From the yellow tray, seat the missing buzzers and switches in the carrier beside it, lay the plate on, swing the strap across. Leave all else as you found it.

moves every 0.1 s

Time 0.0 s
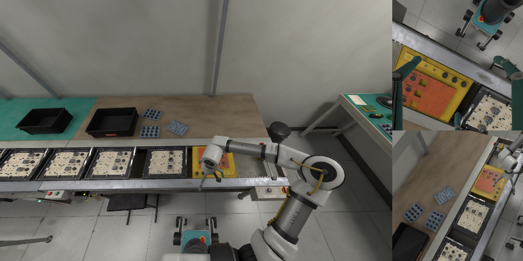C554 R517706313500600500400500502175t500404700i583548700m417548700e596603285

R499499499
R499496499
R499489498501500500500e507504501
R499479498e509502501
R499470498e511499500
R499465498e509497500
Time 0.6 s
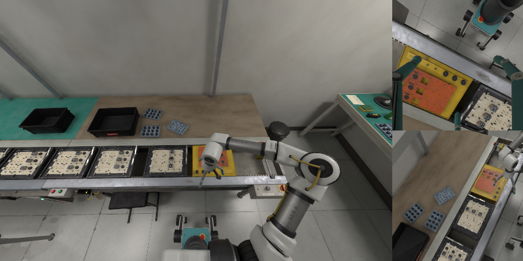C554 R517705317500600501400500502175t500404700i583548700m417548700e598608290

R499466499e508495500
R499469500e506493500
R499470500e505492500
R499471500e505494501
R499476500e505497502
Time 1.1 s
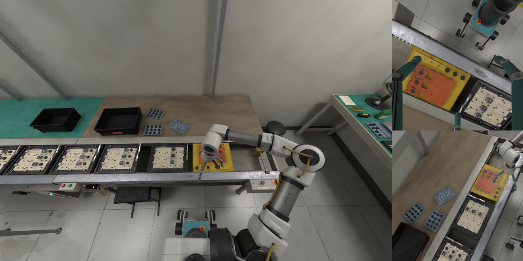C554 R517705330500600501400500502175t500404700i583548700m417548700e601617302

R499484500499500500500e505505504
Re506511504
hold
hold
hold
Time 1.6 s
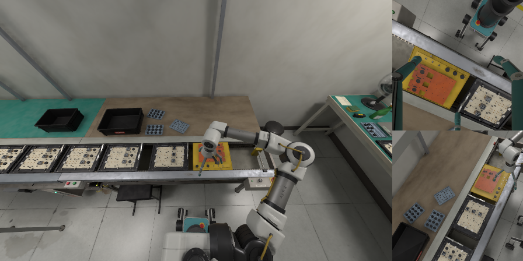C554 R517707335500600500400500502175t500404700i583548700m417548700e602625308

hold
hold
hold
B500507508
B501519522
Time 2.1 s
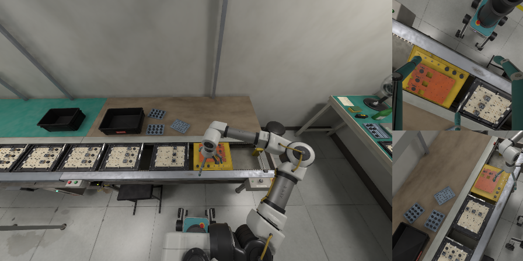C554 R516707335499600500400499502175t500404700i583548700m417548700e600625308

B501534538
B500547552
B500557563
B500561568
B500560568
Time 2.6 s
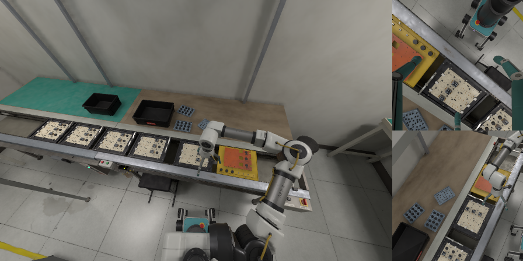C554 R514707334500600499400500502175t500404700i583548700m417548700e602624307

B499555564
B499546556
B500535543
B500522528
hold
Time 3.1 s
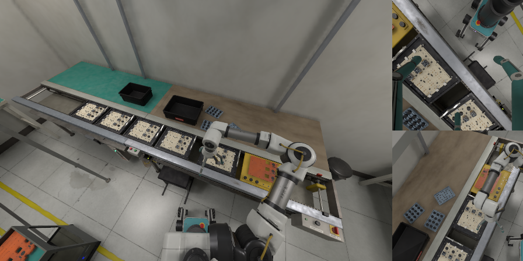C554 R521707334501600500400501502175t500404700i583548700m417548700e608625307

hold
hold
hold
hold
hold
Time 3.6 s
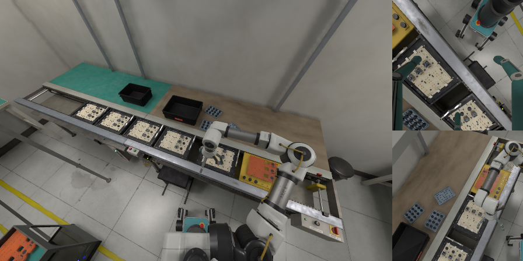C554 R518707335499600500400499502175t500404700i583548700m417548700e602625308

hold
hold
hold
hold
R500499499
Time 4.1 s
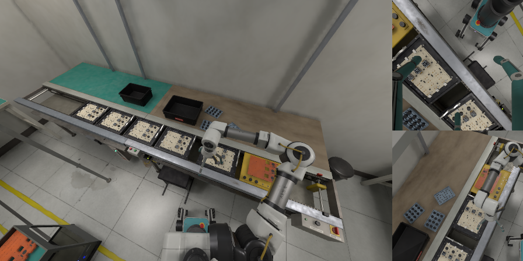C554 R517707335500600500400500502175t500404700i583548700m417548700e602625309

R504501498t500506500i495497500m505497500
R510503497500501500500t500512500i490494500m510494500
R520506496500502500500t500512500i490494500m510494500
R530509494500503500500t500511500i491495500m509495500
R541512493500504500500t500511500i490495500m510495500
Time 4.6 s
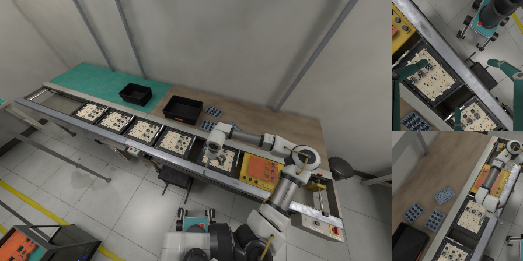C554 R525709334499600500400499505147t500421700i569540700m431540700e607627305

R550515492500505500500t500511500i491495500m509495500
R557517491500506499500t500511500i491495500m509494500
R560519490500506499500t500511500i491494500m509494500e546521456
R562519490500506499500t500511500i491494500m510494500e544522452
R561519489500506500500t500511500i490494500m510495500e541523449
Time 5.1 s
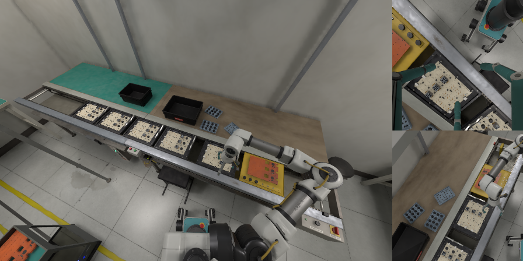C554 R548717331499600500401499513110t500440700i554531700m447530700e624634290

R562519490500507499500t500511500i490495500m510495500e538522447
R561519489500507499500t500511500i490495500m510494500
R562519490500506499500t500512500i490494500m510494500
R562519490500506499500t500512500i490494500m510494500
R562519490500506499500t500512500i490494500m510494500
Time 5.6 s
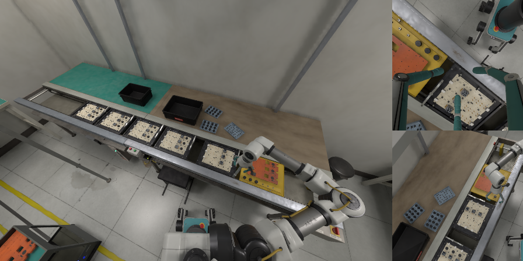C554 R574725327499600500402499522072t500460700i537522700m463521700e638644268

R562519490500506499500t500512500i489494500m511494500
R562519490500506499500t500513500i489494500m511494500
R562519490500506499500t500513500i489494500m511494500
R561519490500507499500t500506500i490494500m510494500
R558518490500506499500t500504500i495497500m505497500
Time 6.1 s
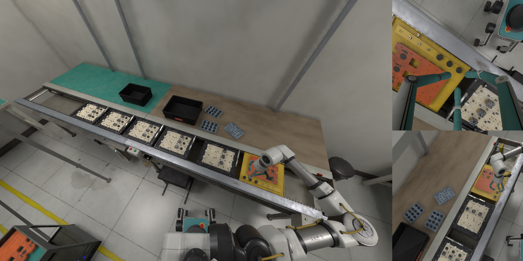C554 R599733323500600500405500530034t500477700i521512700m480512700e643654248

R552515491500506499500t500504499i497498499m503498499
R544513492t500501500i499499500m501499500
R533509495501503499500i499499500
R523506496501502499500t500499500
R513503497
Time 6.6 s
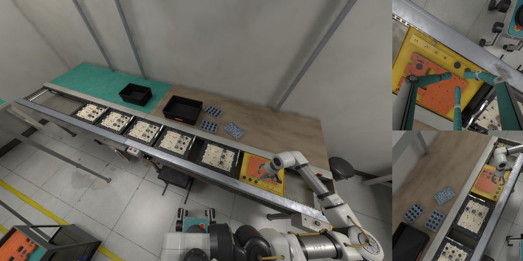C554 R614738321500600500406500535030t500479700i519511700m481511700e644658237

R505501498500501500500
hold
hold
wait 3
R497497499
hold
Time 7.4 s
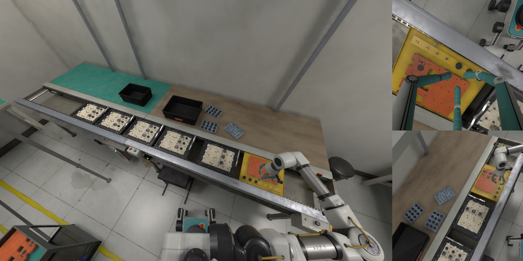C554 R616738321500600500407500536030t500479699i519511700m481511700e644659236

hold
hold
hold
R498503498
R498510497
R498522495
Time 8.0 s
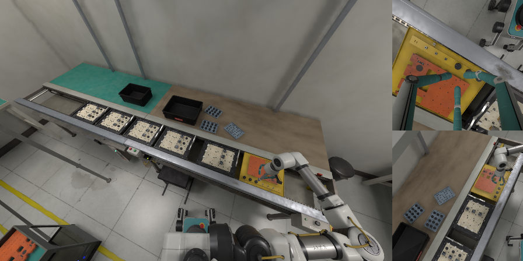C554 R615740320500600500407500536030t500479699i519511700m481511700e644659236

R498531495500501500500
R498538494
R498538495
R499532495500501499500
R499524497
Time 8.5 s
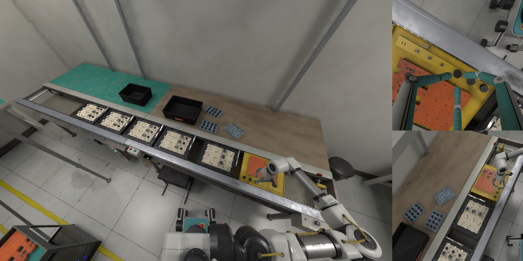C554 R615755319500600500407500537030t500479699i519511700m481511700e644659237

R499513498
hold
R499501499
hold
hold
hold
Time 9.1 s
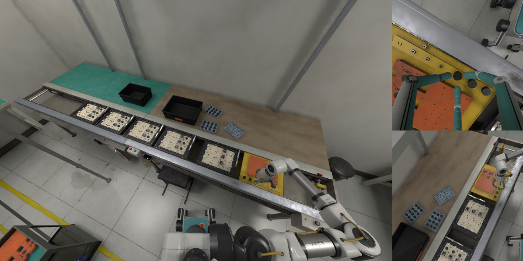C554 R615757319501600500407501537030t500479699i519511700m481511700e644659238

R499504499
R499509499
R499514499
R499515499
R499512499
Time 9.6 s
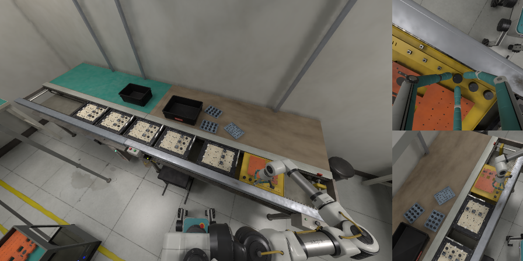C554 R615762319500600500407501537030t500479699i519511700m481511700e644659240

R499509499501500500500
hold
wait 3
R499499500
R499497500t500499501
hold
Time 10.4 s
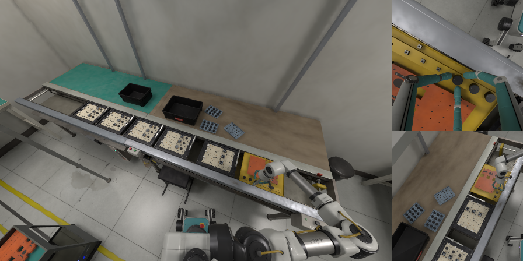C554 R615764319501600500407501537030t500479699i519511700m481511700e644659240

hold
R499498499
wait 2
Rt500506500i495498500m505497500
hold
Rt500506500i495497500m505497500
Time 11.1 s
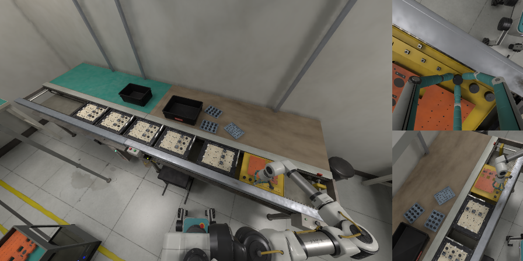C554 R615763319500600500407500537022t500483700i515509700m485509700e644659240

Rt500502500i500499500m501500500
Rt500505498i495496498m506497498
Rt500509496i489493495m512493495
Rt500509497i488493496
Ri489494496
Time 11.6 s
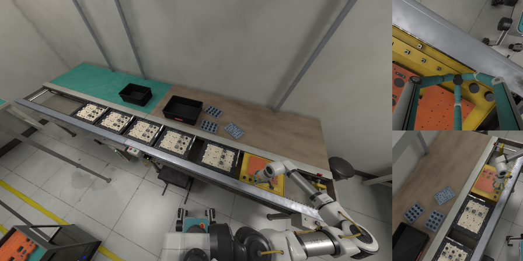C554 R615763319500600500407500537019t500485699i514509699m486508699e644659240

hold
hold
R499496499t500509497i488493496m512493496
R499494499
R499488499t500510497
R497483500i488492495
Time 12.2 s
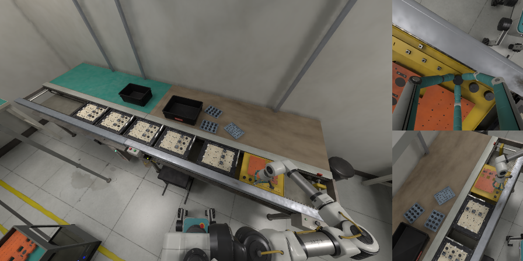C554 R615762319500600500407500537019t500485699i514509699m486508699e644659239

R492476503
R485472508
R471476518
R458484526e496489543
R448492532e492486556
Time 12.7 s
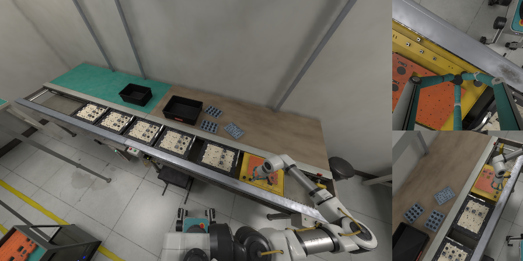C554 R608754324500600500407500537019t500485699i514509699m486508699e643658246

R444496535e488484562
R443498536
R443499536
R443499536
R443499535
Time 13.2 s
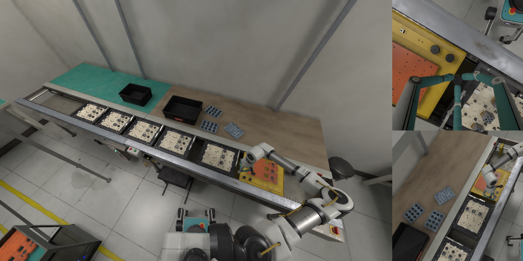C554 R585753339501600500407501537019t500485699i514509699m486508699e636652272

R444499535e471494555
R446500534e468495553
R453505529
R462510523
R476514514
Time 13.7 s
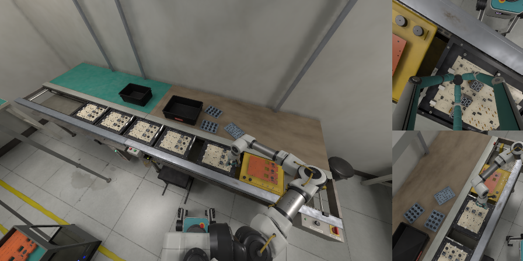C554 R565755352501600500407501537019t500485699i514509699m486508699e624651293

R487514506
R495509501
hold
R499501499
hold
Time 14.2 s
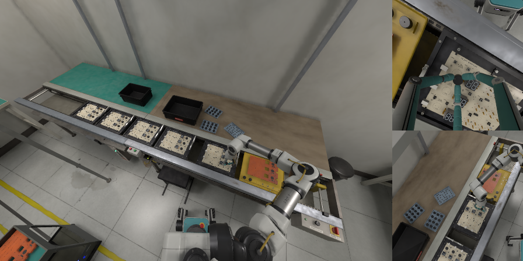C554 R562759354500600500407500537019t500485699i514509699m486508699e622653297

hold
hold
R500503498
R502508497
R502513497500499500500t500509497m513493495
R502513498
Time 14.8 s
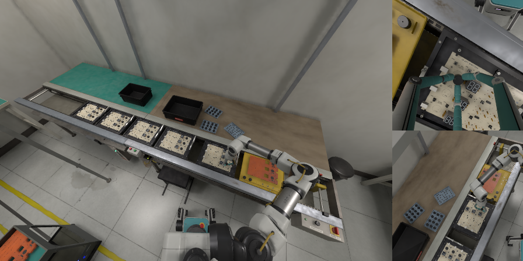C554 R563761353500600500407500537019t500485699i514509699m486508699e622654297

R500510499
R499507499
hold
hold
hold
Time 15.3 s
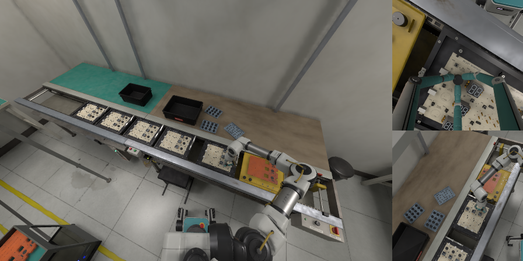C554 R563765353500600500407500536019t500485699i514509699m487508699e622655297

hold
R499500499
R499501499
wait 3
R499499499
hold
hold
Rt500504499i494496498m506497498
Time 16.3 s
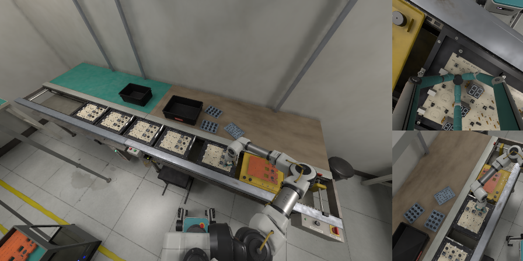C554 R563765353500600500407500536019t500485699i514509699m487508699e622656297

Rt500501500i500500501m500500501
Rt500499500i501501500m499500500
Rt500499500i501501500m499501500
Rt500498499i502501499m498501499
Rt500497500i502501500m498502500
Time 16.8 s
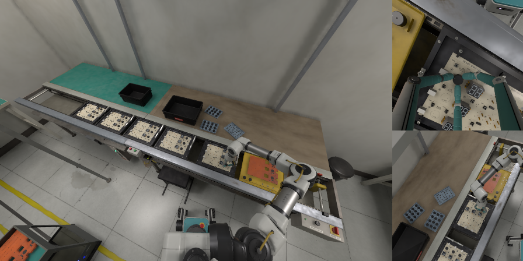C554 R563765353500600500407500536023t500482699i516510699m485509699e622656297

Ri503501500m497502500
Rt500498500i501501500
R499496499
R499491499
R501482498t500499500
R503472496
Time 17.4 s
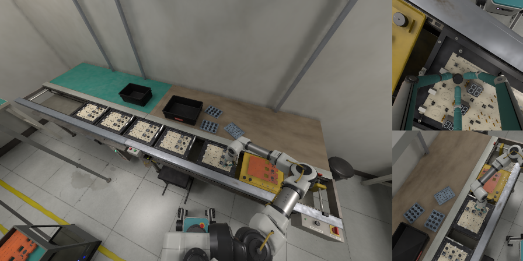C554 R563763353500600500407500536029t500479699i518511699m482511699e622655296

R513469490
R527473479
R540482470i501500500e531494454
R549490463
R552495461
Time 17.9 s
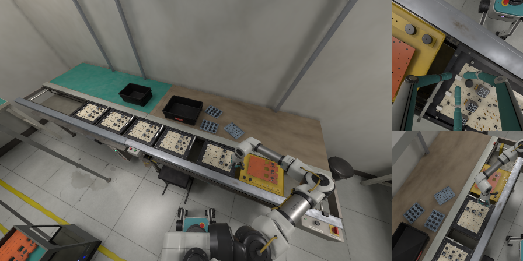C554 R575755345500600501407500536030t500479699i518511699m482511699e632652283

R553498459
R553499460
R553499460
R549500463499501500500
R542503468
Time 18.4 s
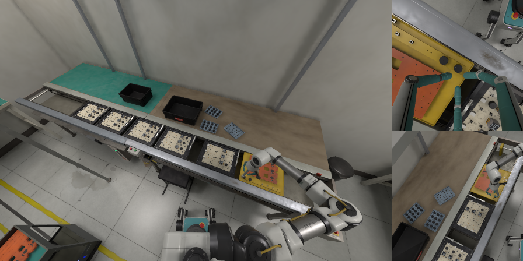C554 R596755330500600501407500537030t500479699i519511699m482511699e642656257

R531507476
R519511485
R509510492500500499500
hold
hold
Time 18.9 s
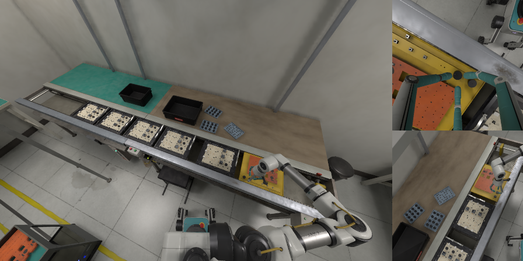C554 R605759324500600500407500537030t500479699i519511699m482511699e643658248

hold
hold
R499502499
R499506499
R499510499
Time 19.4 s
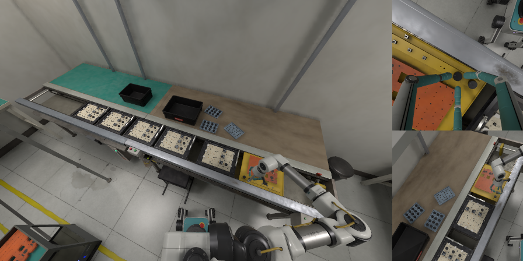C554 R605760324500600500407500537030t500479699i519511699m482511699e643658249

R499513499
R499512499
R499509499
R499505499
hold
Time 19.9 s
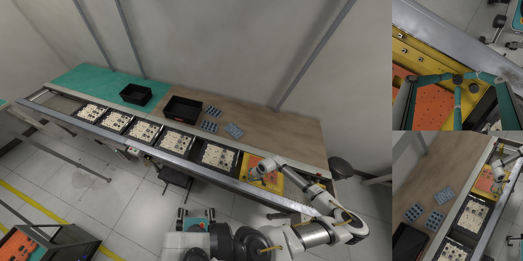C554 R605764323500600500407500537030t500479699i519511699m482511699e643658250

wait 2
Rt500501500i498499500m502498500
Rt500504500i497498500m504497500
Ri497498500
Rt500504500i497498500m504498500
Rt500504500i496498500m504498500
Rt500501500i499499500m502499500
Rt500504499i494496498m506496498
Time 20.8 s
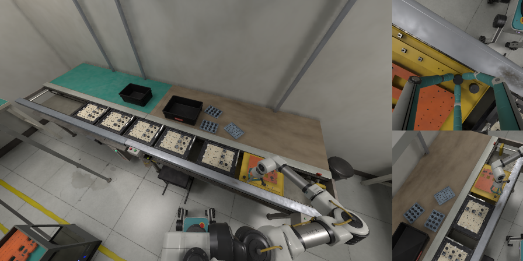C554 R605765324500600500407500537021t500484699i516509700m486508700e643658250

Rt500507498i490493496m511494496
Rt500507497i490494496m510494496
hold
hold
hold
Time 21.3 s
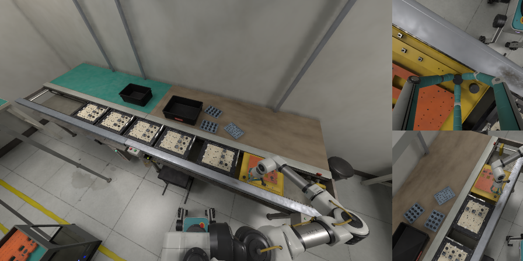C554 R605765323500600500407500537019t500484698i515509699m487507699e643658250

R499496499t500507498i490494496m510494496
R499493499t500508498i489494496m511494496
R499487499
R498482501
R492475507
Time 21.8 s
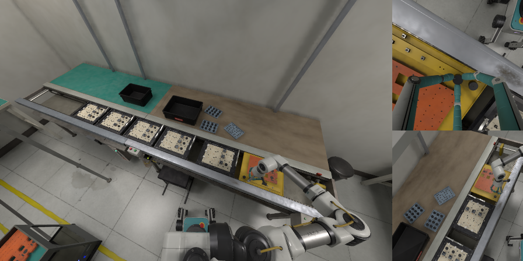C554 R605761324500600500407500537019t500484699i514509699m487507699e643658249

R485472515
R473477529
R464486541e488488553
R457493549e481486566
R455497553e476487568
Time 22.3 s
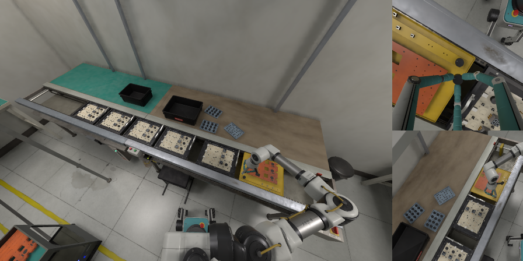C554 R593754338500600500407500537019t500484699i514509699m487507699e640654264

R454498553e472490566
R454498553
R454499552
R455499551
R460504544i490493496
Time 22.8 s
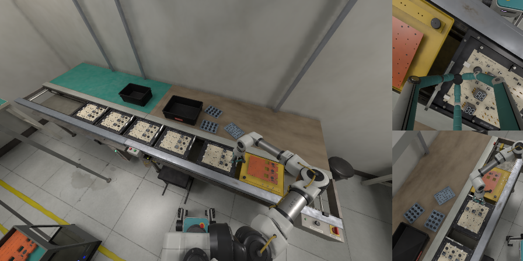C554 R575753359500600499407501537019t500484699i514509699m487507699e627651290

R467509536
R479514523
R489514512
R496511503
hold
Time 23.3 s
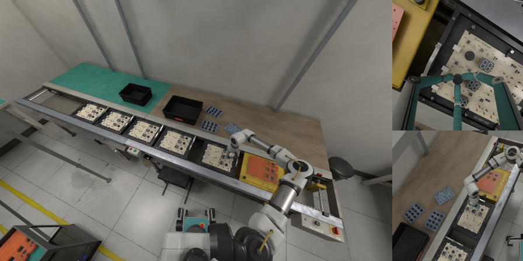C554 R569759367500600500407500537019t500484699i515508699m487507699e618654300

hold
hold
hold
R499504499
R499509499
R499513499
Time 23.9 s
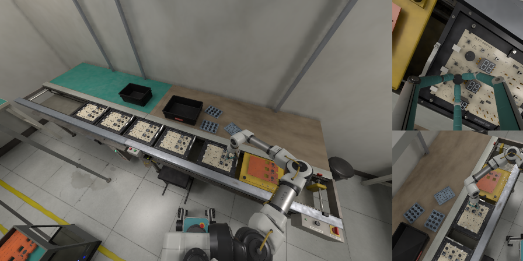C554 R568761367500600500407500537019t500484699i515508699m487507699e618655301

R499513500
R499510500
R499506499
hold
hold
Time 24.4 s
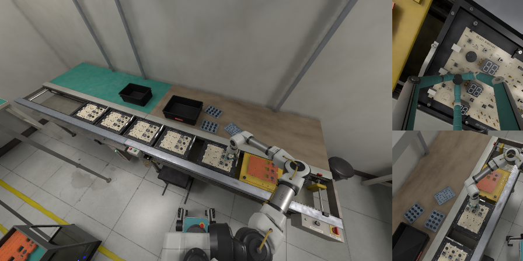C554 R568764367500600500407500537019t500484699i515508699m487507699e618656301

R500498499
R500497499
hold
R499497500
hold
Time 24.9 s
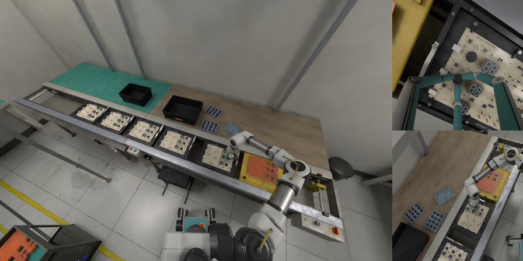C554 R569764367500600500407500537019t500484699i515508699m487507699e618656301

R499499500
R499500499
R499501499e499500501
R499501499e499499501
hold
hold
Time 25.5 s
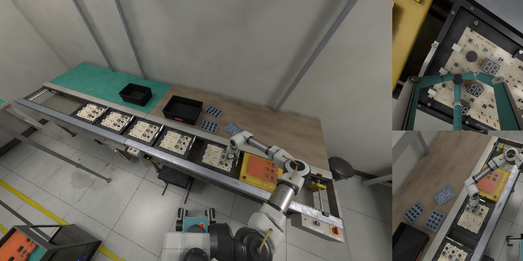C554 R569765367500600500407500537019t500484699i515508699m487507699e617656302

hold
R499500499
R499501499
R499502499
hold
hold
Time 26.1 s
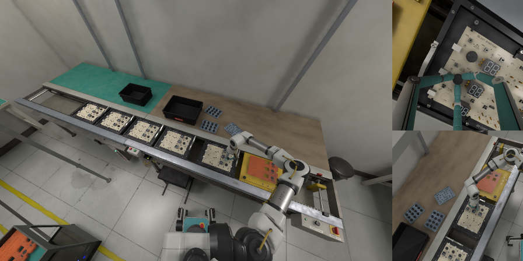C554 R569765367500600500407500537019t500484699i515508699m487507699e617656302

hold
Rt500504499i495497498m505497498
R499499499t500501500i500500501m500500501
Rt500499500i501500500m499501500
Rt500498500i501501500m498501500
Rt500498500i502501500
Rt500498500i502501500m498501500
hold
Ri502501500m498501500
R499496499t500501500m498501500
R499492499
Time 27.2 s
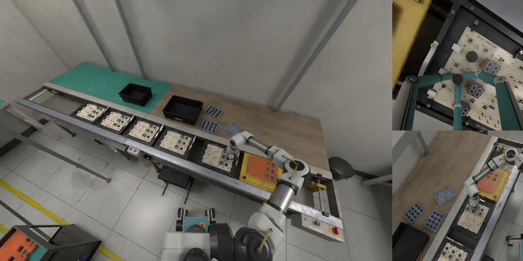C554 R569765367500600500407500537027t500480699i518510699m484509699e617656302

R500483498t500500499m498501500
R501473496t500499500m498501500
R507469488t500498500
R515472475t500498501
R524480461
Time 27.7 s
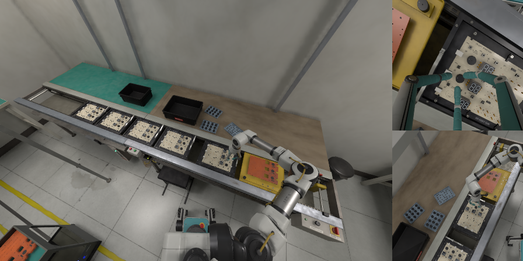C554 R572756362500600500407500537030t500479699i519510699m481510699e621652297

R531488452
R534495447
R534498445
R534499445e531504441
R533499446e526505442
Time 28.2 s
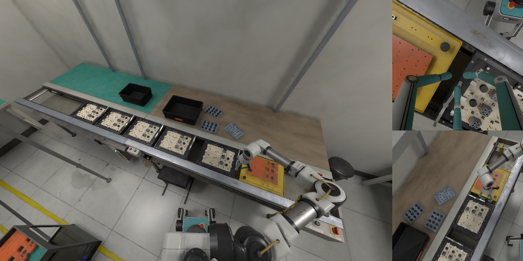C554 R584754344500600501407500537030t500478699i519510699m481510699e635652276

R530500451
R525503458
R518507468
R511510480
R505510490
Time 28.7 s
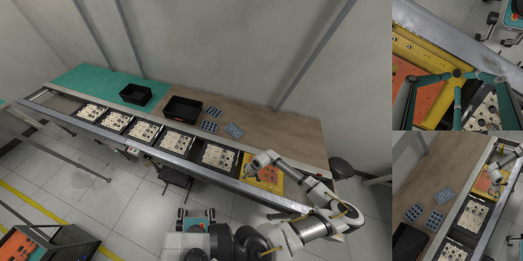C554 R594757328500600500407500537030t500478699i519510699m481510699e641655258

hold
hold
hold
hold
R499502499
R499506499
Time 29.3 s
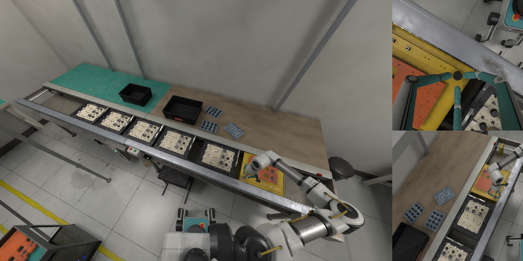C554 R595758327500600500407500537030t500478699i519510699m481510699e641655258

R499510498
R499512498
R499512498
R499510499
hold
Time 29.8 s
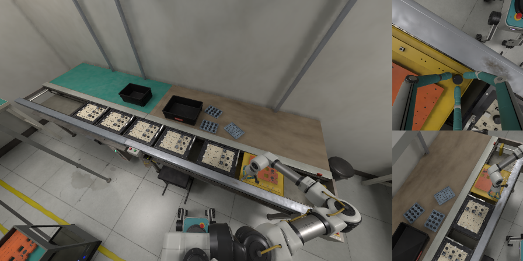C554 R595763327500600500407500537030t500478699i519510699m481510699e641656259

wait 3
Rt500505500i496498500m504498500
hold
Rt500505500
Rt500505500i496498500m504498500
Rt500501500i499500500m501500500
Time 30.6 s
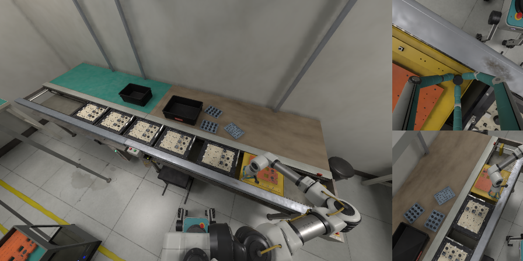C554 R595764327500600500407500537022t500484700i515509699m485509699e641656259

R499499499t500504498i494496498m506496498
Rt500508497i490494496m511493496
Rm510494496
hold
hold
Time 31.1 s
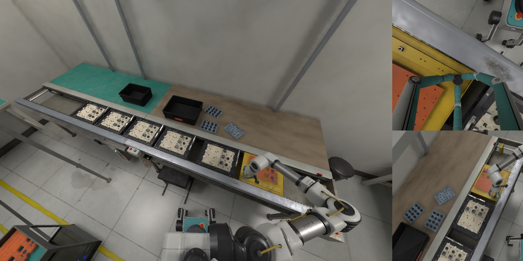C554 R595764327500600500407500537019t500485699i514508699m486508699e641656259

R499496499t500508497i489494496m510494496
R499493499m511494496
R499487499i489493496
R498482501m511493496
R495475509
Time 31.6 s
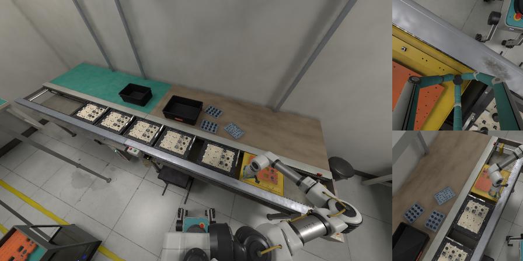C554 R595761327500600500407500537019t500485699i514508699m486509699e641656258

R491471520
R484477537e489489535
R479486550e482487551
R475493560e475489561
R473497564e471494562
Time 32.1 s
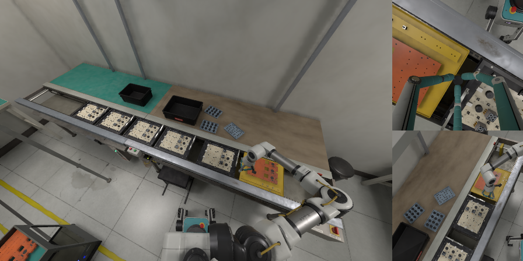C554 R589754342500600500407500537019t500485699i514508699m486508699e636652273

R473498565e468497559
R473499565e464500558
R473498565e462502554
R474499562e460505551
R477504554e464508541
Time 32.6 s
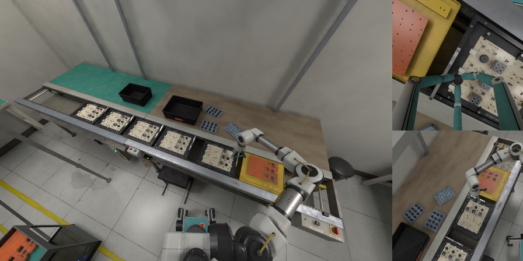C554 R579753369500600499407500537019t500485699i514508699m486508699e621651297

R481509544
R487514528
R493515514
R498511504
hold
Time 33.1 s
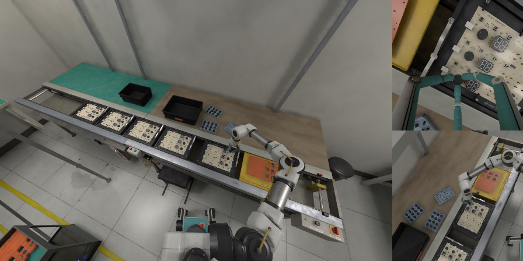C554 R574759381500600499407500537019t500485699i514508699m486508699e613655306

hold
R499499499
hold
hold
R499504499
R499509499
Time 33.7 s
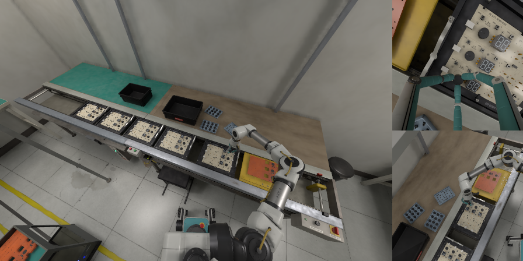C554 R574760381500600500407500537019t500485699i514508699m486508699e613655306

R499513499500501500500
R499513499
R499510499
R499506499
Ri488494496
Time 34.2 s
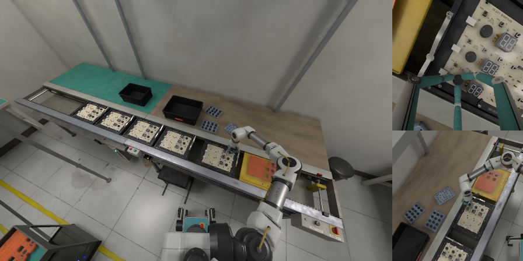C554 R574765381500600500407500538019t500485699i514508699m486508699e612658307

hold
hold
R500498499
R500497499
hold
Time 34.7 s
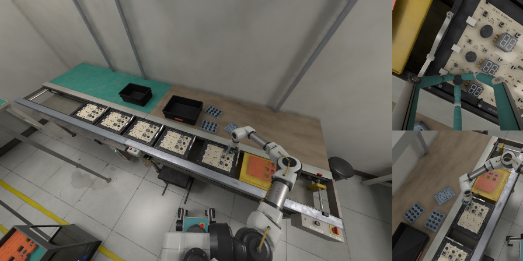C554 R574764381500600500407500538019t500485699i514508699m486508699e612658307

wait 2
R499499499
R499500499
R499501499
hold
R499500499t500507499i489493496
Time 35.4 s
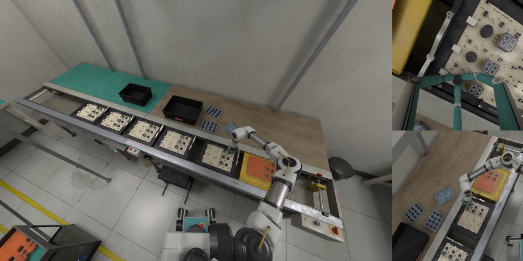C554 R574765381500600500407500538019t500485699i514508699m486508699e612658307

hold
hold
hold
R499500499
R499501499
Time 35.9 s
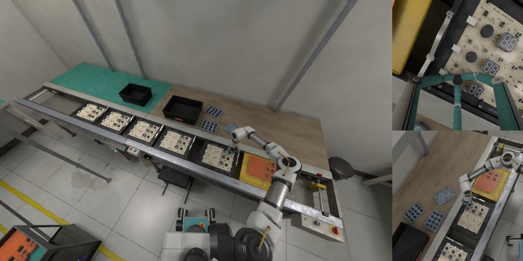C554 R574765381500600500407500538019t500484700i514508699m486508699e612658307

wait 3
Rt500504499i494497498m506497498
Rt500499500i500500501m500500501
Ri501500500m499500500
Rt500498500i501501500m499501500
Rt500498500i502501499m498501499
Rt500497500i502501500m498501500
Rt500497500m498501500
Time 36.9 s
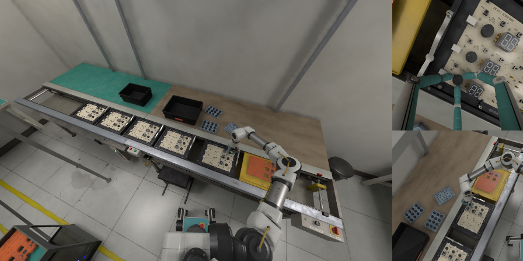C554 R574766381500600500407500538026t500481699i517509699m483509699e612659307

Rt500497500m499500500
R500498499t500497500
R500494499
R500489499
R499482499
R499476499m500501500
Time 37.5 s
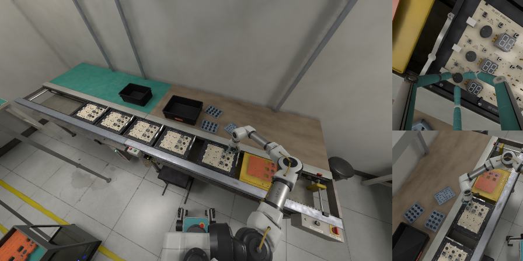C554 R574762381500600500408500538028t500478699i517510699m482509699e612657306

R498472499i501501500
R498473499m499501500
R499478499t500501500
R499485499
R499491499
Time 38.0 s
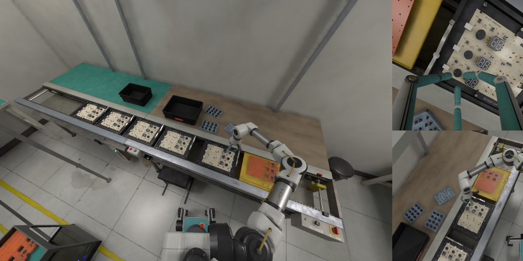C554 R574754381500600500407500538030t500479699i518510699m482511699e614653305

hold
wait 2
Rt500499501m499500501
Rt500489503i510506503m491506503
Rt500465506i530518506m470518506
Rt500443502i550529503m450529503
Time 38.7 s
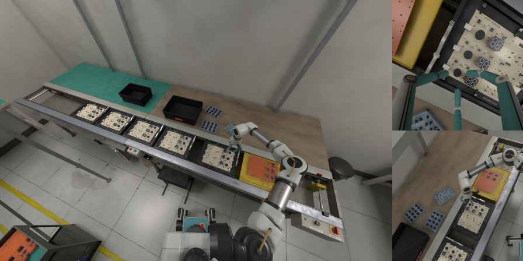C554 R574753381500600500407500538061t500462704i532518703m468519703e614653305

Rt500443496i551529496m449529496
Rt500464494i533519494m467519494
hold
hold
hold
R503498495t500503500i498499500m502499500
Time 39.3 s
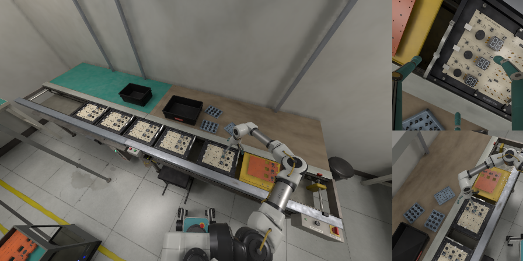C554 R574753381500600500407500538175t500404699i583548700m417548700e614653305

R507498490t500509500i493496500m507496500
R514498481t500512500i490494500m510494500
R521499473t500512500i491495500m509495500
R528499463t500512500i491495500m509495500e529497468
R534499456t500512500i491495500m509495500e533496460
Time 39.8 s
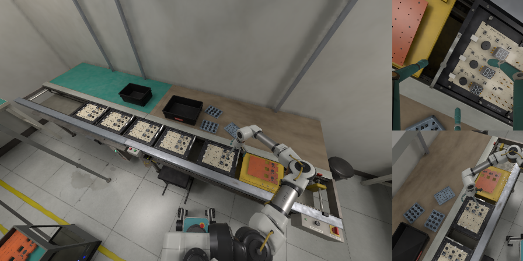C554 R581753373500600500407500538147t500422700i570540700m430541700e621652298

R539498451t500511500i491495500m509495500
R541499448t500512500i491495500m509495500
R542499447t500512500i491495500m509495500
R542500447t500511500i491495500m509495500
R541499447t500512500i491495500m509495500
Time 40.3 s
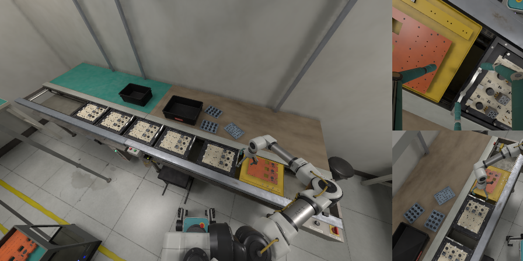C554 R597754353500600500407500538111t500442700i555532700m445532700e635652276

R541499447t500512500i490494500m509494500
R542499447t500512500i490494500m509494500
R542499447t500512488i490494499m510494499
R542499447t500512478i490494495m510494498
R542499447t500512471i490494484m510494487
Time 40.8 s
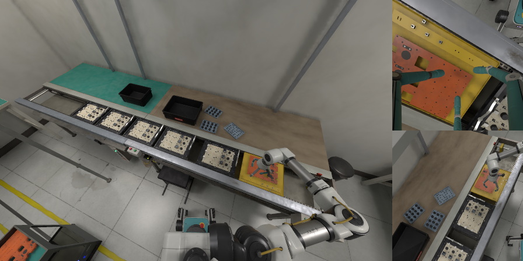C554 R615754332500600500407500538071t500464686i538522698m461523699e643657250

R541499448t500511481i490494474m510494477
R540498450t500511491i490495475m510494472e500516438
R535499455t500509498i491495485m509495482
R529499461t500511500i491495495m509495492
R521499471t500505500i492495499m508496498
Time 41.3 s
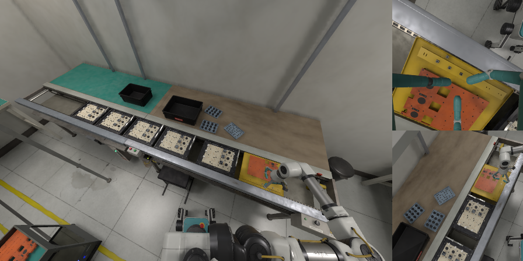C554 R630754313500600500407500538032t500482667i521512668m478512668e643662226

R515499479t500504500i495497500m510495500
R508499488t500503499i497498499m503498499
R504499494t500502500i498499500m501499500
Ri499500500m501500500
Rt500502499i497498499m504498499
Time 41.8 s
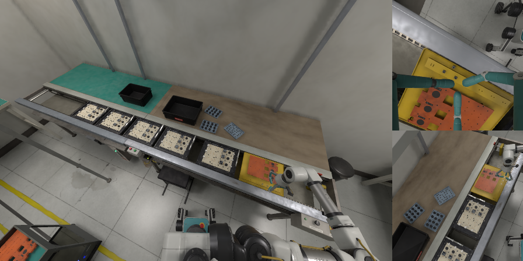C554 R635754308500600500407500538019t500486667i515509667m486508667e642664220

Rt500500501i498499500m501499500
Rt500501500i498499500m501499500
R499500499500499500500t500499501m500500501
R500502498500497500500t500499500
R500503497500494500500
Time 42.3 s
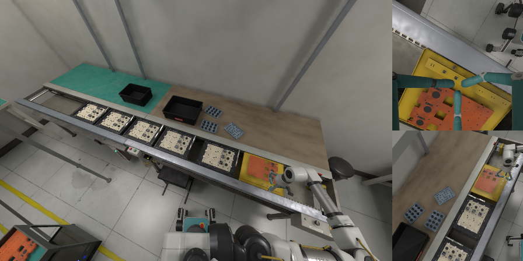C554 R635754307500600500407500537015t500487668i512507667m488507667e642664220

R500503497501490500500
R500502497501486500500
R500502498501481499500
R500501498500478499500e499504499
R499501499500476499500
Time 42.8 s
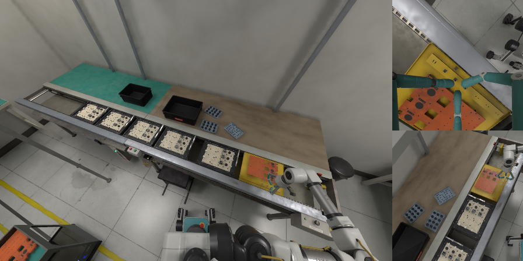C554 R635756307500600500401500514015t500486668i512507667m488507668e642664219

R499501499501476500500
R499502498501476500500
R500501498501476500500
R500501498500475499500
R500501498500475499500
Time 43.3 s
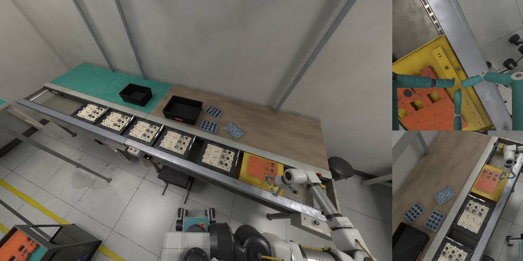C554 R636758307500600501402501479015t500486668i512507667m488507668e642665219

R499501498500475499500
R499501498501476500500
R499501498501476500500e499503498
R500501498500476499500
R500501499500475499500
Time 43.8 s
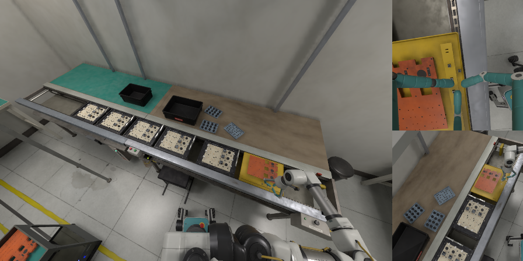C554 R636759306501600502415501447015t500486668i512507667m488507668e642665218

R500501499500475499500
R499501498501475499500
R499501498501476499500
R499501498500476499500
R500501498500476499500e500501499
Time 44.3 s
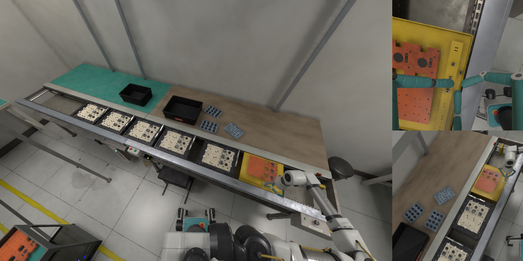C554 R636759306501600502436502423015t500486668i512507667m488507668e642664218

R500501498500476499500
R500502498500475499500
R500501498500475499500
R500501499500475499500
R500501499500476499500e499503498
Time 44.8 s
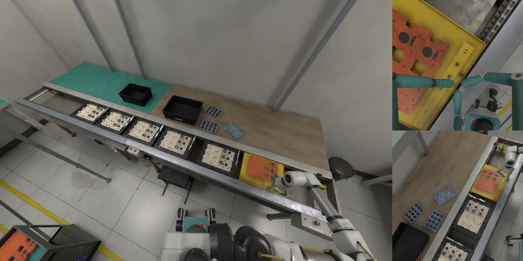C554 R637760305501600503471503404015t500486668i512507667m488507668e642663217

R499501498501476499500
R499501498501476499500
R499501498500476499500
R500502498500475499500
R500501498500475499500
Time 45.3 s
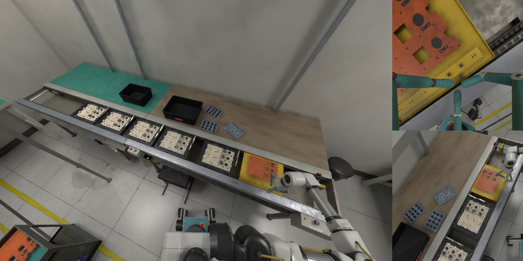C554 R637762306502600503505503400015t500486668i512507667m488507668e642664217

R500501498500475499500
R499501498500476499500
R499501499500476499500
R500501499500476499500e500501499
R500501498500476499500
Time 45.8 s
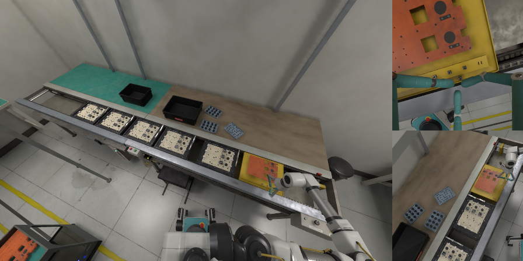C554 R637763305502600504539503408015t500486668i512507667m488507668e642663217

R500501498500476499500
R499501498500475499500
R499501498500475498500
R500501498500475498500e499503498
R500501498500476498500
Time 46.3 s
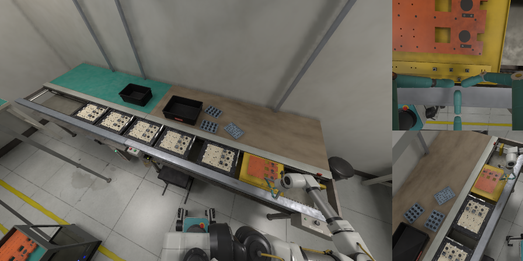C554 R637763304502600504569502427015t500486668i512507667m488507668e642663216

R500501498500476499500
R499501498500476499500
R499501498500476499500
R499501498500476498500
R500501498500475498500
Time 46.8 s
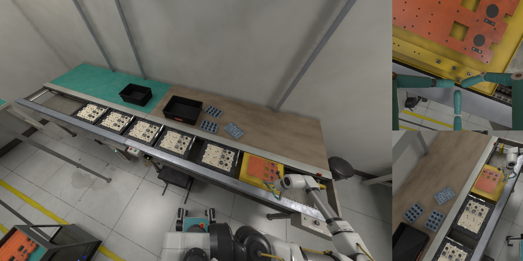C554 R638765304503600505589500455015t500486668i512507667m488507668e642663216

R500501498500475498500
R500501498500475499500
R499502498500476499500e499503499
R499501499500476499500
R500501499500478498500
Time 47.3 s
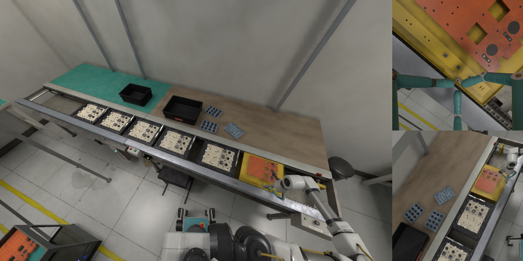C554 R638766304502600506599498488015t500486668i512507667m488507668e642663215

R500501498500480498500
R500502498500484499500
R500504497500489499500
R500504497500493499500
hold
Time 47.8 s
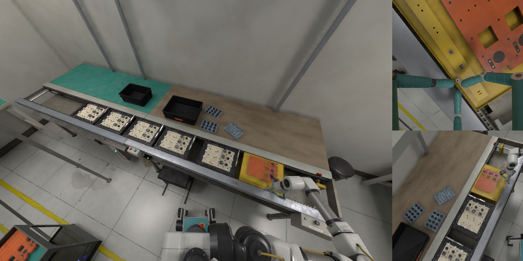C554 R638768303503600506600496507015t500486668i512507667m488507668e641663215

R499500499500499500500
hold
hold
hold
R500502502
R500505504
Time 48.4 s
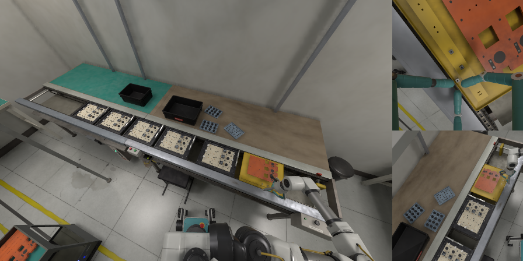C554 R639768303503600506600497507015t500486668i512507667m488507668e642663216

R501509505
R500510504
R500509503
R499507501
hold
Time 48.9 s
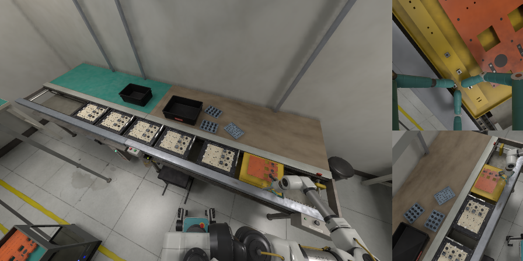C554 R639772305503600506600497507015t500486668i512507667m488507668e642662219

hold
hold
hold
Rt500505500i496498501m504497500
hold
Rt500505500i496497500m504498500
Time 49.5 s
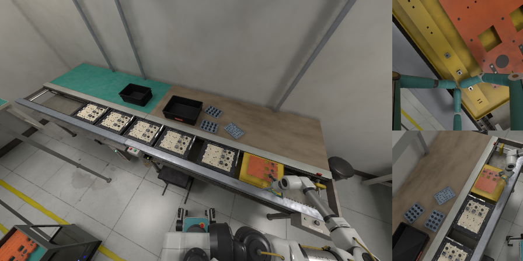C554 R639773305503600506600497507007t500491668i509505668m491505668e642662220

Rt500505500i496497500m505498500
Rt500501500i496497500m500500499
Rt500499499i496498500m500499499
Rt500502499i499500499m503497498
Rt500505498i498499498m505496498
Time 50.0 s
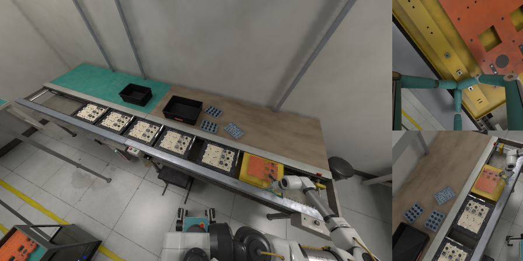C554 R639773305503600506600497507003t500492668i504503667m492506668e642662220

hold
Rt500504498
hold
hold
R499497499
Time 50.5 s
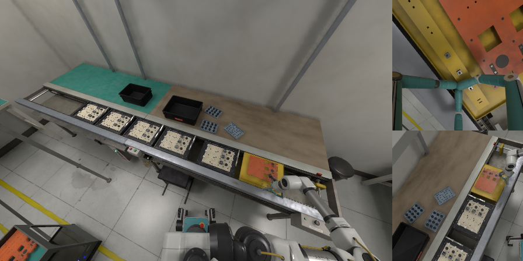C554 R639773305503600506600497507002t500492668i504502666m492507668e642662220

R499494499
R499488500
R496483501
R486483507e500502503
R475488514e502502513
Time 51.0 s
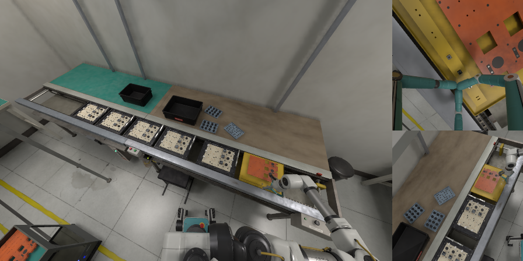C554 R637768307503600506600497507002t500492668i504502666m493507668e642662219

R465493521
R459497524m503494497
R457498525
R456499524
R457498524
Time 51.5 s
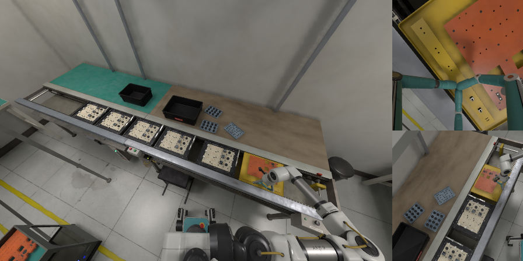C554 R621767316503600506600496507002t500492668i504502666m493506668e644661232

R460499522
R469503517
R479508511
R489509505
R495507502
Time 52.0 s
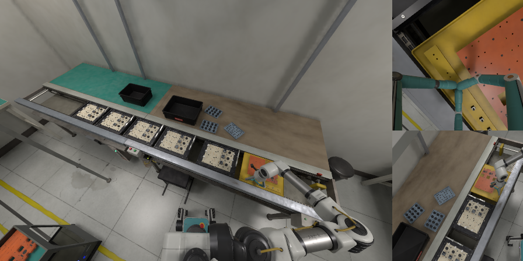C554 R611770322503600506600497507002t500492668i504502666m493506668e644659244

hold
R499501499
hold
hold
hold
Rt500502499m501497498
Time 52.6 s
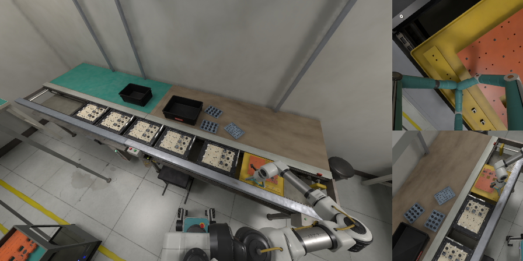C554 R611770322503600506600497507002t500492668i504502666m493506668e644659245

Rt500499500i499500500m501500500
Ri501501500m499501500
Rt500498500i502501500m498501500
Rt500496500i506503500m496502500
Rt500495500i507504501m496501500
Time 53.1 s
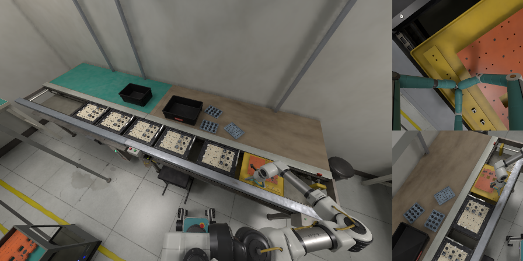C554 R611770322503600506600497507010t500488668i508505667m490508668e643659245

Rm498500499
Rm499499499
R499497499
R500493498500501500500
R501490498500504500500
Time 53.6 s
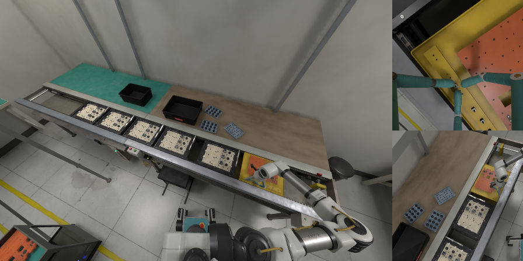C554 R611770322503600506600497507015t500486668i511507667m488507668e644659245

R503490497500509501500
R505491496500513501500
R507493495499517501500
R509495494499520501500
R510496494499522502500
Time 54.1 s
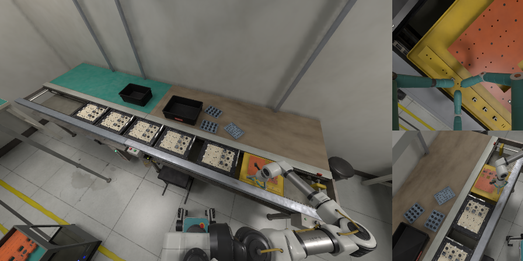C554 R614767320502600504599498486015t500486668i511507667m488507668e644659242

R511497493499523502500
R511497493499523502500
R511498493499523501500
R511499493499523501500
R511499493499523501500
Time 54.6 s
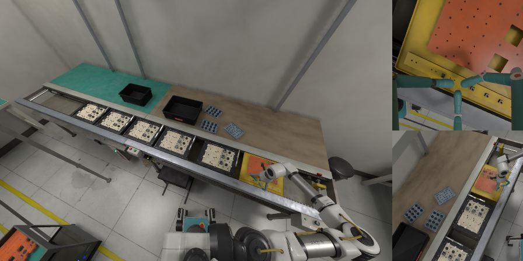C554 R619767318501600502589500454015t500486668i511507667m488507668e644660238

R511498493499523501500
R510498494499523501500
R510498494499523501500
R510499494499521501500
R509499494499518500500
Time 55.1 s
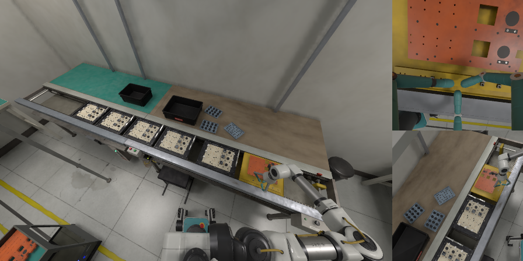C554 R623766316500600501572501431015t500486668i511507667m488507668e644660235

R509499494499514500500
R508498493499509500500
R507498494499506500500
R505498496
R502498498500501500500
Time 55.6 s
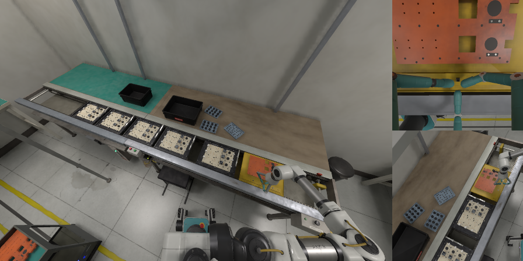C554 R626766314500600499561500421015t500486668i511507667m488507668e644660233

hold
hold
hold
R498503499
R498507498
R498511497
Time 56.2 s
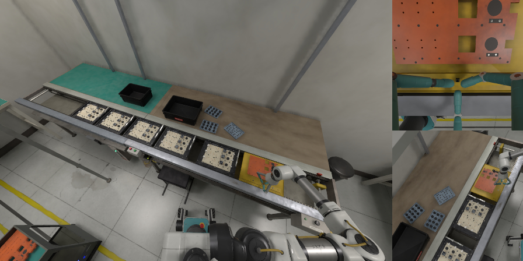C554 R626767314500600500562500421015t500486668i511507667m488507668e644660233

R498512497
R498510497
R499507498
R499503499
hold
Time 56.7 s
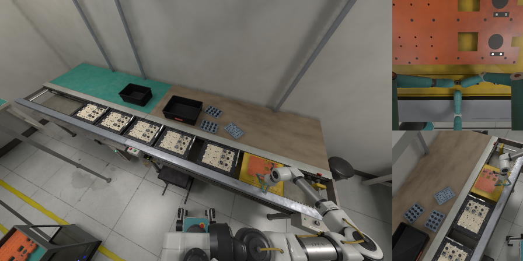C554 R626772313500600500562500421015t500486668i511507667m488507668e644660234

hold
hold
Rt500505500i496497500m504497500
hold
Rt500505500i496497500m504497500
Rt500500499i500500499m504498500
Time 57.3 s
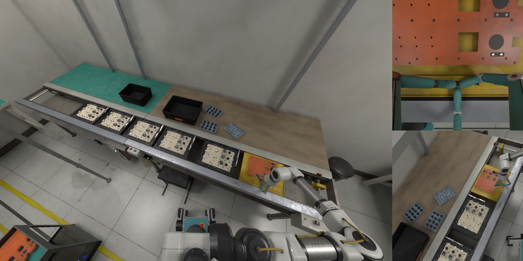C554 R626772313500600500562500421006t500491668i509505668m492504667e644660234

Rm504498500
Rm504498500
Rt500502499i498499499m501500499
Rt500503499i496498499m501499498
Rt500503499
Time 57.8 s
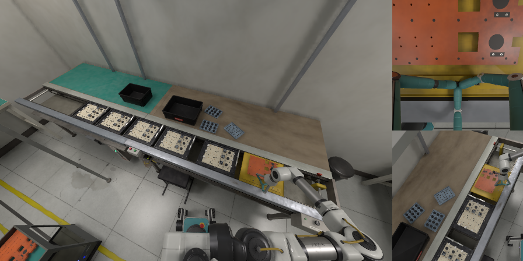C554 R626772313500600500562500421003t500491667i508506667m496502666e644660234

Ri497497499
hold
hold
R499497499
R498495499
R495493501
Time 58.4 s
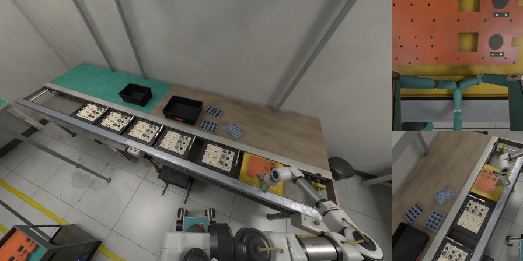C554 R626771313500600500562500421002t500491667i508506668m496502666e644660234

R491491502
R487494504
R486498504
R489501503
R494503501
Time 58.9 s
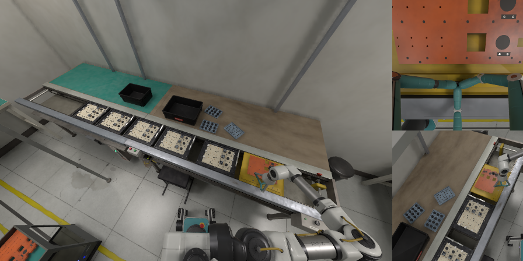C554 R622770314500600500562500421002t500491667i507506668m496502666e644660236

R497502500i498496497
hold
hold
hold
Rt500501500i499498499
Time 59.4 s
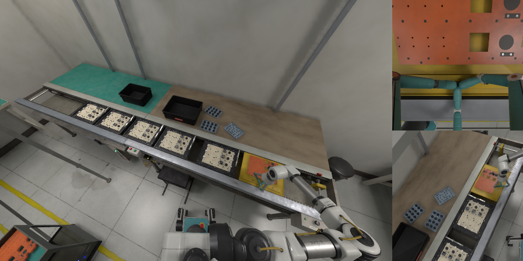C554 R622771315500600500562500421002t500491667i507506667m496502666e644660237

Rt500499500i500500501
Ri501500500m499501500
Rt500498500i502501500m498501500
Rt500497500i502501500m497502500
Rt500496500i503502500m494504500
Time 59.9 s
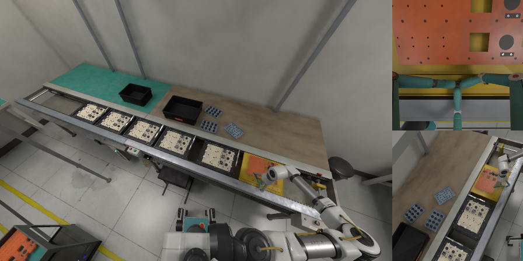C554 R622771315500600500562500421008t500488667i509507667m494504666e644660237

Rt500498500i503501500m494503501
Rm496502501
R499496499m498501501
R500491498t500500501
R506488497
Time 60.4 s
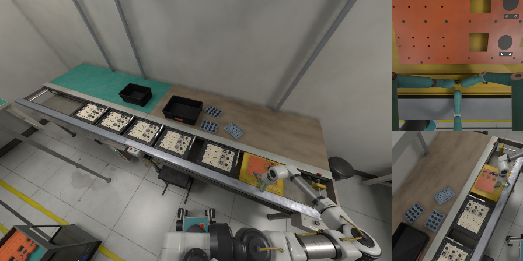C554 R622770314500600500562500421015t500486667i512507667m488506667e644660236

R515486493500501500500
R524488491
R530492489500502500500
R529496489
R524498491
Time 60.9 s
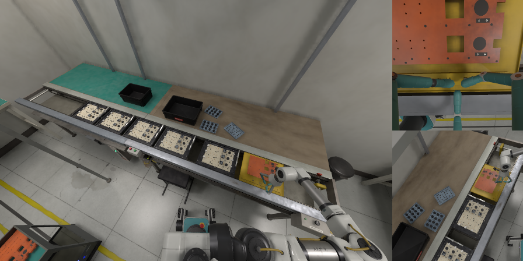C554 R632767311499600500560500420015t500486668i512507667m488506667e644660230

R516498493
hold
hold
hold
hold
R498503498
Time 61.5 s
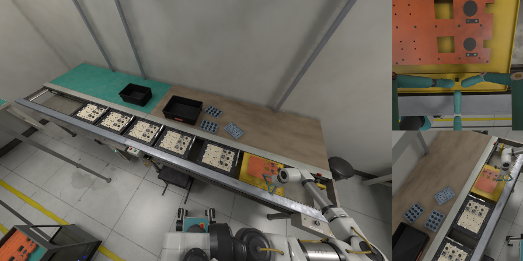C554 R635767310500600500560500420015t500486668i512507667m488506667e644660228

R498507498
R497510497
R498511498
R498509499
R498507499
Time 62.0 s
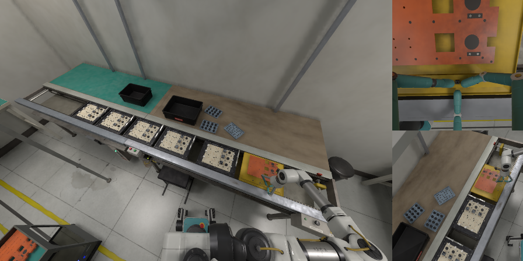C554 R635771310500600499560500420015t500486668i512507667m488506667e644660229

hold
R499501499
hold
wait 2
Rt500505500i496497500m504498501
hold
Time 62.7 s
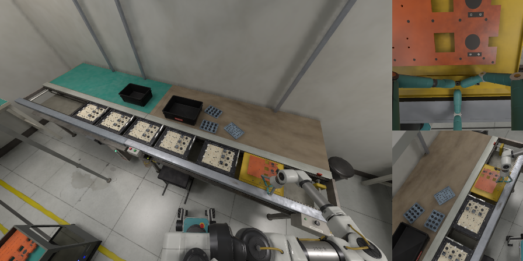C554 R635772310500600500560500420009t500489668i510506667m490505668e644660230

Rt500505500i496497500m504498500
Rt500501500i500499500m505497500
Rm505497500
Ri500500499
Rt500503498i496498498m501499498
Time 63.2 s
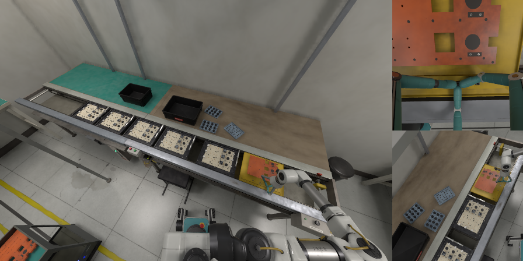C554 R635772310500600500560500420003t500491668i509506668m496502668e644660230

Rt500504498m501500498
Rt500504498i495497498
Rm501499499
Ri496496498
hold
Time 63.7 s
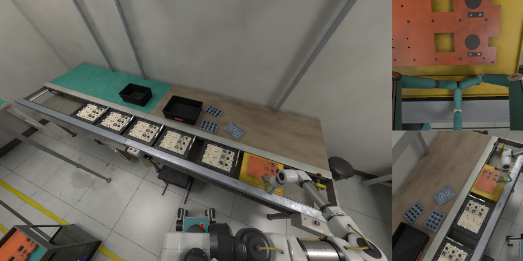C554 R635772310500600500560500420002t500492667i508506668m497502667e644660230

hold
R499497499
R498495499
R495492500
R492491502
R489494504
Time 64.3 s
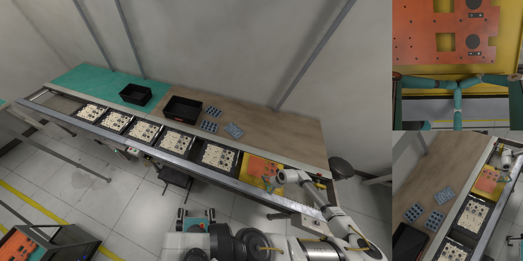C554 R634770310499600500560500420002t500492667i508506668m497502666e644660229

R487498505
R489501503
R493502501t500503499i497495497
R497502500
hold
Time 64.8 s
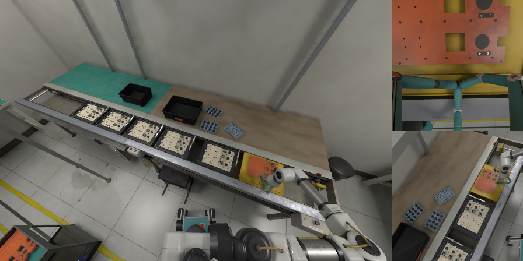C554 R631771311500600500560500420002t500492668i508506668m497502666e644660231

hold
R499499499
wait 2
Rt500501500i499497499m501500500
Rt500500499i499500500m501500500
Rt500499500i501501500m499500500
Rt500498500i502501500m498501500
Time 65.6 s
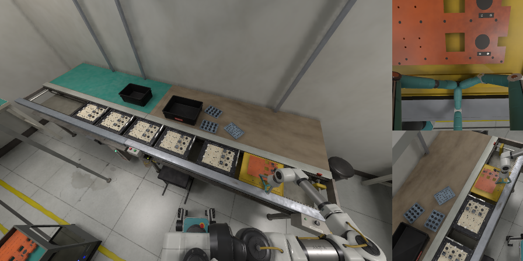C554 R631771311500600500560500420003t500491667i508507668m497502667e644660231

Rt500497500i503501500m497501500
Rt500495500i504502500m493504500
Ri502500499
hold
R499496499i500499500m498501501
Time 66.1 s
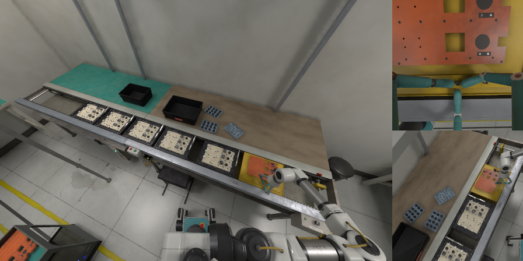C554 R631771311500600500560500420014t500486667i512508667m489506667e644660232

R500492499
R506488497
R515486494500499499500
R524488490e498502483
R530492488500498500500e497503482
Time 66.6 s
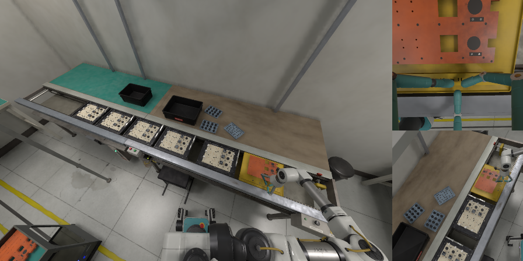C554 R635767310500600500561500420015t500486667i512507668m488507668e644659228

R529496489
R524497491
R515498494
hold
hold
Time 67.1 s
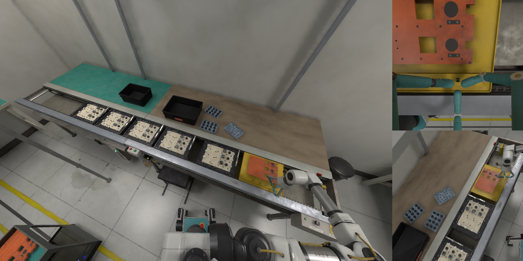C554 R644766307499600500562500421015t500486667i512507668m488507668e643660224

hold
hold
R498503498
R498507497
R497511496
R497512497
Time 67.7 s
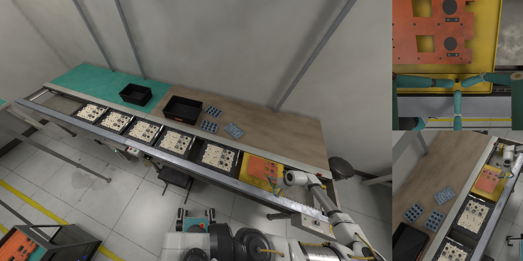C554 R644769306500600499562500421015t500486667i512507668m488507668e643660224

R498510498
R499506499
R499503499
hold
hold
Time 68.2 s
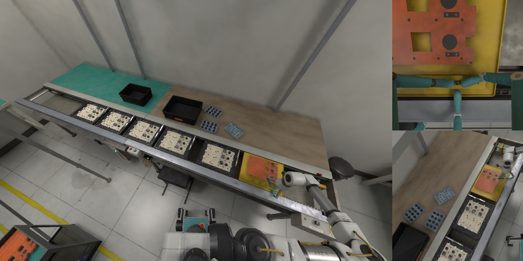C554 R644772306500600500562500421015t500486667i512507668m488507668e643660225

hold
Rt500503500i498498500m502499500
Rt500505500i496497500m504497500
Rt500505500i496497500m504497500
Rt500505500i495497500m504498500
Rt500499500i500500499m505498500
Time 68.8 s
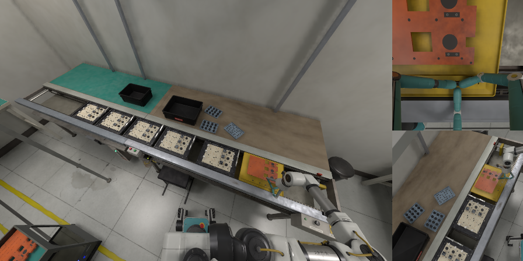C554 R644772306500600500562500421005t500491668i509505668m493504668e643660225

Rt500499500i500500499m505498500
Rt500502499i498498498m501500499
Rt500505498i495497498m501499498
hold
Rt500503499
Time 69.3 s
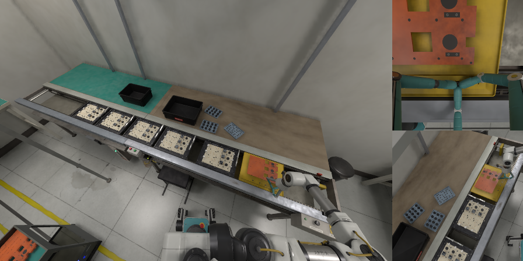C554 R644772306500600500562500421002t500491667i508506668m496502666e643660225

hold
Ri496496498
hold
hold
R499497499
R498495499
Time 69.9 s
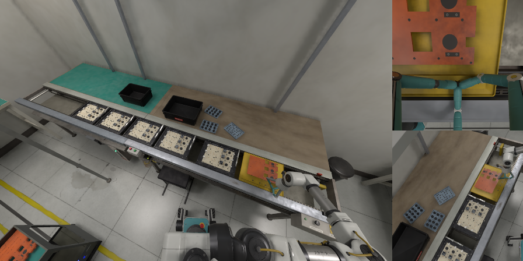C554 R644772306500600500562500421002t500491667i507506668m496502666e643660225

R495492500
R492491502
R489494504
R487498505
R490501503
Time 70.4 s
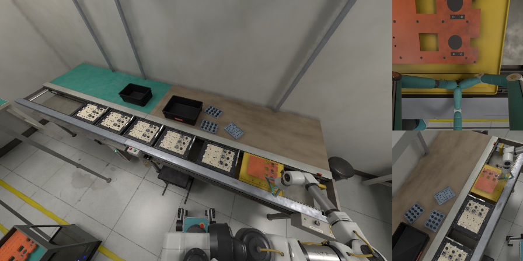C554 R641770307500600500562500421002t500491668i507506668m496502666e643660226

R493502502
R497502500
hold
hold
Ri498495497
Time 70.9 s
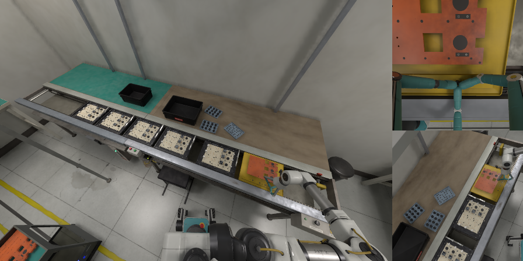C554 R640771308500600500562500421002t500492667i507506668m496502666e644660227

hold
hold
Rt500501500i499497499
Rt500500501i500500501
Rt500499500i501500500m499501500
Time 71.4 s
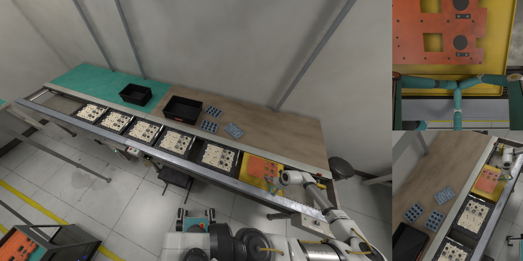C554 R639771308500600500562500421002t500492667i507506668m496502666e644660227

R499499499t500498500i501501500m498501500
Rt500495499i504502499m494504500
Rt500496500i504501500m493504501
Rt500497500i503500500
hold
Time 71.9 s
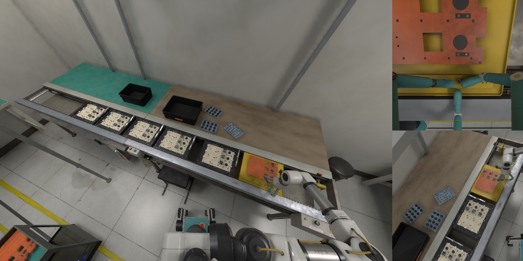C554 R639771308500600500562500421013t500487667i511507668m489506667e643660227

R499497499
R499493499
R499486499
R499478499
R499470499
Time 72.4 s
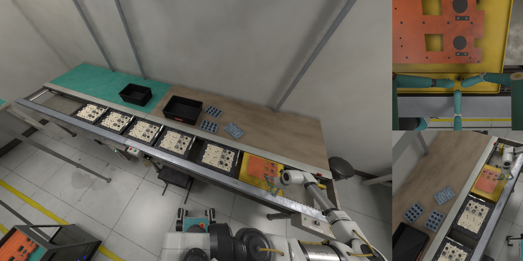C554 R640768307500600500562500421014t500486667i512507668m489507667e643660225

R499463499e497501487
R499464499e498502488
R499469499
R498479499
R499488499
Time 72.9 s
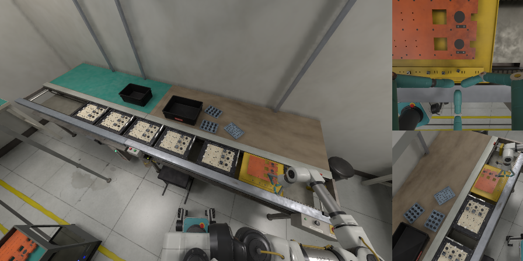C554 R639755308500600500562500421014t500486667i512507668m489507667e643660221

hold
hold
hold
hold
Rt500497504i503501503m497502504
Rt500479520i517509519m483510520
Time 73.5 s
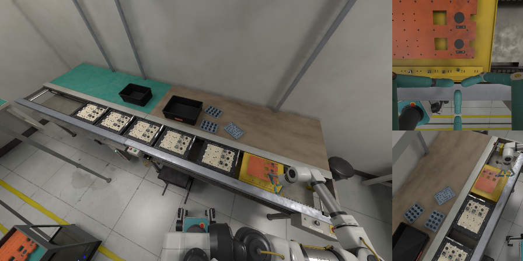C554 R640754308500600500562500421020t500483671i514508671m486508671e643660221

Rt500450531i543524531m457524531
Rt500434524i553531525m447530525
Rt500448509i544526510m456525510
Rt500474500i528517500m471517500
Rt500490499
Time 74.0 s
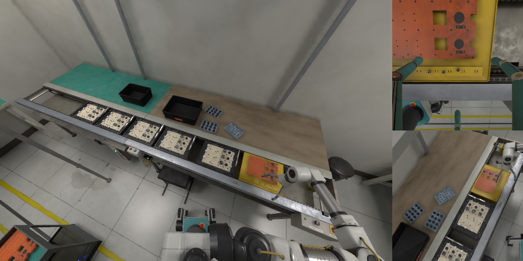C554 R640754308500600500562500421174t500406700i581547700m419547700e643660221

hold
Ri501500500
Rt500506500i495497500m506497500
R499499501498500500500t500512500i490494500m511494500
R500499503496499501500t500511500i490494500m510494500
R500499506492499503500t500511500i491494500m510494500
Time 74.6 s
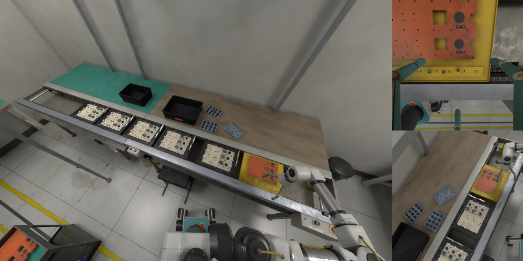C554 R640754308499600498562499421157t500415700i573542700m427542700e643660223

R502500507489499504500t500511500i490494500m510494500
R503500509486499505500t500511500i490494500m510494500
R503500509485499506500t500511500i490495500m510494500
R502500509486499506500t500511500i490494500m510494500
R501500507488499505500t500511500i490494500m510494500
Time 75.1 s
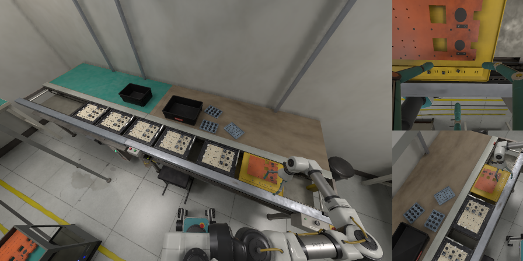C554 R641755310492598480563489423119t500434700i557533700m443533700e644659238

R500499505491500503500t500511500i490494500m510494500
R500499503t500511500i490494500m510494500
R499499501497500500500t500511500i490494500m510494500
R499499500499500500500t500511500i490494500m510494500
Rt500512500i490494500m510494500
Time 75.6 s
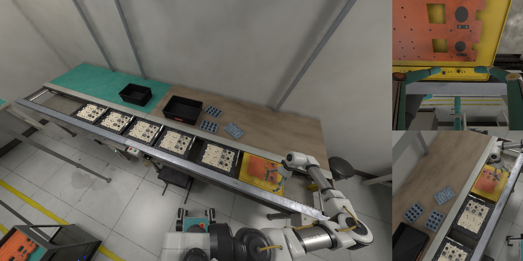C554 R641755311489595471564485425081t500453700i541523700m459523700e643659246

Rt500512500i489494500m510494500
R499498499t500512500i489494500m511494500
Rt500513500i489494500m511494500
Rt500513500i489494500m511494500
Rt500513500i489494500m511494500
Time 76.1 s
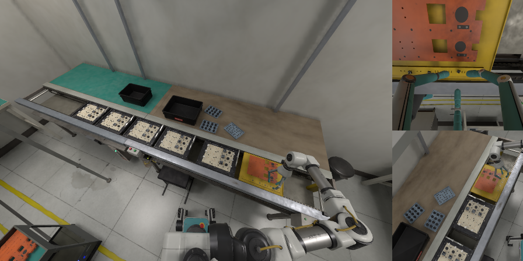C554 R641755311489595471564485425041t500474700i523514700m477513700e643659246

Rt500512500i489494500m511494500
Rt500506500i495497500m505497500
Rm501499500
Rt500501500i498499500m502499500
hold
hold
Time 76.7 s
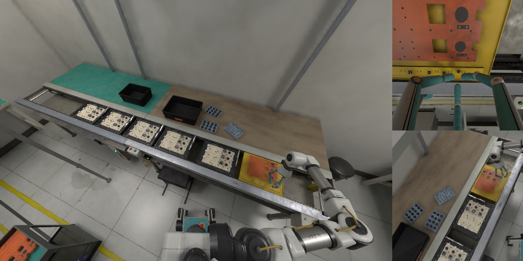C554 R641755311489595471564485425016t500486700i513508700m487507700e643659246

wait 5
R500499499500501500500
R500500499500504500500
R500501499500507500500
R500501498501511500500
R501502498501515500500
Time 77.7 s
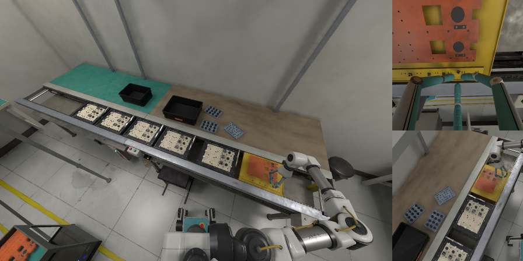C554 R641755311487595472559485421016t500486700i512507700m488507700e643659246

R502502498501519499500
R502502498500521500500
R502502498500521500500
R502502498500519500500
R501502498500516500500
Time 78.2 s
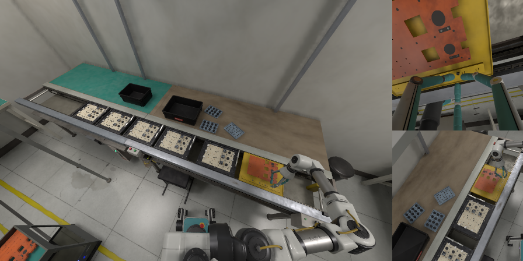C554 R642757311480595477535485408016t500486700i512507700m488507700e643659243

R501501498500512500500
R500501498500509500500
hold
hold
hold
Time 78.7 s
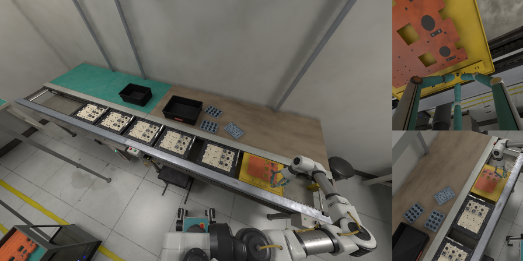C554 R642758311478595479523485404016t500486700i512507700m488507700e643659242

hold
R497502497
R496505496
R494510494
R494512495
R495512496
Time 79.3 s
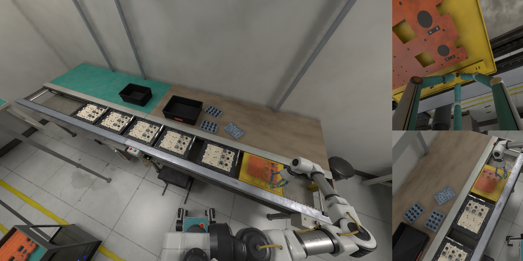C554 R641761310478595479523485404016t500486700i512507700m488507700e643660241

R497509497
hold
hold
hold
Rt500504500i497498500m502498500
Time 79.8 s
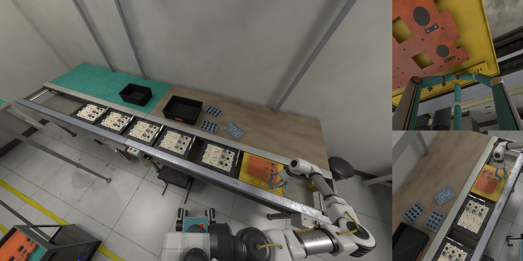C554 R640763309478595480523485404016t500486700i512507700m488507700e644660242

Rt500502499i498498499m502499499
Rt500503499i498498499m502499499
Rt500502499i498499499m502499499
hold
Rm501499500
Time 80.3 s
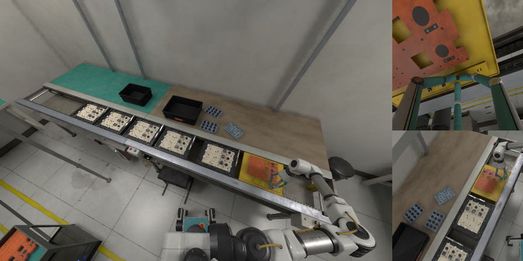C554 R640764309478595479523485404009t500489699i510506699m491505698e643660242

Rt500501500
hold
hold
R498499499
R498500499i499498500
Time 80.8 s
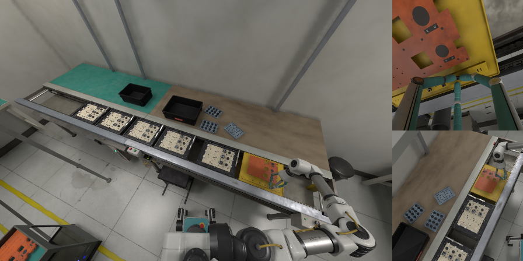C554 R640764309478595479523485404009t500490699i510506699m491505699e643660242

hold
hold
hold
R499496499
R499491500
R496481502
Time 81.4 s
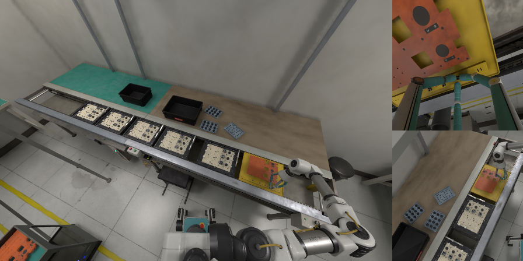C554 R640763309478595479523485404008t500489699i510506699m491505699e643660241

R491473506500499500500
R477474516500497500500
R463481526500496500500
R451489536500494500500
R445494541500492500500e494497546
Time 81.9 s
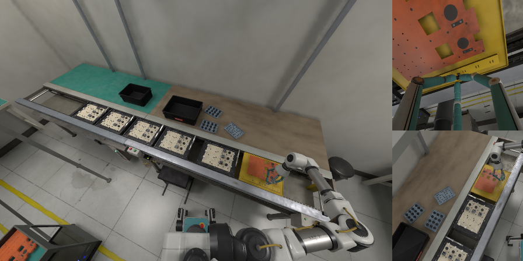C554 R631755317478595479527485405008t500489699i510506699m491505699e643659246

R442497543500491500500e490497552
R441497544500491500500
R441498543500491500500
R440499543501491500500
R441499543501491500500
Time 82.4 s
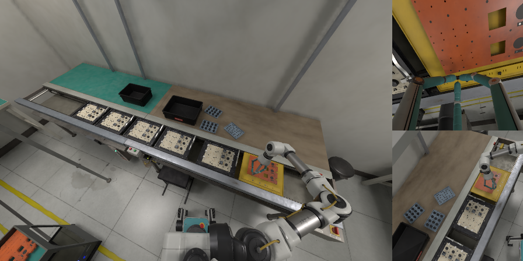C554 R608755335482595476539484409008t500489699i510506699m491505699e638659268

R441498543501491500500
R441498543501491500500
R441498543500491500500e465501557
R440499543500491500500
R440499544500491500500
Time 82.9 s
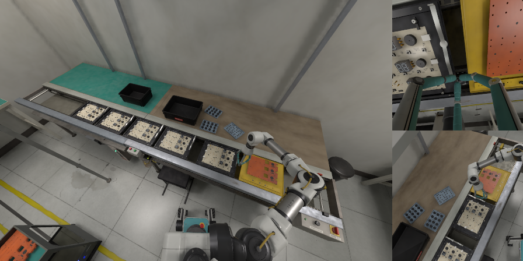C554 R584755353485595473551484415008t500489699i510506699m491505699e625659292

R441499543501491500500
R441498543501491500500
R441498543501491500500i498499499
R441498543500491500500
R441499543500492500500
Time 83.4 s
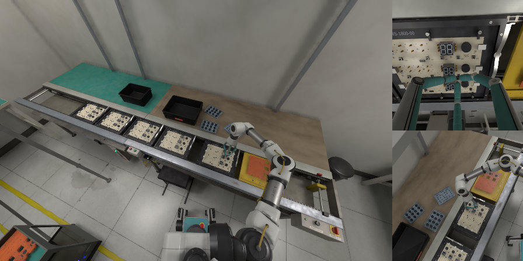C554 R561755371488595471561484423008t500489699i509506699m491505699e605662312

R443500541500493500500i499499500
R449503537
R458508530501497500500
R472513519i499498499
R485514510
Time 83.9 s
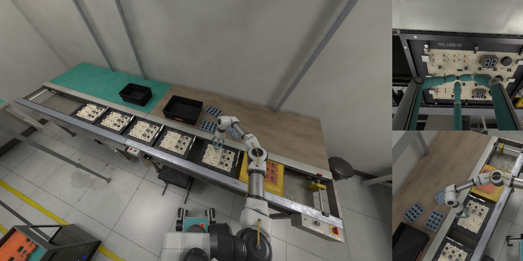C554 R543757385490595470566484427008t500489699i509506699m491505699e580667324

R494510503
R498505500
R499501499
hold
hold
hold
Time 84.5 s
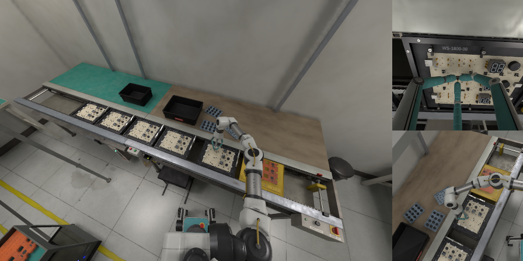C554 R541760386490595471567485427008t500489699i509506699m491505699e578669325

hold
R499504499
R499509499500499500500
R499511498
R499510498
hold
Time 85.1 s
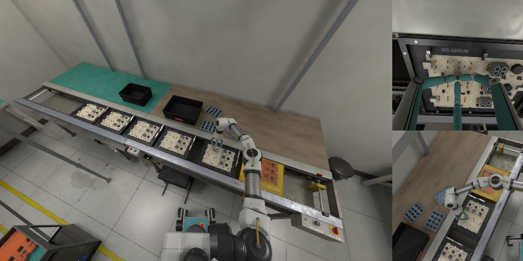C554 R541764386490595471567484428008t500489699i509506699m491505699e577671325

hold
R499500499
R499499499
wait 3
R499499499
Ri500498500
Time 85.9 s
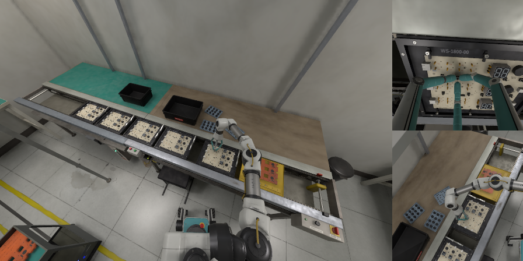C554 R541765386490595471567485428008t500489699i509506699m491505699e576672325

R499500498
hold
R500500498i498499499
hold
hold
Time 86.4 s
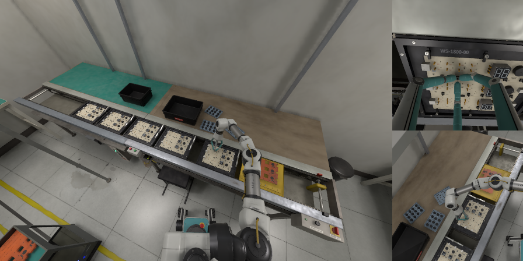C554 R541765386490595471567485428008t500489699i509505699m491505699e576672325

hold
Ri499498500
hold
R500499498
hold
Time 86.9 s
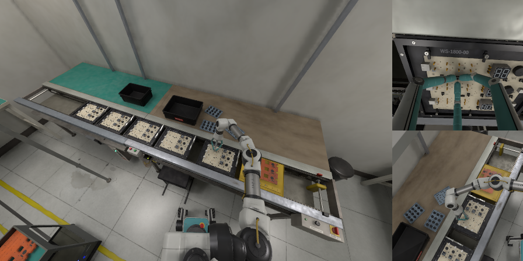C554 R541765386490595471567485428008t500489699i509505699m491505699e576672325

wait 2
Ri500499500
hold
Rt500499500i501500500
Rt500498500i501501500m499501500
R499498499
R499493500
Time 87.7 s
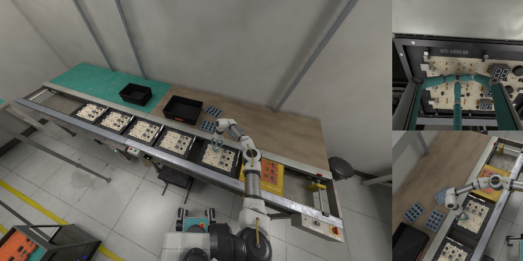C554 R541765386490595471567485428010t500488699i510506699m490506699e577672325

R499487501i501500500
R500483503i501500500
R501483504m499500500
R501488503t500499500i501501500
Rm499501501
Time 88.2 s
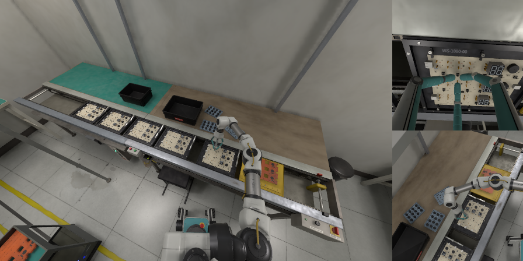C554 R542760388490595471567485428012t500487699i511506699m489506699e576670326

Rm499501501
R499498499
hold
hold
R499502496500501500500
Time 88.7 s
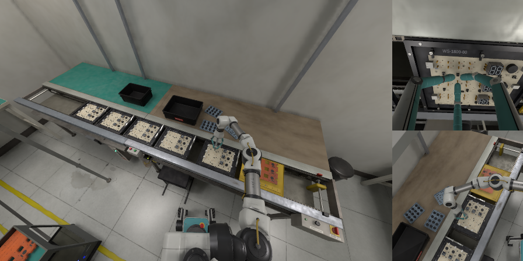C554 R542760388490595471567485428014t500487699i511507699m488507700e576669326

R498505494500503500500
R498509493500505500500
R498512493500507500500
R499512495500506500500
R499509496500505500500
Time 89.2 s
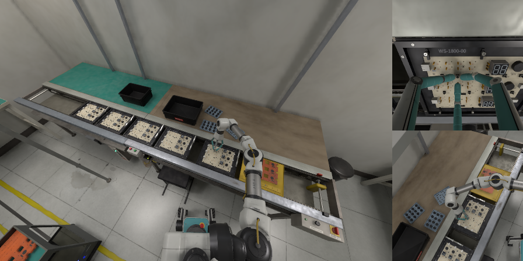C554 R541764386488595471562484423014t500487699i511507699m488507700e578671325

R499504498
hold
hold
Ri500499500m501499500
Ri499499500m502499499
hold
Rt500501500
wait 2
R499500499i499499500m501499500
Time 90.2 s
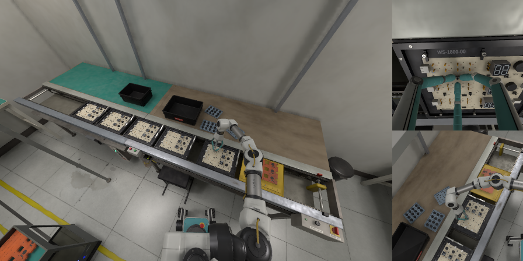C554 R541765386488595471560485422011t500488699i510506699m490506699e579672324

R499501499
hold
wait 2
R500498498
R499495498500498500500
R499490498500496500500
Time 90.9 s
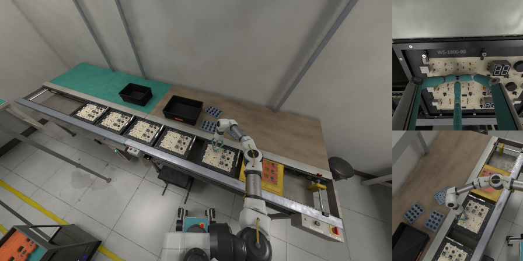C554 R541765386488595471561484422009t500488699i510506699m491505699e578672324

R499486499500494500500
R498485499501494500500t500501500
R498488499500495500500i499499500m500500501
hold
Ri498499500m501500500
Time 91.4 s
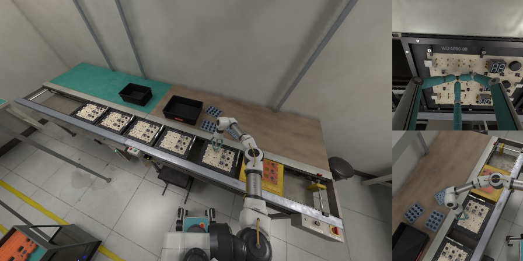C554 R541761386489595471566485427009t500488699i509505699m491505699e578670325

R499497499
Rt500501500
Rm501499500
Ri499498499
R499502498
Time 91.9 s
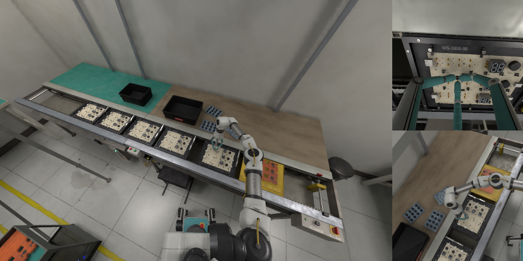C554 R541760386490595470567485427008t500488699i509505700m492504699e578670325

R500507498501499499500t500502500
R500510498501498499500
R500511498
R500508498500499500500
hold
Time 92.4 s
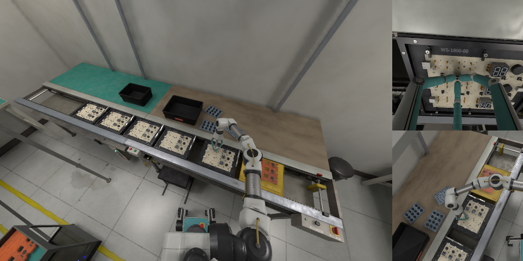C554 R541764386491595471568485428007t500489700i508505699m493504699e577671325

hold
hold
hold
R499499499
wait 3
R498499499
hold
R498500499
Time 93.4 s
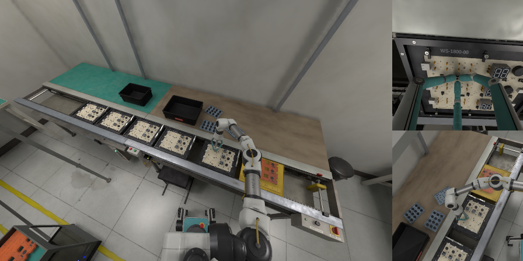C554 R541765386490595471568485428007t500489700i508505699m493504699e577672325

hold
R499500498
hold
hold
R500499498
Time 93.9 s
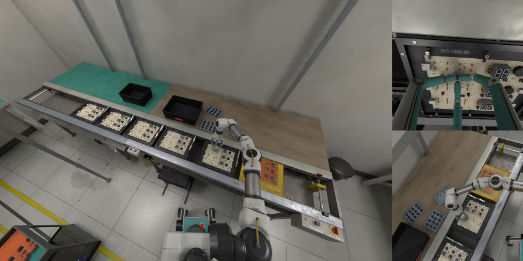C554 R541765386490595471568485428007t500489700i509505699m493504699e577672325

hold
hold
hold
hold
hold
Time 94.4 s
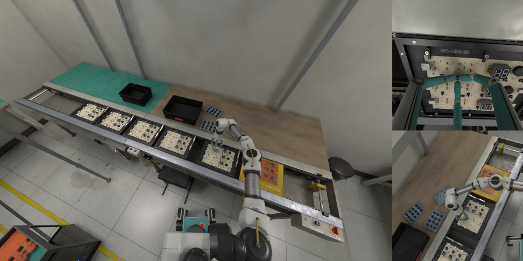C554 R541765386490595471568485428007t500489700i509505699m493504699e577672325

hold
hold
hold
hold
hold
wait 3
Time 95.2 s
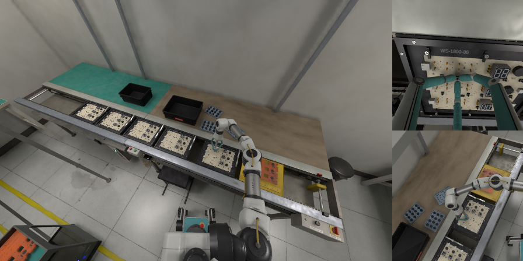C554 R541765386490595471568485428007t500489700i509505699m493504699e577672325

Ri499499500
Rt500499500i500500501
Ri501500500m499501500
Rt500498500i502501499m498501500
Rt500497500m498501500
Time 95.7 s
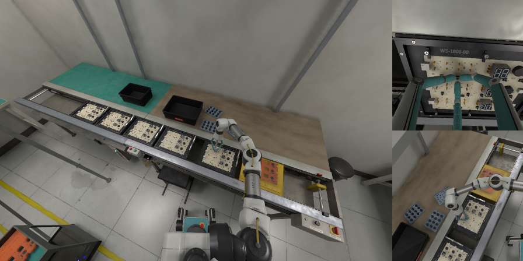C554 R541765386490595471568485428009t500488699i510506699m491505699e577672325

Rm498501500
hold
hold
R500496499t500498501
R500490500
R500485502
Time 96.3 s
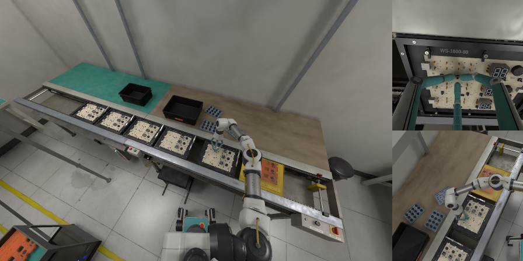C554 R542764386490595471568485428013t500485700i511507699m490506699e577672325

R500483505t500501500m499501500
R500485505
Rm499501500
Ri501500501
hold
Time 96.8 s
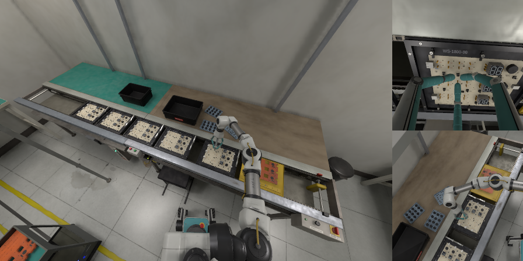C554 R542760388490595471568485428014t500486700i512507700m489507699e576670326

hold
R499501496
R498505494500499500500
R498509493
R498512493500498500500
R499511494
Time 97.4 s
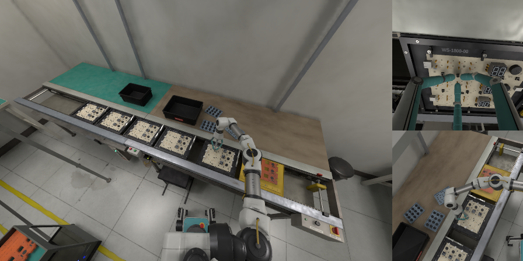C554 R541763386491595470569485429014t500486700i512507700m489507699e577671325

R499509496
R499504498500499500500
hold
hold
R499499498
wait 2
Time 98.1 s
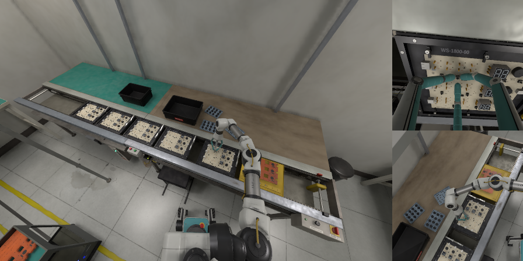C554 R541765386491595470570485430013t500487700i511507700m489507699e576672325

Rt500502499i498499499
Rm501499500
Ri498499499
Rt500501500
Ri499500501
Ri499499500m501499500
Rm502499500
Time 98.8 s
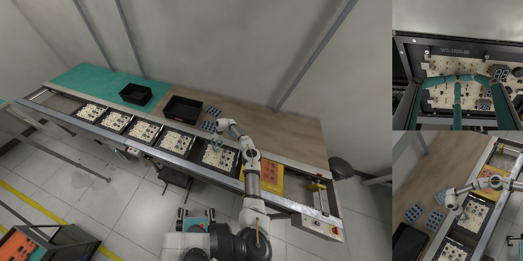C554 R541765386491595470570485430010t500489699i510506699m490506699e576672325

hold
hold
Rt500501500i499499500
R499500499
hold
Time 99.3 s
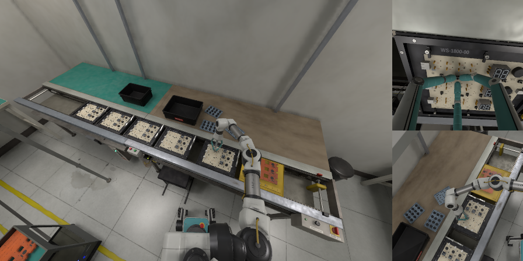C554 R541765386491595470570485430008t500489699i509506699m492505699e576672325

Rm501500500
Rt500501500
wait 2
R500497498
R500495498500501500500
R500490498500502500500
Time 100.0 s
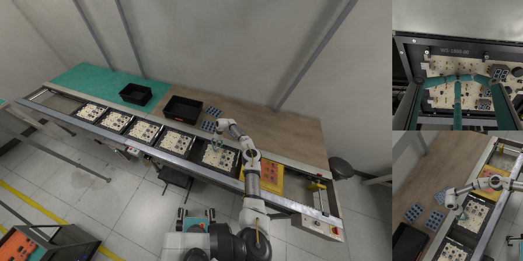C554 R542765386491595470569485429008t500489699i509506699m492505699e576672325

R499486499500503500500i498498500m501499500
R498486499500503500500
R498488499500503500500i498498499
Rt500502500
hold
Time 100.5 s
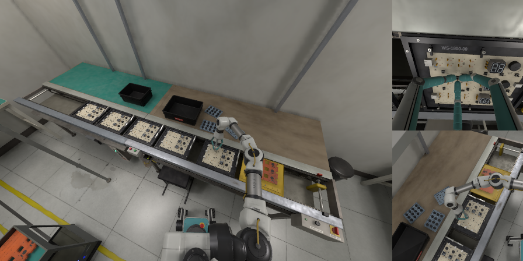C554 R541760386490595471567485427006t500490700i508505699m493504699e578670325

hold
hold
R498503499500503499500
R498507500500506499500i500499500
R498510499
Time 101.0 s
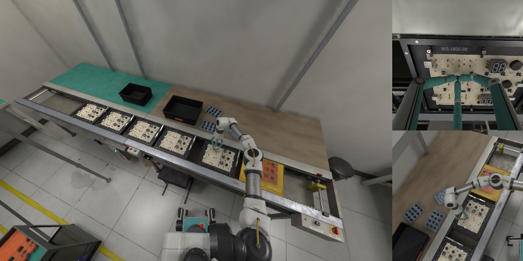C554 R541762386489595471564484425006t500490700i508506699m493504699e578670325

R499509499
R499505499501501500500
hold
hold
hold
R499499499m499500500
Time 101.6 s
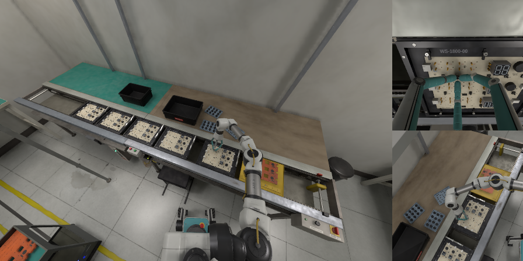C554 R541764386489595472562485423006t500490700i509506699m493504699e578672325

R499500499
hold
hold
hold
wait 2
R499499498
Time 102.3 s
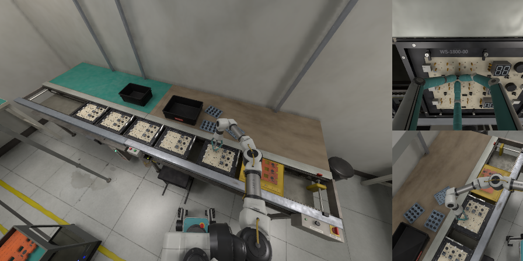C554 R541764386489595472563485423006t500490700i509506699m492504699e578672325

hold
R500499498
hold
hold
hold
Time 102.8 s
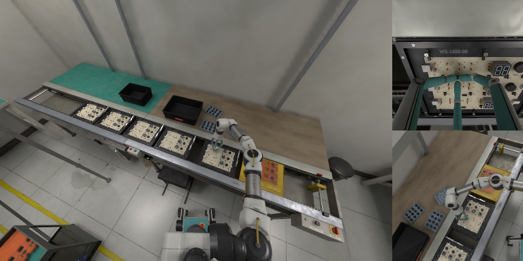C554 R541765386489595472563485423006t500490700i509506699m492504699e578672325

R499499499
hold
R499500499
hold
hold
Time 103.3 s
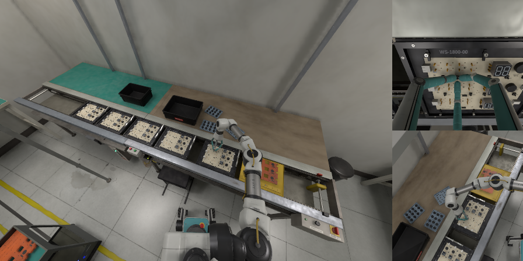C554 R541765386489595472563485423006t500490700i509506699m492504699e578672325

R499499498
hold
hold
hold
Ri500499500
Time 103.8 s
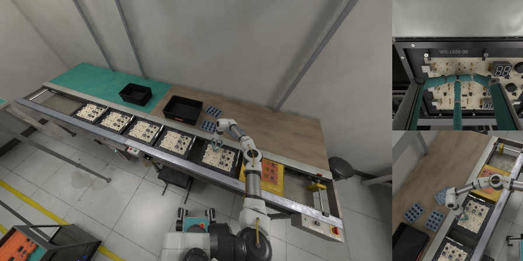C554 R541765386489595472563485423006t500490700i509506699m492504699e578672325

Rt500499500i499500500
Ri501501500m499501500
Rt500498500i502501500m498501500
Rt500497500i503501500m497501500
Rt500497500m498501500
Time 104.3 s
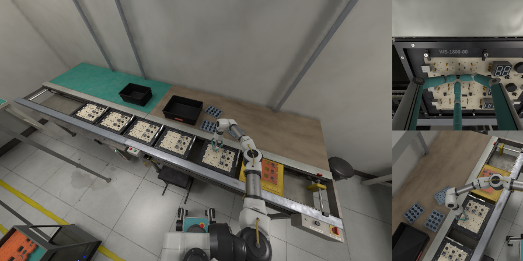C554 R541765386489595472563485423010t500489699i510507699m491505699e578672325

Rt500497500i502501500
Ri502501500
Rt500498501
R499498499
R499495499t500498501
R500490500i499499500e498494502
R501486502
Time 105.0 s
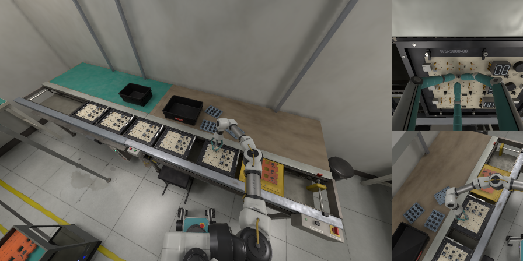C554 R541763386489595472563485423014t500485700i512507699m490505699e578672325

R503483504t500501499m499501500
R503486503
R502491502
hold
R499497499
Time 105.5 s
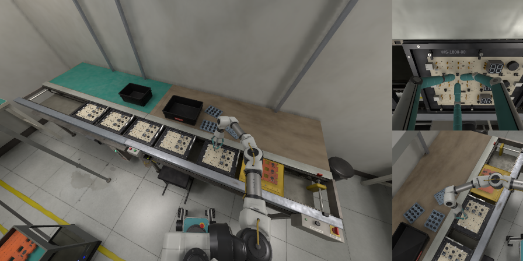C554 R542759388489595472562485423014t500486699i511507699m489506699e577669325

hold
hold
R500493498t500499500i501500500m499501500
R502488496
R511485489
R521486480
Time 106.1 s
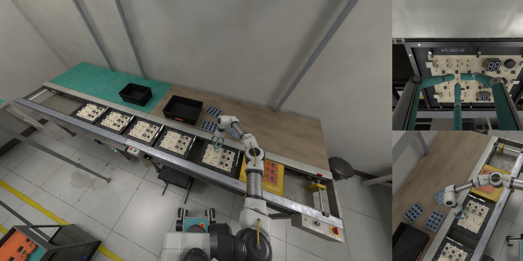C554 R543757387489595472563485423016t500486699i512507699m488507699e580667324

R534490470500501500500
R544493463
R550497457
R552498455499502500500
R552498454
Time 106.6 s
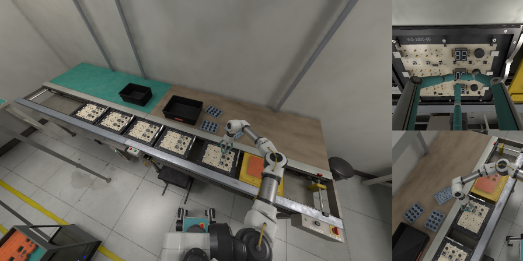C554 R560755373489595472562485423016t500486699i512507699m488507699e603662313

R552498454499502500500
R552499454
R553499455500501500500
R553498455500502500500e540494455
R553498455
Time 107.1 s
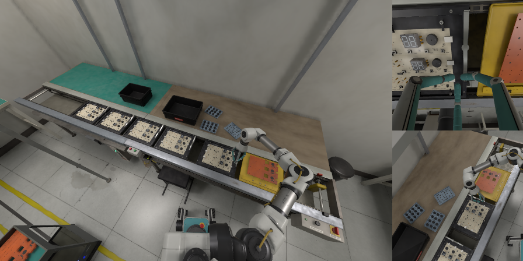C554 R582755355488595473560485421016t500486699i512507699m488507699e623660295

R552498454499502500500
R552499454
R553499454499501500500
R553499455500501500500
R553498455500502500500
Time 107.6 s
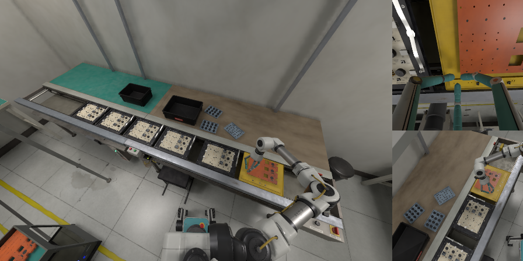C554 R603755337487595472558485420016t500486699i512507699m488507699e636659274

R553498455
R552498455499502500500
R550499456
R545500460
R538502467
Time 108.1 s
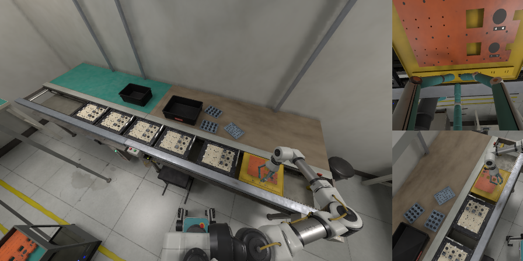C554 R624755319486595473556485419016t500486699i512507699m488507699e642659254

R526506477
R515509486500500499500
R506507493
hold
R500500498
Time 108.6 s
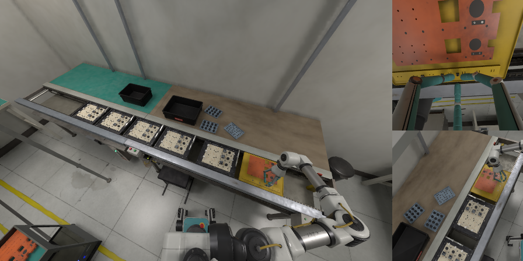C554 R632758314486595472556485419016t500486699i512507699m488507699e643659248

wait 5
R498498500
hold
hold
hold
hold
R498501497500501500500
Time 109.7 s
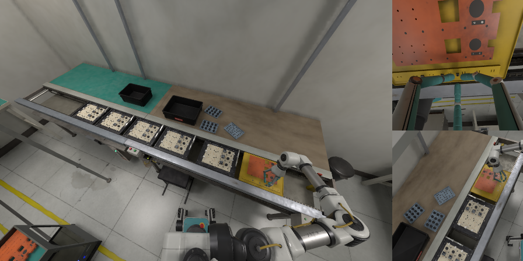C554 R632758314486595472556484419016t500486699i512507699m488507699e643659248

R497505495500502500500
R496510493
R496512493500503500500
R497512494
R498509496
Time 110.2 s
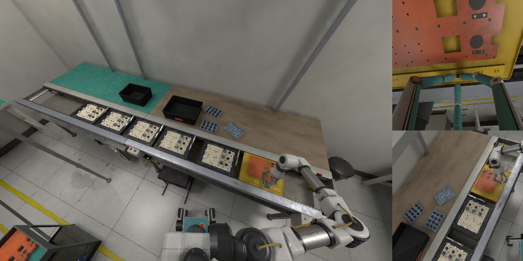C554 R631762312485595473553484417016t500486699i512507699m488507699e643660248

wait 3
R499499499
hold
hold
Rt500504500i497498500m504498500
hold
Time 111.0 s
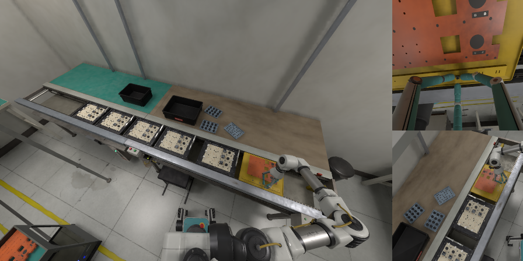C554 R631763311485595473553484417014t500487699i511507699m488507699e643660248

Rt500499500i499500500m501500500
Rt500501500i498499500m501499500
hold
hold
Rm501499500
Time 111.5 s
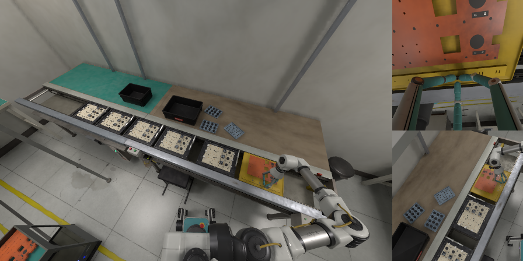C554 R631763311485595473553484417008t500489699i509506700m491505699e643660248

Ri498498499
hold
hold
R499500499t500502500m501500500
R499501499
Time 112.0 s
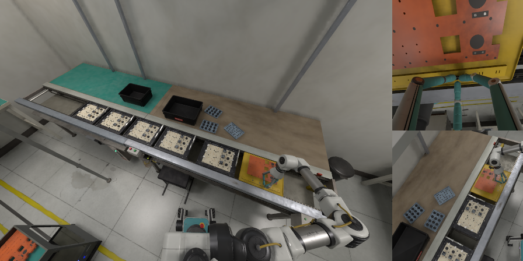C554 R631763312485595473553484417007t500489700i508505699m492504699e643660248

hold
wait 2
R499496499
R498491499
R495481501
R490473505i500498500
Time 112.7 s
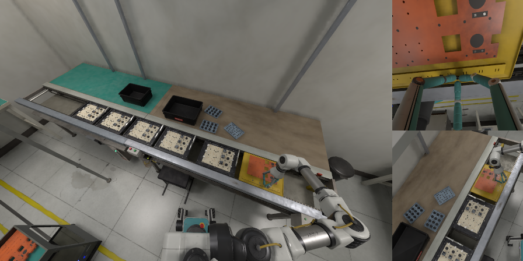C554 R630760312485595473553484417006t500489700i508506699m493504699e643660247

R476474514m499500500
R461480523500498500500t500501499e497495525
R448489531
R442494536500497500500i499499500
R439497537500497500500i498499499
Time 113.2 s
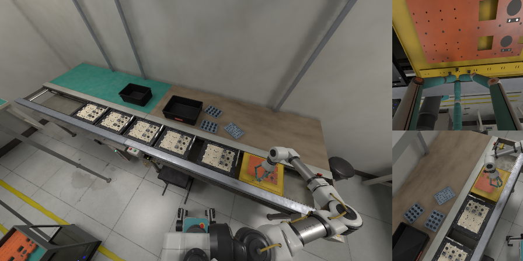C554 R613754322486595473555484418006t500490699i508504700m492504699e641658257

R438498537500496500500t500500501i500501500m499501500
R437498538
R446499532500497500500
R465499520
hold
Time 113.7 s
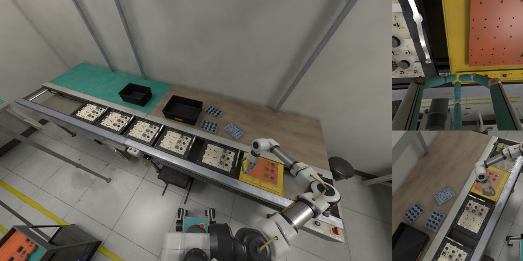C554 R593754335488595471558484421007t500490700i508505699m491505699e635658276

R495498501501500501500
R499498499
hold
R499499498t500496500i504502500m497502500
R499498493502500499500
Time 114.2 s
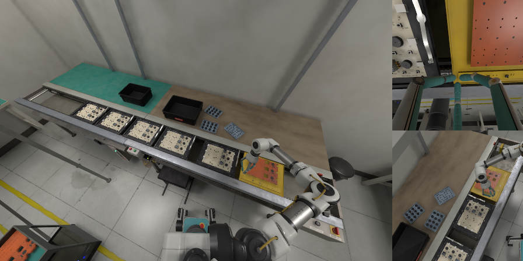C554 R592754335487595472559485420009t500489700i509506699m490506699e635658277

R498498485504499498500
R498497474507499497500m499501500
R497497464510498496500
R498496453513498494500
R497496447515498494500
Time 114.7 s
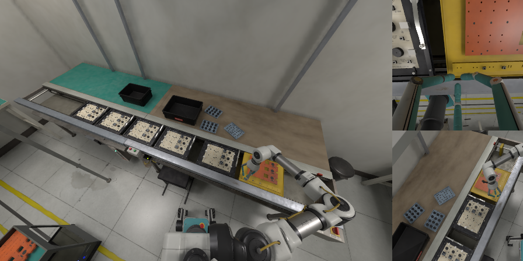C554 R592754323493598484560491420015t500486700i512507699m488507699e640658263

R496496448515498494500
R496497455513498495500
R496497466509498496500
R497498476506499497500
hold
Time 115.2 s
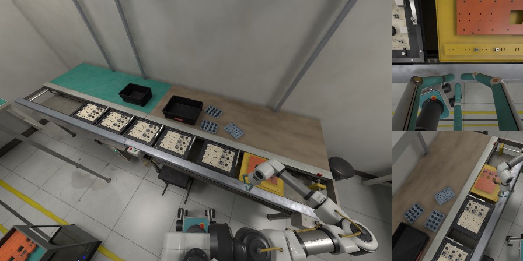C554 R592753310499600499561500421015t500486700i512507699m488507699e644659242

hold
hold
hold
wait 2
R500499498
hold
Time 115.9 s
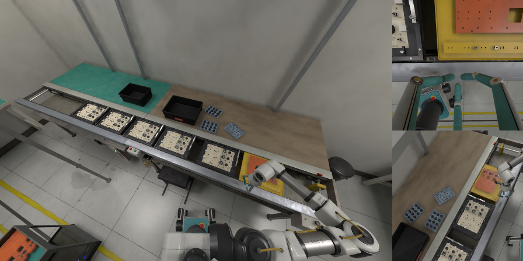C554 R592753309500600500561500421015t500486700i512507699m488507699e644659240

hold
hold
R505499501
R512500503499500500500
R524502507496502502500
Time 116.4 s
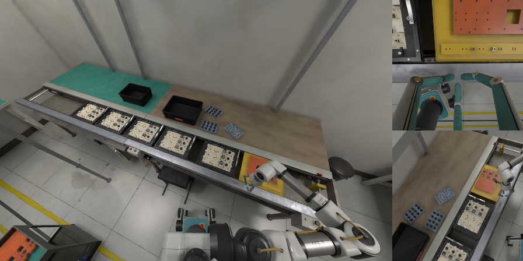C554 R594754309500600499561500421015t500486700i512507699m488507699e644659240

R536504512492505505500
R548506516487507507500
R556507519484509508500
R555507519484508508500
R549505517486508507500
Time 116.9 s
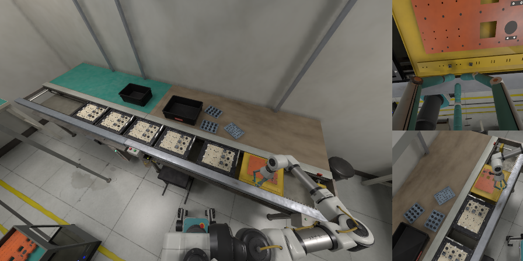C554 R614756315488597481553490416015t500486700i512507699m488507699e644659245

R538504512490505505500
R527502508493503502500e497500521
R515501504e498498513
hold
hold
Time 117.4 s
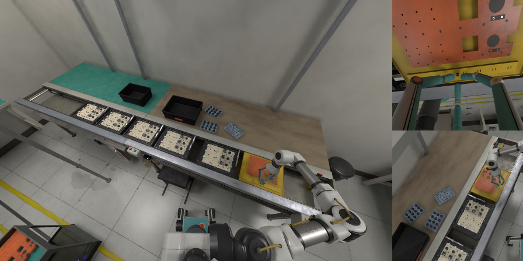C554 R623758317484595473551484415015t500486700i512507699m488507699e642659252

hold
hold
R498501498
R496505495
R495510493
R495513493
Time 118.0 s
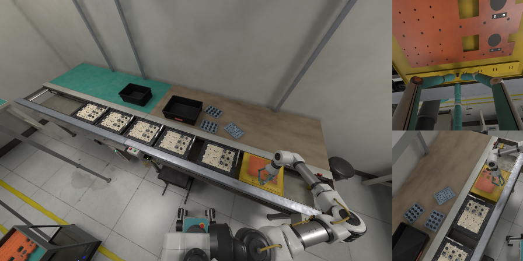C554 R622759316485595473551484415015t500486700i512507699m488507699e642659252

R496512495500499500500
R497509497
hold
R499501499
Rt500499500
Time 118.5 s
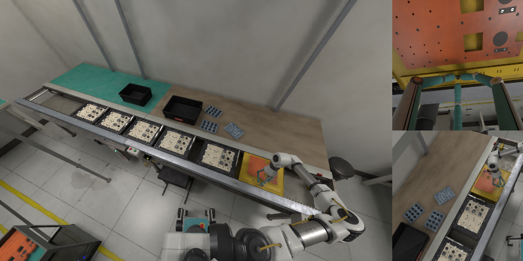C554 R621763315485595473551484416015t500486700i512507699m488507699e642660252

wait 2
Rt500504500i496498500m504497500
Rt500502499i498499499m501499499
Ri498499499m501499499
Rt500501500i498499500m501499500
hold
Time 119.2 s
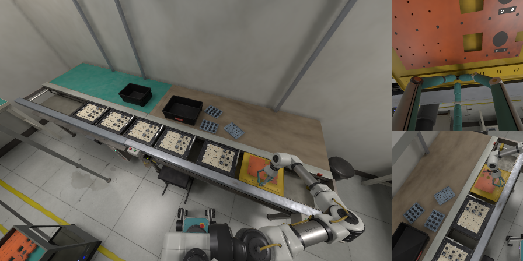C554 R621763315485595473551484416010t500489699i510506699m490506699e642660252

Ri499499500
Rt500501500
Ri499498499m501500500
hold
R499499499
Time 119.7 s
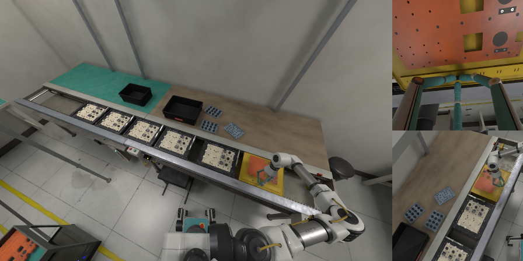C554 R621763315485595473551484416008t500489699i509506699m492505699e642660252

R499500499t500502500i499499500
hold
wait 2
R499498498
R499497498
R499495498
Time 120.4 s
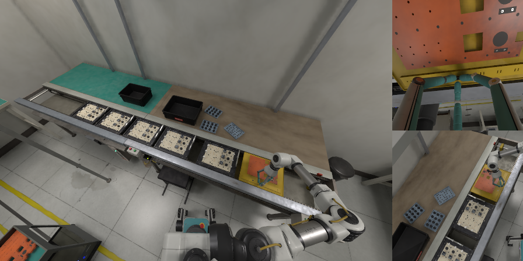C554 R621763315485595473551484416008t500490700i509506700m492505699e642660252

R499493499i498498499
hold
Rt500501499
hold
Ri499499500
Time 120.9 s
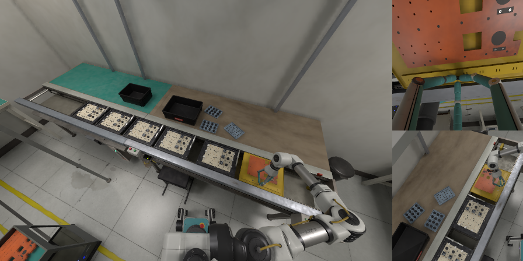C554 R621762315485595473551484416007t500490699i509506699m492505699e642660252

hold
hold
R499493499i498498499
R497487500
R490479505
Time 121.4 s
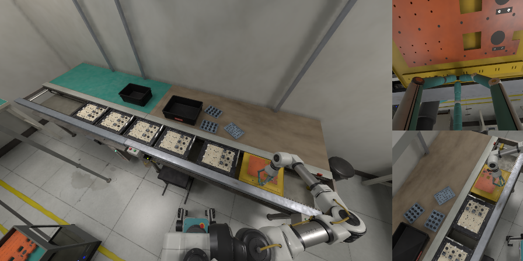C554 R621760315485595473551484416007t500490699i509506699m492505699e642659251

R480477512
R466481521500498500500
R453489529500497500500
R445494535500496500500
R441497537500496500500e483497553
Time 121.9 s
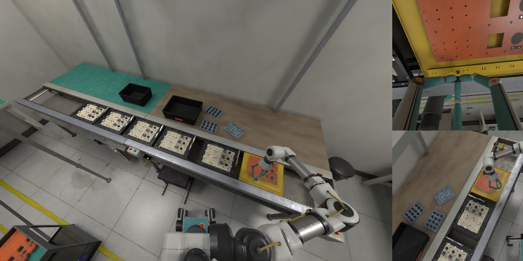C554 R608754324485595473554484417007t500490699i509506699m492505699e640658261

R440498537500496500500
R440499537501496500500
R439499537501496500500
R440499538501496500500
R439499538500496500500
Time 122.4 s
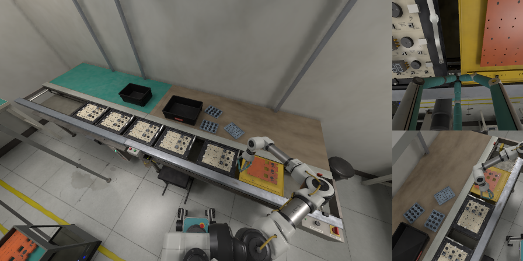C554 R584754340487595472558484420007t500490699i509506699m492505699e631658284

R439498538500496500500e463502552
R440498537501496500500e461502549
R440498538501496500500e457503548
R440498538501496501500e454505546
R440499537500496501500
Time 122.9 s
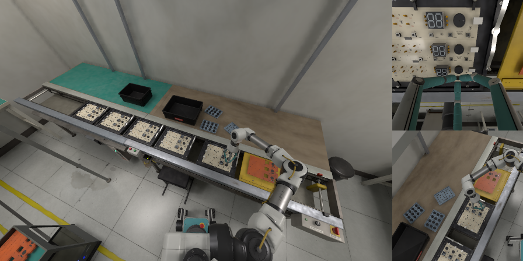C554 R560754356489595471563484424007t500490699i509506699m492505699e614659304

R440499537500497500500
R442500535501497500500
R448504531
R458508525
R473513516501499500500
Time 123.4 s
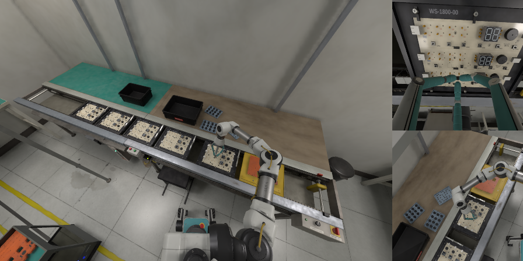C554 R539755369490595470566484427007t500490699i509506699m492505699e594662319

R486514508
R495511503
hold
hold
R499499499
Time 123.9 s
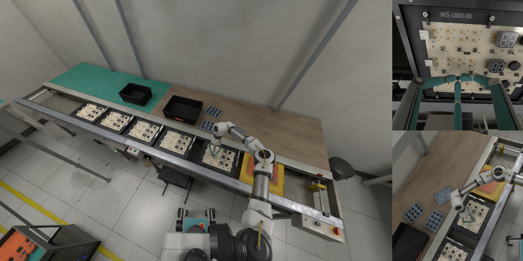C554 R535760372490595471566485427007t500490699i509506699m492505699e590665321

hold
hold
R500504499500502500500
R500510499500504500500
R500512499
R500510500
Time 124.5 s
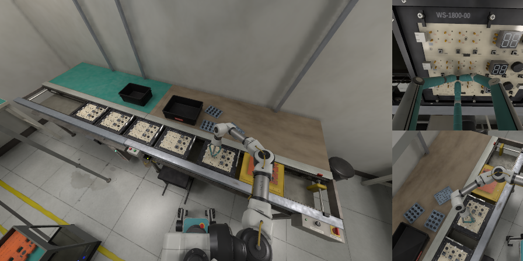C554 R535763372489595471564485425007t500490699i509506699m492505699e590667320

R499506499
hold
hold
R499499499
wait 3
R499499499
hold
R499500499
hold
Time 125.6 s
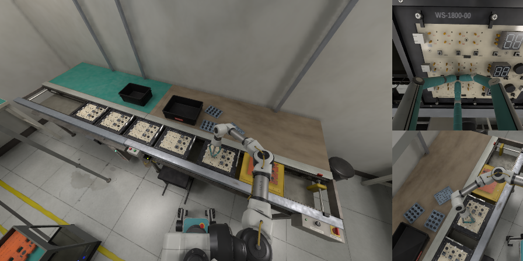C554 R535764372489595471564485425007t500490699i509506699m492505699e589668320

hold
hold
R499499499
R499500499
hold
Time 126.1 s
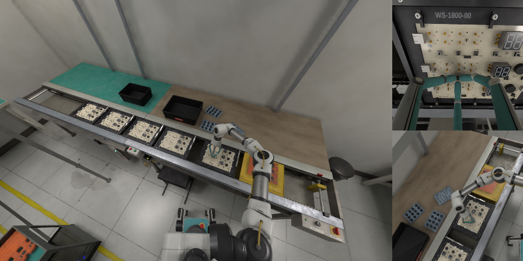C554 R535764372489595471564485425007t500490699i509506699m492505699e589668321

hold
hold
hold
R500499499
hold
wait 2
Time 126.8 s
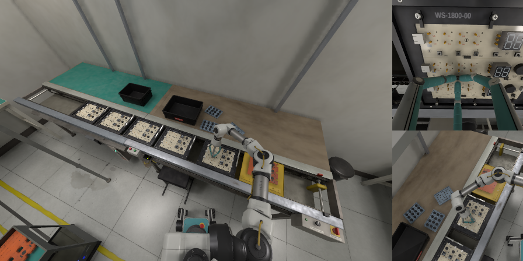C554 R535764372489595471564485425007t500490699i508506699m492505699e589668321

R499498499
hold
hold
R499499499
hold
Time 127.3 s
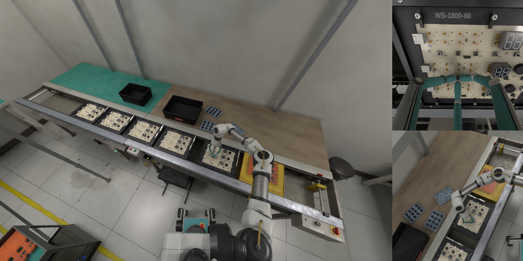C554 R535764372489595471564485425007t500490699i509506699m492505699e589668321

hold
hold
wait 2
Rt500501500i500499500
Rt500499500i500499500
Ri501501500m499501500
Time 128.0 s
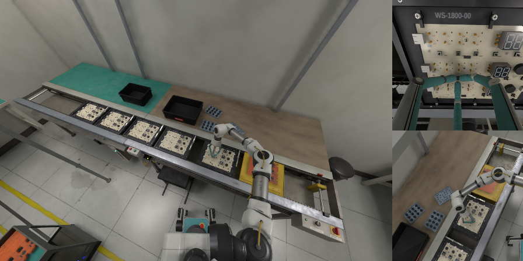C554 R535764372489595471564485425007t500490699i509506699m492505699e589668321

Rt500498500i502501500m498501500
hold
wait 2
Rt500499500
R500496499
R500490500
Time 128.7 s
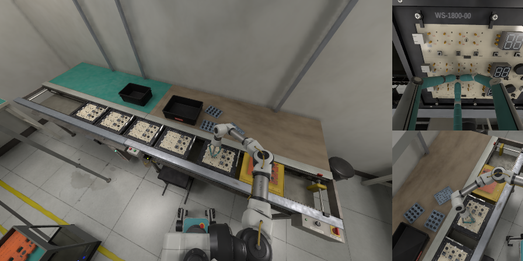C554 R535764372489595471564485425011t500488699i510507699m490506699e589668321

R500485502i501500500
R501482504m499501500
R501485504
Rt500499500
hold
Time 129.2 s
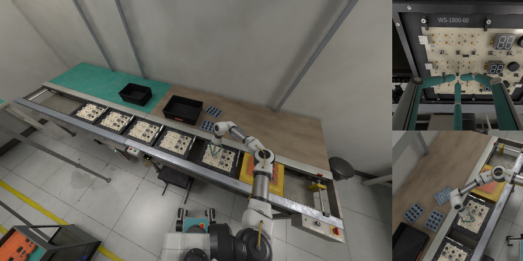C554 R536759374489595471564485425013t500487699i511507699m489507699e589665321

R499497500m499500500
hold
hold
R500494498t500499500i502500500m499500500
R502489497
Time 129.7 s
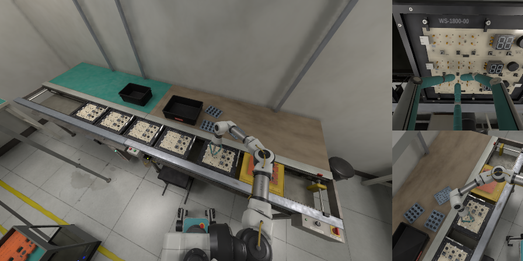C554 R536758374489595471564485425014t500486699i511507699m488507699e589665321

R511485491i501500500
R521485484
R534489475e537489480
R543494468
R550497463
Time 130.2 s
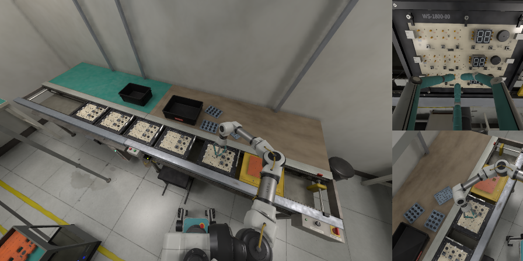C554 R546754367489595472564485425016t500486699i513507699m488507699e601661315

R553499461
R554498461
R554499460
R554499460
R554499460
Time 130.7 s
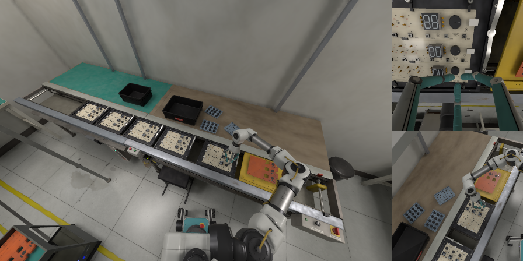C554 R568754352489595472564485424016t500486699i513507699m488507699e620659298

R555498460e535495455
R554498460
R554498460
R554499460499499500500
R554499461
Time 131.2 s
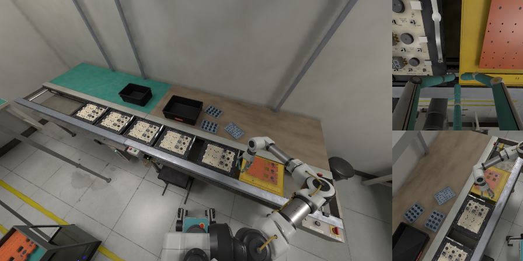C554 R590754336489595472564485425016t500486699i513507699m488507699e634658279

R552499462
R546500466
R538502472
R526506480
R515509488500500499500
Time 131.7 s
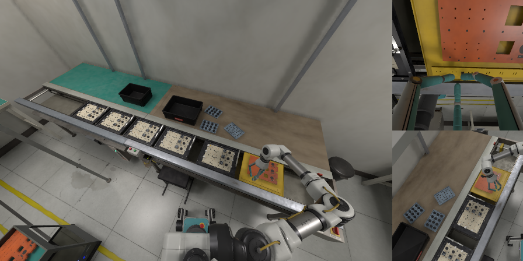C554 R608755324488595471565485425016t500486699i513507699m488507699e640658263

hold
R502504497
hold
hold
hold
R498501497500499500500
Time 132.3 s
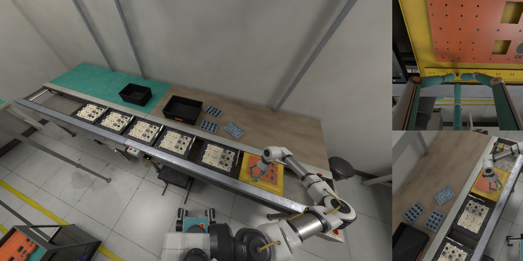C554 R610758322489595471564485425016t500486699i513507699m488507699e640659261

R497505495500498500500
R496510493500497500500
R496513493500497500500
R497512495500497500500
R498509497
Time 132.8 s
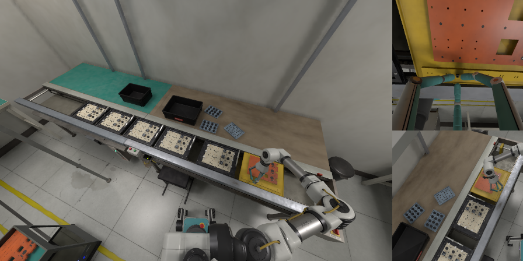C554 R609762320490595471567484427016t500486699i513507699m488507699e640660261

R498505498
hold
hold
R499499499i499499500m501500500
hold
hold
Rm501499500
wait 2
Ri499500500
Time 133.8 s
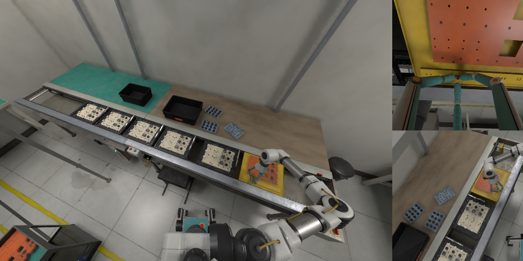C554 R609763320490595471568485428013t500486699i511506699m489506699e640660262

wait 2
Rt500501500
R499498499
hold
Ri500499500m501500500
hold
R499499499t500501501i498499501m502499501
R499500499t500499500i499500500m501499500
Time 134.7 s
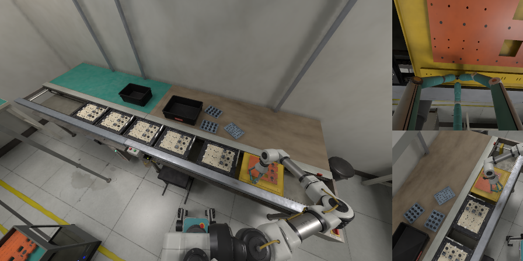C554 R609763320490595471568485428010t500487699i510506700m491506700e640660262

Rt500499500
Rt500501500i498499499m502499499
hold
hold
hold
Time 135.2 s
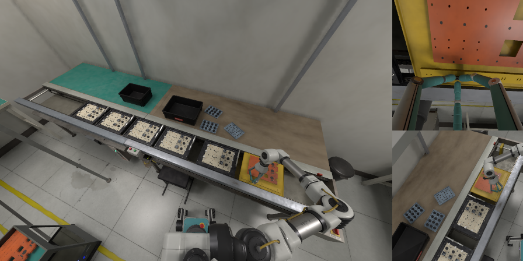C554 R609763320490595471568485428008t500488699i508505699m492504699e640660262

R500499498
R500497498
R500495498
R499494499
R498494500
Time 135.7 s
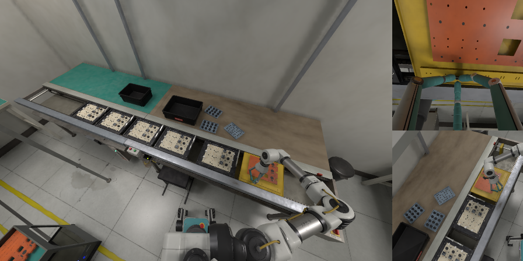C554 R609762320490595471568485428008t500488699i508505699m492504699e640660261

hold
hold
hold
R499493499
R498487500
R491480503501504499500i500499500
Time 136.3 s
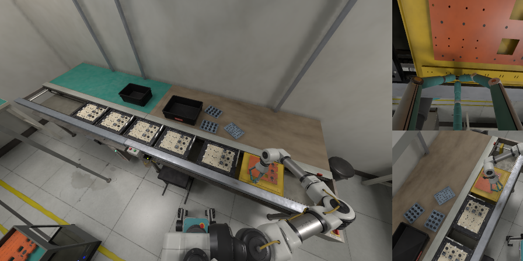C554 R609760320490595471568485428008t500488699i508505699m492504699e640660261

R482477507501508499500
R474481511502513498500
R469488513502518497500i499499500
R466494514503521497500
R465496515503523497500
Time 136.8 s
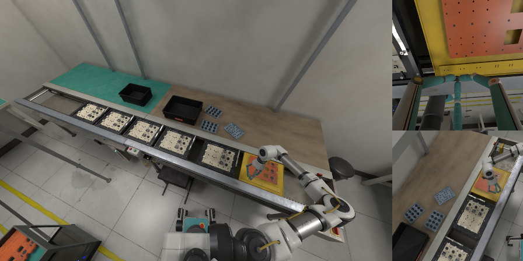C554 R600754325488596475553485416008t500488699i508505699m492504699e640659263

R465497515503524498500
R465498515503524499500t500501500
R465499514503524499500
R466499514502524499500e495497514
R465499514502524499500t500502499m501499500e495499513
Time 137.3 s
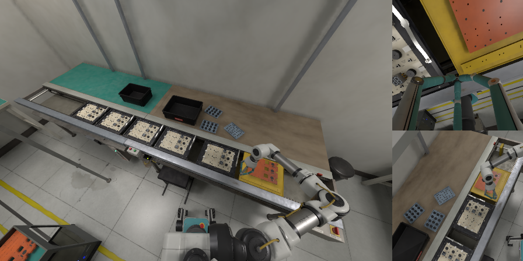C554 R585754332484597483521487403008t500488700i508505699m492504699e638659268

R466498515502524500500e495499513
R465498515502524500500
R466499514502524500500i499498499
R465499515501524501500
R465499515501524502500
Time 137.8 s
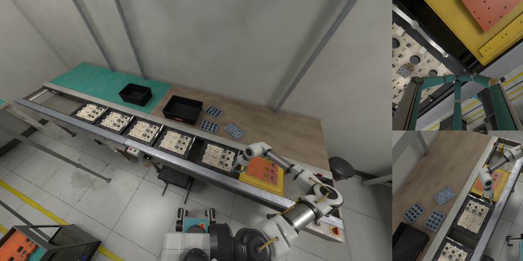C554 R571754338480598492488489401006t500489699i508505699m493504699e635658274

R466498515501524502500
R466499514501524502500
R465499514501524503500
R465499514501524503500
R465499514500523503500e491499516
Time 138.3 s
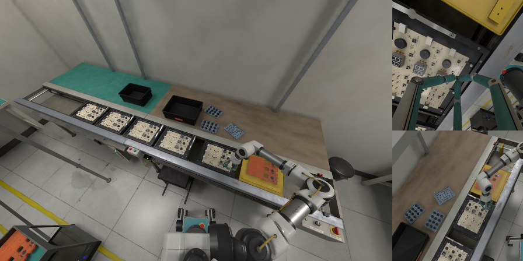C554 R557754346475597501455489411006t500489699i508505699m493504699e632659281

R465499515500523504500e489499518
R465499515500523504500
R465500515500523504500
R464503516500518504500
R465508515500513503500
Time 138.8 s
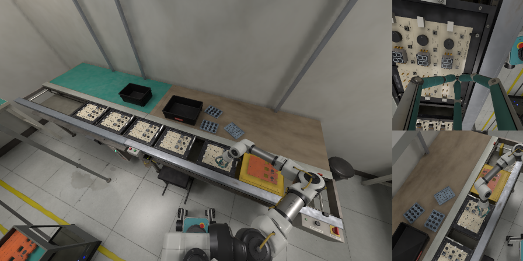C554 R543755353472596509431486429006t500489699i508505699m493504699e627659290

R473513511
R484515506
R493511502
hold
R499501499
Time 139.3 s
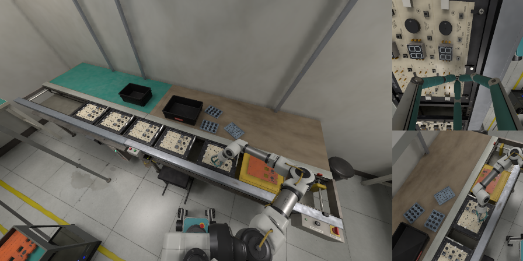C554 R537760356471595510427485434006t500489699i508505699m493504699e623662295

R499499499500500500500
hold
hold
R499504499500498500500
R499509499500496500500
R499512498500496500500
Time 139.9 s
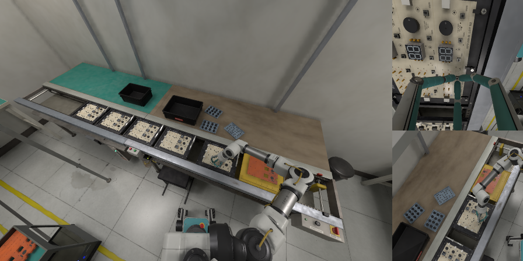C554 R537762356471595509428484432006t500489699i508505699m493504699e623663295

R500511499500497500500
hold
R500503499
R499500499
Ri498499500
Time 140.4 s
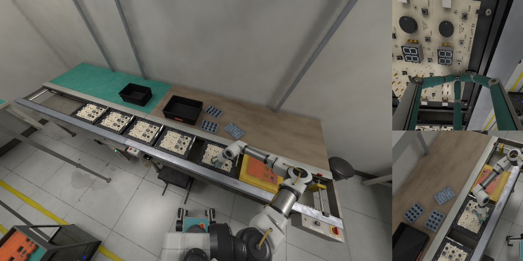C554 R537764356470595509430484431006t500489699i508505699m493504699e622664296

hold
Rt500501500
hold
Ri499498499
hold
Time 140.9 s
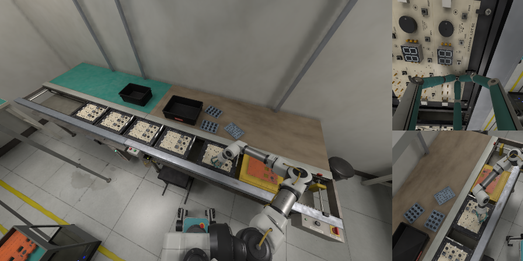C554 R537764356470595509430484431006t500488699i507505699m493504699e622664296

Rt500501500
Ri500498500
hold
R499499500
hold
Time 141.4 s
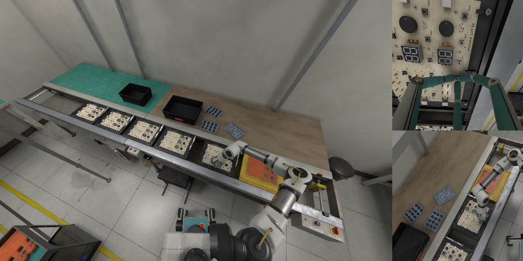C554 R537764356470595509430484431006t500488699i508505699m493504699e622664296

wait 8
R499499498
hold
R499500499
hold
hold
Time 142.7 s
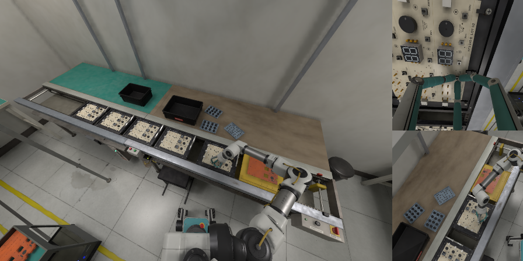C554 R537765356470595509430484431006t500488699i508505699m493504699e622664296

R499499499
hold
hold
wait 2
R499500499
hold
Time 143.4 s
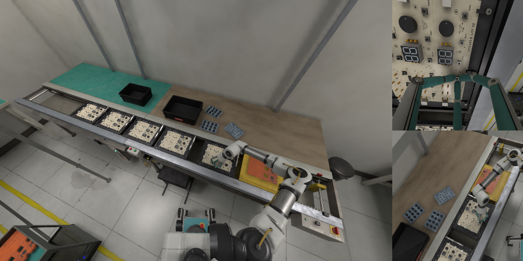C554 R537765356470595509430484431006t500489699i508505699m493504699e622664296

Ri498499499
hold
hold
Ri500499500
Rt500499500i501500500
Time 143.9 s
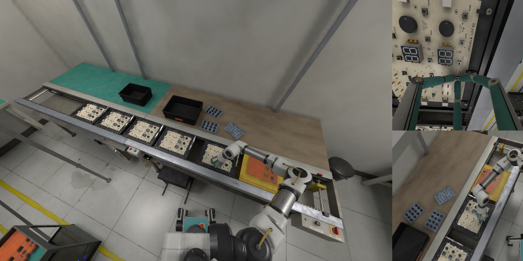C554 R537765356470595509430484431006t500489699i508506699m493504699e622664296

Ri501500500m499501500
Rt500498500i502501500m498501500
Rt500497500
hold
Ri501500500
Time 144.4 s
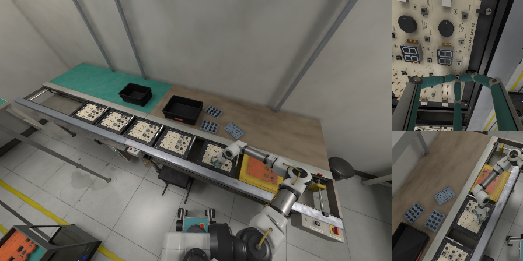C554 R537765356470595509430484431010t500487699i509506699m492505699e622664296

R499498499t500498501
R500495499
R501490499t500497501
R503485498t500499501i501500500m499501500
R505483498t500501500m498502500
R505485498m498502501
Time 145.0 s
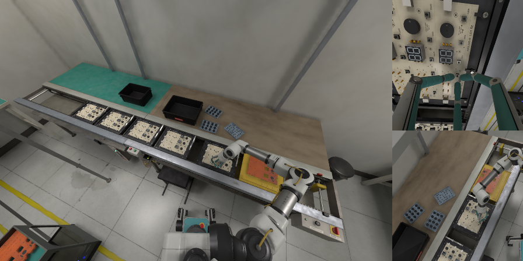C554 R538761356470595509430484431012t500485700i511506699m491506699e623663295

Rm498501501
Ri501500500
hold
hold
R499493499500500499500t500498500i503502500m497502500e500493501
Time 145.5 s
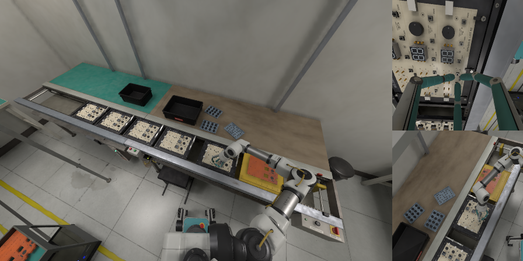C554 R539759355470595509430484431014t500486700i512507699m489507700e624662294

R501488499499501498500t500496500i504503500m495503500e500491501
R509482498499501496500t500496500
R520481496498502494500i502501500m498501500
R535484495497503492500
R546490493496503491500
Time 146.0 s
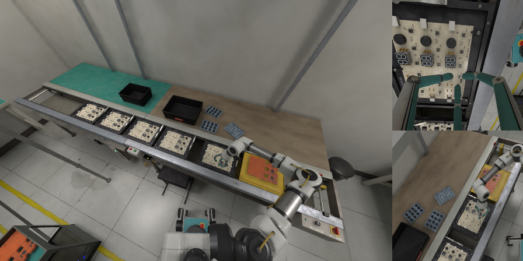C554 R547753354477597507427488433024t500482700i516509699m484509700e626658292

R555495492496503490500
R559497491496503489500
R560497491496503489500
R559497491496504489500e512493480
R552498492497503490500
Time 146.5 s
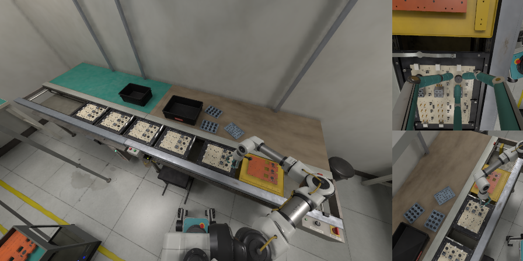C554 R572753351491600502423495437024t500482700i516509699m484509700e631655283

R544498493498503491500
R533499495498502493500
R523499496498501495500
R513498498499501496500
hold
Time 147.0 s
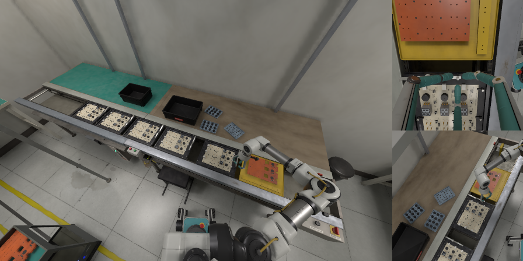C554 R584753349500600500421500439024t500482700i516509699m484509700e633654279

hold
R499499498500500500500
hold
hold
R500499499500498500500
R502498499500495500500
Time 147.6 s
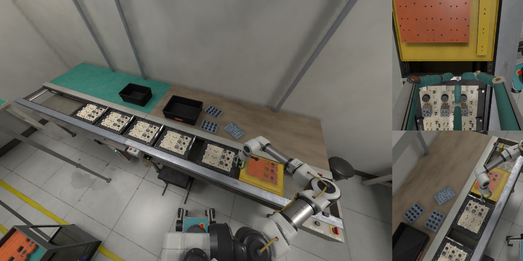C554 R584753349500600500421500438024t500482700i516509699m484509700e633654279

R505498499500492500500
R508498498500488500500
R511499498500483500500
R513499498501480500500
R515499498501477500500
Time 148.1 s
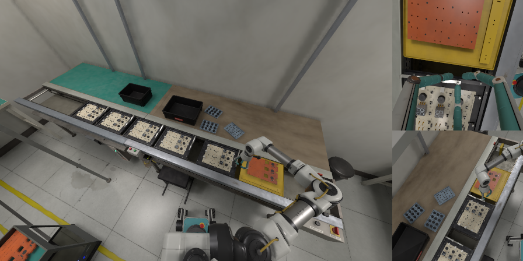C554 R588753349500600500434500425024t500482700i516509699m484509700e634655277

R516498498501476500500
R516498498500476500500
R516498498500476500500
R516499497500476501500
R516499497501476501500e504499491
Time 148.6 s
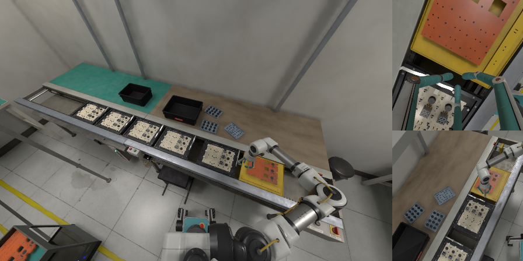C554 R595752348499600500463500407024t500482700i516509699m484509700e636655273

R516499497501476500500
R516498498501476500500
R516498497501476500500
R517498497500476500500
R516499497500475500500
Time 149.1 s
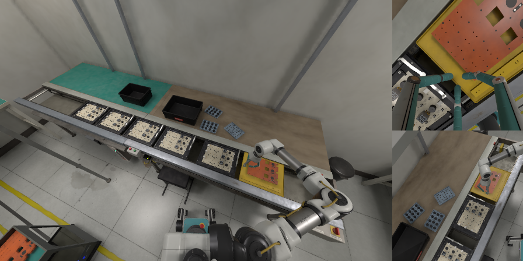C554 R602752347498600501496501400024t500482700i516509699m484509700e638655268

R516499498501475500500
R516499498501476500500
R517498497501476500500
R516498497501476500500
R516498497501476500500
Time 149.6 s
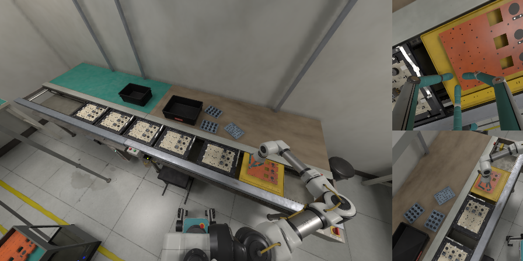C554 R608752347498600501527501404024t500482700i516509699m484509700e639655265

R516498497501476500500
R516498498501476500500
R516499498501475500500
R516499498501475500500
R517498497501476500500
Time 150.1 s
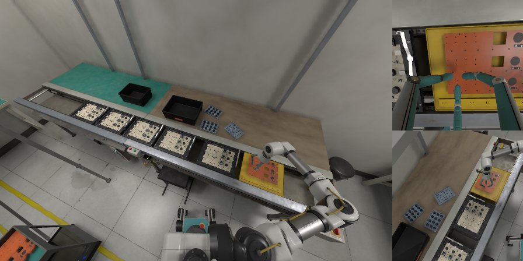C554 R615752346497600501558503419024t500482700i516509699m484509700e640656261

R516498497501476500500
R516498498501476500500e501498496
R516499498501476500500
R516498498501476500500
R515498497501476500500
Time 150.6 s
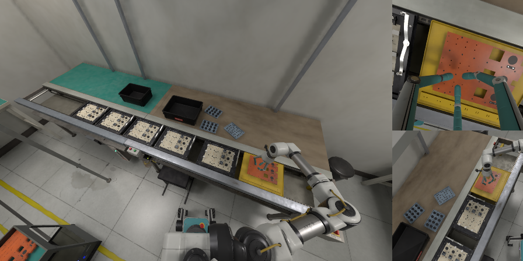C554 R623752346496600501584504446024t500482700i516509699m484509700e641656260

R514498497501479500500
R512498498501482500500
R508498498501486500500
R505499499501490500500
R502499499
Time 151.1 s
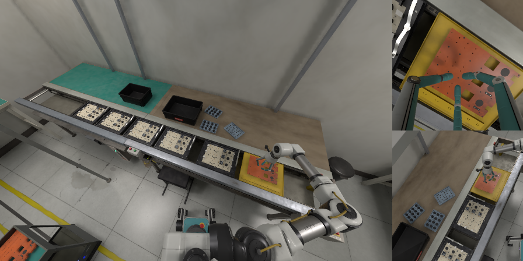C554 R628752346496600501595505469024t500482700i516509699m484509700e641657258

R501499499
hold
hold
hold
Rt500499500i501500500m499500500
Rt500484503i514508503m486508503
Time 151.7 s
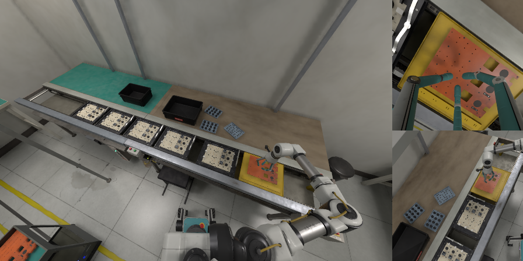C554 R628752346496600502595505470026t500480700i517509699m483510700e641657258

Rt500449503i544526503m456525502
Rt500431496i572542491m429541491
Rt500424482i571541480m429541480
Rt500446480i546526480m454527480
hold
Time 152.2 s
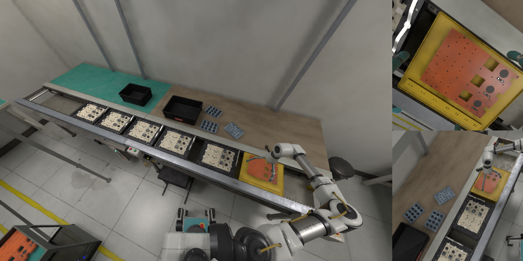C554 R628752346496600502595505470175t500379684i605560684m395560684e641657258

Rt500491496
Rt500498499
R499499499t500504502i497499501m503498501
R499503499t500511505i492496505m508495505
R499508498t500502501i497499502m503498502
R499512498t500508503i488493506m512493506
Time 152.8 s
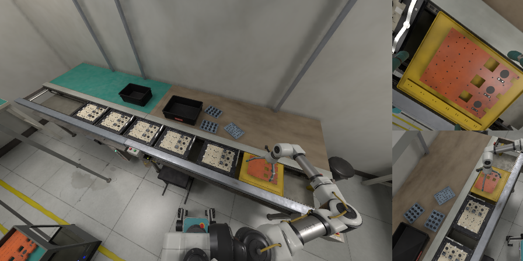C554 R628754346496600502595505470175t500383686i602559686m399558686e641657258

R499513499t500503501i499499500m503498502
R499509499500500500500t500503502i497498503m502499503
Rt500504502i496498502m502499501
Rt500516506i480489509m518490507
R499499499t500503501i497498501m503498501
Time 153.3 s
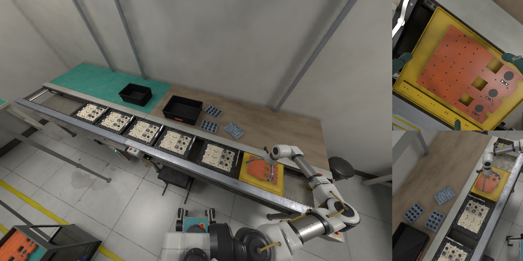C554 R628758345496600501595505471175t500393691i590552692m410552691e641658259

Rt500506502i493495503m508495504
Rt500494500i509505498m492505499
Rt500493498i509505497m491505497
hold
hold
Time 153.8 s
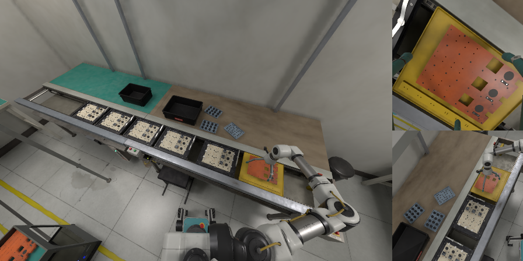C554 R628758345496600501595505470175t500388690i596555690m404555690e641658259

R498503499
R498508499
R499516499
R499520499
R499520499
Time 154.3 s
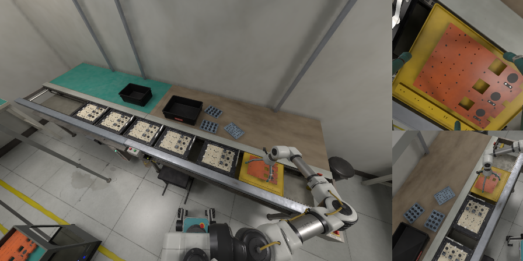C554 R628762345495600501595505470175t500387689i597556690m403556690e640659260

R499515499
R499508499
hold
hold
hold
Rt500503502i497499502m503498502
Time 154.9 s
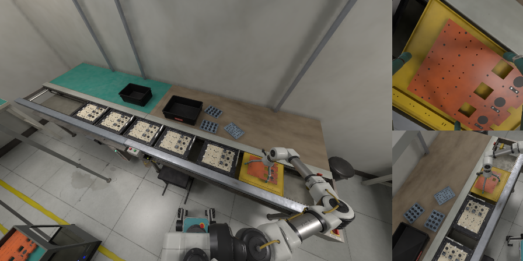C554 R628767345495600501595505470175t500387689i597556690m403556690e640660261

Rt500509506i492496506m508496506
Rt500512508i489494508m511494508
Rt500511507i500500499m503499502
Rt500511504i501501498m499501498
Rt500512502
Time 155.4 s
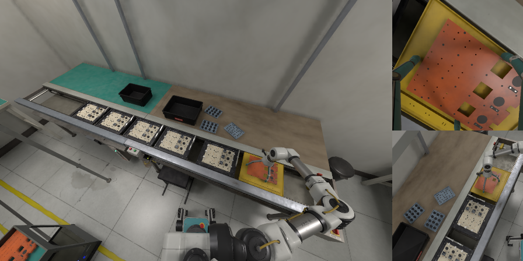C554 R628766345496600501595505470175t500403699i595554691m406553693e640660261

Rt500510501
Rt500508500m500501500
Rt500509503i487493506m513493506
Rt500518505i473485510m527485510
Rt500526505i463479511m537479511
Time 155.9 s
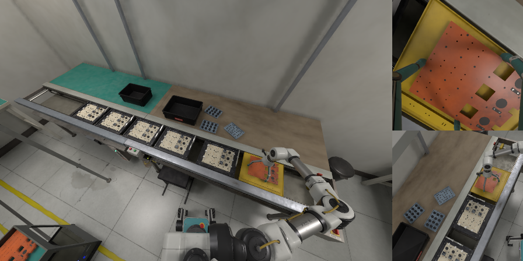C554 R628766345495600501595505470175t500417701i593552693m408550694e640660261

Rt500524503i463481510m536484509
Rt500517502i459483510m535490508
Rt500513501i457484510m536493507
Ri458486510m537494507
Ri460488510m538494508
Rt500511501m539493508
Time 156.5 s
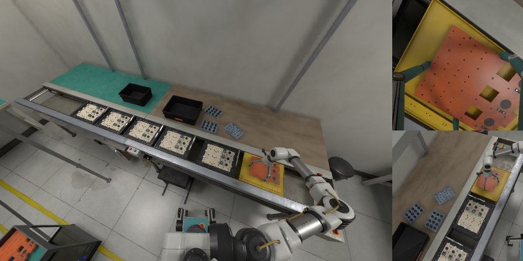C554 R628766346495600502595505470173t500428703i594549693m411547695e640660261

Rt500510501i459489510
R499498499i458489510m539493508
R499495499t501508501m538494508
R499490499t501508501i457489510
R501485501t501507501m538494508
R506481507t501506501i456490510m539495508
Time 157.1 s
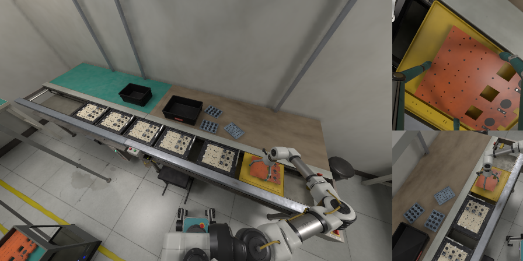C554 R628764346495600502595505470173t500428703i594550693m411548695e640660261

R514481514t501506501
R523486522t501505501i455490510
R528491528t501504501i455491510m539495508e491500527
R529494528t501504501m540495508e489499532
R526495526500500499500t501503501i454491510m540496508e489502528
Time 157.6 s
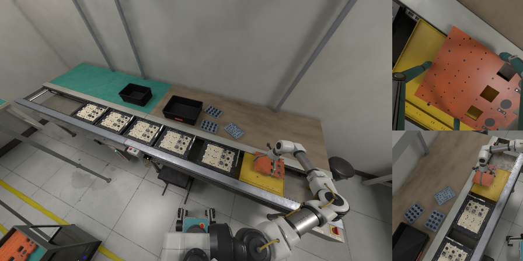C554 R637760354495600501595505470174t500428703i593550693m410549695e638659268

R520495520t501503500e490501523
R514497512t501502500i453491510e493504517
R507497507t501502500i453492510
Rt501501500
R500497500t501501500i452492510
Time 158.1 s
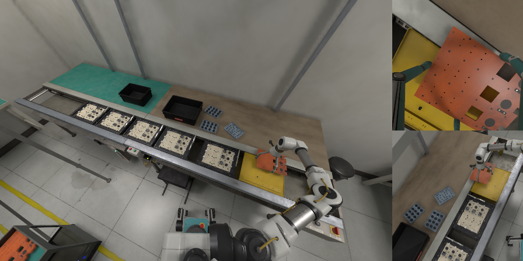C554 R643759360495600501595505470175t500428703i593551693m410550694e635659273

Rt501501500
Rt501501500
Rt501501500
R496499497502501499500t501501500m541494508
R492501495503502498500t501501500
R487503492505503498500t501501501
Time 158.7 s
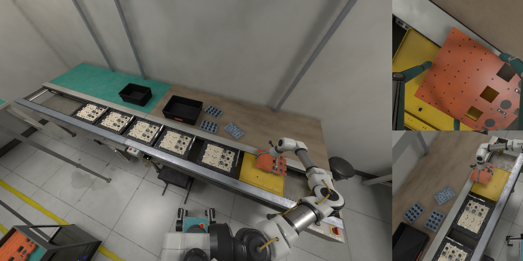C554 R642759359497600503595504469175t500428703i592551693m409550694e636659272

R483505491506504498500t501501501m542494509
R485507492t501501501
R490507494t501501500
R495506496t501501500
R497505498t502501500m543494509
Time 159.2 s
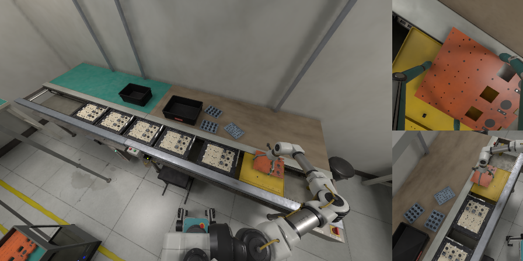C554 R638763357498600508594504466175t500428704i592551693m409550694e638659267

R498503499t502501500
Rt502501500
Rt502501500m543493509
Rt502501500
Rt502501500
Rt502501500
Rt502501500
R499499498t502500500
R499500498t502500500m544493509
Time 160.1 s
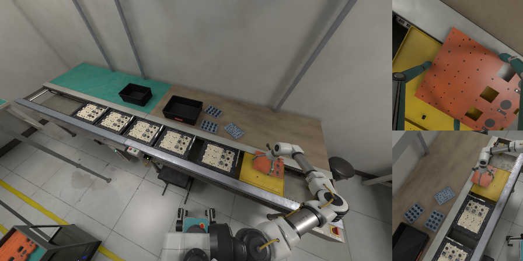C554 R638764357498600508594505466175t500428703i592551693m409550694e638660267

Rt502501500
R499500499t502501500
Rt502501500
Rt502500500
Rt502500500
Rt502500500
Rt500514501i464481509m536482509
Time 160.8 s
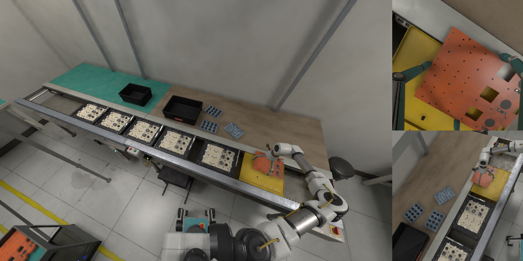C554 R638765358498600508594504467175t500428703i592551693m409550694e638660267

hold
Rt500505500i470486508m530486508
Rt500482496i486498505m512499504
R498499499t500464489i501506498m497507497
Rt500463487i505509496m494510495
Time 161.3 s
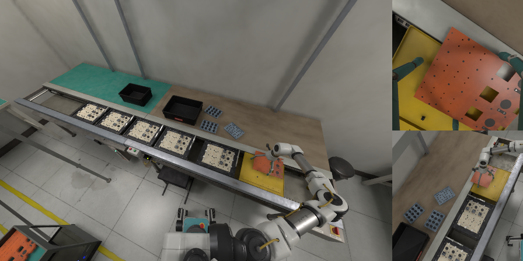C554 R638765358498600508594504467175t500401695i594551692m406550692e638660267

Rt500479491i505509496m494510495
R499498499m496506497
Ri501501499m499502499
Ri499499500m501499500
R499496499
R499493499
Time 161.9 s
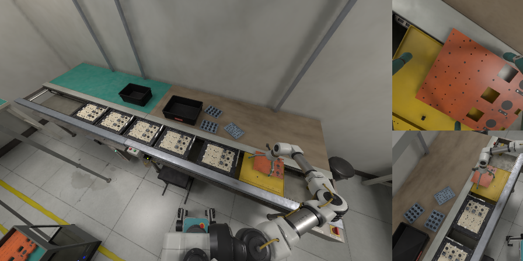C554 R638764358498600508594504467175t500388689i597556689m403556689e638660268

R499486499
R499479498
R499471498
R499465499
R499466499
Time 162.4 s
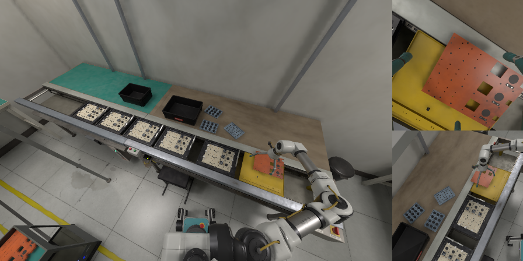C554 R638755358498600508594504467175t500388689i596556689m403556689e639658265

R499471499
R498481499
hold
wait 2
R499498499
hold
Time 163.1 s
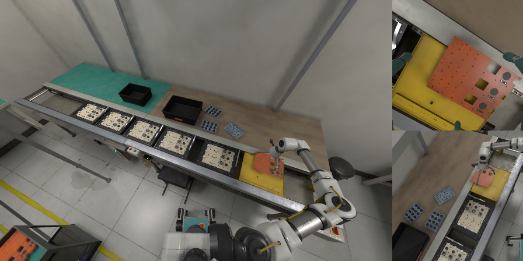C554 R638749358498600508594504466175t500388689i596556689m403556689e639656264

Rm500500501
Rt500503503i498499503m503498503
Rt500508506i493496506m507496506
Rt500512508i489493508m511494508
Rt500511507i489494507m510494507
Rt500507504
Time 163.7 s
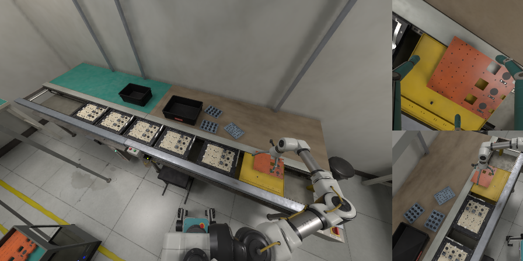C554 R638749358498600508594504466175t500401698i586550697m413550698e639656264

hold
hold
hold
R498498496502502500500t500504500i496497500m504498500
R496498493503505501500t500510500i491494500m509495500
R496499491505507501500t500512500i489494500m511494500
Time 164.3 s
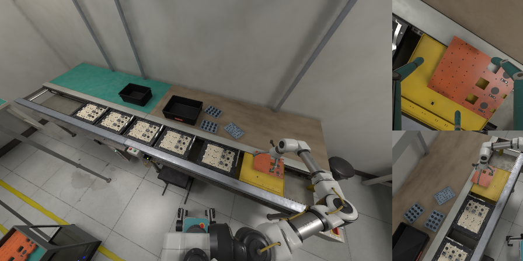C554 R638749357498599510593505464163t500412700i576544699m424544699e640656262

R495499489505508501500t500511500i489494500m510494500
R495500489506508501500t500511500i489494500m511494500
R494499489506508501500t500511500i490494500m510494500
R494499489506508501500t500511500i489494500m511494500
R494499489505508501500t500511500i489494500m511494500
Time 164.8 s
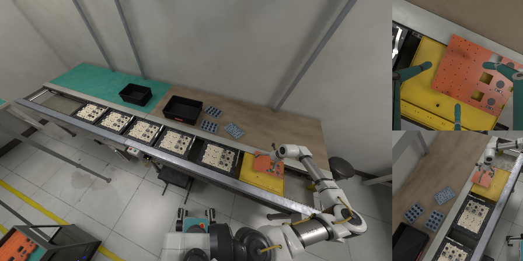C554 R636749354498598518588510454123t500431700i558534699m441534699e642657254

R494500489505509501500t500511500i489494500m511494500
R494500489505508501500t500511500i489493500m511494500
R495499488506508501500t500511500i489493500m511494500
R495499488506508502500t500511500i490494500m510494500
R495499489506508502500t500511500i490494500m510494500
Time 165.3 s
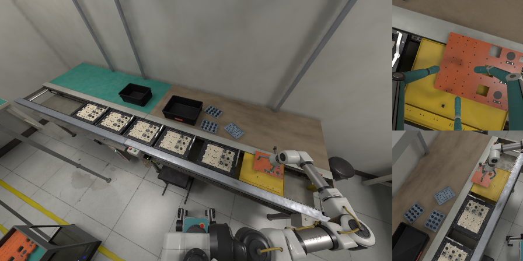C554 R634750350499597526582515445084t500450700i541523699m459524699e643658245

R494499489506508502500t500512500i490494500m510494500
R494499489506508502500t500512500i490494500m510494500
R494499489506508502500t500512500i490494500m510494500
R494500489505508503500t500513500i490494500m510494500
R494500489505508503500t500513500i490494500m510494500
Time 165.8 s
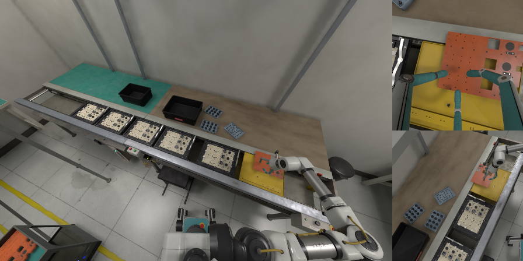C554 R632750346500594534575523437045t500471700i524514699m475515699e644659237

R494500489505508503500t500513500i490494500m510494500
R495500489506508503500t500513500i490494500m510494500
R495500489506508503500t500503499i497499499m503498499
R494500489506508503500t500509497i490494497m510494497
R494499489506508503500t500503500i498499500m503498500e498505480
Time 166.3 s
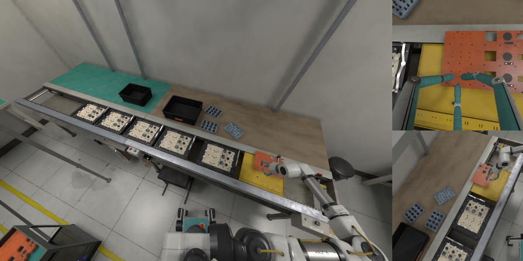C554 R631750343500591541566531431013t500487698i511506698m489507698e644659229

R494499489506508503500t500505499i495497499m505497499
R494499489506507503500t500498502i502501502m498501502
R494499490506507503500t500503499i496498499m504498499
R494500489506507504500t500509497i489494496m511494496
R494500489506507504500t500499501i502501501m499501501
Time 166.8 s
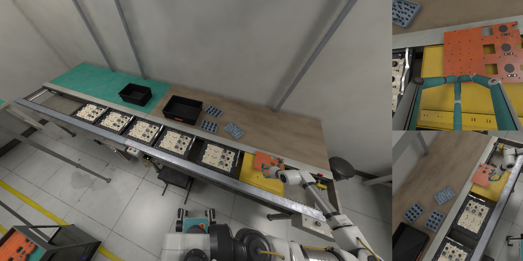C554 R629750339501587549557540428000t500493697i505503697m495503697e643660220

R495501489505508504500
R494500489505507504500t500494502
R494500489506507504500
R494500489506507504500e496506479
R494500489506507504500e496506480
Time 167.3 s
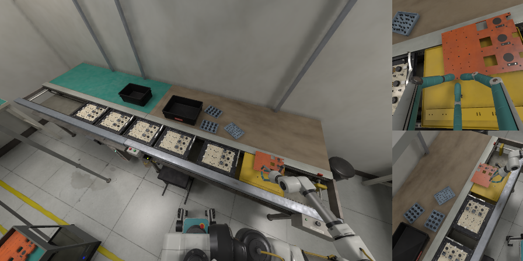C554 R627750335502583555547548426014t500486700i512507700m489507700e641660212

R494500490506507504500e495507480
R494501490506507505500
R494501489506507505500
R494500490506507505500
R494500490506507505500
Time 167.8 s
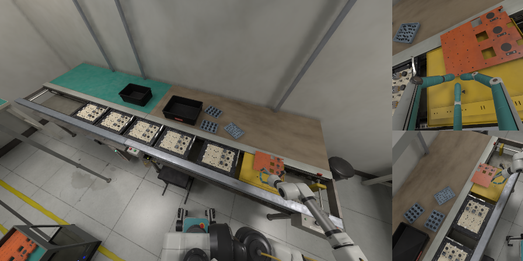C554 R626751332502578562535558426014t500486700i512507700m489507700e639663205

R494500490506506505500
R494500489506506505500
R494500489506506505500
R494500489506506505500
R494501490506506505500
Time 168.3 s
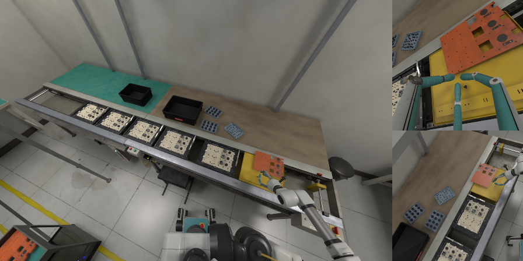C554 R624752329502573568524566429014t500486700i512507700m489507700e636665198

R494501490506506505500
R494501490506506506500
R494502490506506506500
R494503490506506506500
R494504491506506506500
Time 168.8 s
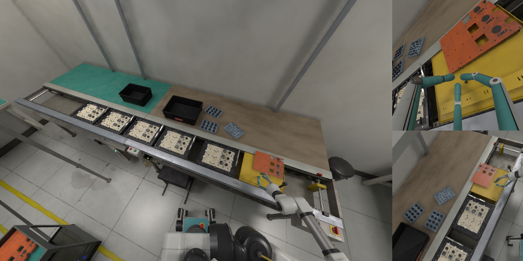C554 R622752325503567574513573433014t500486700i512507700m489507700e632669190

R494505491505506506500
R495506492506505506500
R495508493506505506500
R496509494506505506500
R496511495505504505500
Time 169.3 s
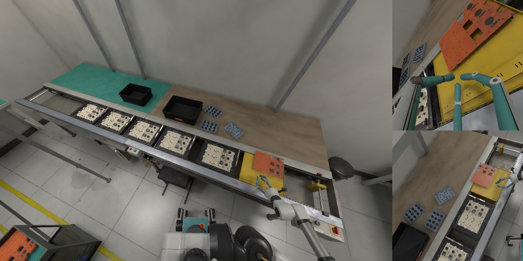C554 R621755323503561579501579439014t500486700i512507700m489507700e627675184

R497514496504504504500
R497515498
R498514499
R498509500
hold
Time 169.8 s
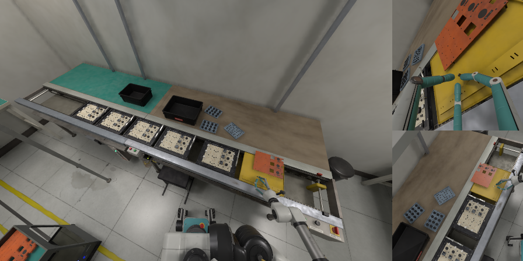C554 R621761322504559581497581441014t500486700i512507700m489507700e625680182

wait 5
R498499501
hold
hold
R499499500
hold
hold
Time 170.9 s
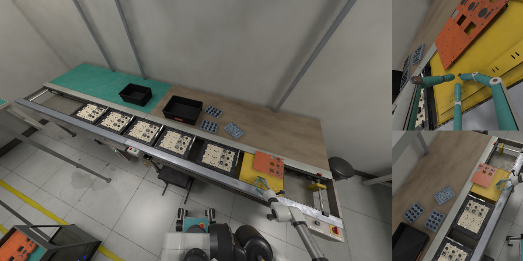C554 R620761323504559581497581441014t500486700i512507700m489507700e625681183

R499500504
R500501509
R501503515
R502504518
R502506516
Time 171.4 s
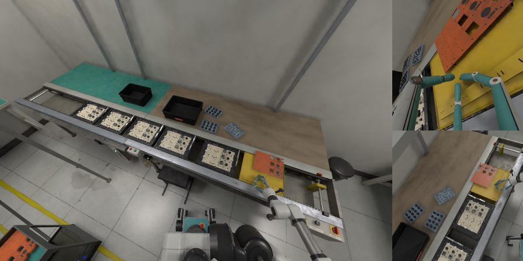C554 R621762326504559581497581441014t500486700i512507700m489507700e626683186

R501507512
R499506506
R499505502
hold
Rm499501500
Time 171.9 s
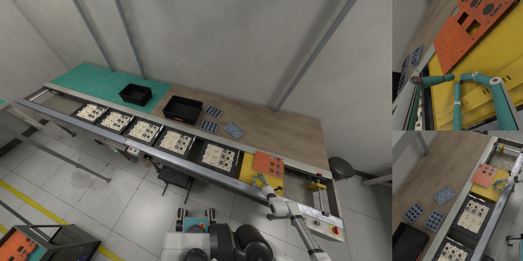C554 R622764329504559581497581441014t500486700i512507700m488505699e627686189

R498501500
Rm499503500
hold
R499500500m499504501
R499500500499500500500m498505501
R499499501496500500500
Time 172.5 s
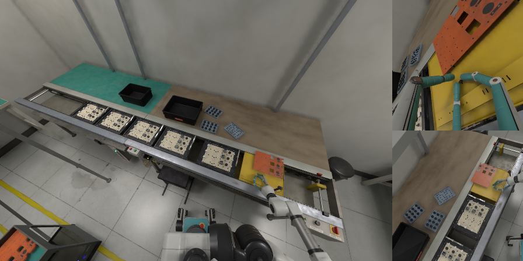C554 R622765330504559580497580441014t500486700i512506700m488504699e627686189

R499499501495500500500m498506501
hold
R499499500498500500500m499506502
hold
hold
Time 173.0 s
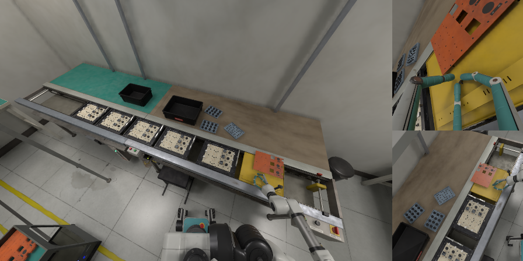C554 R622765330503563578497578437015t500486700i512506700m488507700e629684191

Rm499505501
hold
Rm499505500
Rt500503500i497499500m503501500
Rt500503499i496498499m505498499
Rt500503499m505498499
Rt500503499i497498499m504498499
hold
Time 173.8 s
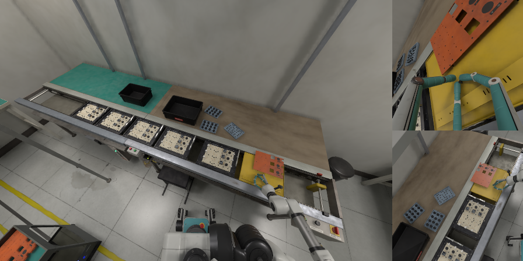C554 R622765329503563578497578437008t500490699i510505699m491504699e629684191

R498499500t500501500m503499499
hold
hold
hold
R499497500
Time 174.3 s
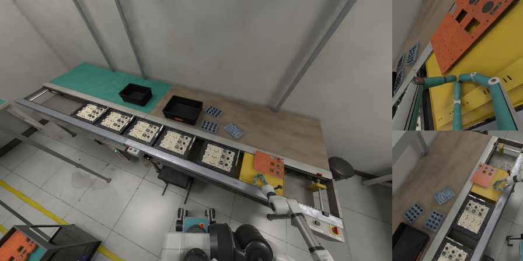C554 R622765329503563578497578437007t500491699i509504699m491504699e629685191

R499495500
R499491500
R498489500
hold
hold
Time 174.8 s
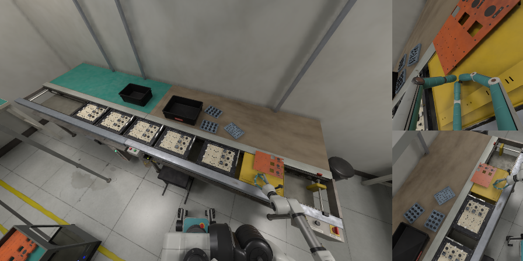C554 R622762330503563578497578437007t500491699i509504699m491504699e629683190

hold
hold
R499496499497500501500
R499495499493501502500
R500493499488501504500
R500494500484502505500
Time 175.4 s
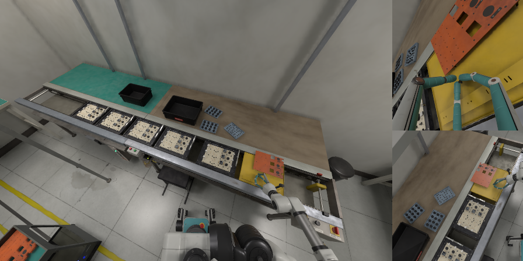C554 R622761329503567574495574433007t500491699i509504699m491504699e631680193

R500494499482502506500
R499495499481503506500
R499495498481503506500e518474534
R500496498480503505500e517476537
R500496499480503505500
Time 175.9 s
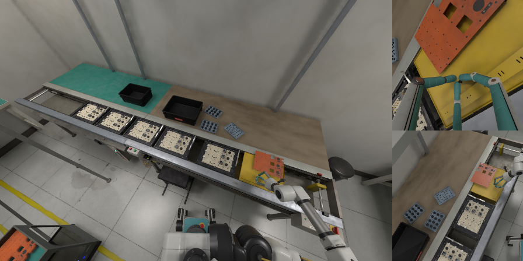C554 R622761327499584554487553416007t500491699i509504699m491504699e638670205

R500496500480503505500
R500496499480503505500
R500496499481504505500
R500497499481504504500
R500497499481504504500
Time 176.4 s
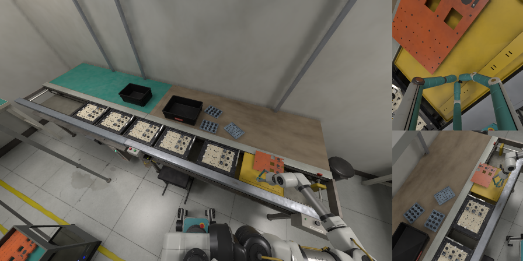C554 R622761325494596529479527406007t500491699i509504699m491504699e643664221

R500497499480504504500
R500497499480504504500
R500497499480504503500
R501498499480504503500
R500499499480504503500
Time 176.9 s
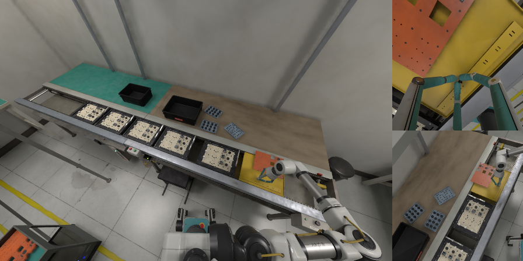C554 R622761323489599501473498404007t500491699i509504699m491504699e644660238

R500499499480503503500
R500499499480503502500
R500499499480503502500
R500500499480504502500
R500501499480504502500
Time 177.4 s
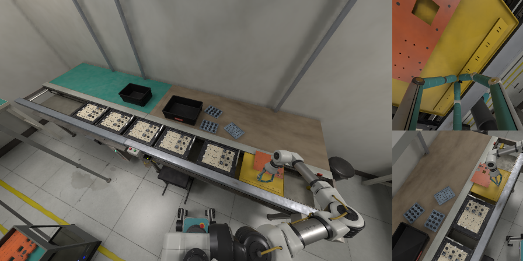C554 R622761321485595474469470410007t500491699i509504699m491504699e641657257

R500503499482503501500
R500505499485503501500e488510534
R499506498e492511522
R499505498495501500500e495509512
R499503498
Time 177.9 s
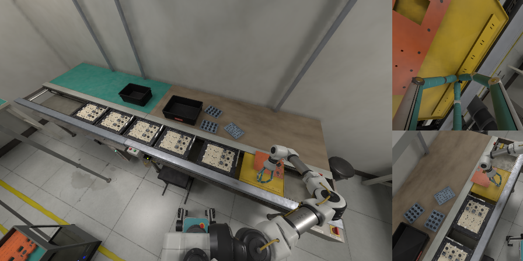C554 R623763319482588457466453418007t500491699i509504699m491504699e637660269

R499501499
hold
hold
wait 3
R500498498
hold
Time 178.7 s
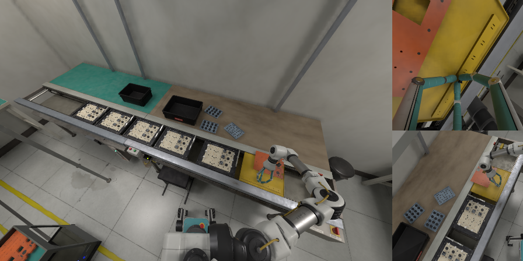C554 R623763319482588456466453419007t500491699i509504699m491504699e637660270

hold
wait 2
R499500498
hold
R499501498
R498501499
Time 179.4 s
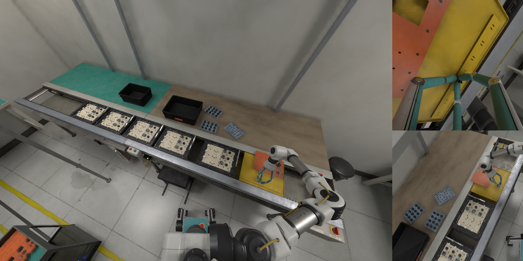C554 R623764319482588456466453419007t500491699i509504699m491504699e637660269

hold
hold
R499499499
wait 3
Rt500498501i499501500m500501500
Rt500496501i501502500m498502500
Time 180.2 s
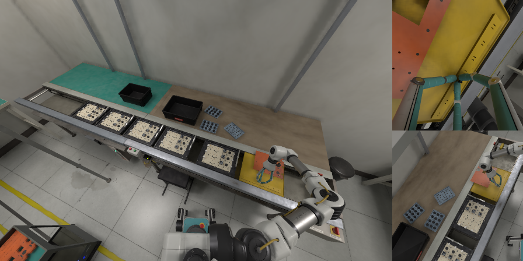C554 R623764319482588456466453419007t500490699i509504699m491504699e637660270

Ri502502500m497502500
Ri502502500m498502500
Rt500498500
hold
Rt500498500
hold
Rt500498501
Rt500498501
hold
Rt500496501i501500500m499500500
R499496499
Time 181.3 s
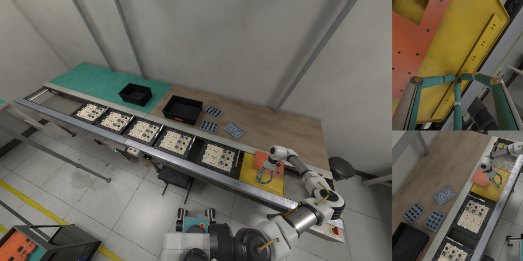C554 R623764319482588456466453419014t500487699i512507699m488507699e637660270

R499494499501499500500
R499492499502497501500
R499492499502495502500
R498493499503491504500t500502499
R498494499504487505500
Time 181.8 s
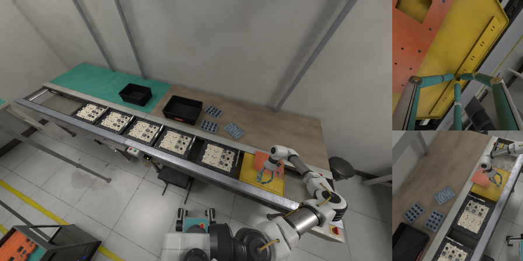C554 R623762319483589457472454416017t500484700i513507699m487507699e638659268

R499495498506484506500
R499495498507482507500
R499494498507480508500
R498494498507479508500
R498494498507479507500
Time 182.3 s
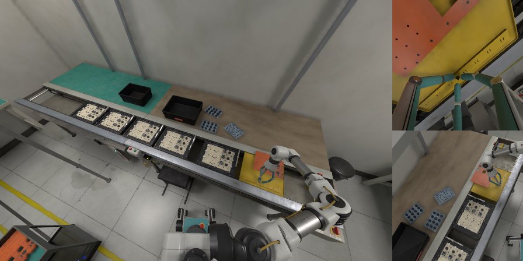C554 R623760319484591461499460408016t500485699i513507699m487507699e639659264

R498494497507479507500
R498494497507479507500
R499495497507479507500
R499495498507479506500
R499495498507479506500
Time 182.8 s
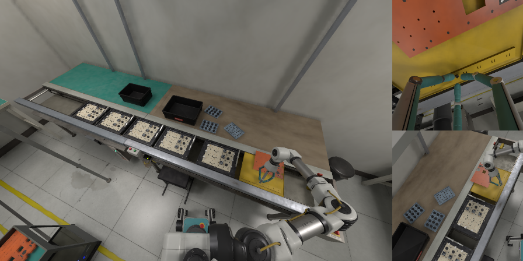C554 R623759318486593466530471409016t500485699i513507699m487507699e641659260

R498494498507479506500
R498495497506480506500
R498495498506482505500
R498496498505484504500
R499496498503488503500
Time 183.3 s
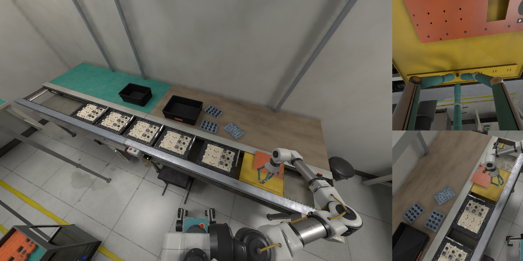C554 R622758318488595471556482419016t500485699i513507699m487507699e642658256

R499497498502491502500
hold
hold
hold
hold
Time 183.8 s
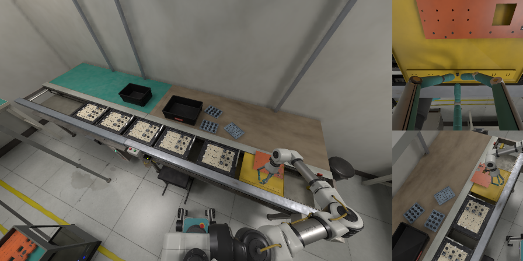C554 R623757318488595471562485423016t500485699i513507699m487507699e642658255

R498501497500497500500
R497505495500494500500
R496510493500490500500
R495513493500487500500
R496512495501488500500
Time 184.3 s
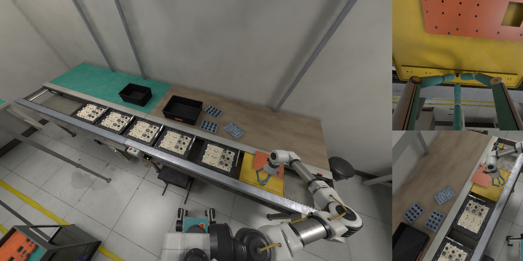C554 R622761316491595470571484431016t500485699i513507699m487507699e642659255

R497509497501491500500
R498505498500495500500
hold
hold
hold
Rt500503500i497498500m503498500
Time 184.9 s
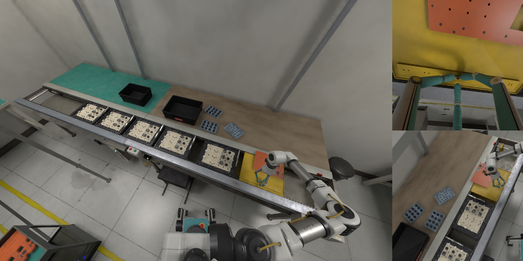C554 R622763316493595470575485435016t500486699i512507699m487507699e641659257

Rt500504500i496498500m504498500
Rt500500501i500500501m501500500
Rt500501500i499499500m502499500
Ri498499500
hold
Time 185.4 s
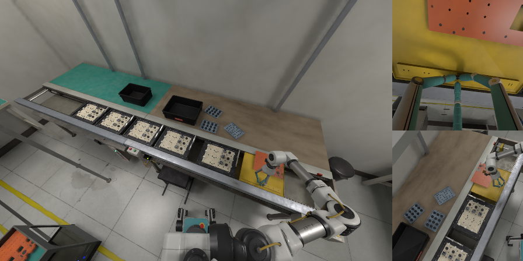C554 R622763316493595470575485435009t500489699i509506700m491505699e641659257

hold
Rt500501500i499498499m501499499
hold
hold
hold
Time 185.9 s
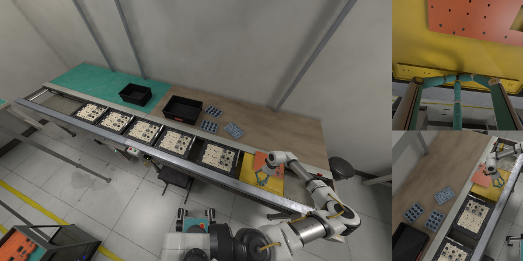C554 R622763316493595469575485435007t500489699i509506699m493504698e641659257

Rt500501500
hold
hold
R499498499
R499497499
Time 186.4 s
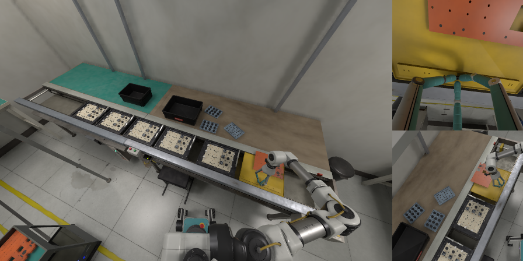C554 R622763316493595469575485435007t500489699i509506699m493504698e641659257

R499495499
R499493499
Re500496501
Rt500502499
hold
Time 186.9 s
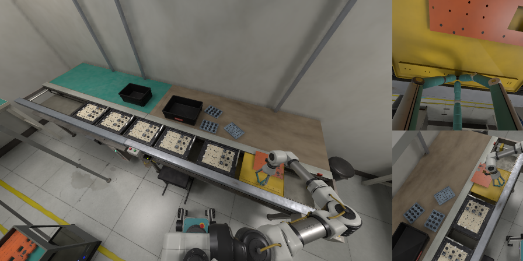C554 R622762316493595470575485435007t500489699i509506699m493504698e641659256

hold
hold
hold
R499492499
R497486500
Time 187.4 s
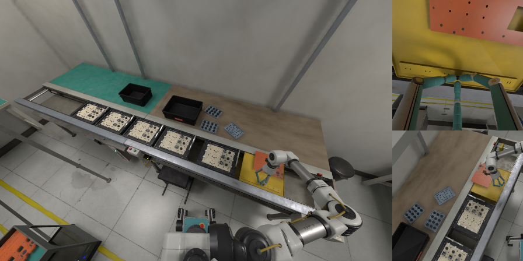C554 R622761316493595469575485435007t500490699i509506699m493504698e641658256

R489479504501502499500
R478477508501505499500
R466482514502510498500
R458488517503516497500
R454495519503521497500
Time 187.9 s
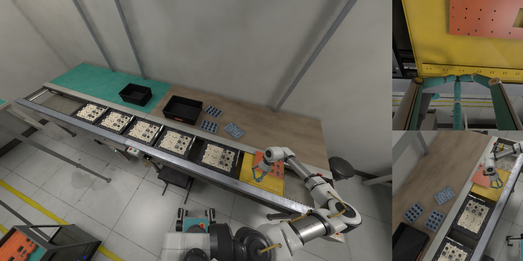C554 R611754321492596473566484426007t500490699i509506699m493504698e641657258

R454497519503523497500
R455498518503524498500
R455498518503524498500
R455499517504525499500e494496518
R455498518504525499500e493498519
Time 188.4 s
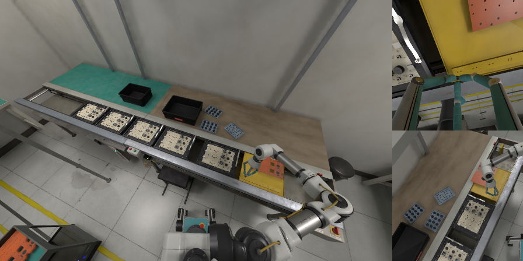C554 R592754329487597481536486408007t500490699i509506699m493504698e639657266

R456498518503524500500e493498518
R456498518502524500500e492500520
R455499518502524500500
R455499518502525500500
R455498518502525501500
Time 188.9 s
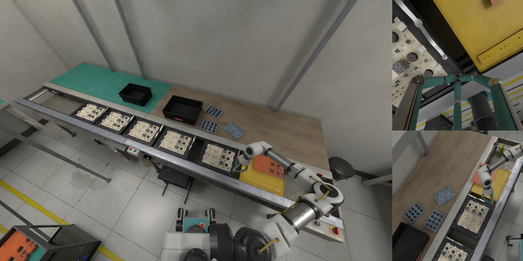C554 R576754337483598488507489401007t500490699i509506699m493504698e635656275

R455498517502525501500
R456499517501524502500
R455499518501524502500
R456499518501524502500e485499525
R455499518501524503500e484498525
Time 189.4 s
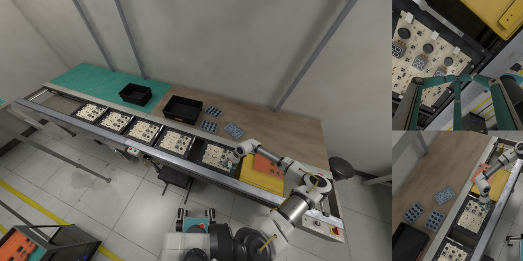C554 R556754346478598497469490405007t500490699i509506699m493504698e630656285

R456499518501524503500
R456498518500525504500
R456499518500525504500
R455499518500524505500
R452499519500523505500
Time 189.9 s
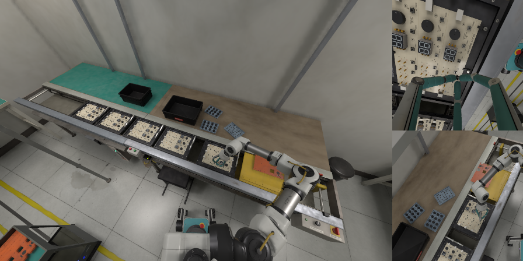C554 R538754354473596505440488421007t500490699i509506699m493504698e623655295

R450500520500522505500
R452504519500516503500
R457509517500510502500e472504527
R470512512
R483514506
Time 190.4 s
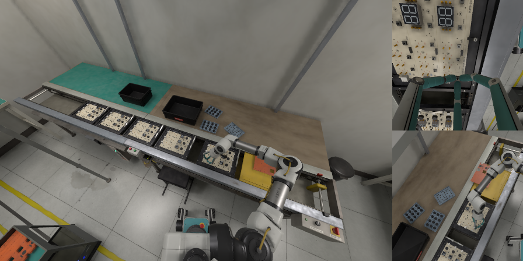C554 R522757362471595510427485433007t500490699i509506699m493504698e612657307

R493511502
R498506499
hold
hold
hold
R500504500500499500500
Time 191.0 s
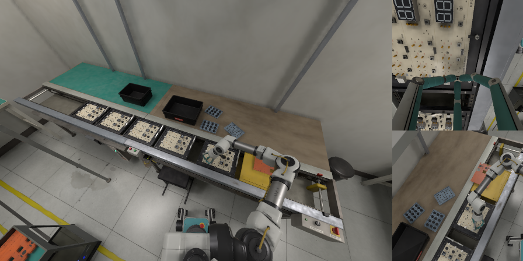C554 R521760362471595510427485434007t500490699i509506699m493504698e610658308

R500510500500497500500
R499512500
R499511499
hold
hold
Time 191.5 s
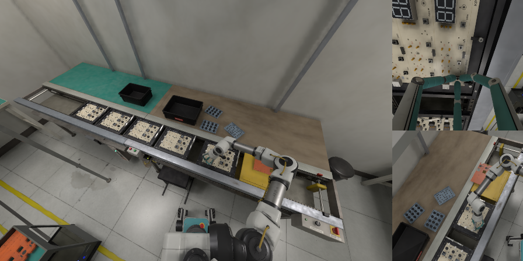C554 R521764362470595509429484432007t500490699i509506699m493504698e610661308

hold
hold
hold
R499499500
hold
R499500500
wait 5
R499499498
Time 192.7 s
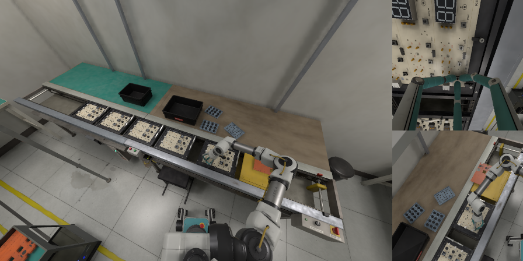C554 R521764363471595509429484432007t500490699i509506699m493504698e610661309

hold
hold
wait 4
R499499499
hold
hold
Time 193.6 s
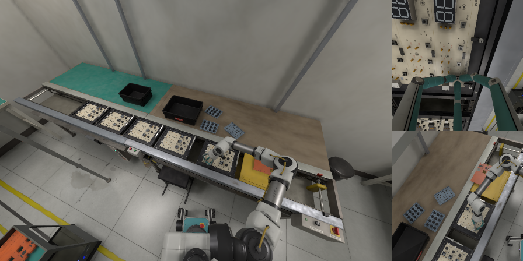C554 R521765362471595509429485432007t500490699i509506699m493504698e610661309

hold
hold
hold
hold
hold
hold
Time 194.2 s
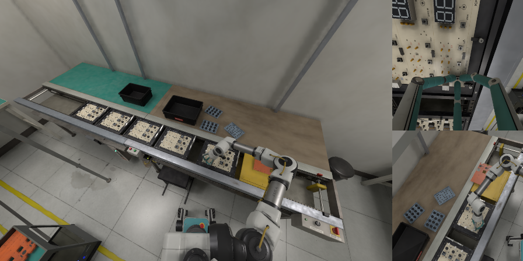C554 R521765362471595509429485432007t500490699i509506699m493504698e610661309

hold
R499498499
hold
hold
R499498500
hold
hold
R499498499
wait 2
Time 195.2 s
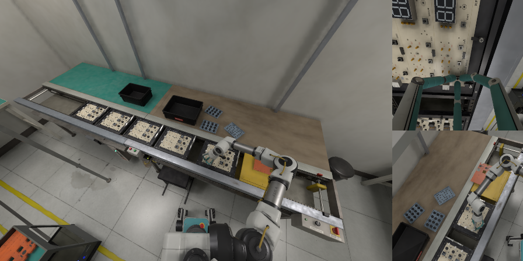C554 R521764362471595509429484432007t500490699i509506699m493504698e610661309

R499499499
hold
R499500499
hold
R499500499
R499500499
hold
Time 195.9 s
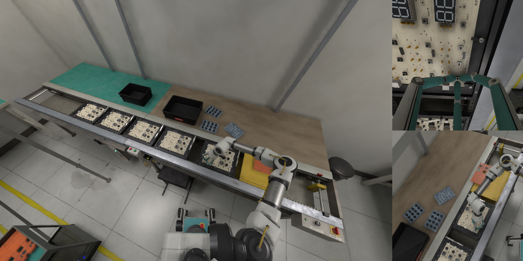C554 R521765362471595509429484432007t500490699i509506699m493504698e610661309

hold
hold
hold
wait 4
R500499499
hold
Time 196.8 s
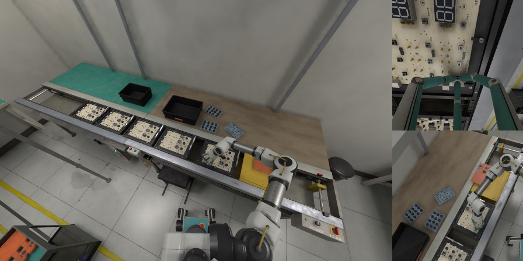C554 R521765362471595509429485432006t500490699i509506699m493504698e610661309

hold
hold
hold
Rt500501500i499499500
Rt500501500i500499500
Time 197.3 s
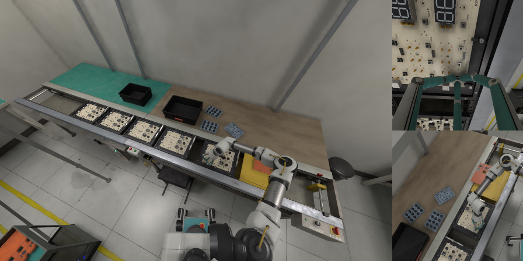C554 R521765362471595509429485432007t500490699i509506699m493504698e610661309

Rt500499500i501500500m499500500
Rt500498500i502501500m498501500
hold
hold
hold
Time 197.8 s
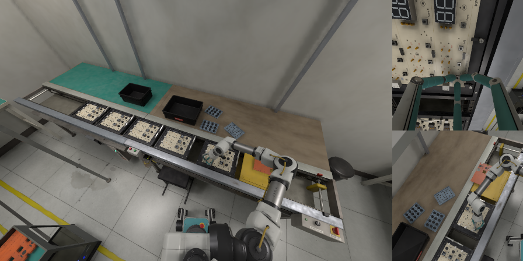C554 R521765362471595509429485432010t500488699i510507699m491505698e610661309

Rt500499500
R499497499
R500491499
R502486498i501500500
R504483497m499501500
R505485496m498502501
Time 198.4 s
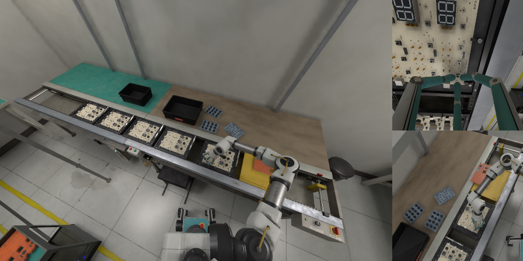C554 R522761362471595509429485432011t500488699i511507699m491505698e611660308

R503489497
Rt500499501
hold
hold
hold
R500494499
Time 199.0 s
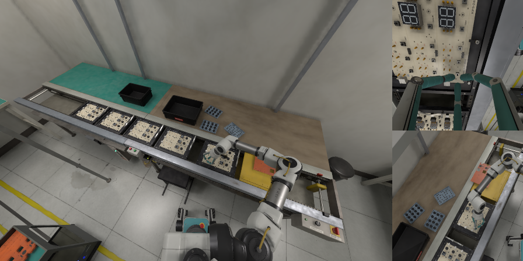C554 R523759362471595509429485432013t500487700i511507699m489506699e612659307

R503488499500499500500
R514484498501496499500
R525484497503492498500
R536489496504486497500
R541493497505482496500e522496477
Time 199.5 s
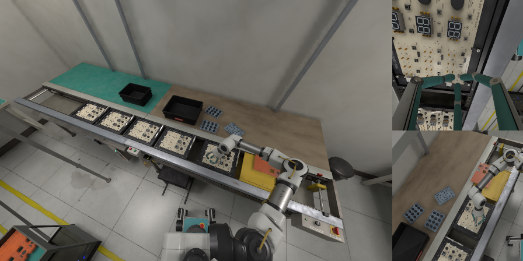C554 R530754361471595509434487426013t500487700i511507699m489506699e617657302

R544495497505479495500
R545496497506478494500
R545497496506477494500
R545497496506477494500
R545497496505477494500
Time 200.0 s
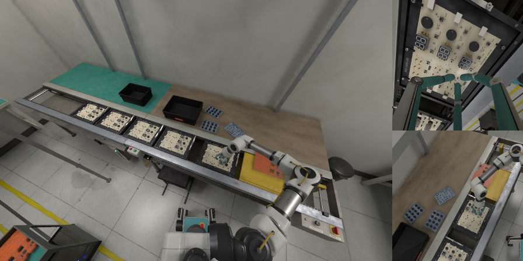C554 R549754360476597509459498409013t500487700i511507699m489506699e625656293

R544497497505477495500
R544497497505476495500
R544497496505476495500
R545497496505476494500
R545497496505477494500
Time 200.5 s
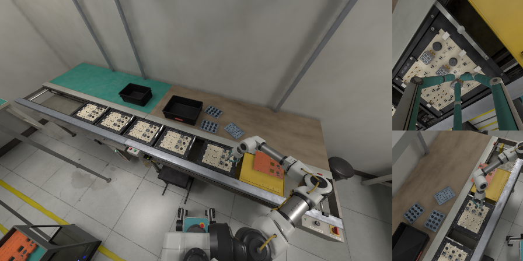C554 R567753359480598508492507401013t500487700i511507699m489506699e631657283

R545497496504477494500e511498480
R545497496504476495500
R544496497504476495500
R545497496504476495500
R544496497503476494500
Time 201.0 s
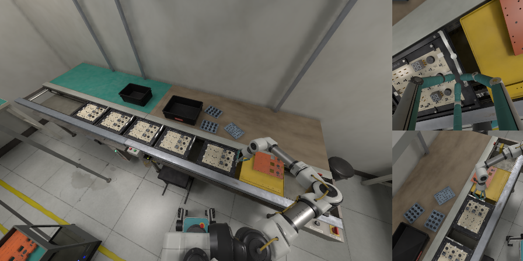C554 R586752358484598508526512404013t500487700i511507699m489506699e635656275

R544497496503476494500
R544497496503477494500
R545497496503477495500
R545497496503476495500
R545497497502476495500
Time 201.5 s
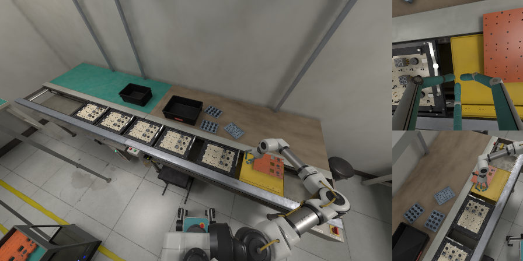C554 R603752357488599508554513417013t500487700i511507699m489506699e638657269

R544497497502476495500
R544496496502476495500
R544496496502476495500
R545496496502476494500e502498495
R544497496501476494500
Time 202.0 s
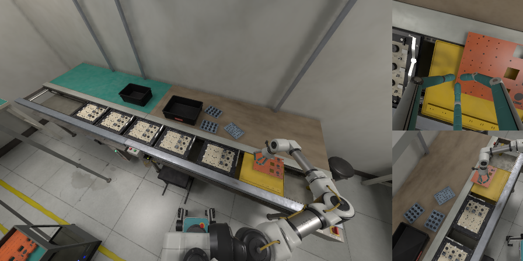C554 R622751356492599507579511440013t500487700i511507699m489506699e639657264

R543496497501477495500
R538497496501479495500m499500500
R533497497501482496500
R525498497500487497500
R517498498500491498500
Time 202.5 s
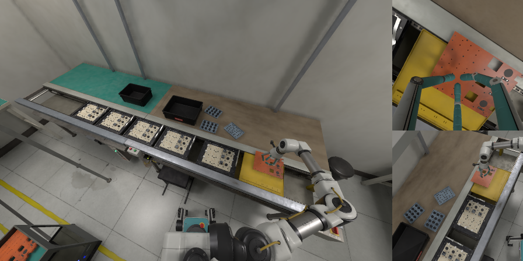C554 R640751355497600507595505468014t500487700i511507699m488506699e640657263

R509498499
R503498499500497499500
hold
R499498499
hold
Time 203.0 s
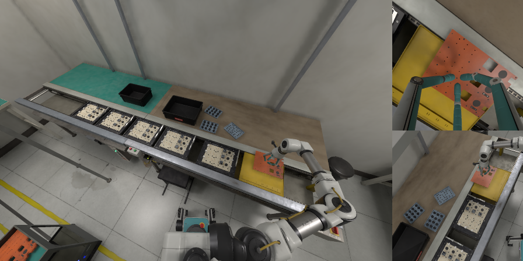C554 R643751355497600506596504473014t500487700i511507699m488506699e640657263

hold
Rt500494501i506503501m495503501
Rt500467504i529517504m471517504
Rt500436502i563536499m437536499
Rt500420490i574542489m427542489
Rt500431480i563536478m437537478
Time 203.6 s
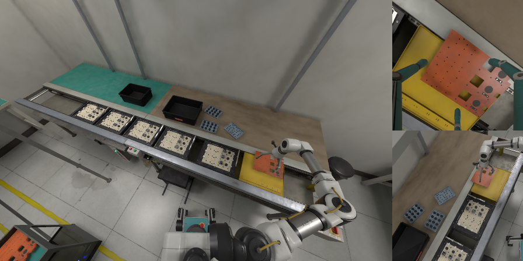C554 R643751355497600506596504473175t500405697i584548696m416548696e640657263

Rt500457481
Rt500481490
hold
Ri502501499
R499501499t500508503i495497503m505497503
R499507499t500512507i495497503m510494507
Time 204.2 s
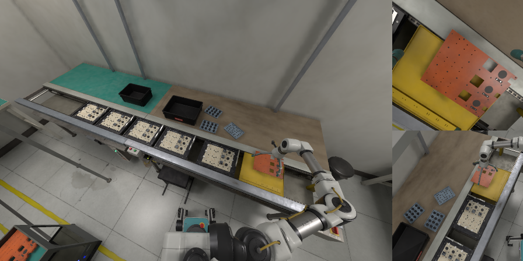C554 R643751355497600506596504473175t500378684i606561683m394562683e640657263

R498512499t500506502
R498515499t500503502i496498504m502499501
R498513499t500503501i498499501m502499501
R499508498t500509504i492496503m508495504
Rt500501501i498499502m502499502
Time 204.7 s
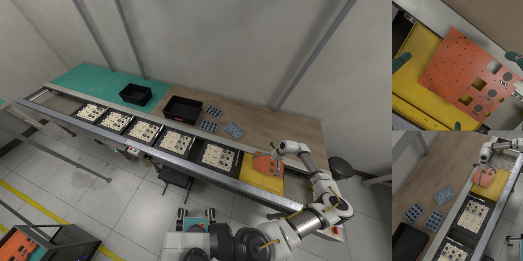C554 R642756355497600506596504473175t500389689i598556688m404556689e639659264

Rt500504502i493496505m506496503
Rt500510504i485491507m513492505
Rt500498499i502501499m497502498
hold
Rm490506496
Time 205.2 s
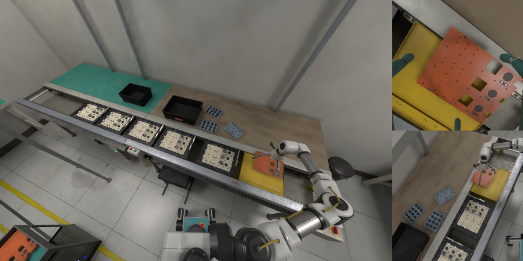C554 R642756355497600506596504473175t500390690i595555691m405555690e639659264

hold
hold
R499504499
R499509499
R499517499501501500500
R499522499
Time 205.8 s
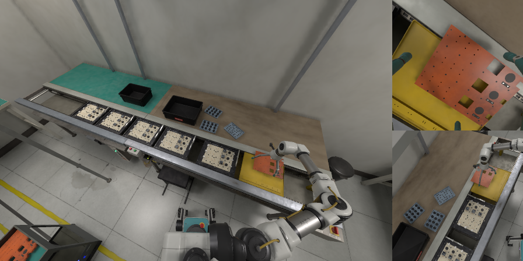C554 R642759355497600506596504472175t500388689i597556689m402556689e639660265

R499521499
R499516498
R499508499
hold
hold
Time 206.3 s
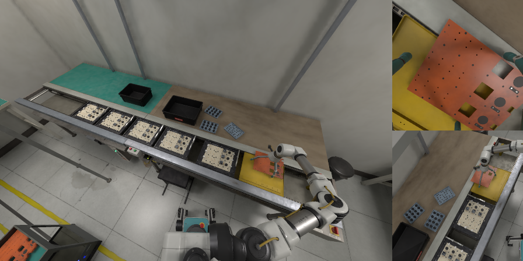C554 R643766355497600507596504472175t500388689i597556689m402556689e639661266

hold
Rt500502502i498499502m503498503
Rt500507505i493496506m508495506
Rt500511508i489494508m512493508
Rt500512507i496498502m512493507
Rt500512505i500500499m501500500
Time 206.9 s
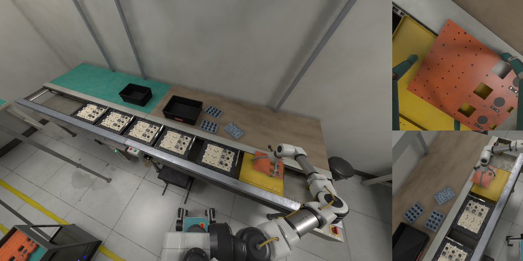C554 R643766355498600507596504472175t500399697i595554693m407552695e639661266

Rt500512502i499501499
Rt500510501
Rt500511500
Rt500508503i485491507m517491507
Rt500515505i470482511m532482511
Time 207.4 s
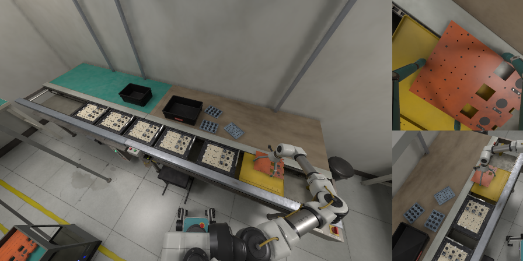C554 R643766355497600507596504472175t500416700i595554692m408552694e639661266

Rt500523505i458476512m543477511
Ri458481511m541484509
Ri454483511m540490508
Rt500515502i456487511m541492508
Rt500514502i457488511m540493508
Rm540494508
Rt500513502i456488511m541494508
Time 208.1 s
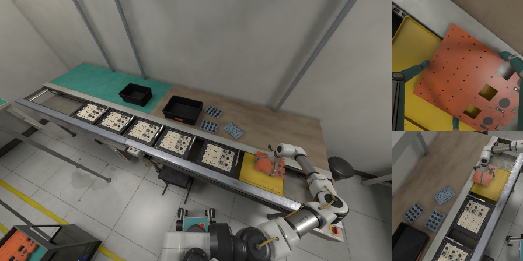C554 R643765356498600507596504472175t500424703i595550693m412545696e639661266

R500499498t500512502i455488511m541495508
R500498498t501511501
R500494498t501510501i454488511m542495508
R500490498t501509501i453489511
R498483499t501508501m542495508
R496474499t501507501i453489511
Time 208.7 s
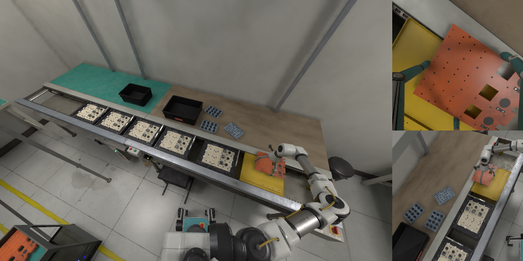C554 R643763355497600507596505472175t500426703i595551693m412548696e639661265

R486471501t501506501i452489511m543495508
R472474505t501505501m543495508e499490506
R457482507499500500500t501504501i451490511e496491514
R446490510498500500500t501504501e494496518
R440494511t501504501i450491511e492498522
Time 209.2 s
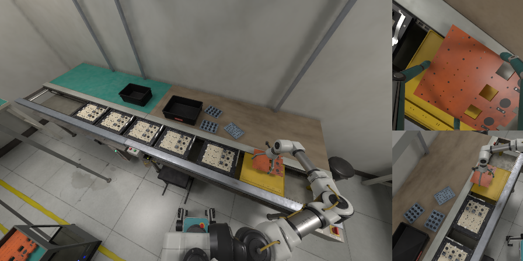C554 R631755357497600506596505472175t500425703i594552693m411549696e638657266

R438497510498501500500t501503500e490498526
R437497511t501503500
R437498511t501503500m544494508
R437499511499501501500t501503500
R437499511498501501500t501503500
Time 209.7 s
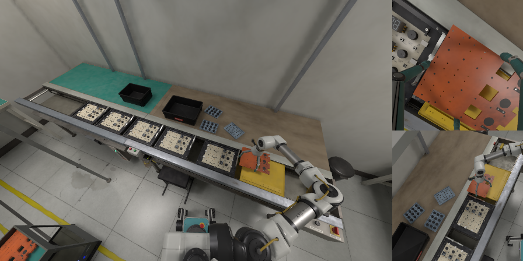C554 R606755362497600505595504471175t500426703i594553693m411549696e634656277

R437499511t501503500
R436498511t501503501
R437498511499500501500t501503501e477499536
R437498511t502503501
R437498511499501501500t502503500
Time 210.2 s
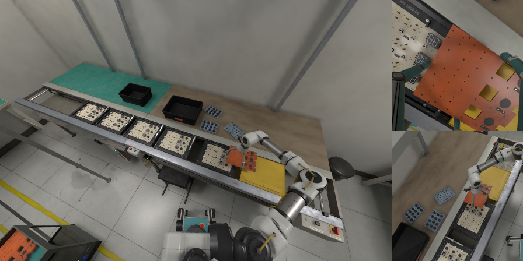C554 R581755367496600502595504470175t500426703i594553693m411549696e626655291

R437498511t502503500
R437498510t502503500
R437499510t502503501
R439499510t502502501e466500533
R441499510t502502501
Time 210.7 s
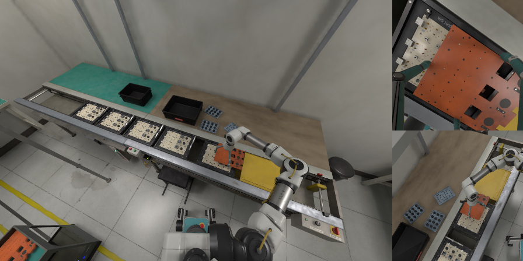C554 R556755371495600502595505469175t500425703i594553693m411549696e614656305

R448502509t502503500i450490510m545493508
R458508507t502503500
R470513505t502502500
R482514503t502502501
R491511501t502502501
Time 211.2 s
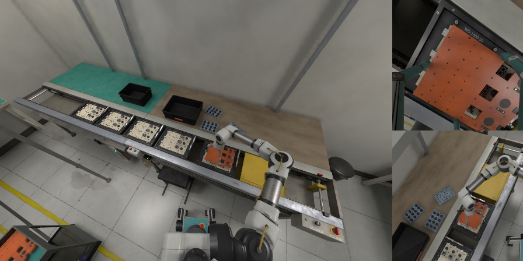C554 R540758374495600502595505469175t500425703i594553693m411549696e603657313

Rt502503500
Rt502502500
R499499499t502502500
Rt502502501
Rt502502501
R499499499500500499500t502502500
R501502498500501499500t502502500
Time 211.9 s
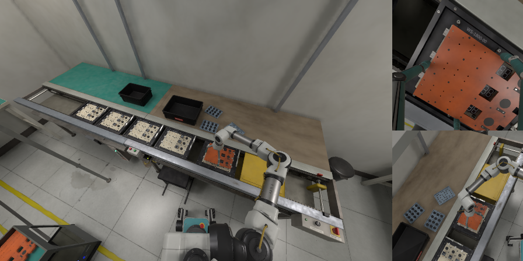C554 R539760375495600502595505469175t500425703i594553693m411549696e603658314

R502505497501502499500t502502500
R503506496t502502500
R502506497t502502500
R500505498t502502501m546492509
R499505499t502502501
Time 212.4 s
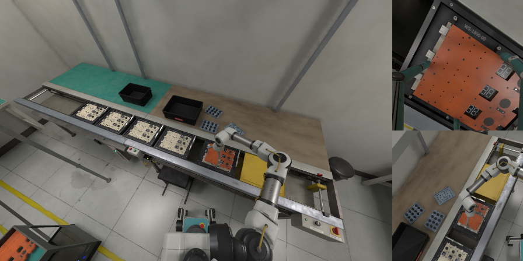C554 R540763374496600503594505467175t500425703i594553693m411549696e603659313

Rt502502500i449490510
Rt502502500
R499499499t502502500
Rt502502500
Rt502502500
Rt502502501
R499499499t502502501
R499500499t502502501
R499501499t502502500
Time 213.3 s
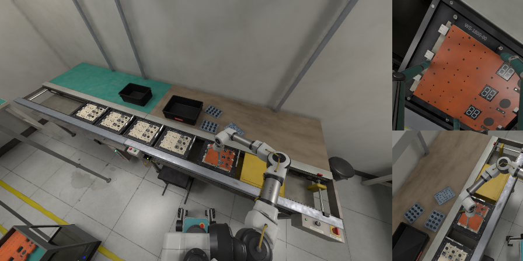C554 R540764374496600503594505467175t500425703i594553693m411549696e603660313

R499501499t502502500
R499501499t502502500
Rt502502500
Rt502502500
Rt502502500
Rt502502501
Rt502502501
Rt502501500i466486510m531488508
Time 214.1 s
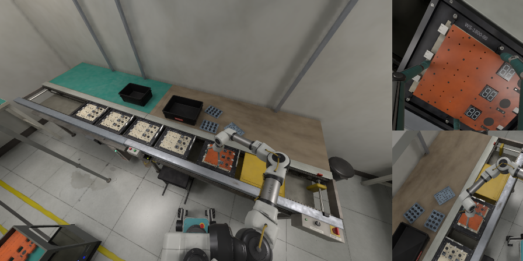C554 R540765374496600503594505467175t500425703i594552693m410548696e603661314

Ri488497505m511498504
Rt500500499i500501500m500501500
Rt500499500i501502499m499503499
Ri501502498m499502498
Rt500497501i501502498m499502498
Rt500492501i504503496m496504496
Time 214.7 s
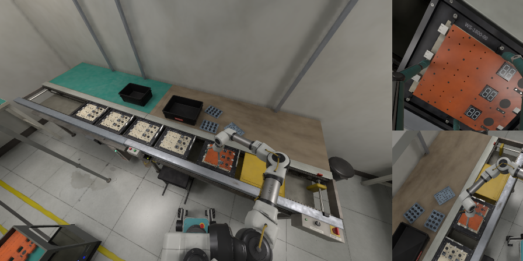C554 R540765374496600503594505467175t500421703i597555690m407551693e603661314

Rt500477494i509506492m491508491
Rt500471488i511507492m489508491
Rt500478489i506504496m493505495
Ri500501499m499501499
Rt500497498i496499502m502499502
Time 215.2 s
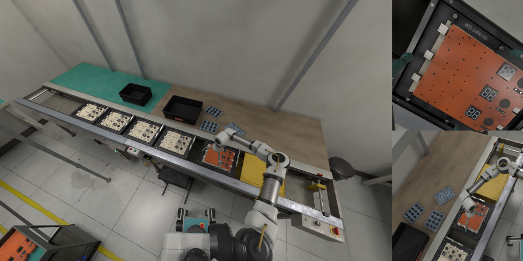C554 R540765374496600503594505467175t500389691i605560683m397559685e603661314

Rt500499499i496498502m504499503
Ri496498502m504498503
Ri496498503m504498503
Ri496498504
Ri496498504
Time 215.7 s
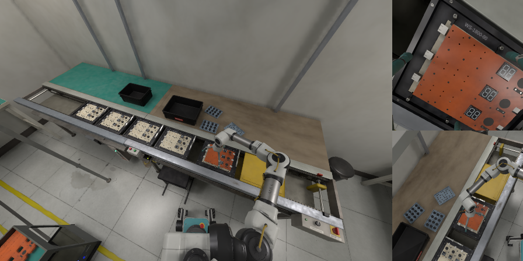C554 R540765374496600503594505467175t500388690i599558688m403556689e603661314

hold
hold
R499496499
R499492499
R499484499
R499477499
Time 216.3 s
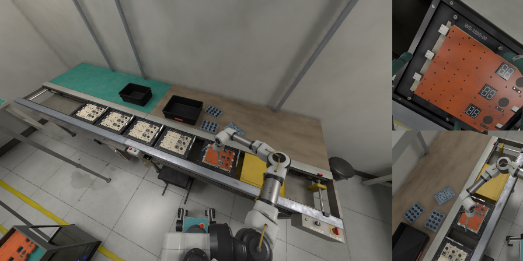C554 R540763374496600503594505467175t500388690i597556690m403556689e603660313

R499470499
R499465499
R500468499
R500474499
R500484499500501500500
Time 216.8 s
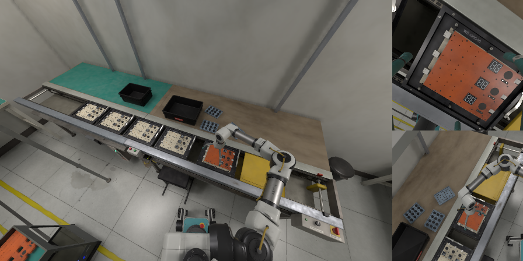C554 R540752374496600503594505467175t500388690i597556690m403556689e605654312

hold
hold
hold
hold
R501499500500501500500t500506504i495497504m504498504
R503499500500503500500t500511508i490494508m509495508
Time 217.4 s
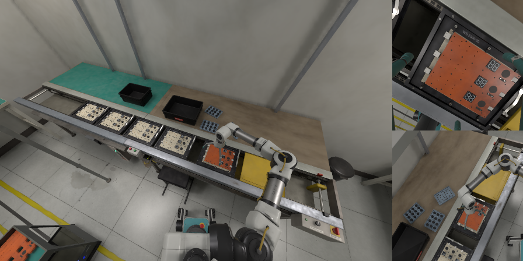C554 R541750374496600503594505466175t500392693i594555692m405555691e605654312

R508499501500507500500t500512508i489493508m511494508e503499498
R512499501500511500500t500512505i489493506m512493506e505497496
R516499502499514500500t500513502i489494503m512493503
R519499503499517500500t500511501i491495502m509495502
R522500503499519500500t500511500i491495500m508495501
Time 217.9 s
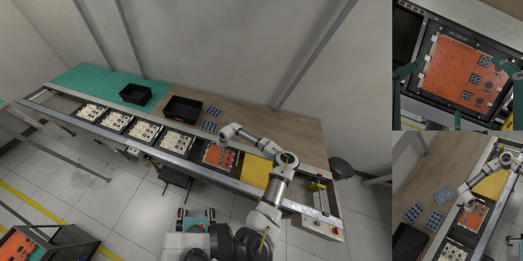C554 R547750375496600503587505450164t500413700i577544700m423545699e607653311

R524501504499520500500t500512500i490494500m510494500
R524500503499520500500t500511500i491494500m510494500
R524500503499521499500t500511500i490494500m510494500
R524500503499521499500t500511500i490494500m510494500
R523500504499521499500t500511500i490495500m510494500
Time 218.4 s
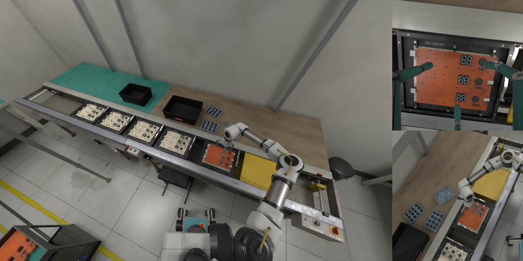C554 R557751377497600502568503427124t500433700i560534700m440535700e611653308

R523500504499520500500t500511500i490494500m510494500
R524500503499520500500t500511500i490494500m510494500
R524500503499520500500t500511500i490494500m510494500
R524499503500520499500t500512500i490494500m510494500
R523500504500521499500t500512500i490494500m510494500
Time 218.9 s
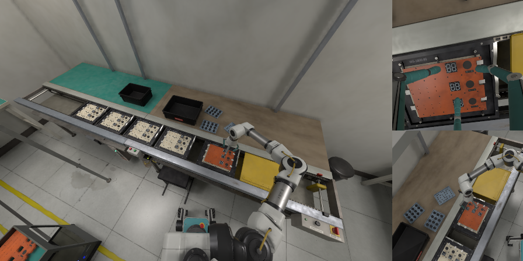C554 R567752379498600501545502411086t500452700i543525700m456525700e614654305

R524500504500521499500t500512500i490494500m511494500
R523500503499521500500t500512500i489494500m511494500
R523500503499520500500t500512500i489494500m511494500
R523500503499520499500t500512500i489494500m511494500
R524500504500520499500t500513500i489494500m511494500
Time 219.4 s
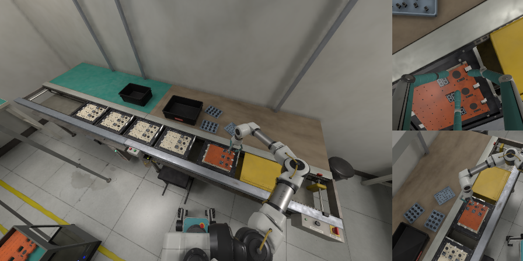C554 R577752381499600501517501401046t500473700i526515700m474515700e616655303

R524500504500521499500t500511500i489494500m511494500
R524500503500521499500t500506500i495497500m505497500e503499497
R524499503499520500500i495497500m505497500
R523499503499520500500t500504499i495497499m504497499
R523499504500520499500t500508498i490494497m509494497
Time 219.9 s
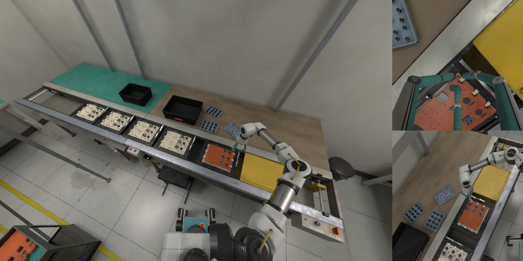C554 R587752382499600500488500401021t500484699i515509699m484509699e617654301

R522500503500520499500t500499500i500499500m501500500
R520499503500518499500i503502501
R518499502500515499500
R514499501500512499500
R509499500500508500500m499500500
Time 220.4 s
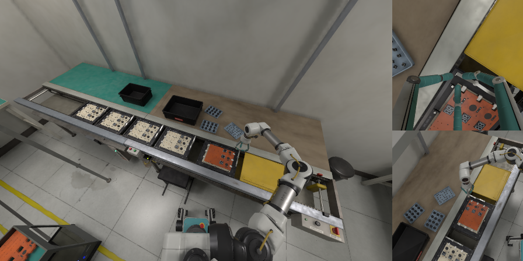C554 R595753384500600500465500406024t500482699i516509699m485509699e618655301

R505499500500505500500
hold
hold
hold
R498503499
R498507499
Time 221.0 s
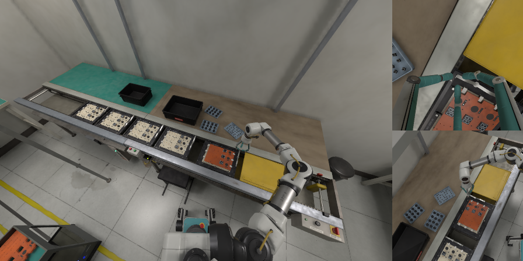C554 R596754384500600500463500407024t500481699i516509699m484509699e618655301

R498513499
R499517499
R499516499
R499512499
hold
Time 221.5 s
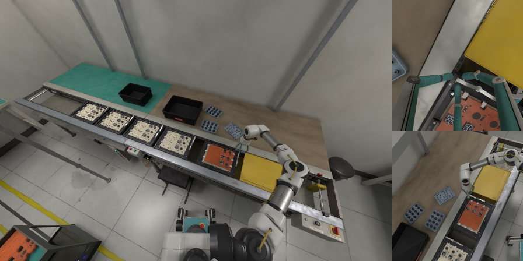C554 R595760384500600500463500407024t500481699i516509699m484509699e617658301

R499502499
hold
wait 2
Rt500505500i496497500m504498500
hold
Rt500505500i496497500m504498500
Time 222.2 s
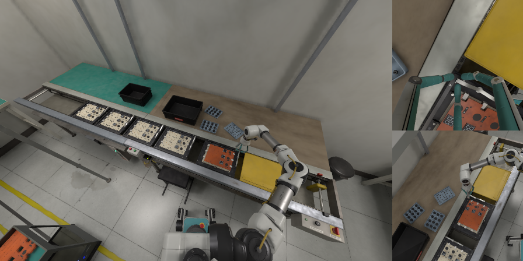C554 R596760384500600500463500407017t500486699i513507699m487508699e617659301

Rt500505500i496498500m504498500
Rt500505500i496498500m504498500
Rt500505500i496498500m504498500
Rt500505500i499500500m499500500
Rt500504498i494497497m506497497
Rt500509495i487493494m513493494
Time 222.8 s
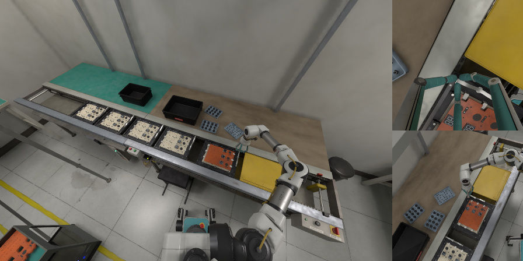C554 R596760384500600500463500407007t500492700i509505700m490506699e617659301

Rt500513494i482490492m519490492
Ri483493493m518492493
Rt500510497m517495494
Rt500508497i482496493m517496494
Ri481496493m518496494
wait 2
R496498499500498500500i481496493m519497493
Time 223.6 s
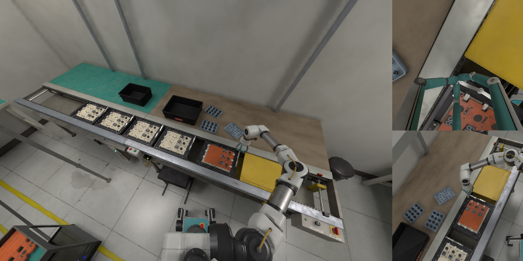C554 R596761384500600500463500407001t500496698i508502698m492502699e617659301

R494498499500496500500
R489498501500492500500
R484498502500489500500t500507498i481497493
R478498503500485500500
R475498503500482500500
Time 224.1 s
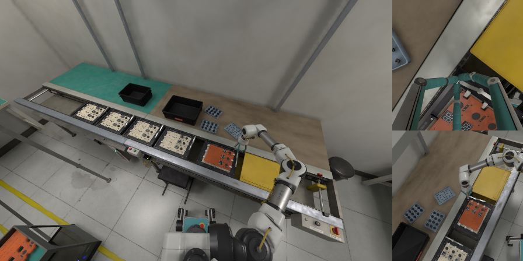C554 R591761385500600500475500403002t500496698i508502699m492503698e615659303

R472497503500480500500t500506497i480498493m520497492
R470497501500479500500
R469497499500478500500
R470497497500478500500t500506498m518498494
R470498496500478500500
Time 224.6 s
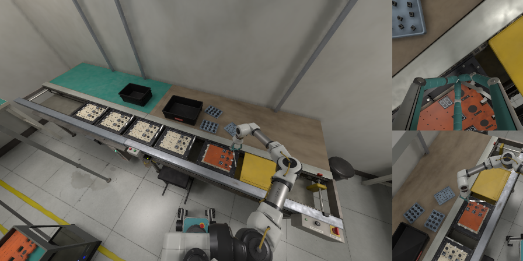C554 R580760386501600500505500400000t500494698i508503699m496502697e611659307

R469499494500478500500
R469500492500478500500i490495496m507496497e493499506
R469501490499478500500t500509497i488494496m509495496
R471501489499478500500t500511496i486493495m510494495
R471501487499478500500t500512495i485493494m512494495
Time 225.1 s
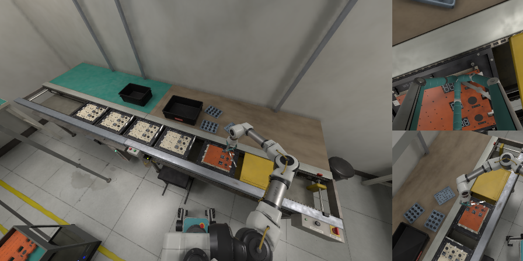C554 R570759385501600501532500405000t500493699i506502698m496501697e609657309

R473501485499478501500
R473501484499478501500
R474501482499478500500
R475501480499478500500
R476501479499478500500
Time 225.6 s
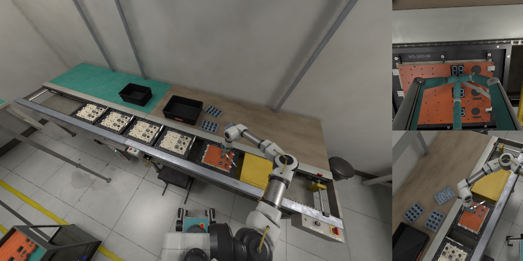C554 R559759379500600501561500421000t500493698i506502697m497501697e608657310

R478501478499478500500
R480501476499478500500
R481501475499478500500
R483501474499478500500
R485501474499478500500e504498497
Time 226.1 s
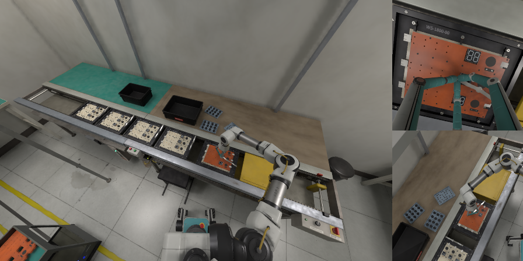C554 R551759371500600501582500443000t500493699i506501697m497501697e609656309

R487501474499480500500
R490501476499482500500
R492501478499485500500
R495501482499487500500
R497501486499491499500
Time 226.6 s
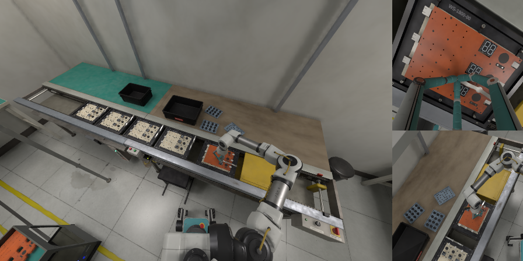C554 R548759363500600501593501463000t500493699i506501697m497501697e611655308

R498501489499494499500
hold
R500501494499498500500
hold
hold
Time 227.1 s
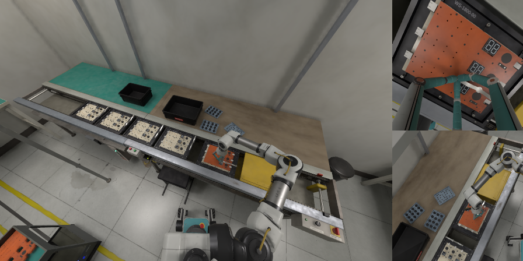C554 R547759362500600501595501467000t500493699i506501697m497501697e611655307

hold
R499499499500500500500
hold
hold
hold
R499499499
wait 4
Rt500509496i488494495m509496495
Rt500500499i497500499m500501499
Rt500490501i507505502m490507502
Rt500488501i510507502m488509502
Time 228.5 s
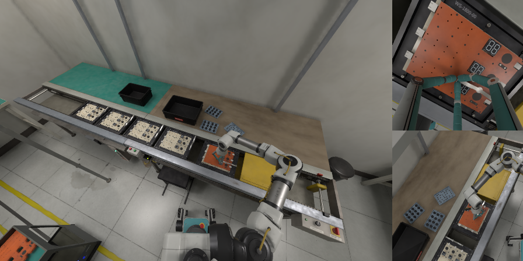C554 R547759362499600501595501467009t500487699i508503698m491506698e611655308

Rt500490501i512509502m489507502
Ri509507502m496502501
Rt500500501i502501500
Ri499499500
Rt500501500i498498500
hold
R500497498
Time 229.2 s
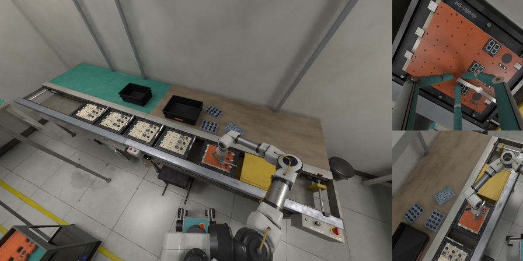C554 R547759362499600501595501467025t500482699i517509700m484510700e611655308

R500495496
R501489496500500499500
R500482497
R500471498
R499462499
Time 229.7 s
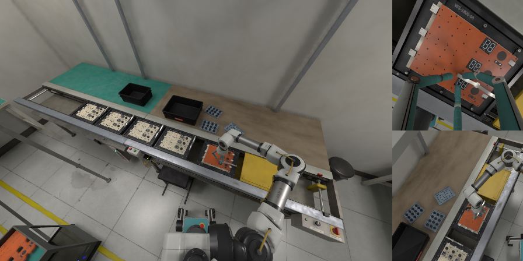C554 R547753361500600501595500467024t500482699i516509700m484510700e612653307

R499457499
R499458499
R499464499
R499473499
R499483498
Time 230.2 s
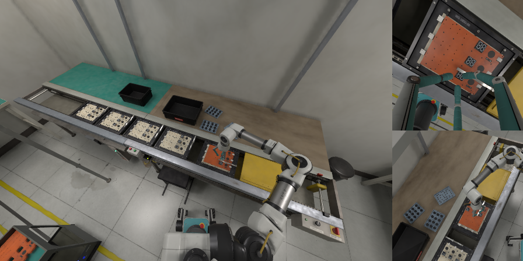C554 R547739361500600501595500467024t500482699i516509700m484510700e613647305

R499490499
hold
hold
hold
hold
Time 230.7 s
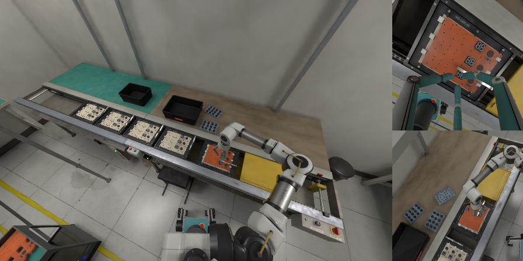C554 R547737361500600500595500467024t500482699i516509700m484510700e613646304

hold
hold
hold
hold
hold
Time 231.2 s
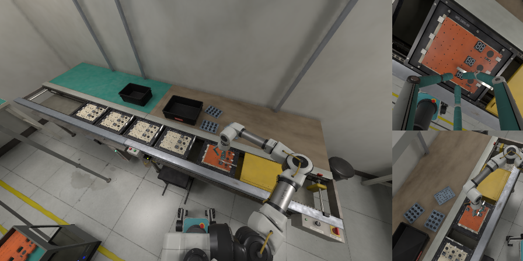C554 R547737361500600500595500467024t500482699i516509700m484510700e613646304

done
